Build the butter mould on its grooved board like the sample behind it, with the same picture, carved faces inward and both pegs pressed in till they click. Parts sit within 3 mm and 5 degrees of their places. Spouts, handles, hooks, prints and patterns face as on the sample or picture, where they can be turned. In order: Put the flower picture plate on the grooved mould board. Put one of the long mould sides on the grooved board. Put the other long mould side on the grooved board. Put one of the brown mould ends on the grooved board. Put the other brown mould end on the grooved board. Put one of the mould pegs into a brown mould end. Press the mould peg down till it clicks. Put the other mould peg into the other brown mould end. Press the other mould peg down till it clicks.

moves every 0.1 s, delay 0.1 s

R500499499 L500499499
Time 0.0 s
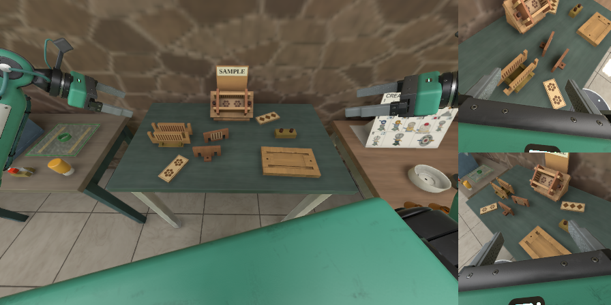C552 R576559334434554553565504576110e642605263 L415574355562567541554501416110e351590262

R500497499 L500497499
R500492499e500492500 L500492499e501493501
R500485498e500485500 L500485498e500485500
R499478498e501478501 L500478498e500479501
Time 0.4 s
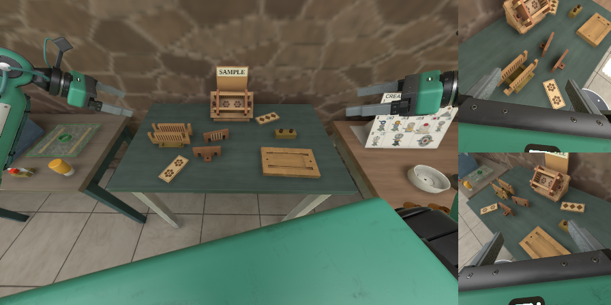C552 R576558334434554553565504576110e643605263 L415574355562567541554501416110e351590262

R499473498e503474503 L499473498e501478503
R500474499e502474502 L499474499e501478503
R500477499e501478500 L500477499e501479501
R500479499e500479500 L500479499e500479500
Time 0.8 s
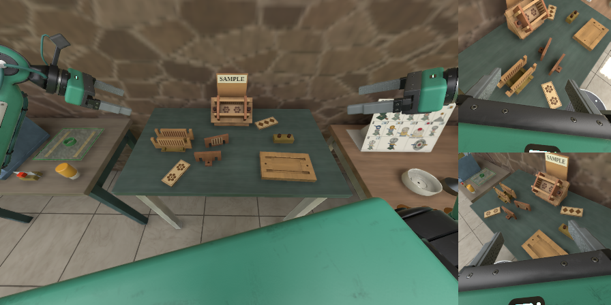C552 R576557334434554553565504576110e643604263 L415572355562567541554501416110e351589262

R500478498e500479500 L500478499e500479501
R500479498e500479500 L499479499e501480501
R499478499e500478500 L500478499e501480501
R499478499e500477500 L500478498e501478500
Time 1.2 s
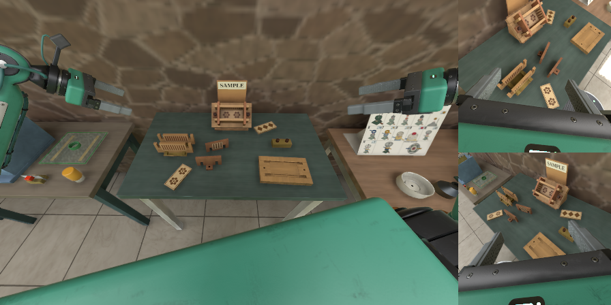C552 R576557334434554553565504576110e643604263 L415572355562567541554501416110e351589263

R500476499e501476500 L500476498e500477500
R500477498e500477500 L499477498e500478500
R500480498e499480499 L500480499e501480500
R500487498e498486497 L500487499e501484499
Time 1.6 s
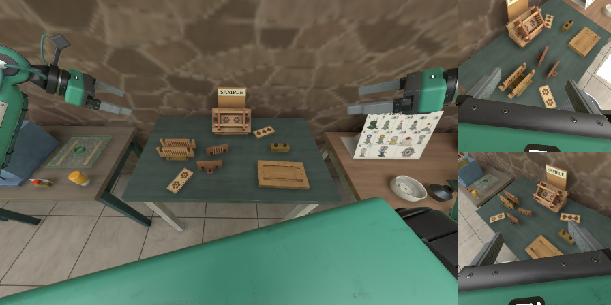C552 R576557334434554553565504576110e643604263 L415573355562567541554501416110e351590262

R500494499e499493498 L500494499
hold
hold
hold
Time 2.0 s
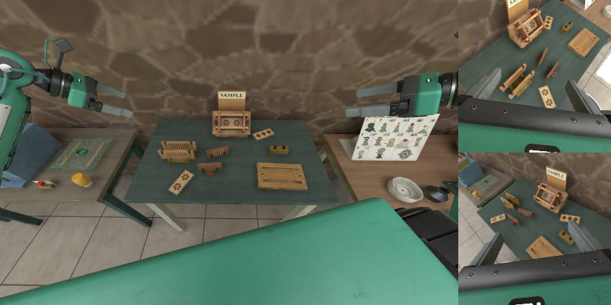C552 R576559335434554553565504576110e643605263 L415574355562567541554501416110e351590262

hold
B499499499
B495493491
B488481477
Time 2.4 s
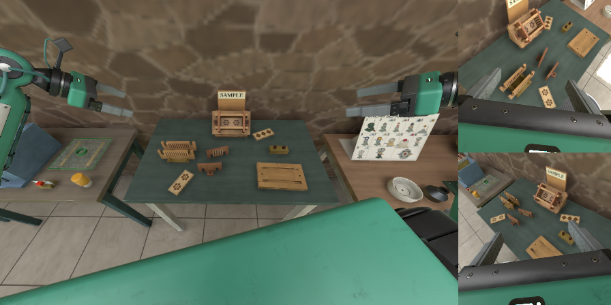C552 R576558334435554553565504576110e644605262 L416574355562567541554501416110e352590261

R503499497 B479467462
B471457451
B467453445
B468454446
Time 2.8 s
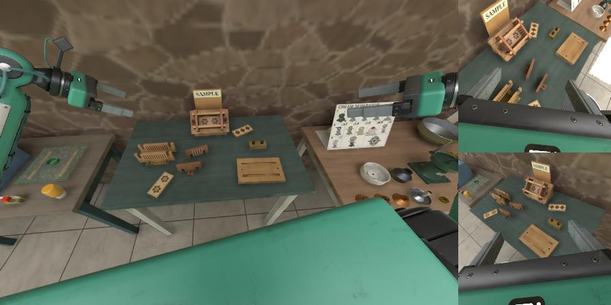C552 R576559334434554553565504576110e642606262 L416574354562567541554501416110e350590261

B472460452
B479470463
B488483478
hold
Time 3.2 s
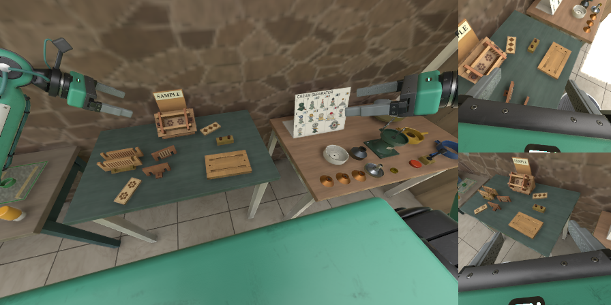C552 R574559335434553553565504576110e641605264 L414573355562567541554501416110e348590262

hold
hold
hold
hold
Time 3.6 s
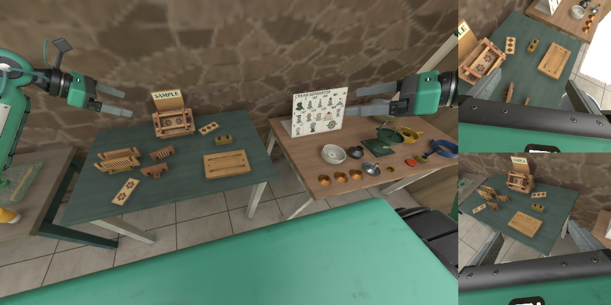C552 R576558334435554553565504576110e644605262 L416574355562567541554501416110e352590262

hold
hold
hold
hold
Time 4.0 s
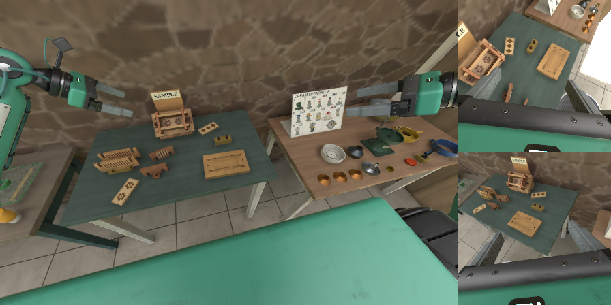C552 R575558334434554553565504576110e643605263 L415574355562567541554501416110e351590262

hold
L497506495500498500472
L493514492500496501500
L487525488499494502500
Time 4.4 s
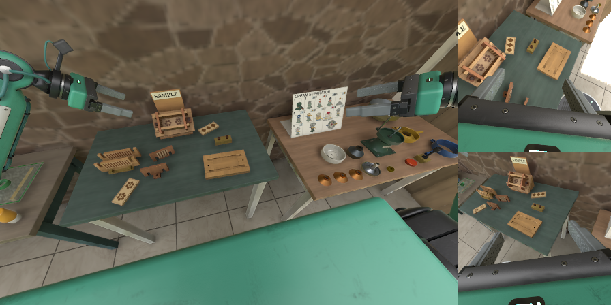C552 R575558334434554553565504576110e642605263 L414577353561567542556501417082e349591259

L482533485498492502500
L480541482498490502500
L478544481498489502500
L478546480498488502500
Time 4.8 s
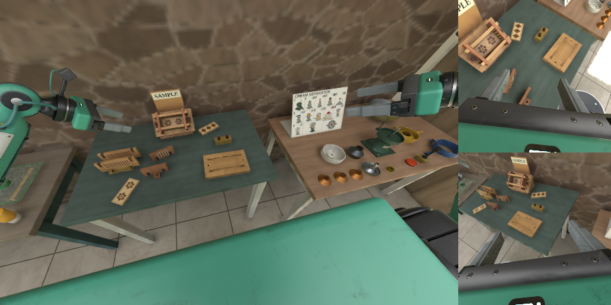C552 R576558334434554553565504576110e643605263 L406593347552570548567501426082e345594243

L478545480498489502500
L479545480498489502500
L478545481497489502500
L478545481497489502500
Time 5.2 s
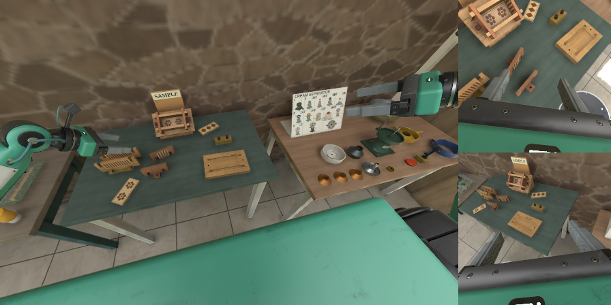C552 R575558335434554553565504576110e643605263 L397612340542573553578500438082e341593225

L478546481497489502500
L479546480497488502500
L479546480497489502500
L480545481498489502500
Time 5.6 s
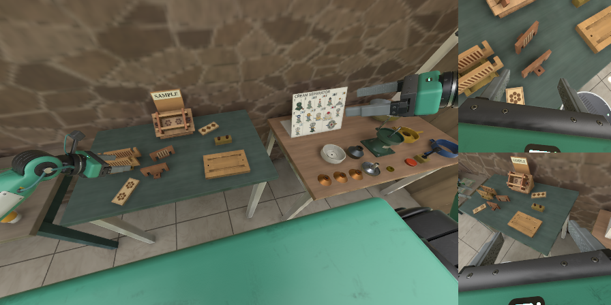C552 R575558335434554553565504576110e643605263 L388632332531576556587500451082e340590213

L480546481497489502500
L480546481497489501500
L480546482497489501500
L482544484498490501500
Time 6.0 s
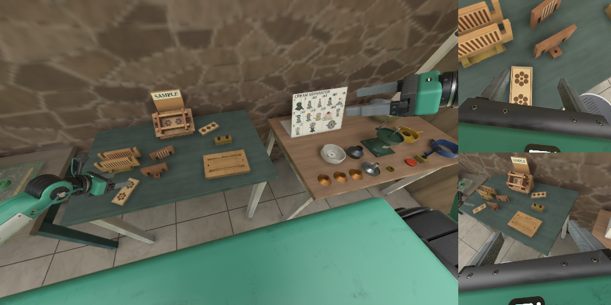C552 R575558335434554553565504576110e643605263 L380651325521579557594500466082e340589206

L486540486498491501500
L490530490498494501500
L495520494499496500500
L497510497
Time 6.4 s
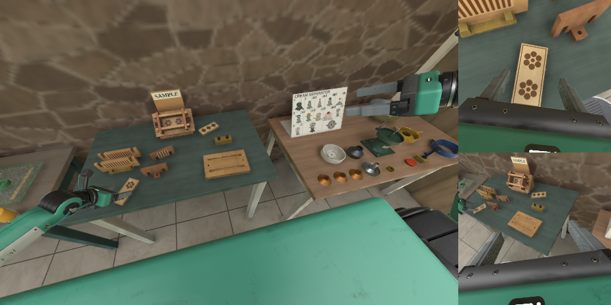C552 R575558335434554553565504576110e643605263 L375665320515581557597500475082e342593204

L500503499500499500500
hold
hold
L500499499
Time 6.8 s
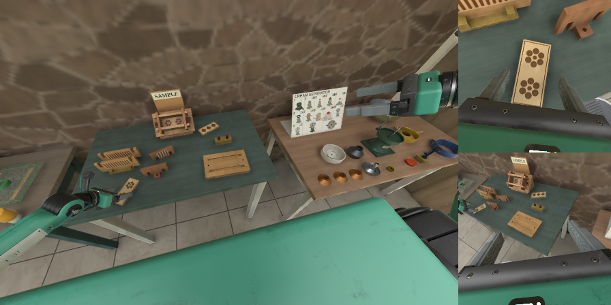C552 R575558335434554553565504576110e643605263 L375666320515581557597500475082e343593204

hold
hold
L500498498
hold
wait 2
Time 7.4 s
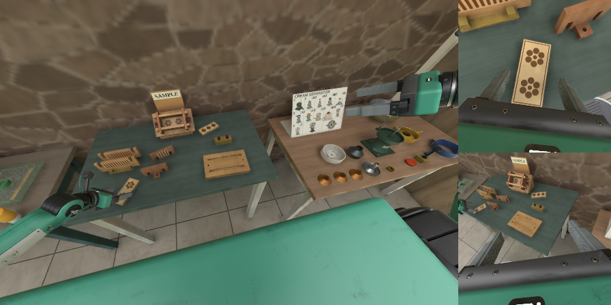C552 R575558335434554553565504576110e643605263 L375666320515581557597500475082e342593203

L500503503500501500500
L499507507500502501500
L500510509
L501511509
L501510507
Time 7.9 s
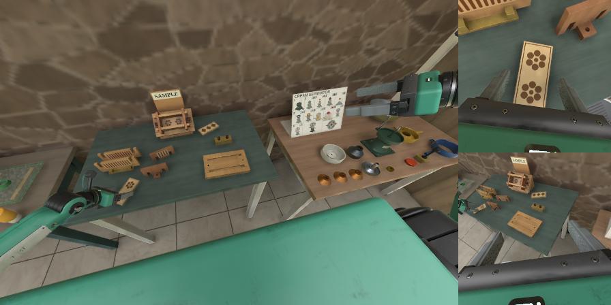C552 R575558335434554553565504576110e643605263 L375669323515581557596500474082e344598206

L501507505500500500500
hold
hold
hold
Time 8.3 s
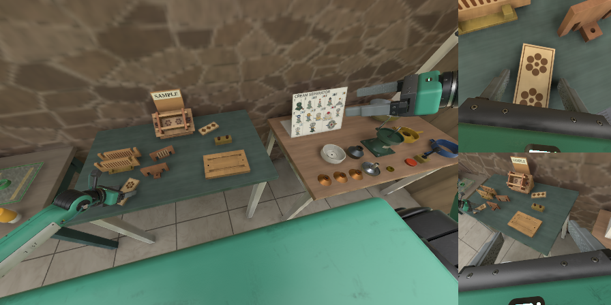C552 R575558335434554553565504576110e643605263 L376672325515581557596500474082e345601207

L500499499500500500460
L500499499500500500460
L500500499500500500460
L500500499500500500460
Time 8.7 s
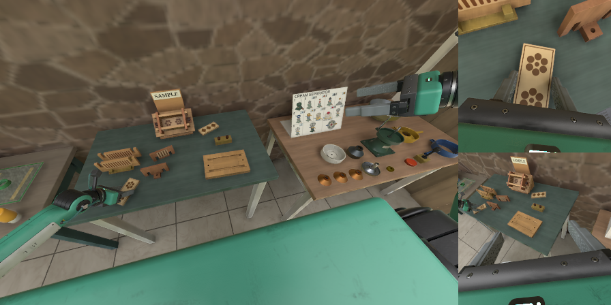C552 R575558335434554553565504576110e643605263 L375672325515581557596500474055e345601207

L501500499500500500490
L501500499500500500490
L500495499500500500490
L500486499
L500479500
L500477499
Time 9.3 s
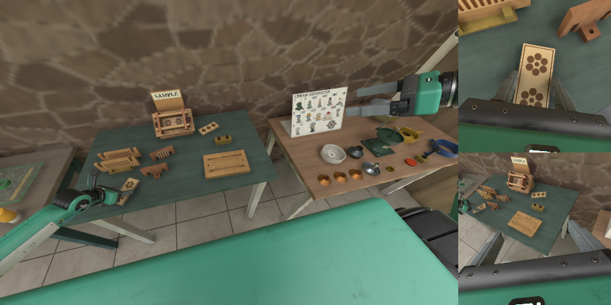C552 R575558335434554553565504576110e643605263 L376668325515581556596500474055e344598207

L500482499
hold
hold
hold
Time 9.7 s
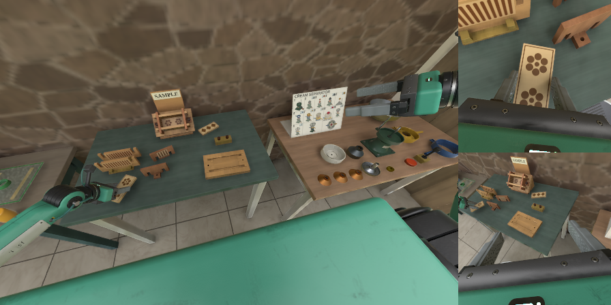C552 R575558335434554553565504576110e643605263 L375663325515581556596500474055e343596207

L502490500500502500500
L505480501500504500500
L514469504500508500500
L525465507500512499500
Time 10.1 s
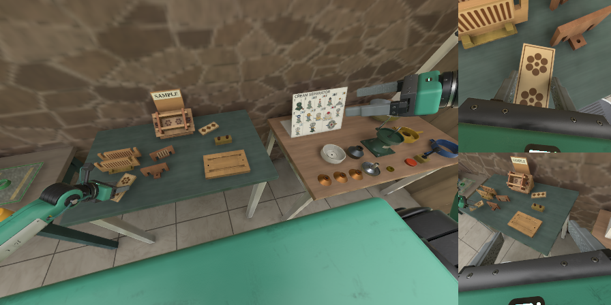C552 R575558335434554553565504576110e643605263 L377658326517581556595500470055e342593208

L537467511500514500500
L546473514500515500500
L552481517501515500500
L554486518501515499500
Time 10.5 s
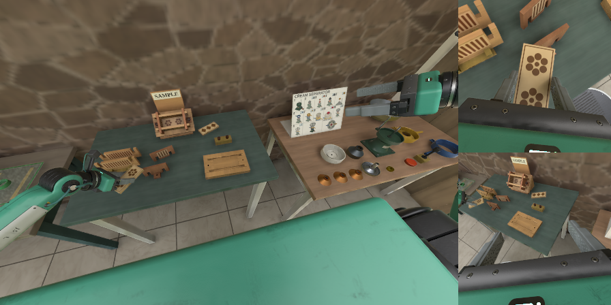C552 R575558335434554553565504576110e643605263 L393645331528581551587500451055e344600218

L555491518500515499500
L554493518500514500500
L554495518500514500500
L554497517500514500500
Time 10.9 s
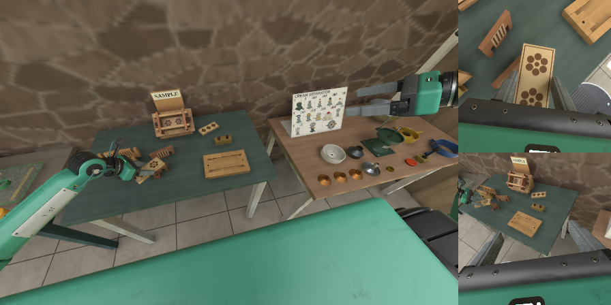C552 R575558335434554553565504576110e643605263 L416642339538581544575500434055e352611235

L554500517500514499500
L554502517501514499500
L554504517501514500500
L554505517500514500500
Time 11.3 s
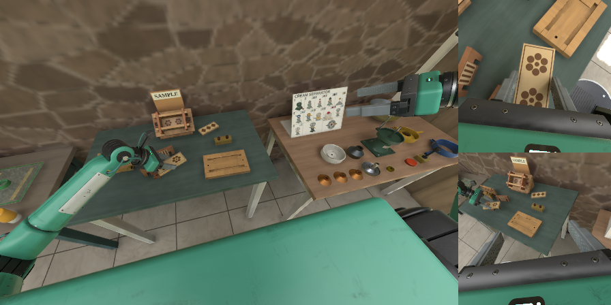C552 R575558334434554553565504576110e643605263 L438643346547581536560500420055e363618253

L553507517500514500500
L552509516500514499500
L552512516500513499500
L551513516501513500500
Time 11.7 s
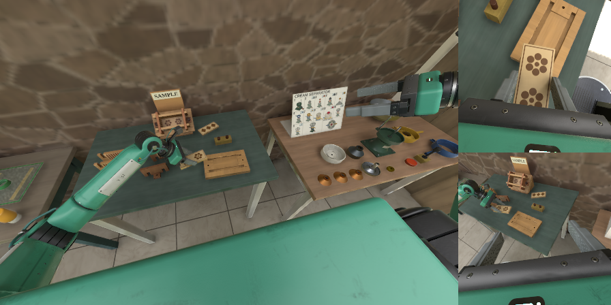C552 R575558334434554553565504576110e642605263 L461646354554581525542500409055e377622269

L550516516501512500500
L549518515500511500500
L545521513500509500500
L540523511501507500500
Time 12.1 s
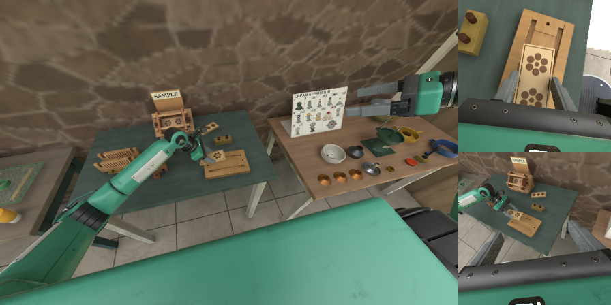C552 R575558334434554553565504576110e642605263 L482654361557581515526500403055e394623282

L528521507501504499500
L517515503500502499500
L506507500500501500500
L501502499
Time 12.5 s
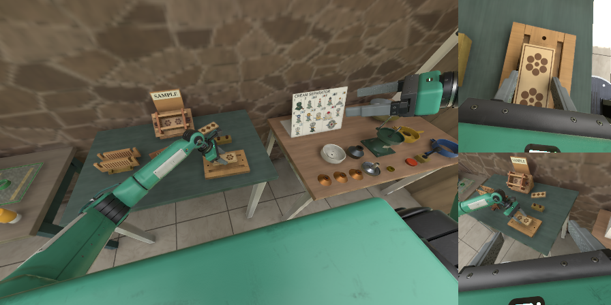C552 R575558334434554553565504576110e642605262 L493662364558580512520500402055e402624285

hold
hold
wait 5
L500502495
L501505492500501500500
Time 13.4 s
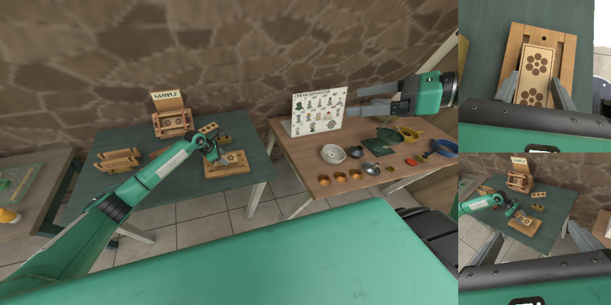C552 R575558334434554553565504576110e642605263 L493662364558581512520500402055e402624285

L501506493
L500506496
L499506498
L499506499
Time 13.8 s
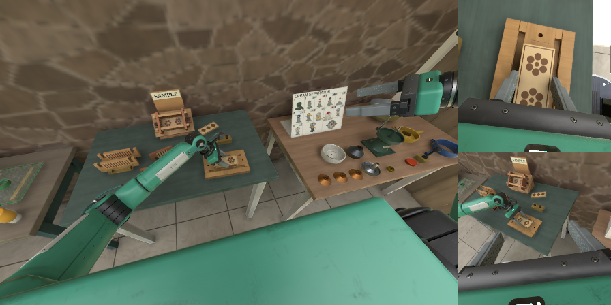C552 R575558334434554553565504576110e642605263 L493666362558581511519500402055e402626283

hold
hold
hold
L499500499500500499510
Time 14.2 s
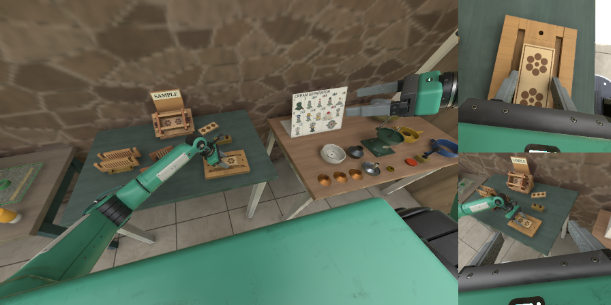C552 R575558334434554553565504576110e642605263 L493667362558581512519500402055e402626284

L499500499500500499508
hold
hold
L499498499
L494492498
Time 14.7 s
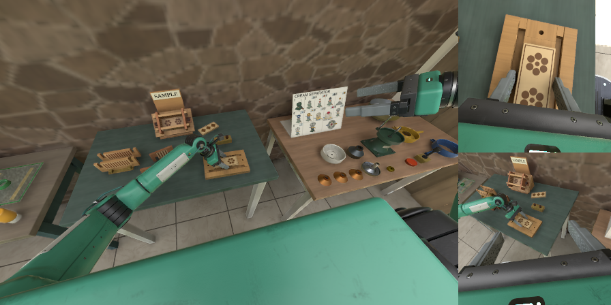C552 R575558334434554553565504576110e642605263 L493667362558580511519500402063e402626283

L486484497500498500500
L474477499500492500500e481498491
L466475500500485500479
L461480503500478500500
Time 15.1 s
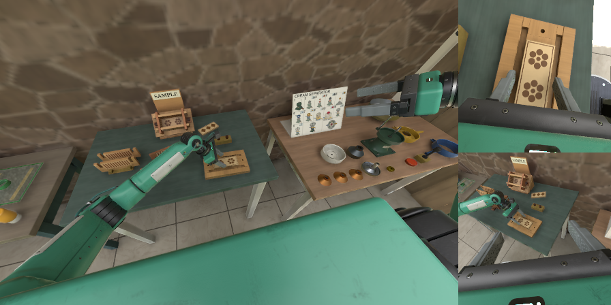C552 R575559334434554553565504576110e642605262 L486660362557580516527500404061e394625280

L461487505501474500500
L462491506501473500500
L462490506500473499500
L461490506500473499500
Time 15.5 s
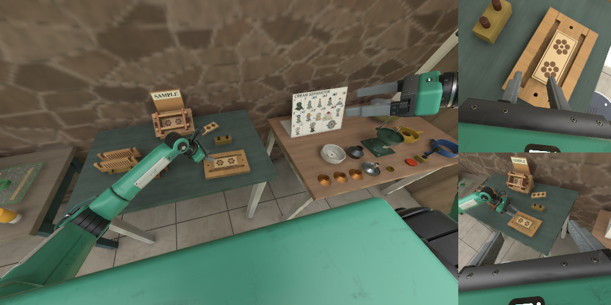C552 R575558334434554553565504576110e642605263 L470655364548580536560500420042e386626272

L460491506500472500500
L460491505500472500500
L460491505501472500500e497507487
L460492504501472500500e500508489
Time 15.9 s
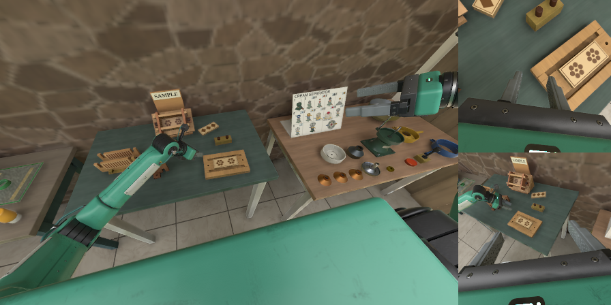C552 R575559334434554553565504576110e642605263 L454651367531580551586499449042e382628265

L460493504500472500500e501507491
L459493504500472500500
L459494504500472501500
L459496503501472501500
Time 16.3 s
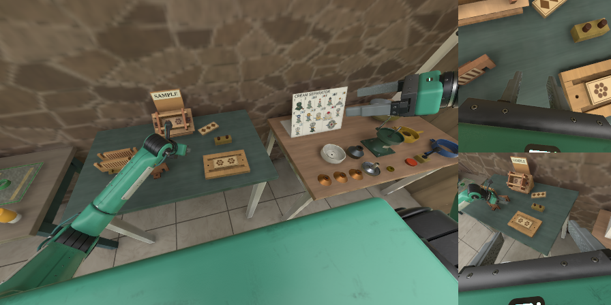C552 R575558334434554553565504576110e642605263 L437648369508580560599499487042e382631262

L459497502501473500500e498498501
L458496501500473500500e489489506
L458496502500472500500e485482511
L459497502500472500500e483477513
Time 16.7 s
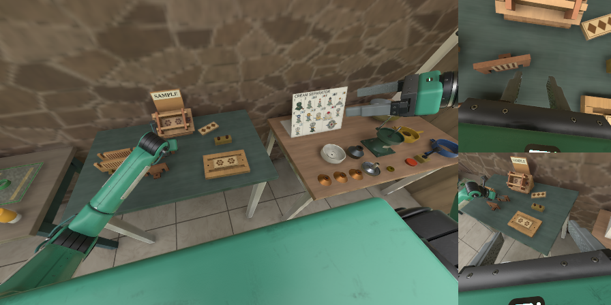C552 R575558334434554553565504576110e642605263 L420647371484580558596500527042e379627264

L459498501500472501500e483475514
L459498500500472501500e486477514
L460499499500472500500e490479514
L460500499500473500500e491478514
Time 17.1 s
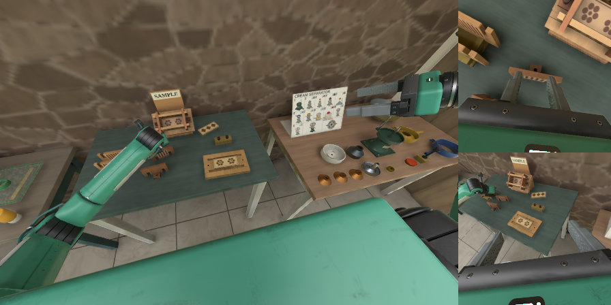C552 R575558334434554553565504576110e642605263 L403647371462579547578500562042e373618269

L460500499500473500500e492477515
L460500499500473500500e493477516
L460500499501472500500e495477517
L461501498500472500500e497477517
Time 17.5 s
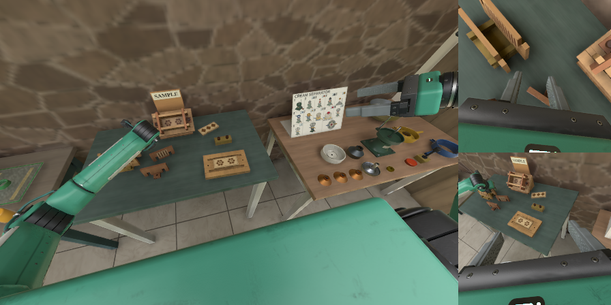C552 R575558334434554553565504576110e643605263 L387647372447579529548500588042e370608275

L462501498500472500500e500477518
L463501498500473500500e502477519
L463502498500473501500e503477519
L464502498500474501500e506478521
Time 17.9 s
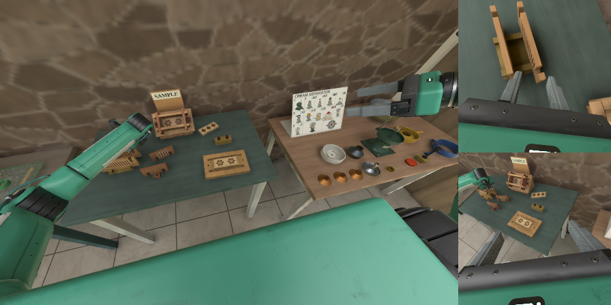C552 R576559334434554553565504576110e642605262 L371648371439579506510500600042e370599282

L467502498500475500500e508479520
L475501498500481500500e508482517
L483500498500487500500e506486512
L491499499e504492507
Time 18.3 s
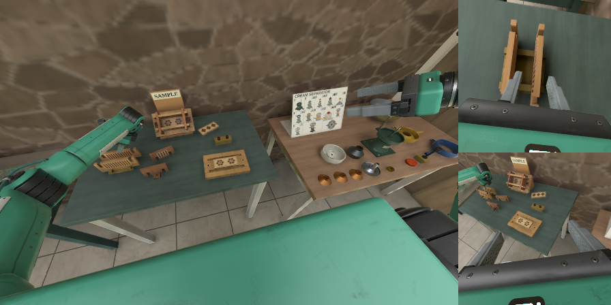C552 R576558334434554553565504576110e643605262 L359649371440579487480500598042e372592287

L497499499501498500500
hold
hold
L498504501500501500500
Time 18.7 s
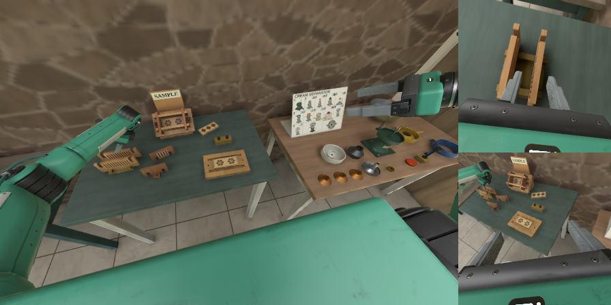C552 R576558334434554553565504576110e643605262 L357649371440579484474500597042e372590289

L495510502499502499500
L490517500
L486521497500501500500
L486520496
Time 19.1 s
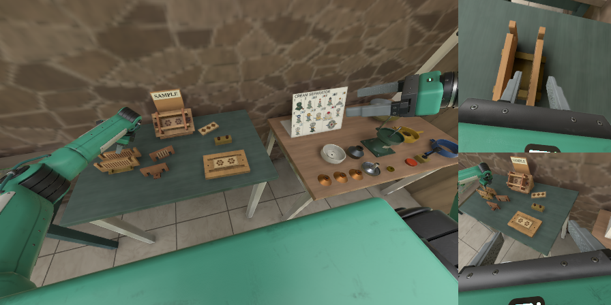C552 R576558334434554553565504576110e642605262 L354654372441579485476501597042e373592289

L488515496
L491510497
L493507497
L497503498
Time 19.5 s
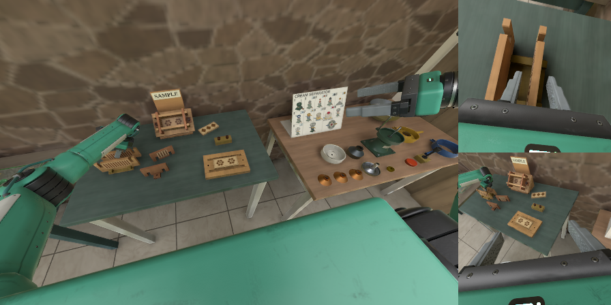C552 R576558334434554553565504576110e643605262 L350661371440579485476500597042e374594288

L499501498
hold
L499499499500500500460
L499499499500500500460
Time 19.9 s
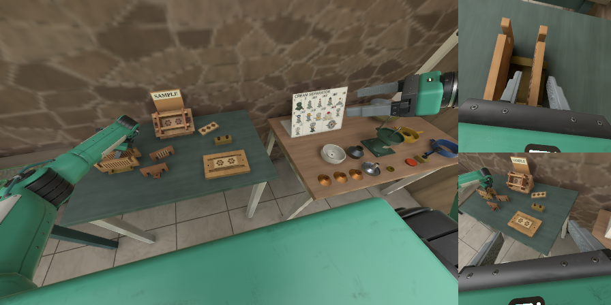C552 R576558334434554553565504576110e643605262 L350662370440579485476500597041e374594288

L500499499500500500468
hold
hold
hold
L500496499
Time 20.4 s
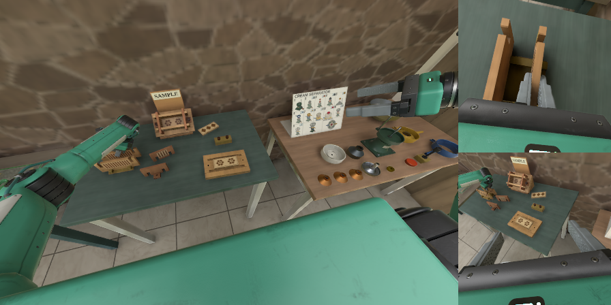C552 R576558334434554553565504576110e643605262 L350661371440579485476500597011e374594288

L500491498
L499484498
L499478498
L500477499
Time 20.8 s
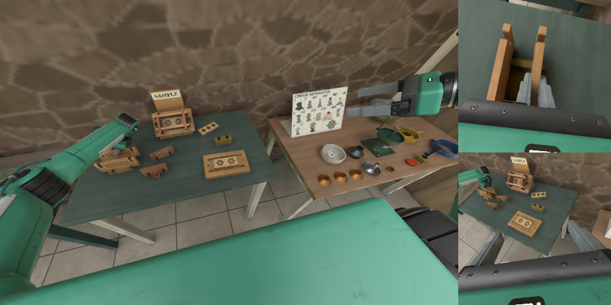C552 R576558334434554553565504576110e643605262 L349656370440579485476501597011e372592287

L500481500
L499488499
hold
hold
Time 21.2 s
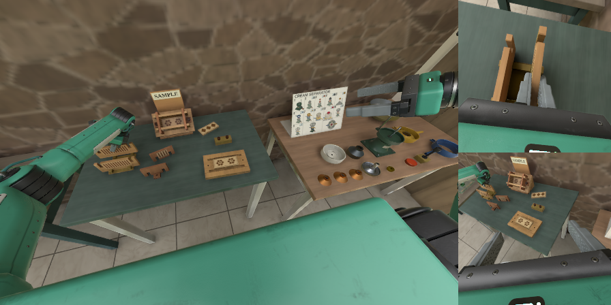C552 R576558334434554553565504576110e643605262 L349651371440579485476501597011e370590287

hold
L501492499500504500500
L503483500500509500500
L508474500501516500500
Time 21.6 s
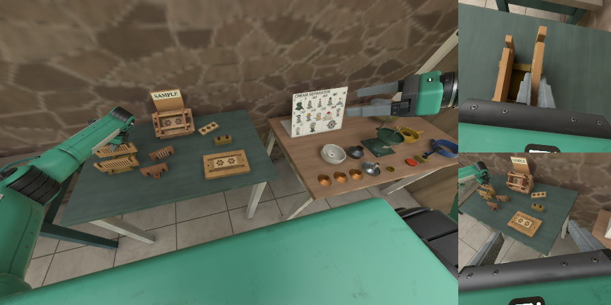C552 R576558334434554553565504576110e643605262 L350649371440579487480501598011e370590287

L515471499501521500500
L523473498500525500500
L529478498499527500500
L534483498500528500500
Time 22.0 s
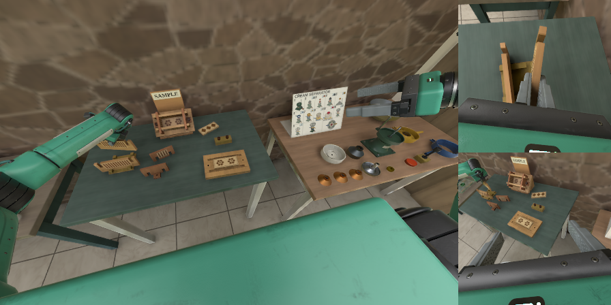C552 R576558334434554553565504576110e643605263 L359637371439579510516500599011e359584278

L537485498500528499500
L539488498500527499500
L541490497500527500500
L543493496500527500500
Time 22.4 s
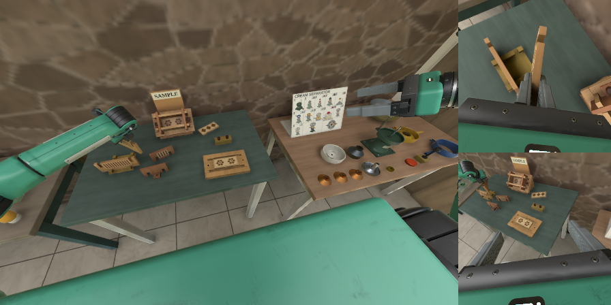C552 R576558334434554553565504576110e643605263 L373633370446579530549500587011e355583274

L545494496500528500500
L545496496500528500500
L545497495500527500500e497496497
L546497495500527499500
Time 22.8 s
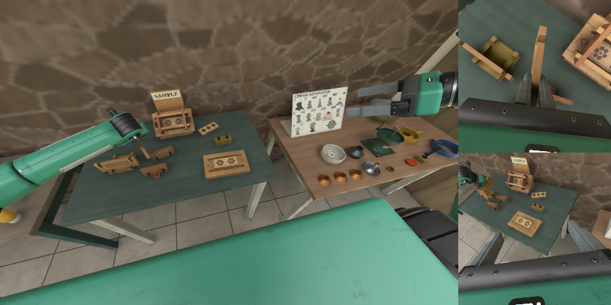C552 R576558334434554553565504576110e643605263 L392631369462578549579501561011e353582271

L547497495500528499500
L547500494500528499500
L547501493500527500500
L547501493500527500500e502497505
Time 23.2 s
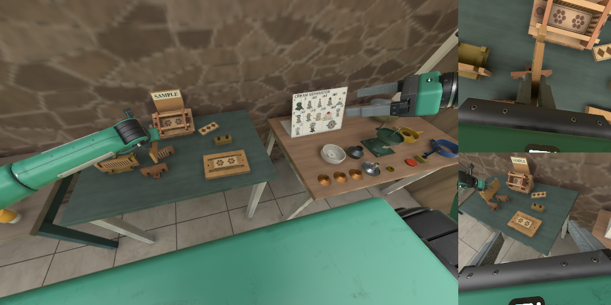C552 R576559334434554553565504576110e643605263 L414631367487579560598500521011e353582270

L547501493501528500500
L546502493500528499500
L546503492500528499500
L546503492500527499500
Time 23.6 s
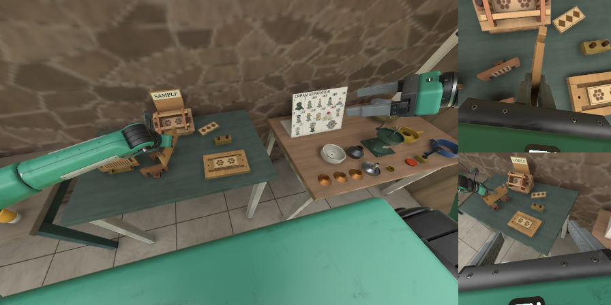C552 R575558334434554553565504576110e643605263 L434632364512579561598500480011e354581273

L546505491500527500500e509497514
L546506491500528500500e511497516
L546506490500528500500e512497517
L546507490500528499500e515498519
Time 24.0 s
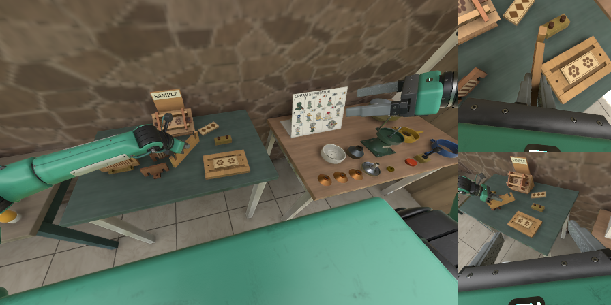C552 R575558334434554553565504576110e642605263 L451634361532579553585500448011e357580277

L546508489500528499500e518499521
L546510489500527500500e521500523
L547512489501527500500e525501525
L548513490501527500500
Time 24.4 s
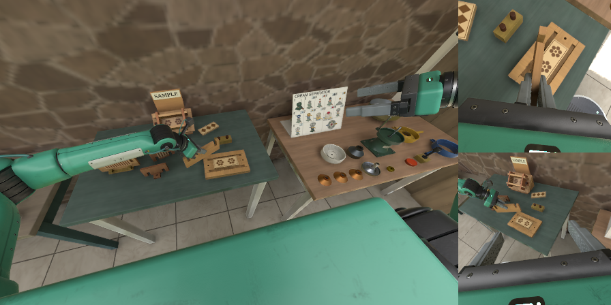C552 R575558334434554553565504576110e643605263 L473639357552579534555500416011e367580288

L549516490500527500500
L547519491500524500500
L541521494500519499500
L529519496500511499500
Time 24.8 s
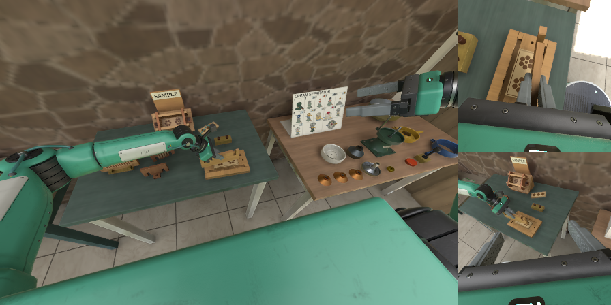C552 R575558334434554553565504576110e642605262 L492647354560578514523500403011e381585298

L518514498501505500500
L507507499
L502501499
L499499499500500500500
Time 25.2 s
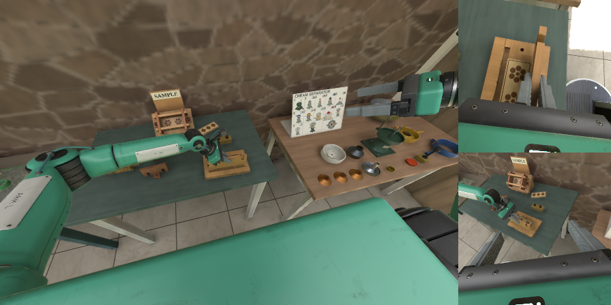C552 R575558334434554553565504576110e642605263 L497651354561578512519500402011e386588300

hold
hold
L497503498
L496508497
L496511497
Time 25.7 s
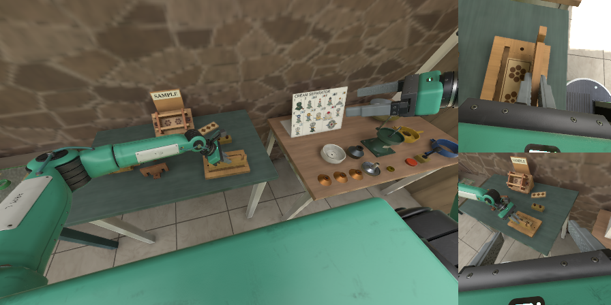C552 R575558334434554553565504576110e642605262 L497653353561578512519500402011e385589299

L498510498
L499509499
L500508499
L499508498
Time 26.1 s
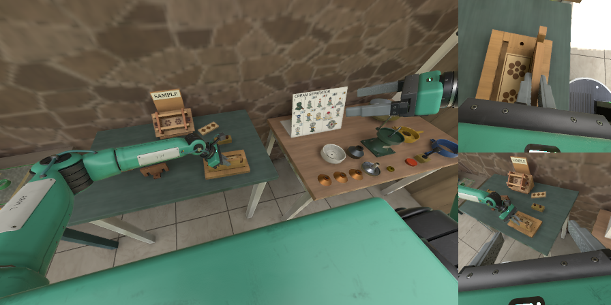C552 R575558334434554553565504576110e642605262 L497657353561578512519500402011e386592299

L499509498
hold
L499503499
hold
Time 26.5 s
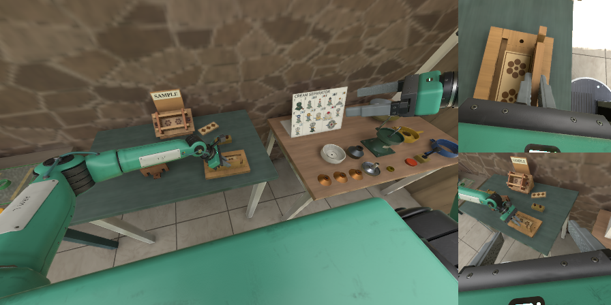C552 R575558334434554553565504576110e642605263 L496659353561579512519500402011e386593299

hold
L499503499500500500515
hold
hold
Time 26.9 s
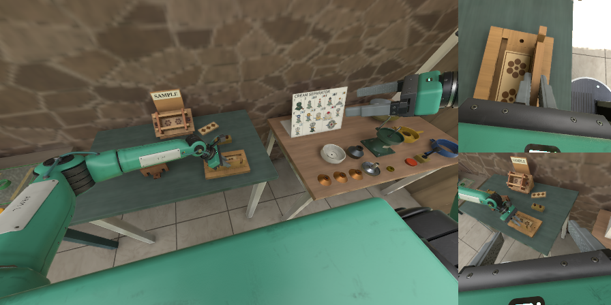C552 R575558334434554553565504576110e642605263 L496660353561579511519500402026e387593299

hold
L497494497
L491487497
L482478496
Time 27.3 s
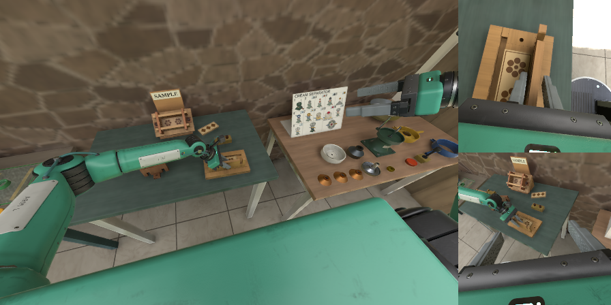C552 R575558334434554553565504576110e642605263 L495658353561579512519500402026e385592298

L472469494
L464463492500500500516
L459463490e465478481
L455468489e464478477
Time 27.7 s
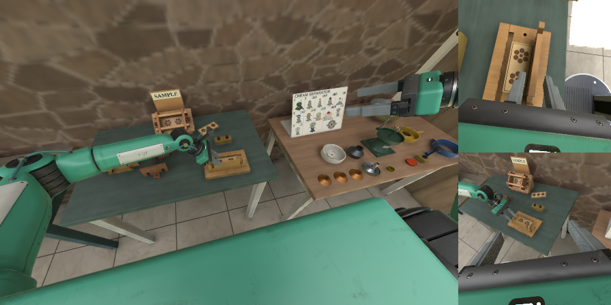C552 R575558334434554553565504576110e642605262 L481645350560579512519500402042e372584292

L451473488
L448479487
L446485486
L446491486500499500500
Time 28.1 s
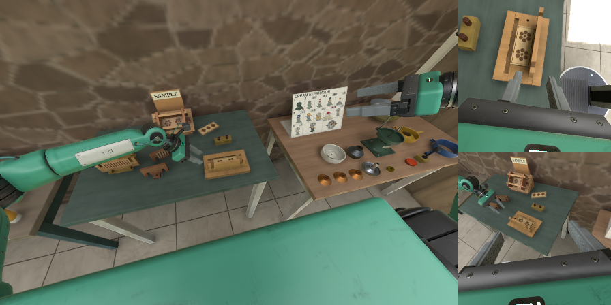C552 R575558334434554553565504576110e642605263 L460636346561579512519500402042e357578278

L445496486
L444500488e475495462
L444503490e479495464
L443505493499499500500e483497467
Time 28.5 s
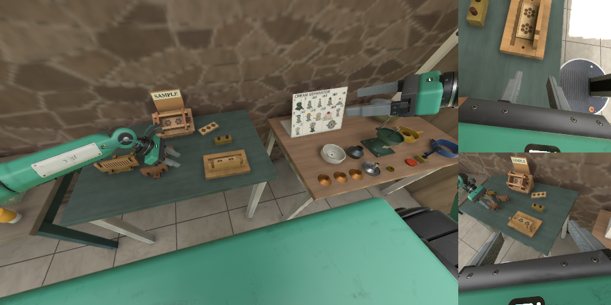C552 R576558334434554553565504576110e643605263 L437635341560579513520500402042e346575262

L444505497e486498470
L443506500500499500500e489499474
L444506503e492499480
L444508504500499500500e494499484
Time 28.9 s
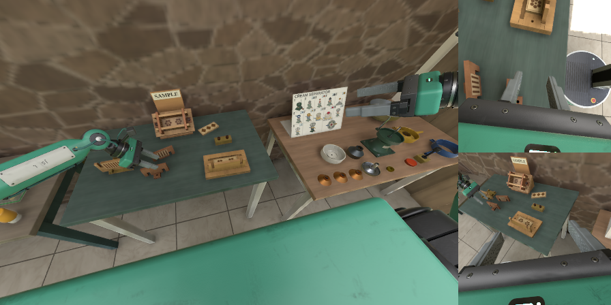C552 R576558334434554553565504576110e643605263 L414638341560579513522500402042e342575251

L444507506500499500500
L444508508
L445508509500499500500
L445509509
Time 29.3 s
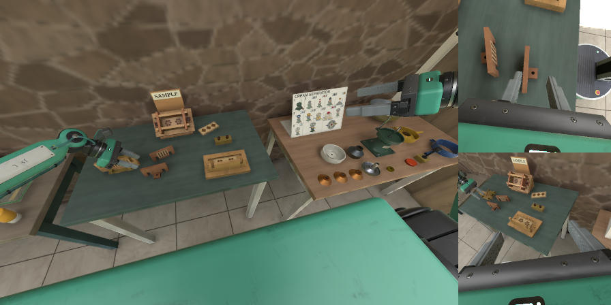C552 R576558334434554553565504576110e643605263 L391642344561578514523500403042e341575248

L445508510500499501500
L446509511500499501500
L447509513
L449509512500499500500
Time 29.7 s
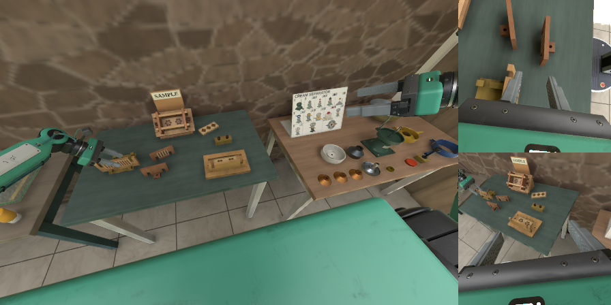C552 R576558334434554553565504576110e643605263 L368646350560578515524500403042e343578251

L453508512
L460506510500499501500
L470504508
L481502505
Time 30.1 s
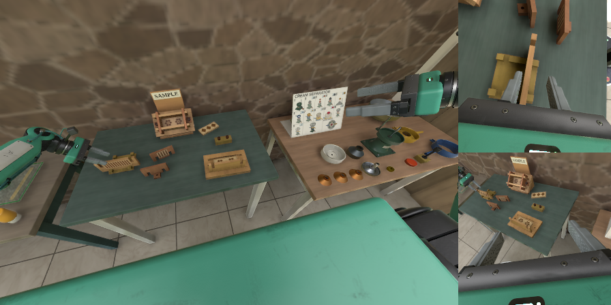C552 R576558334434554553565504576110e643605263 L352648353560578515525499403042e346580258

hold
hold
hold
L500499499
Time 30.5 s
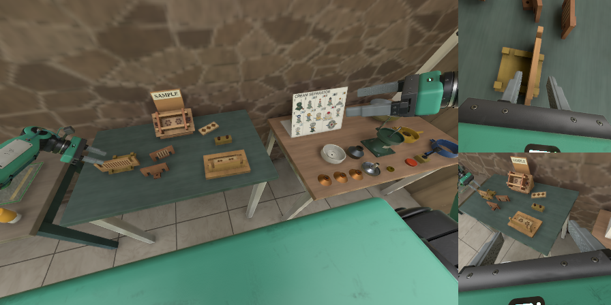C552 R576558334434554553565504576110e643605263 L349649355560579515525500403042e348581262

hold
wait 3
L501500499
hold
hold
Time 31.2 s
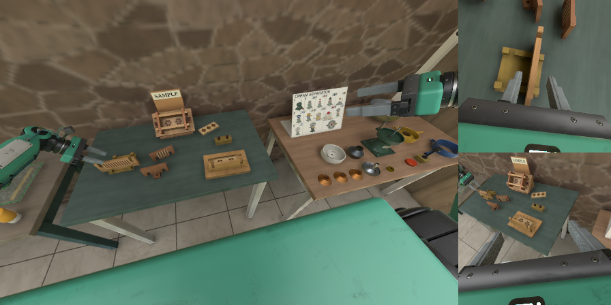C552 R576558334434554553565504576110e643605263 L349649355560579515525500403042e348581262

hold
L505504500
L509510502e504501505
L514517503e505504508
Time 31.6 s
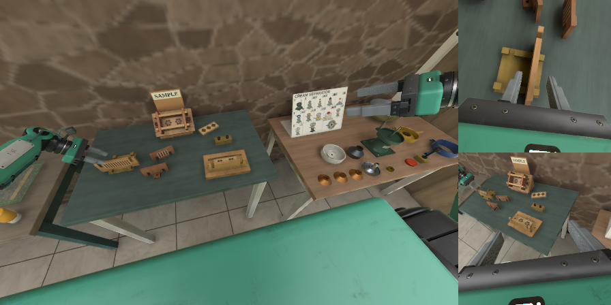C552 R576558334434554553565504576110e643605263 L350652355560579515525500403042e348582263

L516519505501501500500e507508509
L516520504e508512507
L513516503
L509511501
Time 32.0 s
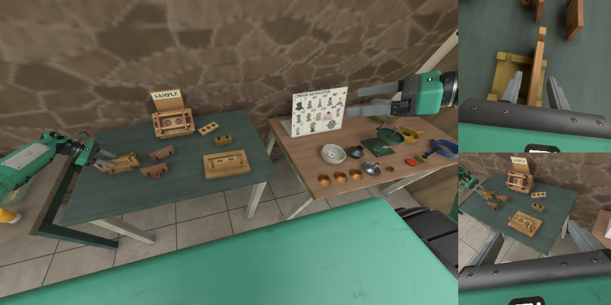C552 R576558334434554553565504576110e643605263 L356660357560579515524500403042e351585265

L506507500
L503503499
L502501499
hold
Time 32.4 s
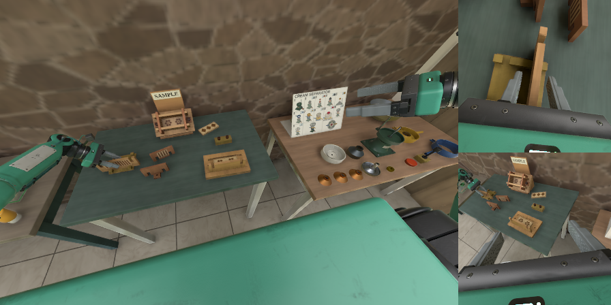C552 R576558334434554553565504576110e643605263 L358662357560579515524500403042e351586265

L500499499500500500460
L500499499500500500460
L500499499500500500462
hold
L500498499
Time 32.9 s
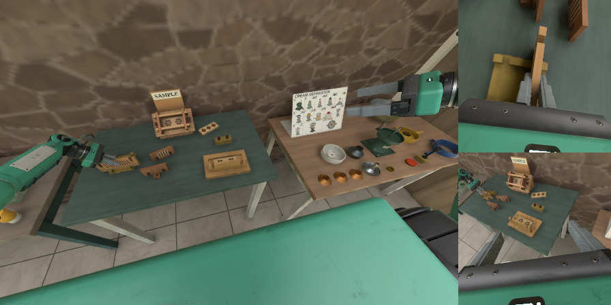C552 R576558334434554553565504576110e643605263 L358662357560579515524500403011e351586265

L500493499
L500487499
L501480499
L501477499
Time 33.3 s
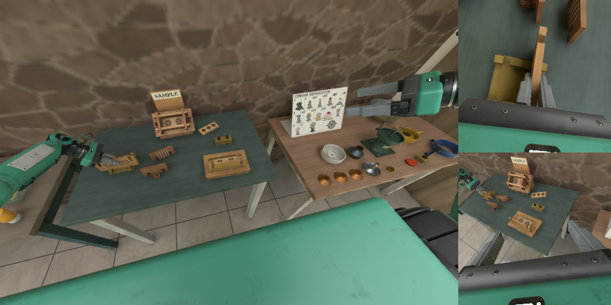C552 R576558334434554553565504576110e643605262 L358659357560579515524500403011e350584264

L500479498
L500484498
L500491499
hold
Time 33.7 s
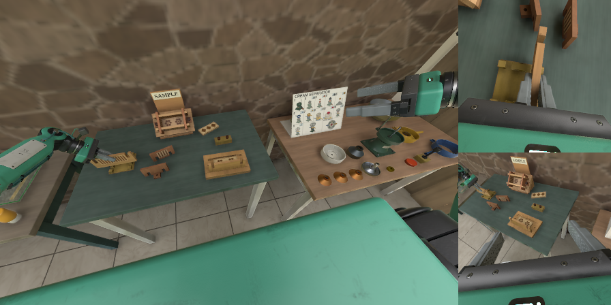C552 R576558334434554553565504576110e643605263 L358651357560579515524500403011e348581262

hold
hold
L505491499
L511484500
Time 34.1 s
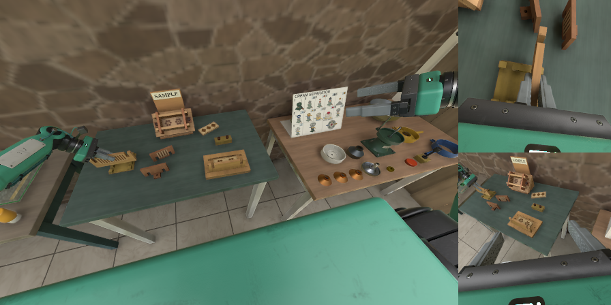C552 R576558334434554553565504576110e643605263 L358651357560579515524500403011e348581262

L524479501
L538479502500501500500
L548480504
L552483504
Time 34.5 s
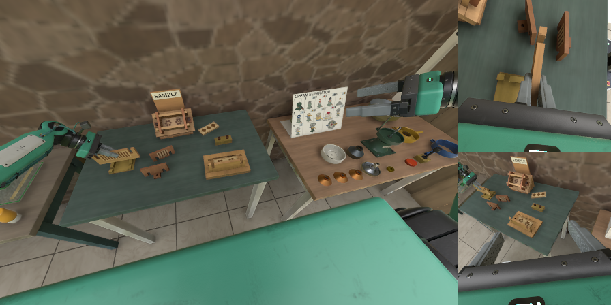C552 R576558334434554553565504576110e643605263 L370643359560579515524500403011e346578260

L554487504e502496507
L554488504e503495509
L554490504500501499500e506497514
L554492504
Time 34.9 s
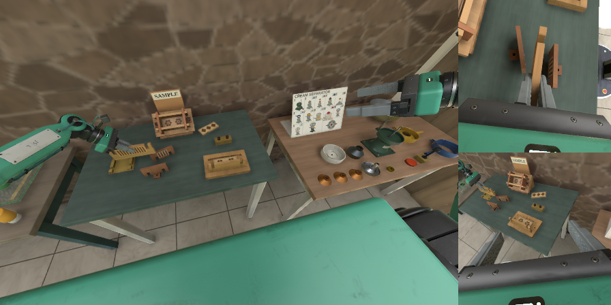C552 R576558334434554553565504576110e643605263 L392638361560579514523500403011e347576263

L554493505501501500500
L555494504
L554496504
L554498504
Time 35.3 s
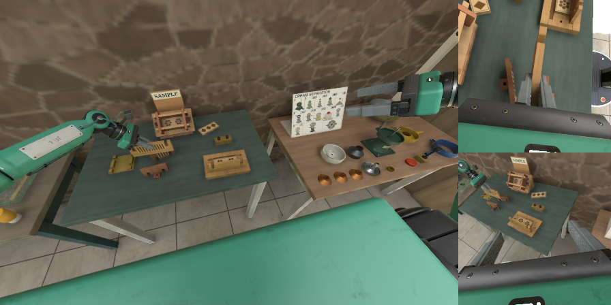C552 R576558334434554553565504576110e643605263 L415636363560579514522501402011e351576270

L554499504500501500500e518500527
L554500504e519501526
L554502504e521501527
L554504504
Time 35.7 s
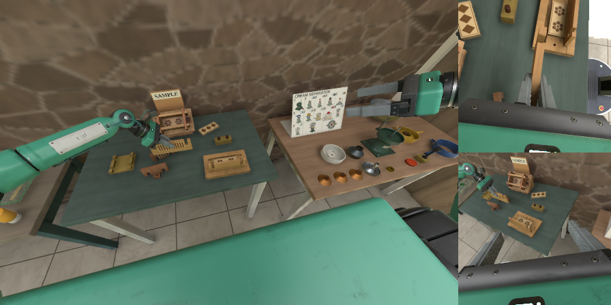C552 R576558334434554553565504576110e643605262 L438636365560579513521500402011e358577280

L554505504500501499500
L554506504
L553509504
L552510504
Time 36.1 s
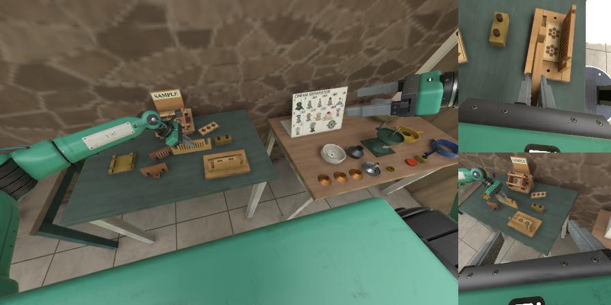C552 R576558334434554553565504576110e643605262 L458639367561579512520500402011e367578288

L552513504
L550514505501500500500
L546518504e537508522
L540519504
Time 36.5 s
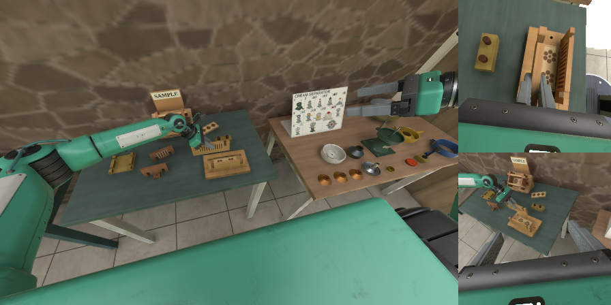C552 R575558334434554553565504576110e642605262 L482645370561579512520500402011e384582301

L529517503
L518514502
L507507500
L501501499
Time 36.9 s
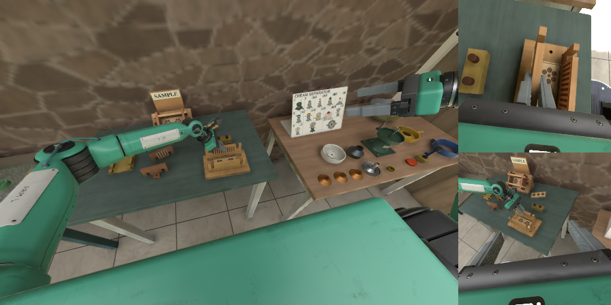C552 R575558334434554553565504576110e642605262 L493653371561579512520500402011e392586304

hold
hold
hold
hold
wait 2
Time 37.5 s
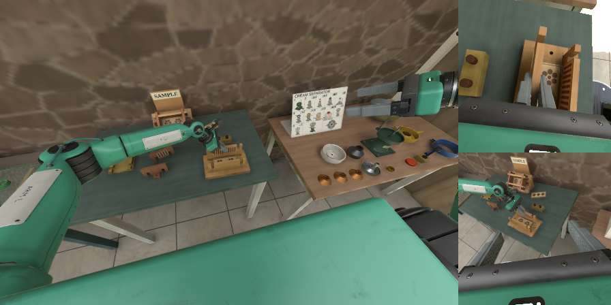C552 R575558334434554553565504576110e642605262 L493653371561579513520500402011e392586304

hold
L498501498500501500500
L498504498
L498507498500501499500
L499508498
L499509498500500500500
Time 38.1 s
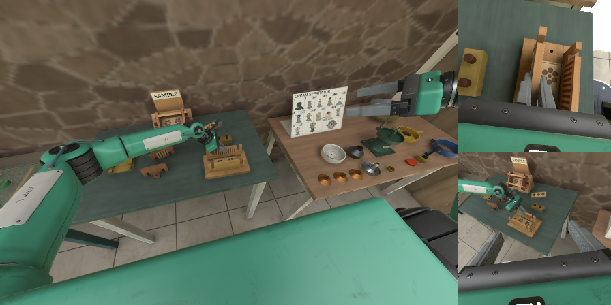C552 R575558334434554553565504576110e642605262 L493655371561578512519500402011e392588303

L500509499
L500509499
L499508499
hold
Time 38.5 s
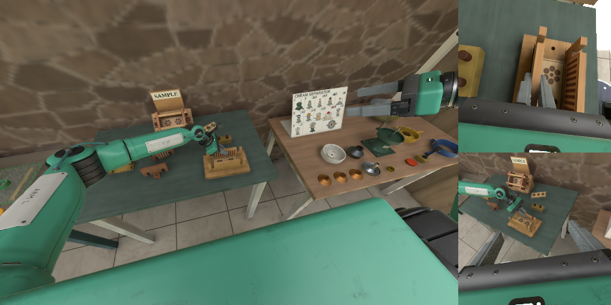C552 R575558334434554553565504576110e642605262 L493659371561578512519500402011e394590303

L499501498
hold
hold
L499501499500500500515
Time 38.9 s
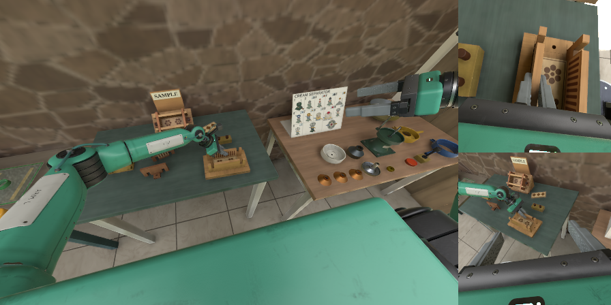C552 R575558334434554553565504576110e642605263 L493660371561578512519500402011e393590303

hold
hold
hold
L497495498
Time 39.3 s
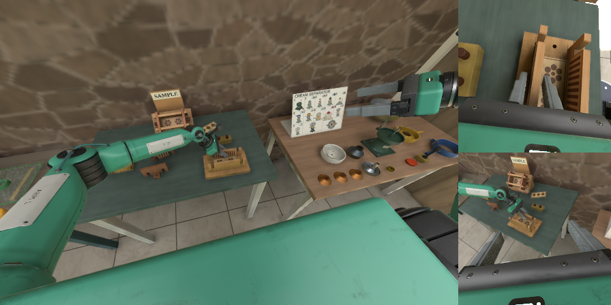C552 R575558334434554553565504576110e642605262 L493660371561579512519500402026e394591303

L491488497
L482478495
L473468494
L466462493500500500516
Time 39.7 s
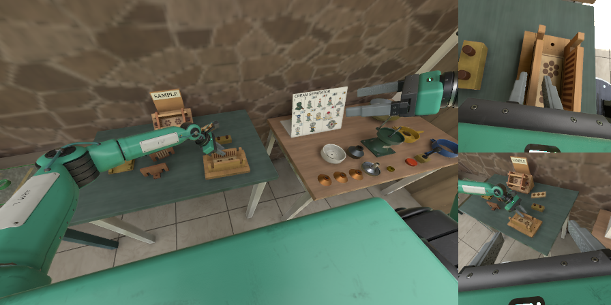C552 R575558334434554553565504576110e642605262 L486652370561579512519500402026e386586301

L461461491
L457464489
L453469488500499500500
L451476488500498500500
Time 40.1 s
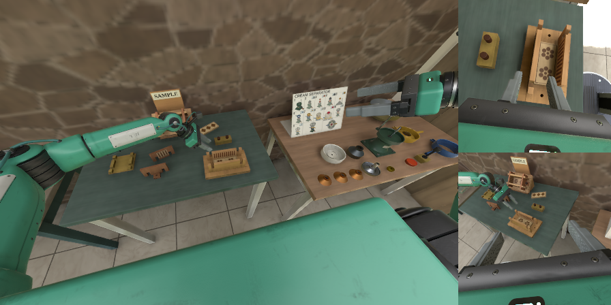C552 R575558334434554553565504576110e642605262 L472639367561579512519501402042e375579296

L448483487499498500500e467489472
L446492486499498500500e469492470
L445500486500498500500e470496467
L446506486500498500500
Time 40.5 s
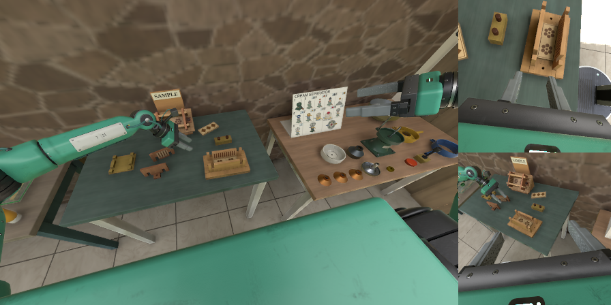C552 R575559334434554553565504576110e642605262 L447634361560579514523500403042e358574280

L446511486499497501500
L447514486499497501500
L447517486500497500500
L448519486500497500500
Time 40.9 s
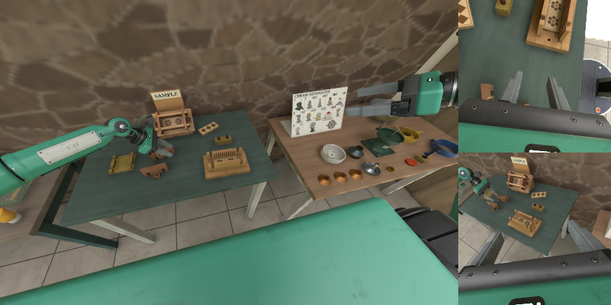C552 R576558334434554553565504576110e643605263 L425640356559579516527500404042e349576266

L448521487500497501500
L451521487500498501500
L454521488500498501500e492502481
L461517490500498500500
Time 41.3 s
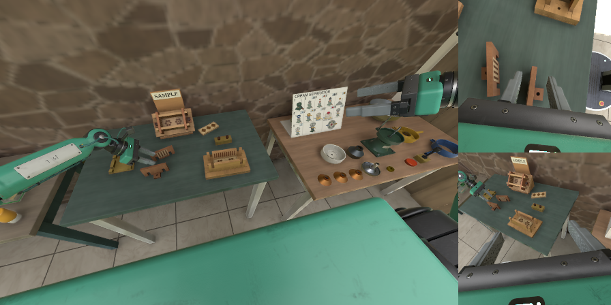C552 R576558334434554553565504576110e643605263 L405649351558580518530500405042e344578256

L472512493500498500500
L484508495
L493503497
hold
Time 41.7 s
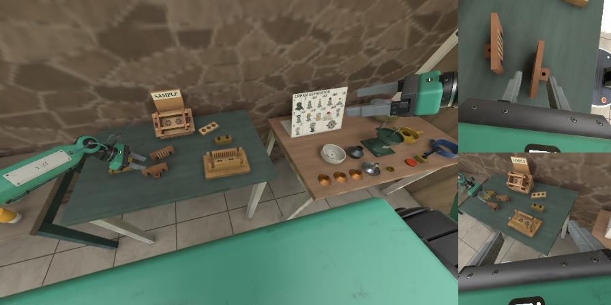C552 R576558334434554553565504576110e643605263 L397653349557580519532500405042e343579252

hold
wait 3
L501499499
hold
hold
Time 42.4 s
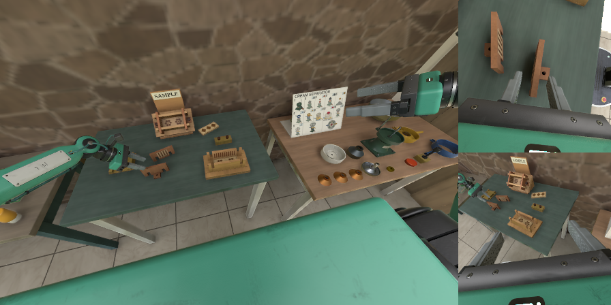C552 R576558334434554553565504576110e643605263 L397653349557580519532500405042e343579252

hold
L504504499
L509510499500501501500
L514517500
L516519502
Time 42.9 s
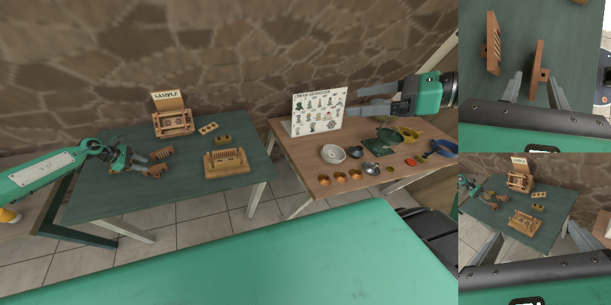C552 R576558334434554553565504576110e643605263 L400656349557580519531500405042e344581254

L515519502
L512516502
L508511502
L505508500
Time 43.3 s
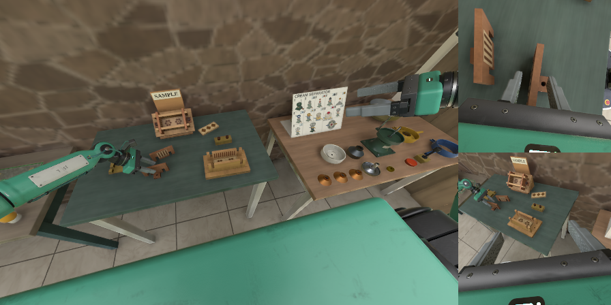C552 R576558334434554553565504576110e643605263 L405663350557580519531500405042e347584258

L503504499
hold
hold
L500499500500500500460
L500499500500500500460
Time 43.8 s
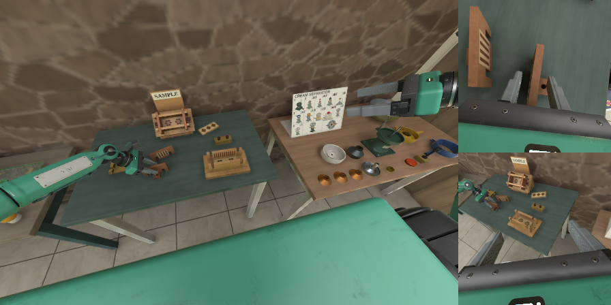C552 R576558334434554553565504576110e643605263 L406665350557580519531500405042e347585258

L500499499500500500466
hold
L500498499
L500493499
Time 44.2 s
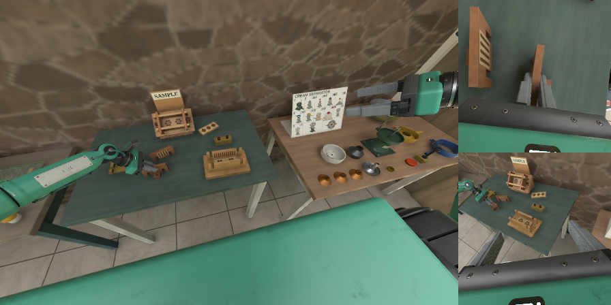C552 R576558334434554553565504576110e643605263 L406665350557580518531500405011e347585258

L500488499
L500482499
L500478499
L500480499
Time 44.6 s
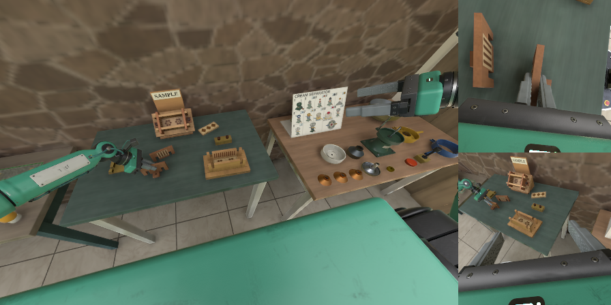C552 R576558334434554553565504576110e643605263 L406660351557580519531500405011e346582257

L500485499
L500492499
hold
hold
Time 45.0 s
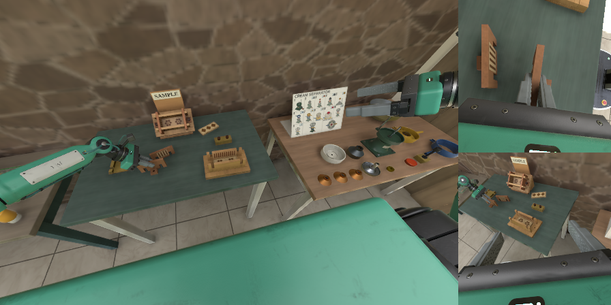C552 R576558334434554553565504576110e643605263 L406655351557580518531500405011e345581257

L508496500500497500500
L517492502500493500500e500493504
L529488504501489500500
L537485506501485500500
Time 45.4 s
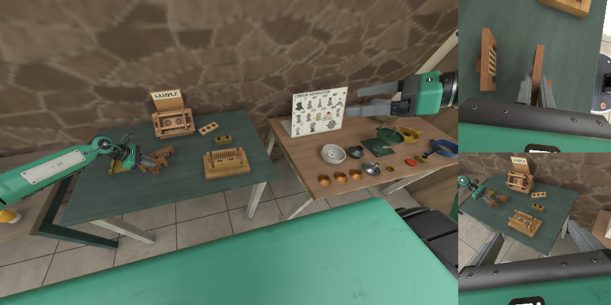C552 R576558334434554553565504576110e643605263 L411653351555580522537500407011e345578258

L544483507500483500500
L546482508500481499500
L548483507500480499500
L548483507500480500500
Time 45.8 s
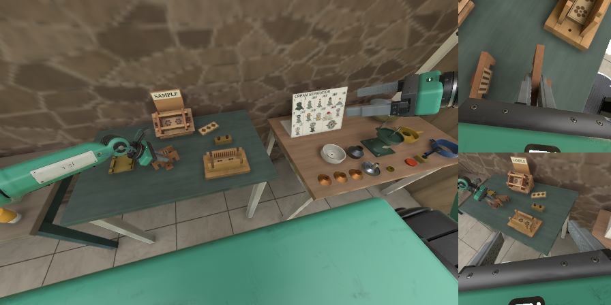C552 R575558334434554553565504576110e643605263 L429646355548580536559500419011e348574266

L548483507500480500500
L547484507500480499500
L547485507501480499500
L547486507501480500500e533514536
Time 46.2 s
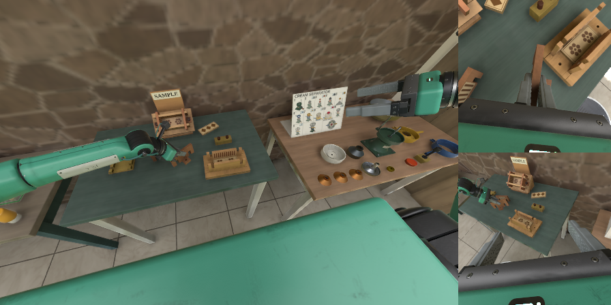C552 R575558334434554553565504576110e643605263 L449640358537580547579500439011e357578278

L547488507500480500500e539512539
L548488507500480500500e544513539
L548491506500480500500e549514538
L548492506501480499500e554513536
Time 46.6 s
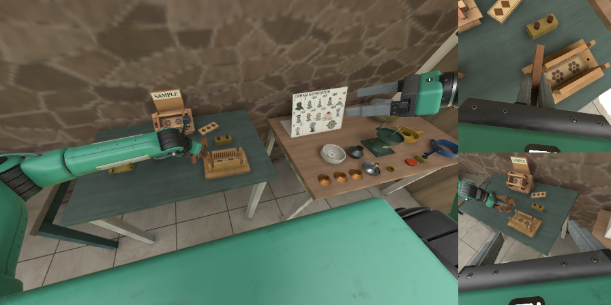C552 R575559334434554553565504576110e642605262 L469635361522580556593500464011e375583294

L548495506501480499500e558513533
L548497505500481500500e562511530
L548499505500481500500e565511526
L548502505500481500500e567510521
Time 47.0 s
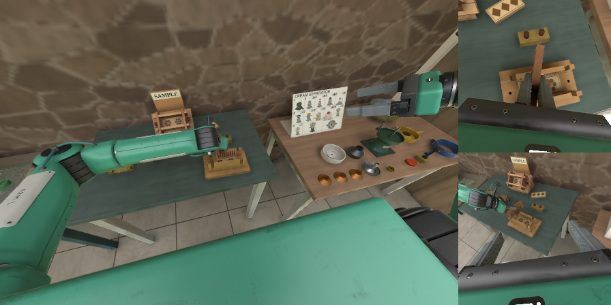C552 R575559334434554553565504576110e642605262 L489634364505580560600500491011e400588307

L545507504500482500500
L540510503501484500500
L527513501501489500500
L514513500501494500500
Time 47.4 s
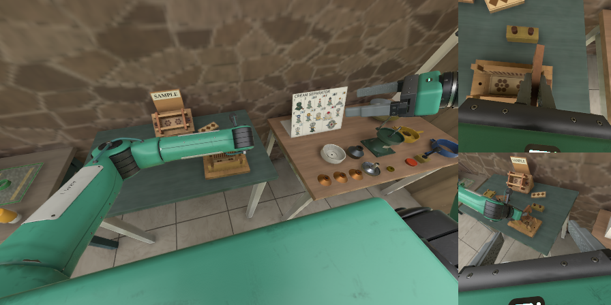C552 R575559334434554553565504576110e642605262 L507638366490580559599500516011e423592311

L503508500
L499503499
hold
hold
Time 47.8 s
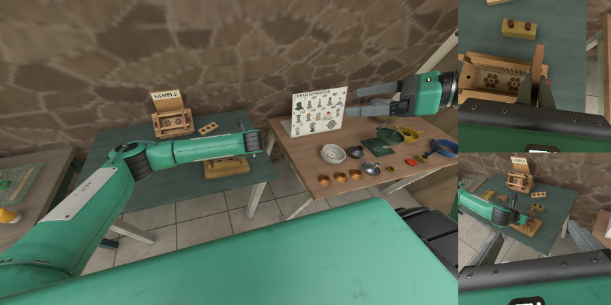C552 R575559334434554553565504576110e642605262 L509641367488579560598500519011e425594311

hold
hold
hold
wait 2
L498502499500500499500
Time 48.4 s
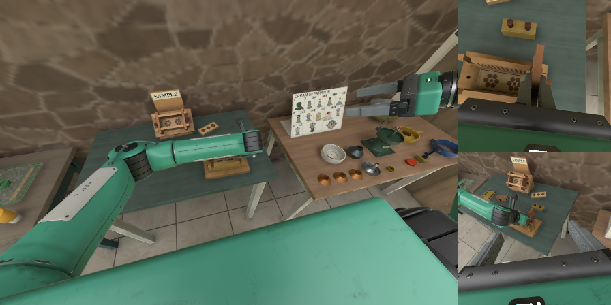C552 R575559334434554553565504576110e642605262 L509641367488580560598500519011e425594311

L497505500
L497508500e500500500
L498508499e502496502
L499510498e503495503
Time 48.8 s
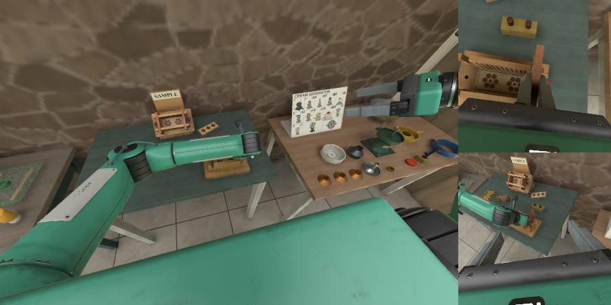C552 R575559334434554553565504576110e642605262 L509644367489580559598500519011e424594311

L500512498e504497502
L500513499e504501500
L499512499e504504499
L499512499
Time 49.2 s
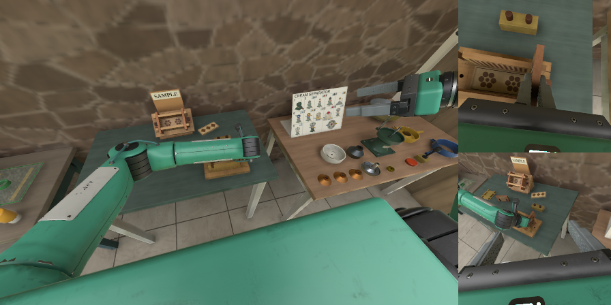C552 R575558334434554553565504576110e642605263 L509650367489580559598499519011e425593311

L499510499
L500506499
hold
hold
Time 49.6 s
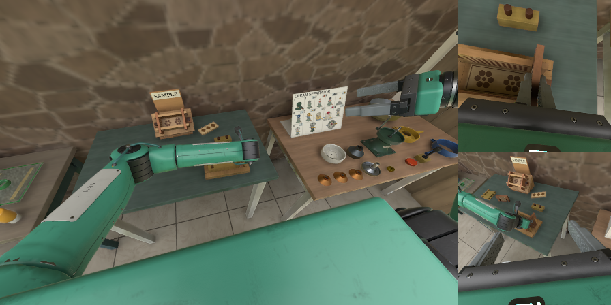C552 R575558334434554553565504576110e642605263 L509653367489580559598499519011e425595310

L499498498
L499499498
L499502499
L499507499
L500510499
L500510498
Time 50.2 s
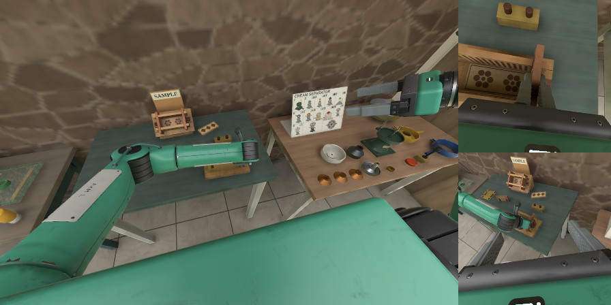C552 R575558334434554553565504576110e642605263 L509655367489580559598499519011e426596310

L499509498
L499508499
L499505499
hold
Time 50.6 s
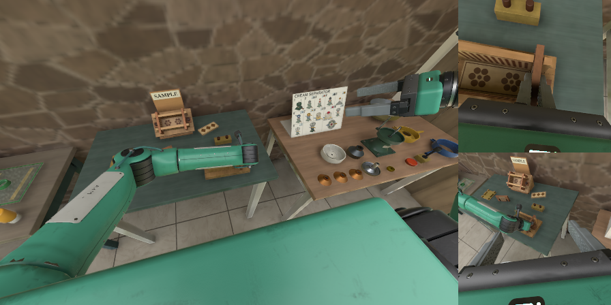C552 R575558334434554553565504576110e642605263 L509659367489580559598499519011e426598309

hold
L500501499500500500515
hold
hold
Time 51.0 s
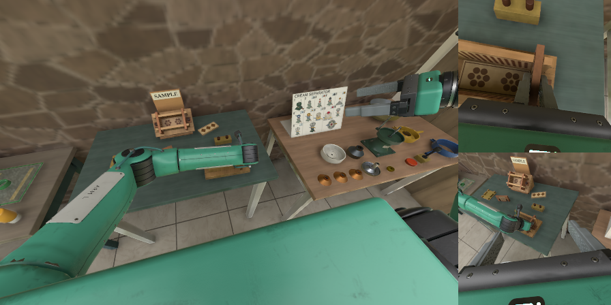C552 R575558334434554553565504576110e642605263 L509659367489580559598500519026e427598309

hold
L499494496
L500488491
L500478485
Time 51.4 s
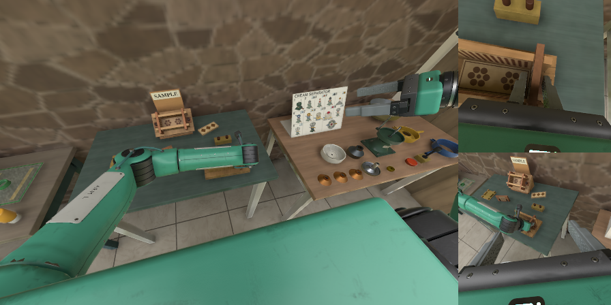C552 R575558334434554553565504576110e642605263 L509658366489580559598499519026e426597309

L499467479501501500500
L490462483501505500516
L476465496500509500500
L463474512500512500500
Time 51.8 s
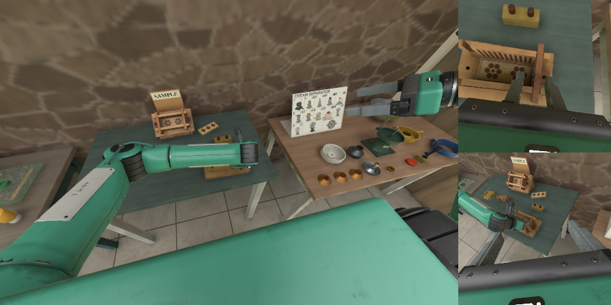C552 R575558334434553553565504576110e642605263 L505644360493579560599499512042e417591311

L458486524500514500500
L457495530500515500500e455483492
L458498531500514500500e459484490
L457498530500514500500e461486488
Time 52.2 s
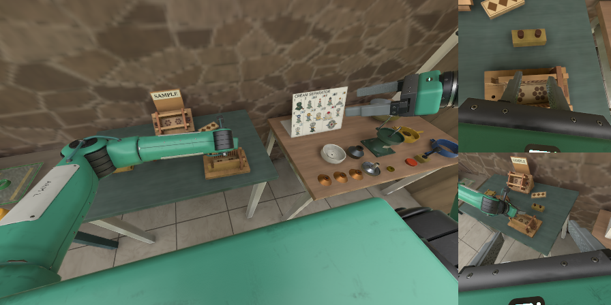C552 R575558334434554553565504576110e642605262 L488641372505579560600500492042e398584307

L456499527500514500500e462488486
L453500523501515500500e462488484
L451501518501516500500
L449503512500516499500
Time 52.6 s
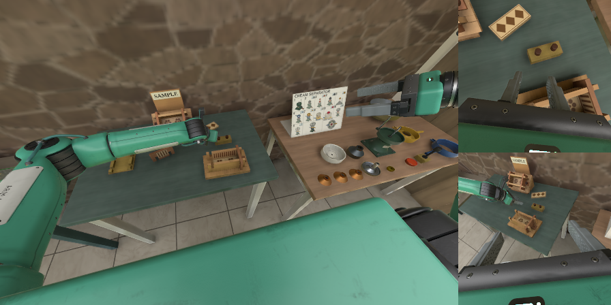C552 R575558334434554553565504576110e642605263 L469641382518579558596500471042e382579301

L448504508500516499500
L448505503500516500500
L448506499501516500500e471489478
L448507495501516500500
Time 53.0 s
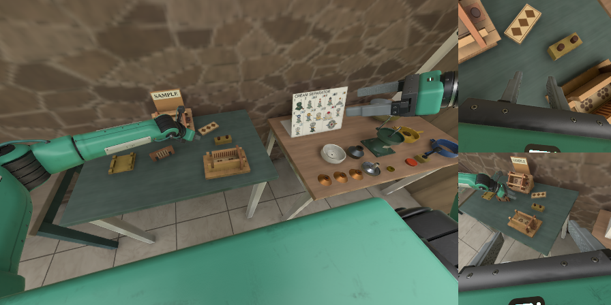C552 R575558334434554553565504576110e642605262 L448643385531579553586499450042e368575291

L448507492500516500500
L449508490500515500500
L449509488500515500500
L449510485500515500500
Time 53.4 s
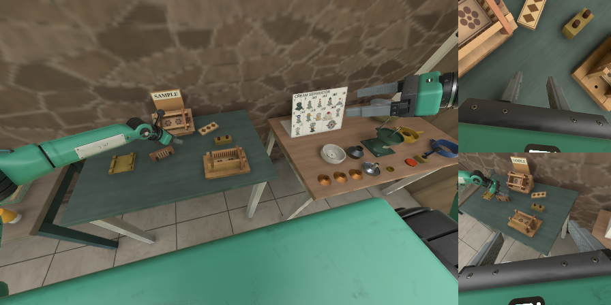C552 R576559334434554553565504576110e642605262 L427647382542579545574499432042e358575280

L449510483500516500500
L453509483501515500500
L458508483501513500500
L466507485500510500500
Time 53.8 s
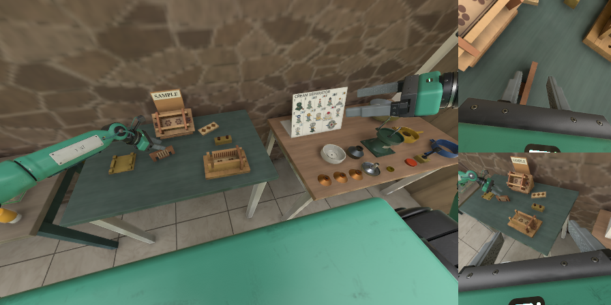C552 R576559334434554553565504576110e643605262 L407651375550579536558500419042e352581270

L474505489500508500500
L484503493500505500500
L493500496
hold
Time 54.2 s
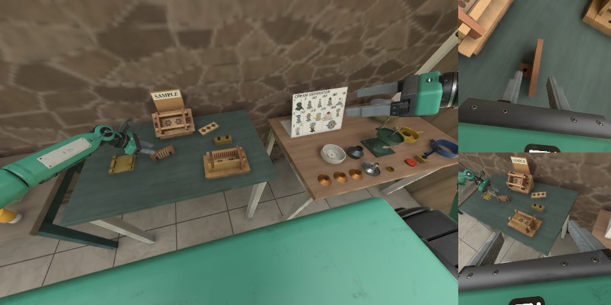C552 R576559334434554553565504576110e643605262 L399653372553579532552499415042e351583267

hold
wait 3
L500500500
hold
hold
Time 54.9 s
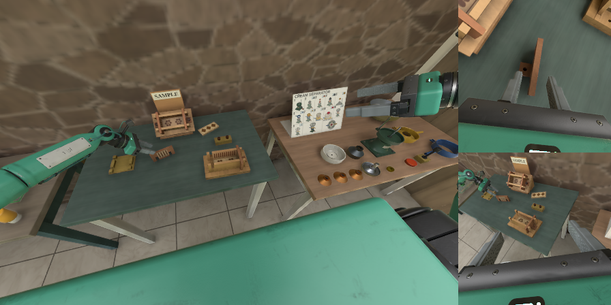C552 R576559334434554553565504576110e643605262 L399653372553579532552499415042e351583267

hold
L504504500
L508509503500501500500
L513516505
L516519507501501501500
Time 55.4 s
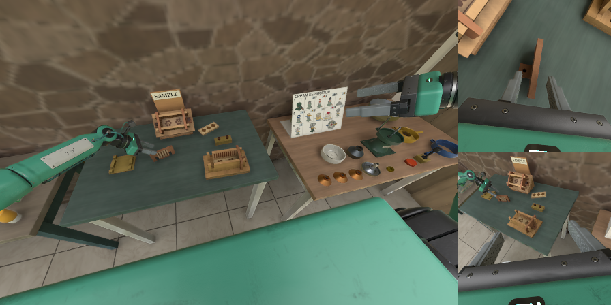C552 R576559334434554553565504576110e643605263 L402656373553579531551499414042e353585270

L515518506501501501500
L511514505
L507511503
L505507502
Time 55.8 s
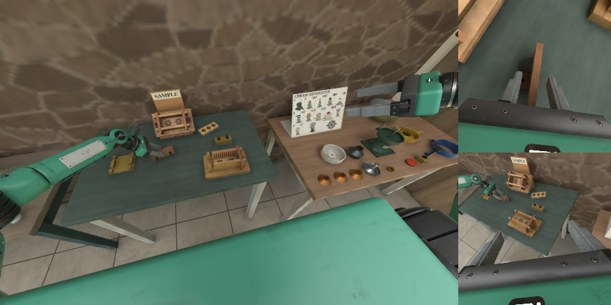C552 R576559334434554553565504576110e642605262 L407663376553579531551500414042e357589273

L503503501
hold
hold
L499499498500500500460
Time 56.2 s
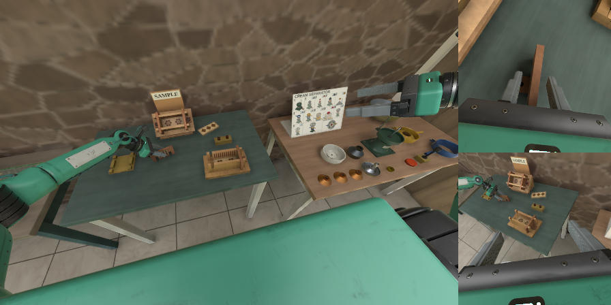C552 R576559334434554553565504576110e642605262 L408665377553579531551500414042e358589274

L499499499500500500460
L499499499500500500467
L500499499
L500498499
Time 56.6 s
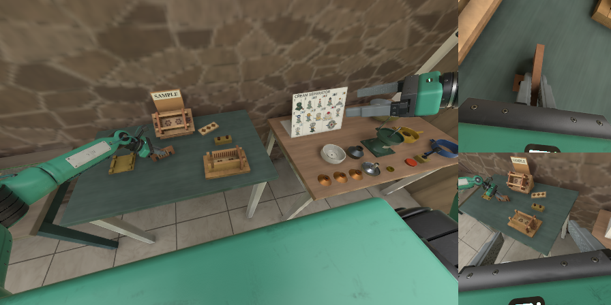C552 R576559334434554553565504576110e643605262 L408665377553579531551500414011e358589274

L500494499
L500488499
L500481499e496489501
L499477498e495487501
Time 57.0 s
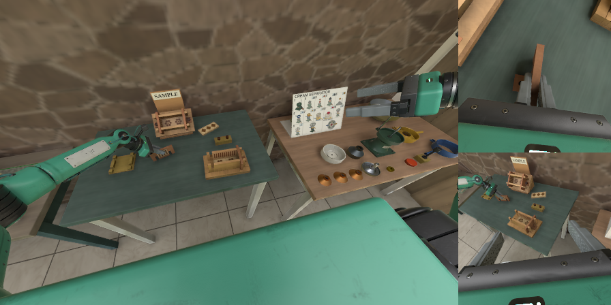C552 R576559334434554553565504576110e643605262 L408662377553579531551500414011e357587274

L500480498e496490500
L500485499e498494500
L500492499e500498501
Le501499502
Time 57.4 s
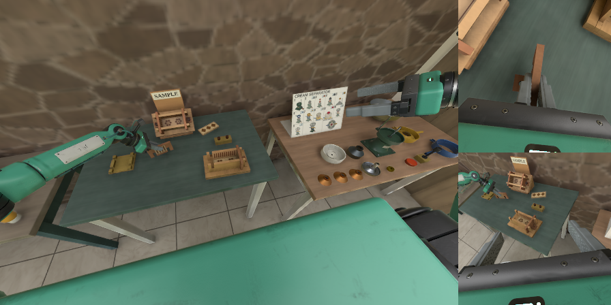C552 R576558334434554553565504576110e643605263 L408655377553579531551500414011e355583273

hold
hold
L503492498500497500500
L508485498500492500500
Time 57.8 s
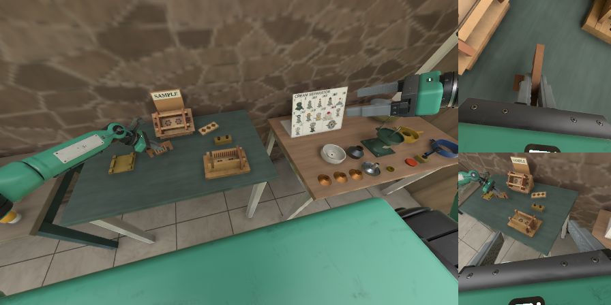C552 R576558334434554553565504576110e643605262 L408655377553579531551500414011e355583273

L518481496500487500500
L527481494500483500500
L533483492500481500500
L536485491500481499500
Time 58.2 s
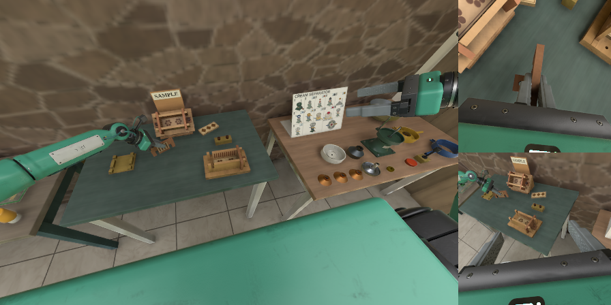C552 R576558334434554553565504576110e643605263 L417648375545579541567500426011e353574273

L538487490500481499500
L538488490500480499500
L538489489500480500500
L539489490500480500500
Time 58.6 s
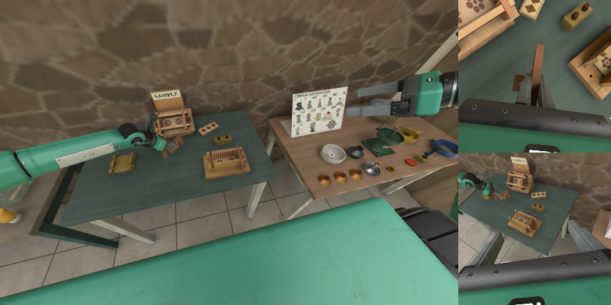C552 R576558334434554553565504576110e643605263 L432643371533579552585500447011e355571277

L539490490500479500500
L539491490501479499500
L539491489501480499500e528514526
L539492489500480499500
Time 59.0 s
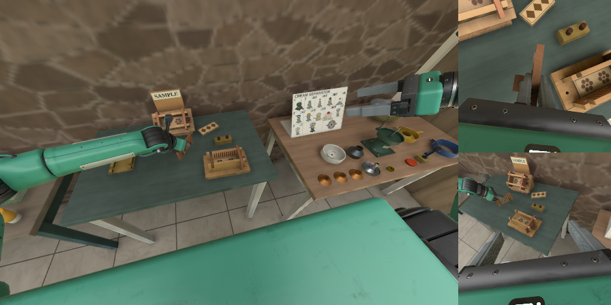C552 R575558334434554553565504576110e642605263 L449639368517579559596500473011e364578286

L539494488500480500500
L539496488500480500500
L538499488500481500500
L534503489500482500500
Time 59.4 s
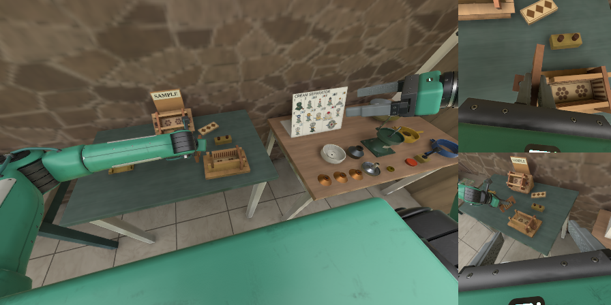C552 R575558334434554553565504576110e642605263 L463637364502579562600500498011e376582295

L525508491500487500500e536512517
L515510494501492500500
L505507496
L501502497500499500500
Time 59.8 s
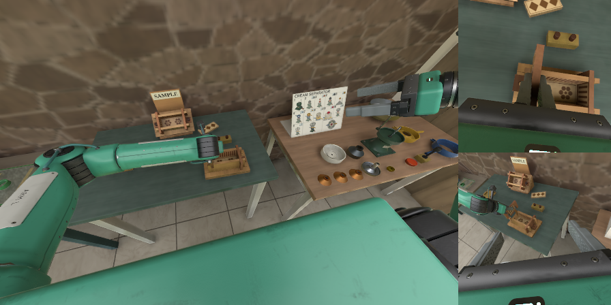C552 R575558334434554553565504576110e642605262 L475641360489579561598500518011e391589303

hold
hold
L498502500
L497506500500499500500
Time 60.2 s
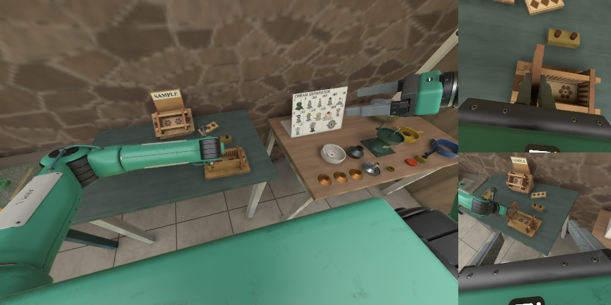C552 R575558334434554553565504576110e642605263 L475641360489579561598500519011e391589303

L497509500
L498509499
L499511498
L500513498
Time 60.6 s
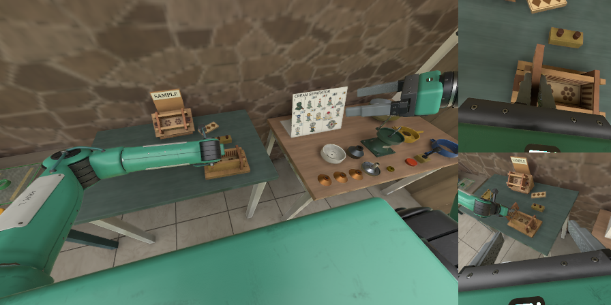C552 R575558334434554553565504576110e642605263 L474645361488579560598500520011e391591302

L500513499
L499513499
L499512498
L500510498
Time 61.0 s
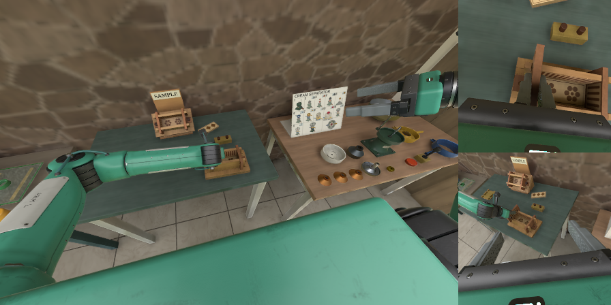C552 R575558334434554553565504576110e642605263 L474651361488579560598500520011e392594301

L499505499
L499501499
hold
hold
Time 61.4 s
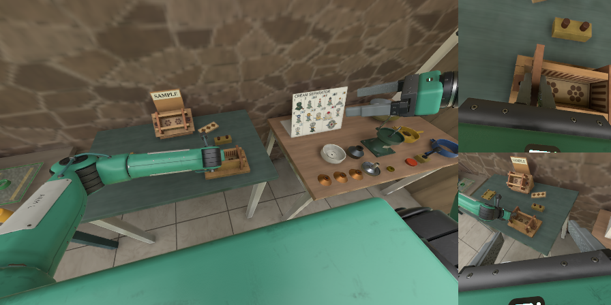C552 R575558334434554553565504576110e642605263 L474653360488579560598500519011e392595301

hold
hold
hold
L499499498
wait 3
L499503499
L499507499
L499510499
L499510498
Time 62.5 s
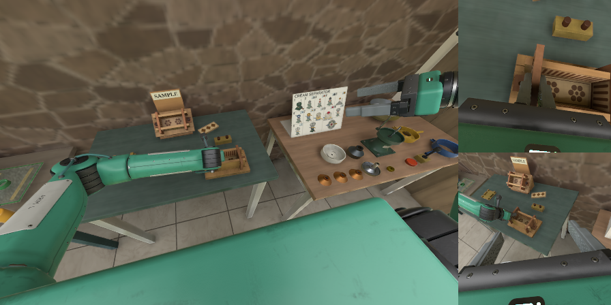C552 R575558334434554553565504576110e642605263 L474655360488579560598500519011e392596300

L499510498
L499508499e502501500
L499504499
hold
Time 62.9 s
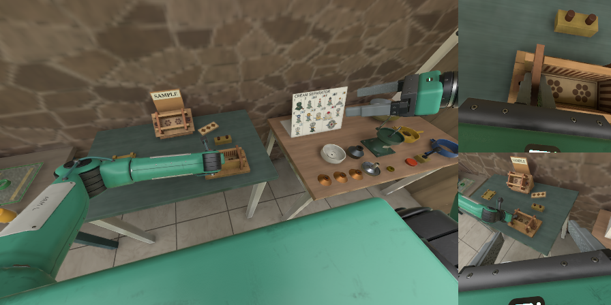C552 R575558334434554553565504576110e642605263 L474659360488579560598500519011e393598300

hold
hold
L499502499501500500515
hold
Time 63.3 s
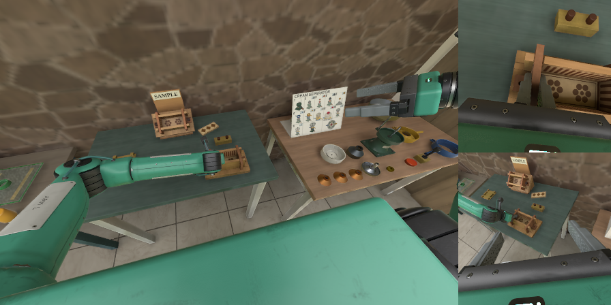C552 R575559334434554553565504576110e642605263 L474659361488579560598500519013e393598300

hold
hold
L500497497
L501491493
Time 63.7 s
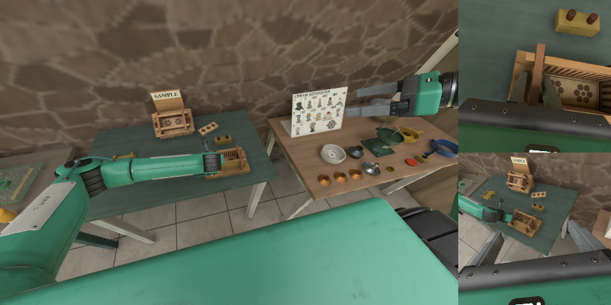C552 R575559334434554553565504576110e642605262 L474660360488579561598500519026e393598300

L501483489500501500500
L502473489500504500500
L503466494500509500512
L502471509500514500500
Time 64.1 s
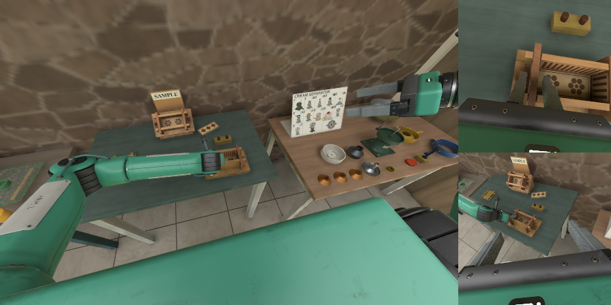C552 R575559334434554553565504576110e642605262 L475652357491579561599500515026e391596300

L501481524500517500500e489477504
L500490533500519500500e490479503
L499493535500520500500e492482502
L499497533500520499500e495487501
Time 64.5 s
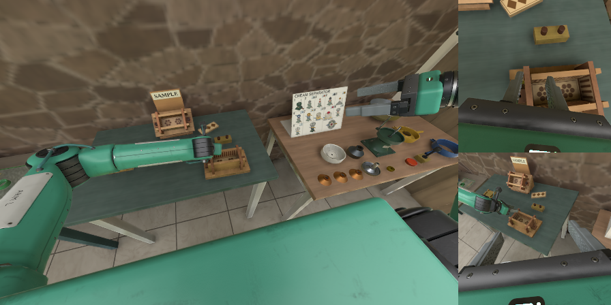C552 R575558334434554553565504576110e642605263 L476645369508579561599500487038e386585301

L499502531500519499500e498489502
L499506531500519500500e502490504
L500508531500519500500e506491506
L500510530500520500500
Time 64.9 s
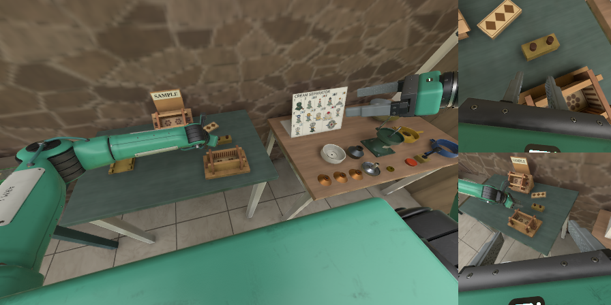C552 R575558334434554553565504576110e642605263 L476647383524579556592500460038e386580303

L499511530500520500500
L499511530501519500500
L499512527501518499500
L499510520501515499500
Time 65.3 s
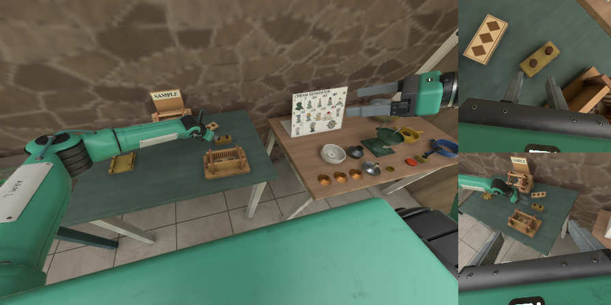C552 R575558334434554553565504576110e642605262 L476652396539579548577500437038e392579306

L499507514501510500500
L499503506500506500500
L499501501500502500500
hold
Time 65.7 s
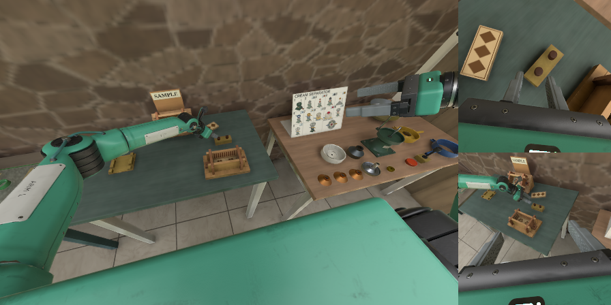C552 R575558334434554553565504576110e642605262 L475655400544579544571500429038e395582306

hold
L505505499
L511512500500500501500
L514518503
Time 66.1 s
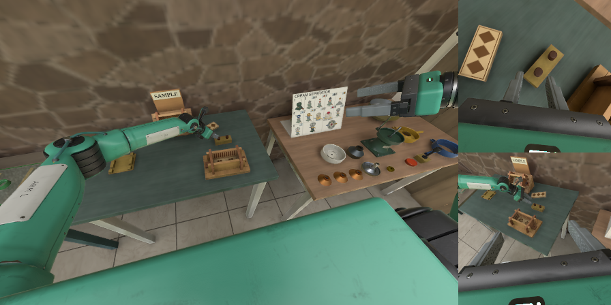C552 R575558334434554553565504576110e642605262 L478657400543579544571500430038e398584307

L513518506
L509516505
L506510504
hold
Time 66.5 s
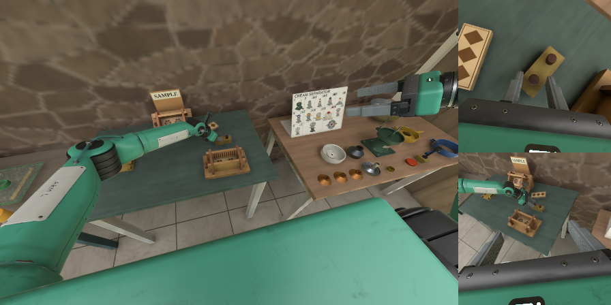C552 R575558334434554553565504576110e642605262 L482664403543579544571500430038e405589308

hold
L498499499500500500500
L499499499500500500462
hold
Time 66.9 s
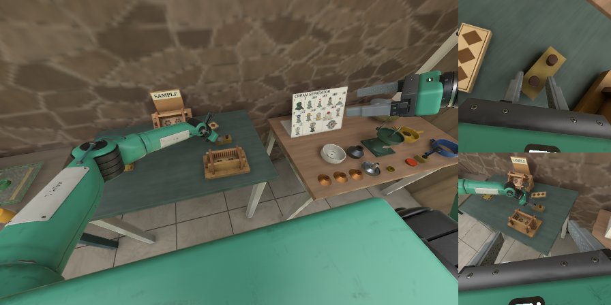C552 R575558334434554553565504576110e642605262 L482664403543579544571500430032e406589308

hold
hold
L499498499
L499493499
L499486499
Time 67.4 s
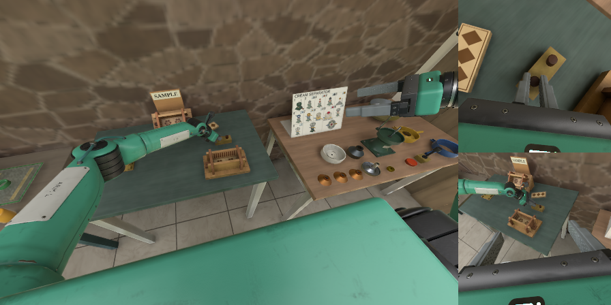C552 R575558334434554553565504576110e642605262 L482664403543579544571500430016e405588308

L499479498
L500475498
L500477499
L500484498
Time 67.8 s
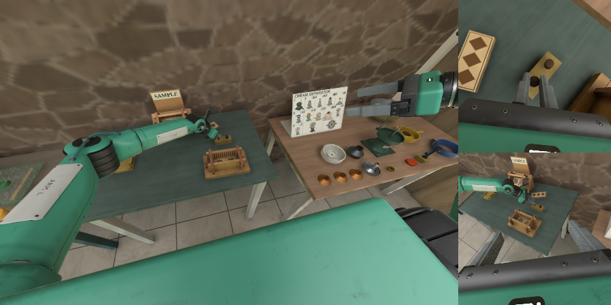C552 R575558334434554553565504576110e642605262 L482656403543579544571501430016e403583309

L499491498
hold
hold
hold
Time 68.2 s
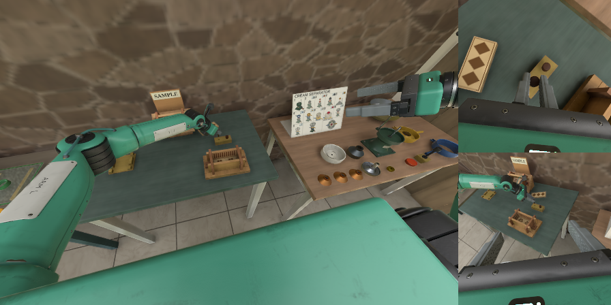C552 R575558334434554553565504576110e642605262 L482653403543579544571500429016e402582309

L499491496500503500500
L498483490500506500500
L494475478500511500500
L491472465500515499500e468486490
L487471455500517499500e461486485
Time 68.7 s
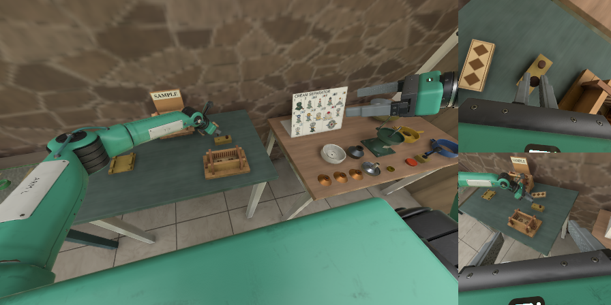C552 R575559334434554553565504576110e642605262 L481646397547579539563501422016e393578306

L486474448500518499500
L486478444500519500500
L486485443499519500500
L486498444499519500500
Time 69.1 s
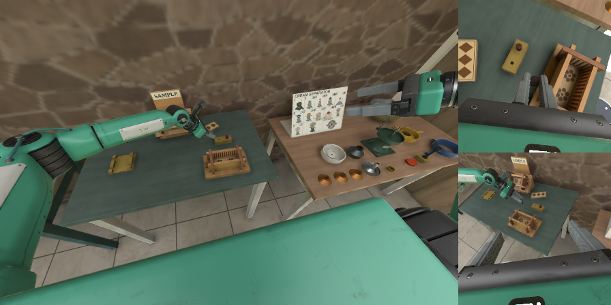C552 R575558334434554553565504576110e642605263 L476636376556579526541501409016e376574298

L486514448499518499500
L489531461499513499500
L493540475499508500500
L497536488500504500500
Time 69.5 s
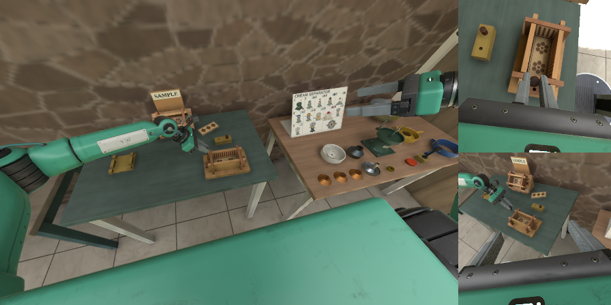C552 R575558334434554553565504576110e643605263 L471644359561579513521500402016e370581290

L499526495
L499513497
hold
hold
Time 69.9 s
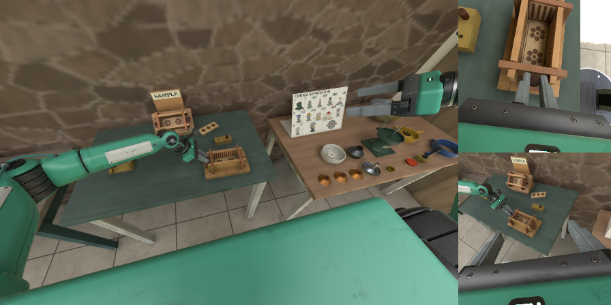C552 R575558334434554553565504576110e642605262 L470653356561579511519500402016e370585289

hold
L500503502
L500507503
L500508502
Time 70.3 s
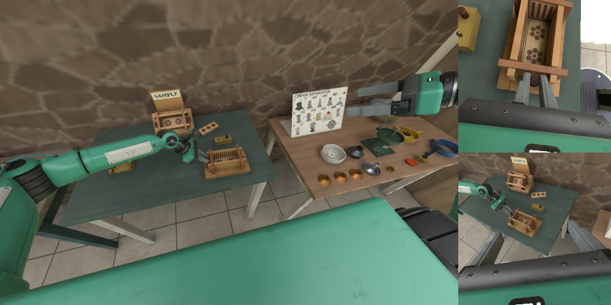C552 R575558334434554553565504576110e642605263 L470654357561579511519500402016e371586290

L499506500
L499506499
L499506498
hold
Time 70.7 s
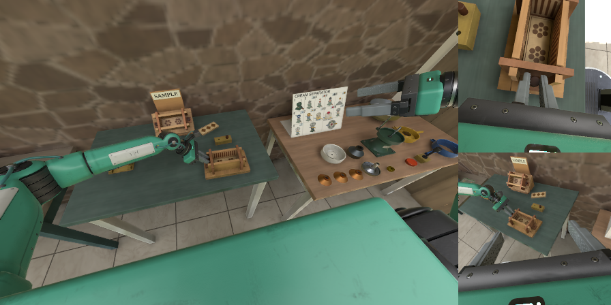C552 R575558334434554553565504576110e642605263 L470658358561579511519500402016e371588290

hold
L500499499
hold
hold
L499502499
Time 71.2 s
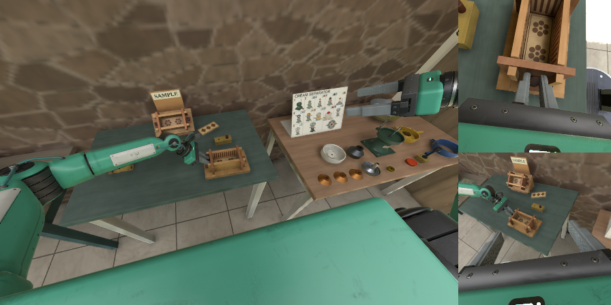C552 R575558334434554553565504576110e642605263 L470658357561579511519500402016e372588290

L499505499
L500507499
L499508498500500500510e503501502
L498507499e502500502
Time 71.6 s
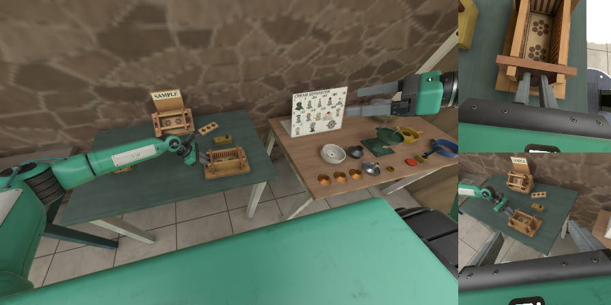C552 R575558334434554553565504576110e642605263 L470661358561578511519500402026e372589290

hold
hold
L499497498
L499493498
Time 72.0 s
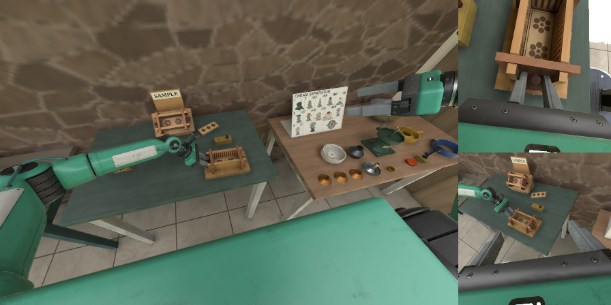C552 R575558334434554553565504576110e642605263 L470661357561578511519500402026e372589290

L500488499
L500486499
L500487499
L499492499
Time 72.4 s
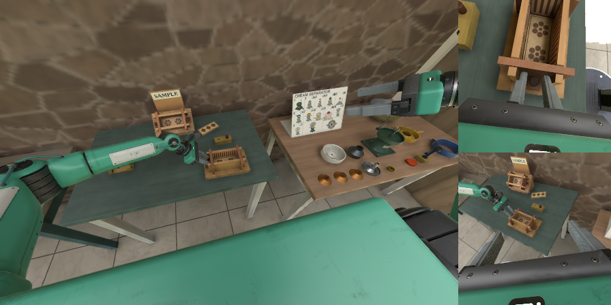C552 R575558334434554553565504576110e642605263 L470656357561579512519500402026e371586290

hold
hold
L500499499500500499474
hold
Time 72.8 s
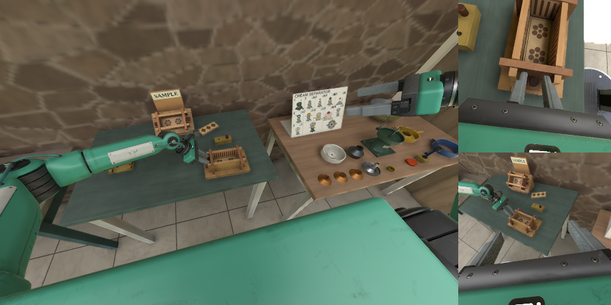C552 R575558334434554553565504576110e643605263 L470656358561578511519500402015e371586290

hold
hold
hold
L499502499
L499505499
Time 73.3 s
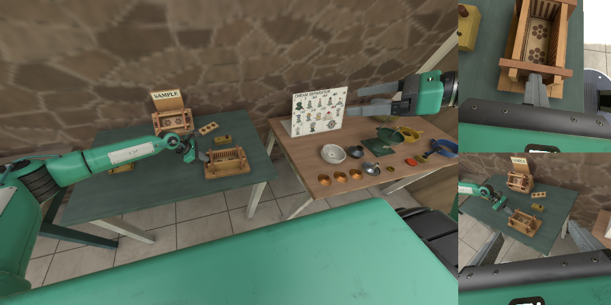C552 R575558334434554553565504576110e642605263 L470656358561578511519500402000e371587290

L499507498
L499509498
L500510498
L500511498
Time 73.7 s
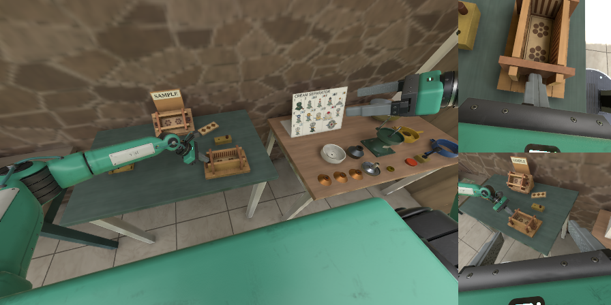C552 R575558334434554553565504576110e643605263 L470658358562578512519500402000e371588290

L501514498500500501500
L501516498
L501518498
L499515498
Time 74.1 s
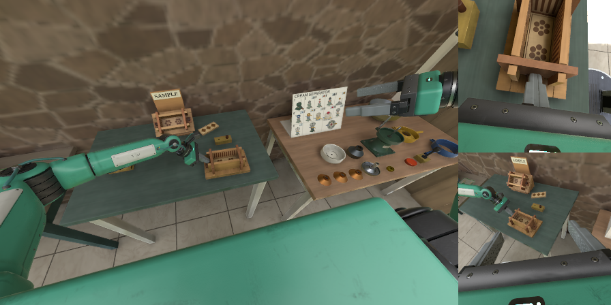C552 R575558335434554553565504576110e642605263 L470660359562578512519501402000e372589290

L499516498
hold
hold
L499506498
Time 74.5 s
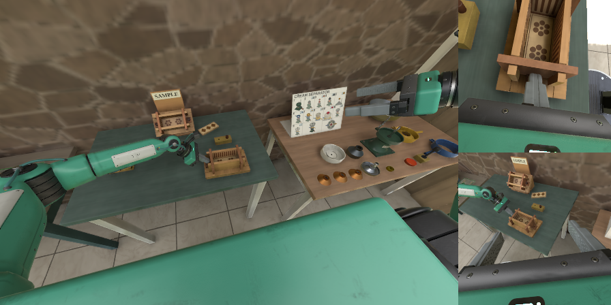C552 R575558335434554553565504576110e642605264 L470660359563577513519501402000e372590291

R498500501500500500460 L498497498
R494505502500499499460 L495490497
R488511503500498499460 L489483496
R481521507499497498460 L482474494500499500500
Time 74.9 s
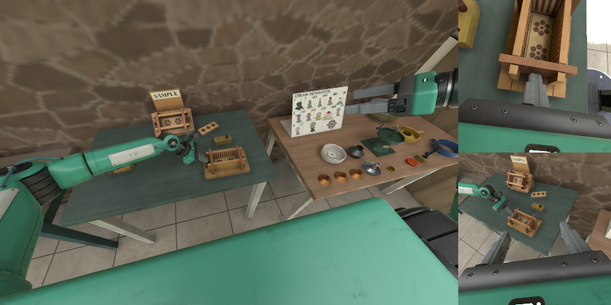C552 R573561335434554552564504577066e642605262 L468656357561578512519500402000e370587288

R475529512498496498472 L475468493500497500500
R470535516498495497500 L471464494500493501500
R469538519498495497500 L470464494500490502540e476472483
R469539520498495496500 L472465495499486502540e478469484
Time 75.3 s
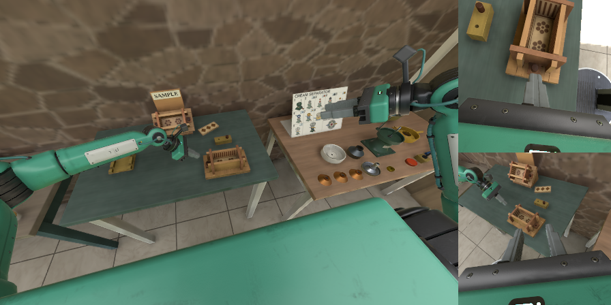C552 R562575343433558546559504581038e643603263 L458643355559579517528500404010e360578282

R469538521498495496500 L474469495499484502540e481473484
R469538522499495497500 L476472495499484503540
R470537524499495497500 L478475495499485503529
R471536524499496497500e503470531 L484480496499488502500
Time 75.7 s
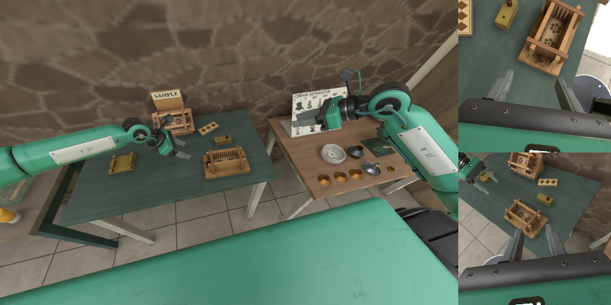C552 R549591352433563539552503585038e647593270 L448631354550581529549500413079e353567275

R474534524499496496500e495487534 L489486497499492501500
R475534525499496497500e480515537 L494493498
R474534528499495497500e470535538 L498497499500499500500
R472535529498495496500e464541538
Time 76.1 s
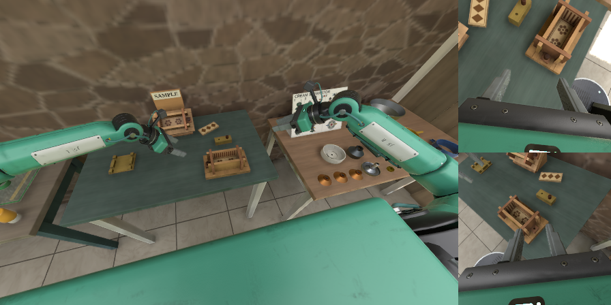C552 R538606363433567533547502588038e641596285 L445627353547582532555500417079e351565273

R472534530499495496500
R473532531499495496500
R474532531499495496500
R474532532499495496500
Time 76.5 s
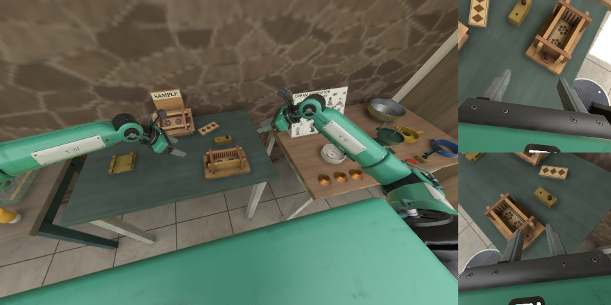C552 R527620376435571526540502592038e625609298 L445627353548582532555500417079e351565273

R474533533500496496500
R474532533500496496500
R474533531500496497500
R474534530500496497500
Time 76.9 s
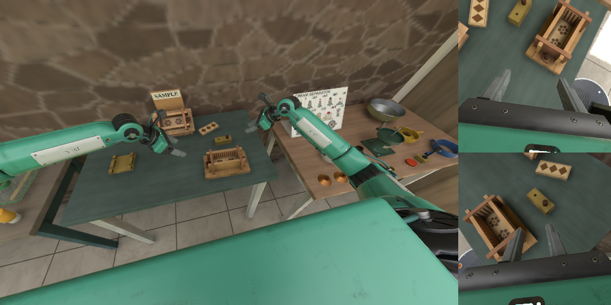C552 R516635390437575521533501594038e610615309 L445627353548582532555500417079e351565273

R474535529500496496500
R474533526500496496500
R475532521500496497500
R480526514
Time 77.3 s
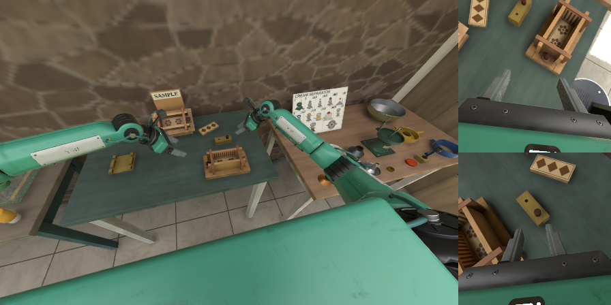C552 R504649401440578516527500596038e594617317 L445627353548582532555500417079e352565273

R487519508500499499500
R494509503
R498503500
L500499499
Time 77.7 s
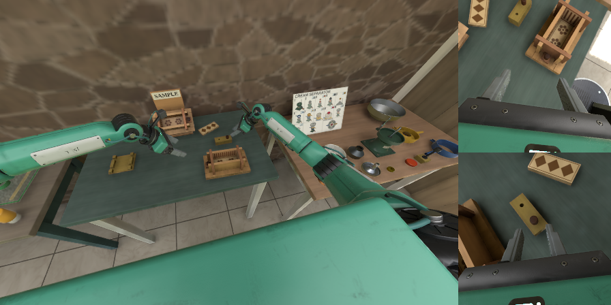C552 R501654403440579516526500597038e589618319 L445627353548582532555500417079e352565273

hold
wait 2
R501498499
R501497498 L501500499
hold
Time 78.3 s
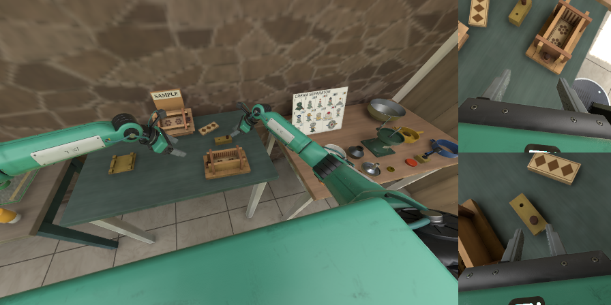C552 R501654403440579516526500597038e589618319 L445627353548582532555500417079e352565273

hold
hold
R495506500
R489513502
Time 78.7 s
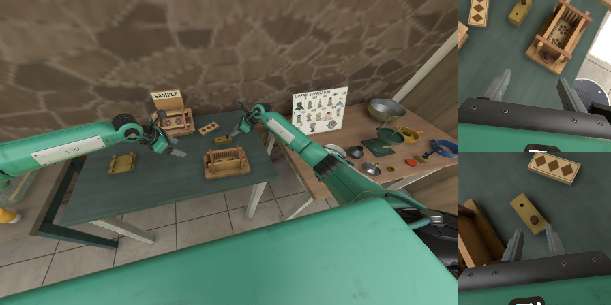C552 R500655403440579516526500597038e589619319 L445628353548582532555500417079e351565273

R483519503
R482519503
R485516502e479506502
R491511501
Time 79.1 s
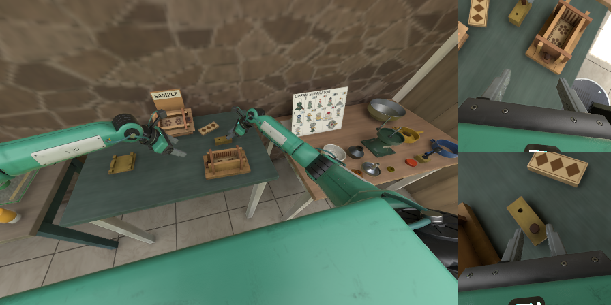C552 R493663405440579516526500597038e581621320 L445628353548582532555500417079e352565273

R496505500
hold
hold
R501499499500500500462 L501499499
hold
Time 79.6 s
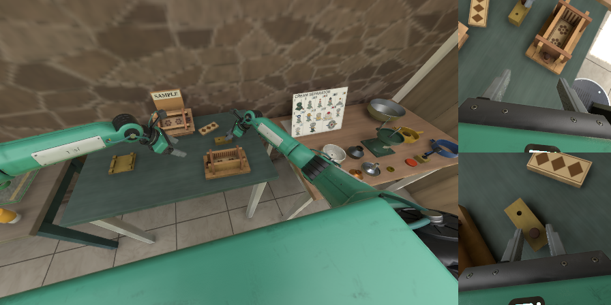C552 R492665405440579516526500597038e580622320 L445628353548582532555500417079e352565273

hold
hold
R500498499
R500493499
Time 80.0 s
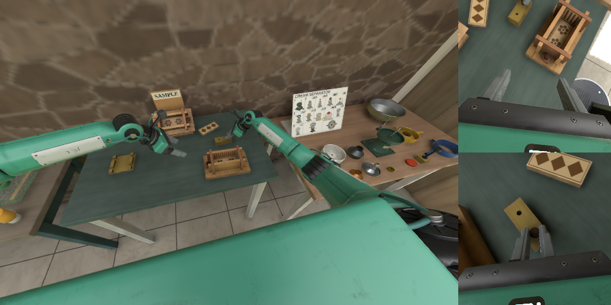C552 R492665405441579516526500597016e580622320 L445628353548582532555500417079e352565273

R500486499
R500479499
R501476498
R501478499
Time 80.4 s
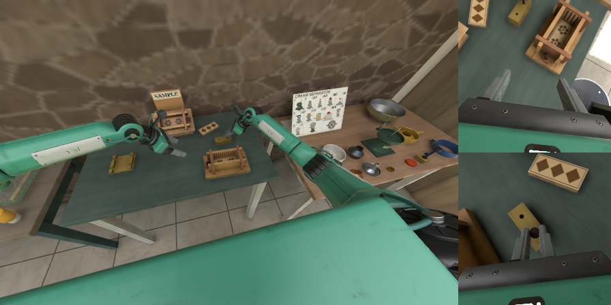C552 R492658405441579516526500597016e581620321 L445628353548582532555500417079e352565273

R500484499
R500491499
hold
hold
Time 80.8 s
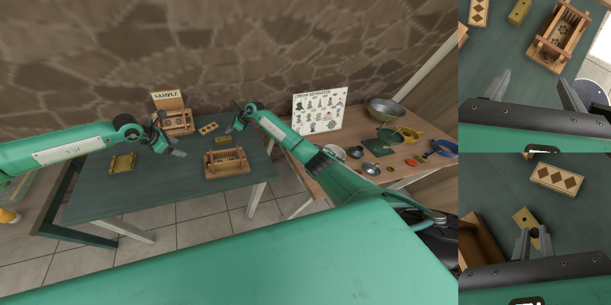C552 R492653405441579516526500597016e582618322 L445628353548582532555500417079e352565273

R500499499
R500498498
R502491496500498500500
R507484492500496500500
R516479483501492500500
R526478473500489500500
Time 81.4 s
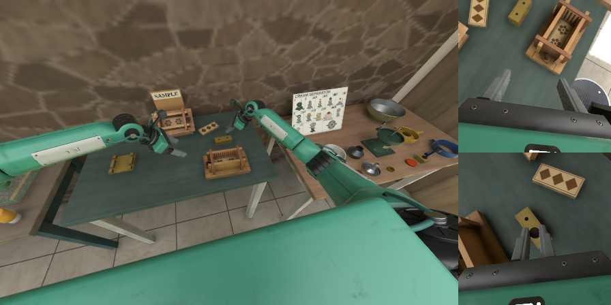C552 R494649403440579514522500598016e586617322 L445628353548582532555500417079e352565273

R534479465500487500500
R538482461500487500500e536497484
R539487459500486500500
R537491458499486500500
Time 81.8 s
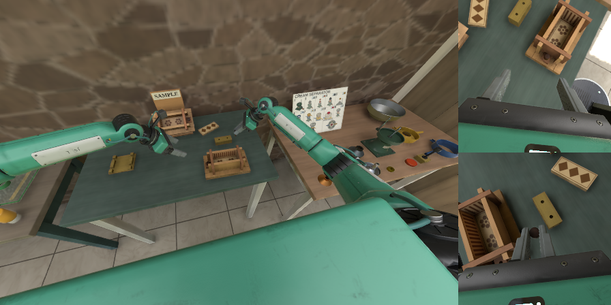C552 R508641389439579504505499600016e602615315 L445628353548582532555500417079e351565273

R533499455499486500500
R526509454499486500500
R509522461500489500500
R493531472500493500500
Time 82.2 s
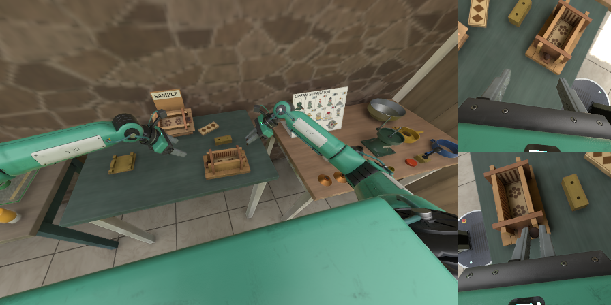C552 R520643372439579491486500599016e614614305 L445627353548582532555500417079e351565273

R486529483500496500500
R488520492
R493509497
hold
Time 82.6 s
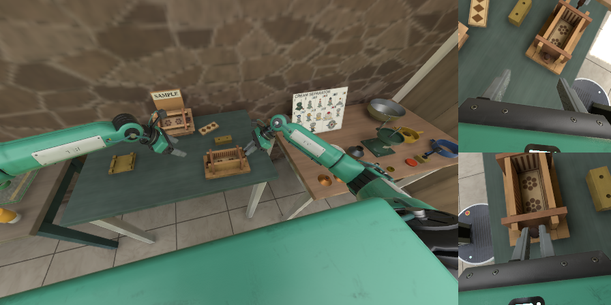C552 R516653366440579488481500598016e613618304 L445628353548582532555500417079e352565273

hold
hold
R497502499
R495506499500499499500
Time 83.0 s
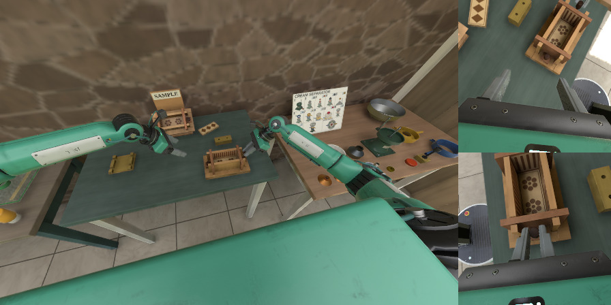C552 R515654366440579489481499598016e612618304 L445628353548582532555500417079e351565273

R496507499
R499506499
R500506499
R500506499
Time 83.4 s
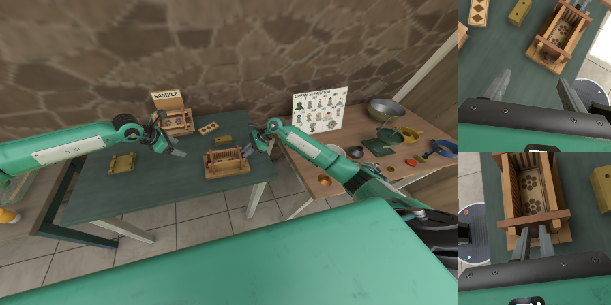C552 R514657366440579488480500598016e611619304 L445628353548582532555500417079e352565273

R500504499
hold
hold
hold
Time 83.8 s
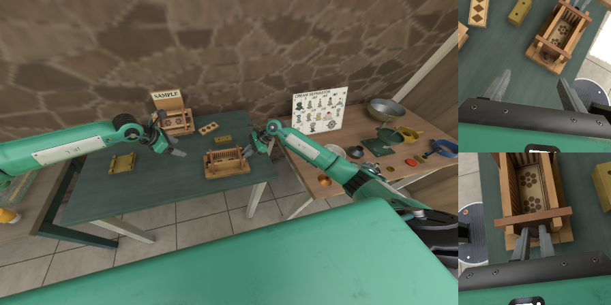C552 R514659366440579488480500598016e611620304 L445628353548582532555500417079e352565273

R500502499
R500505499
R500506499
R501507499500500500510
hold
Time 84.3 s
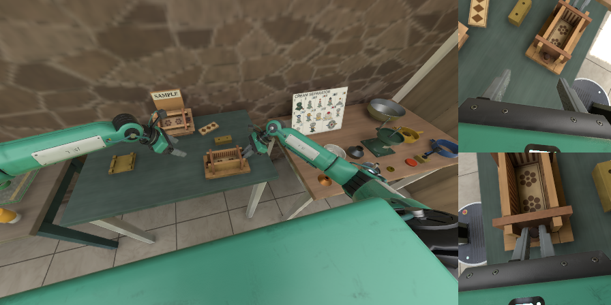C552 R514660366440579488480499598018e610620303 L445628353548582532555500417079e352565273

hold
hold
R500498499
R500493499
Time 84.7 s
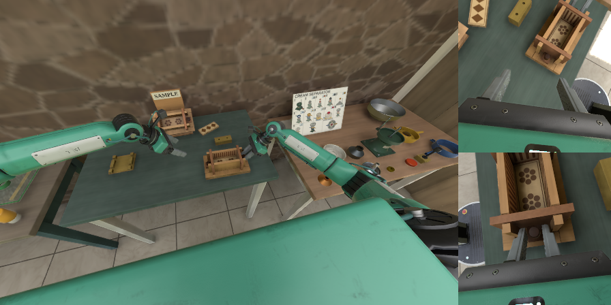C552 R514661366440579488480500598026e610620303 L445628353548582532555500417079e352565273

R499488499
R499486499e497500503
R498487498
R498492498
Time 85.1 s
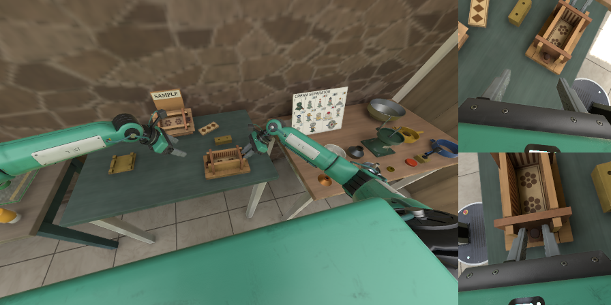C552 R514657366440579488480500598026e610620304 L445628353548582532555500417079e352565273

hold
hold
R500499499500500500474
hold
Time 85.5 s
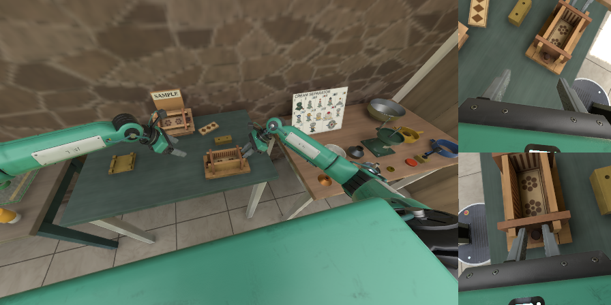C552 R513656366440579488480500598026e610620304 L445628353548582532555500417079e352565273

hold
hold
R500501499
R500504499
R500506499
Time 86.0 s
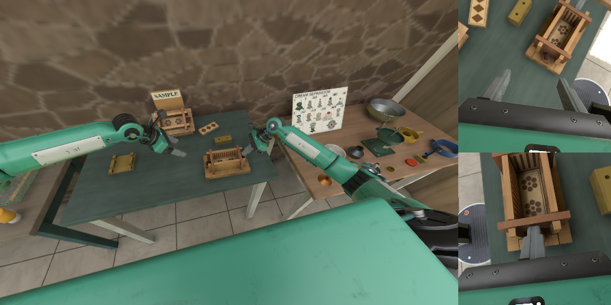C552 R513656366440579488480500598000e610620304 L445628353548582532555500417079e352565273

R501507499
R501508499
R500509499
R500511498
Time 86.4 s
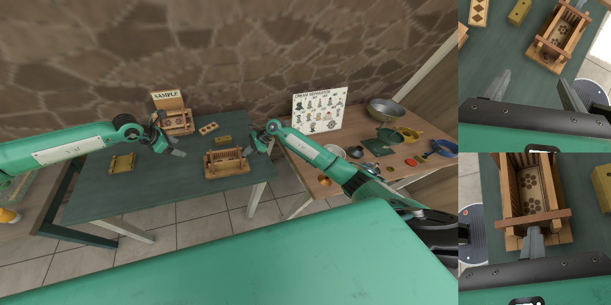C552 R513658366440579488480499598000e610620304 L445628353548582532555500417079e352565273

R500513498
R500513499
R500513499
R500514499
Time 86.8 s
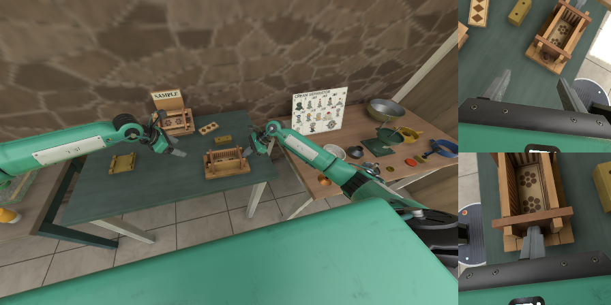C552 R513660367439579488480499598000e609621304 L445628354548582532555500417079e352565274

hold
hold
R500505498
R501495499
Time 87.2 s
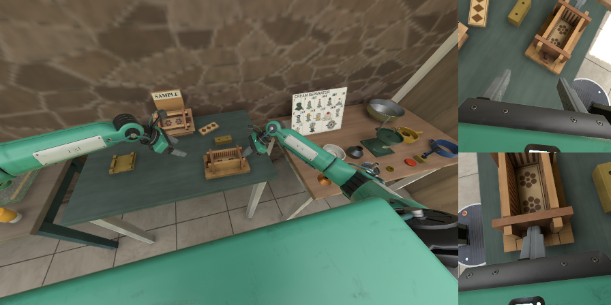C552 R513660367439578488480499598000e609621304 L445628354548582532555500417079e352565274

R505488499
R511480500
R519470501500502499500
R523462503500504500500
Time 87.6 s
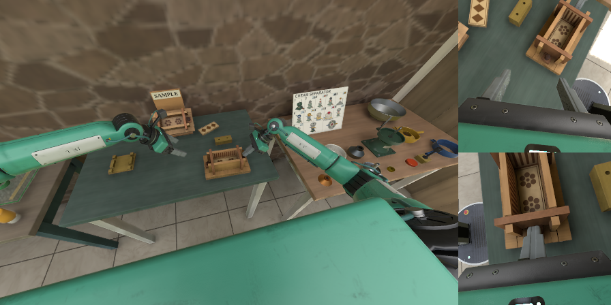C552 R516655366440579488480500598000e613617303 L445627353548582532555500417079e352565273

R521458505500509500500
R517459505500514500540
R512461505500517500540
R508466503500517500540
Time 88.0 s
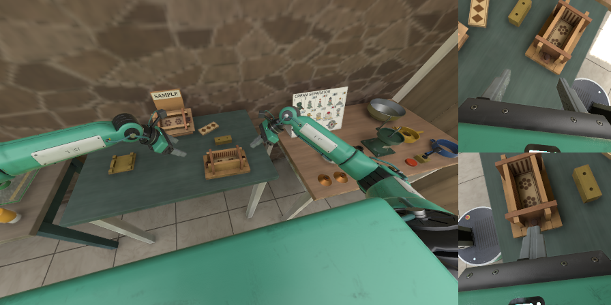C552 R525638368439579497496500600019e621610302 L445628353548582532555500417079e351565273

R505475502500514500540
R503482501500510500532e503498498
R501491500500506500500
R500496500
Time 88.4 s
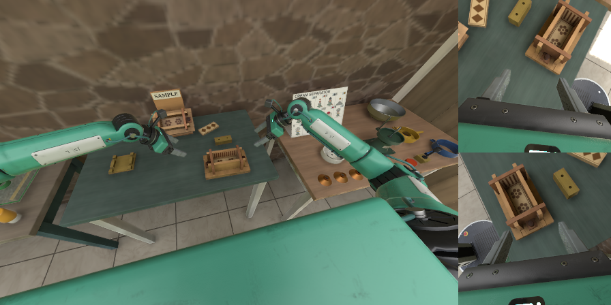C552 R527629370440580508514500599080e624608301 L445628353548582532555500417079e351565273

hold
hold
hold
hold
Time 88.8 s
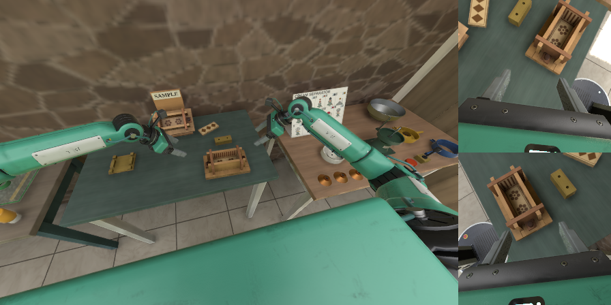C552 R527629370440580509515500599080e624608301 L445628353548582532555500417079e351565273

hold
hold
hold
hold
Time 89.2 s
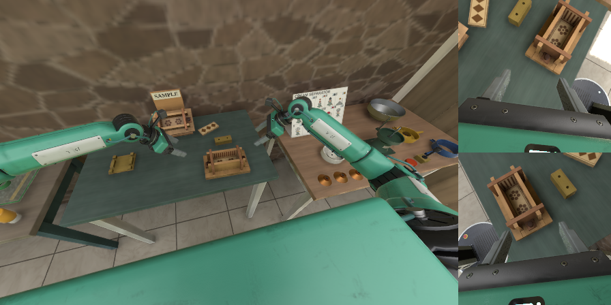C552 R527629370440580509515500599080e624608301 L445628353548582532555500417079e351565273

hold
hold
hold
hold
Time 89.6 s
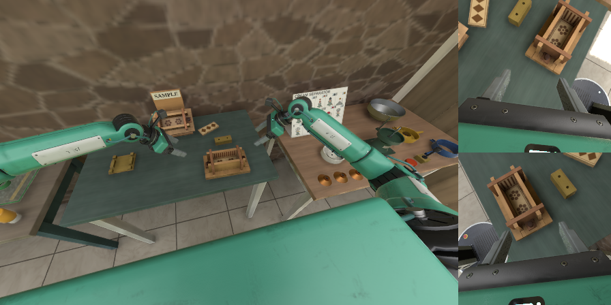C552 R527629370440580509515500599080e624608301 L445628353548582532555500417079e351565273

done
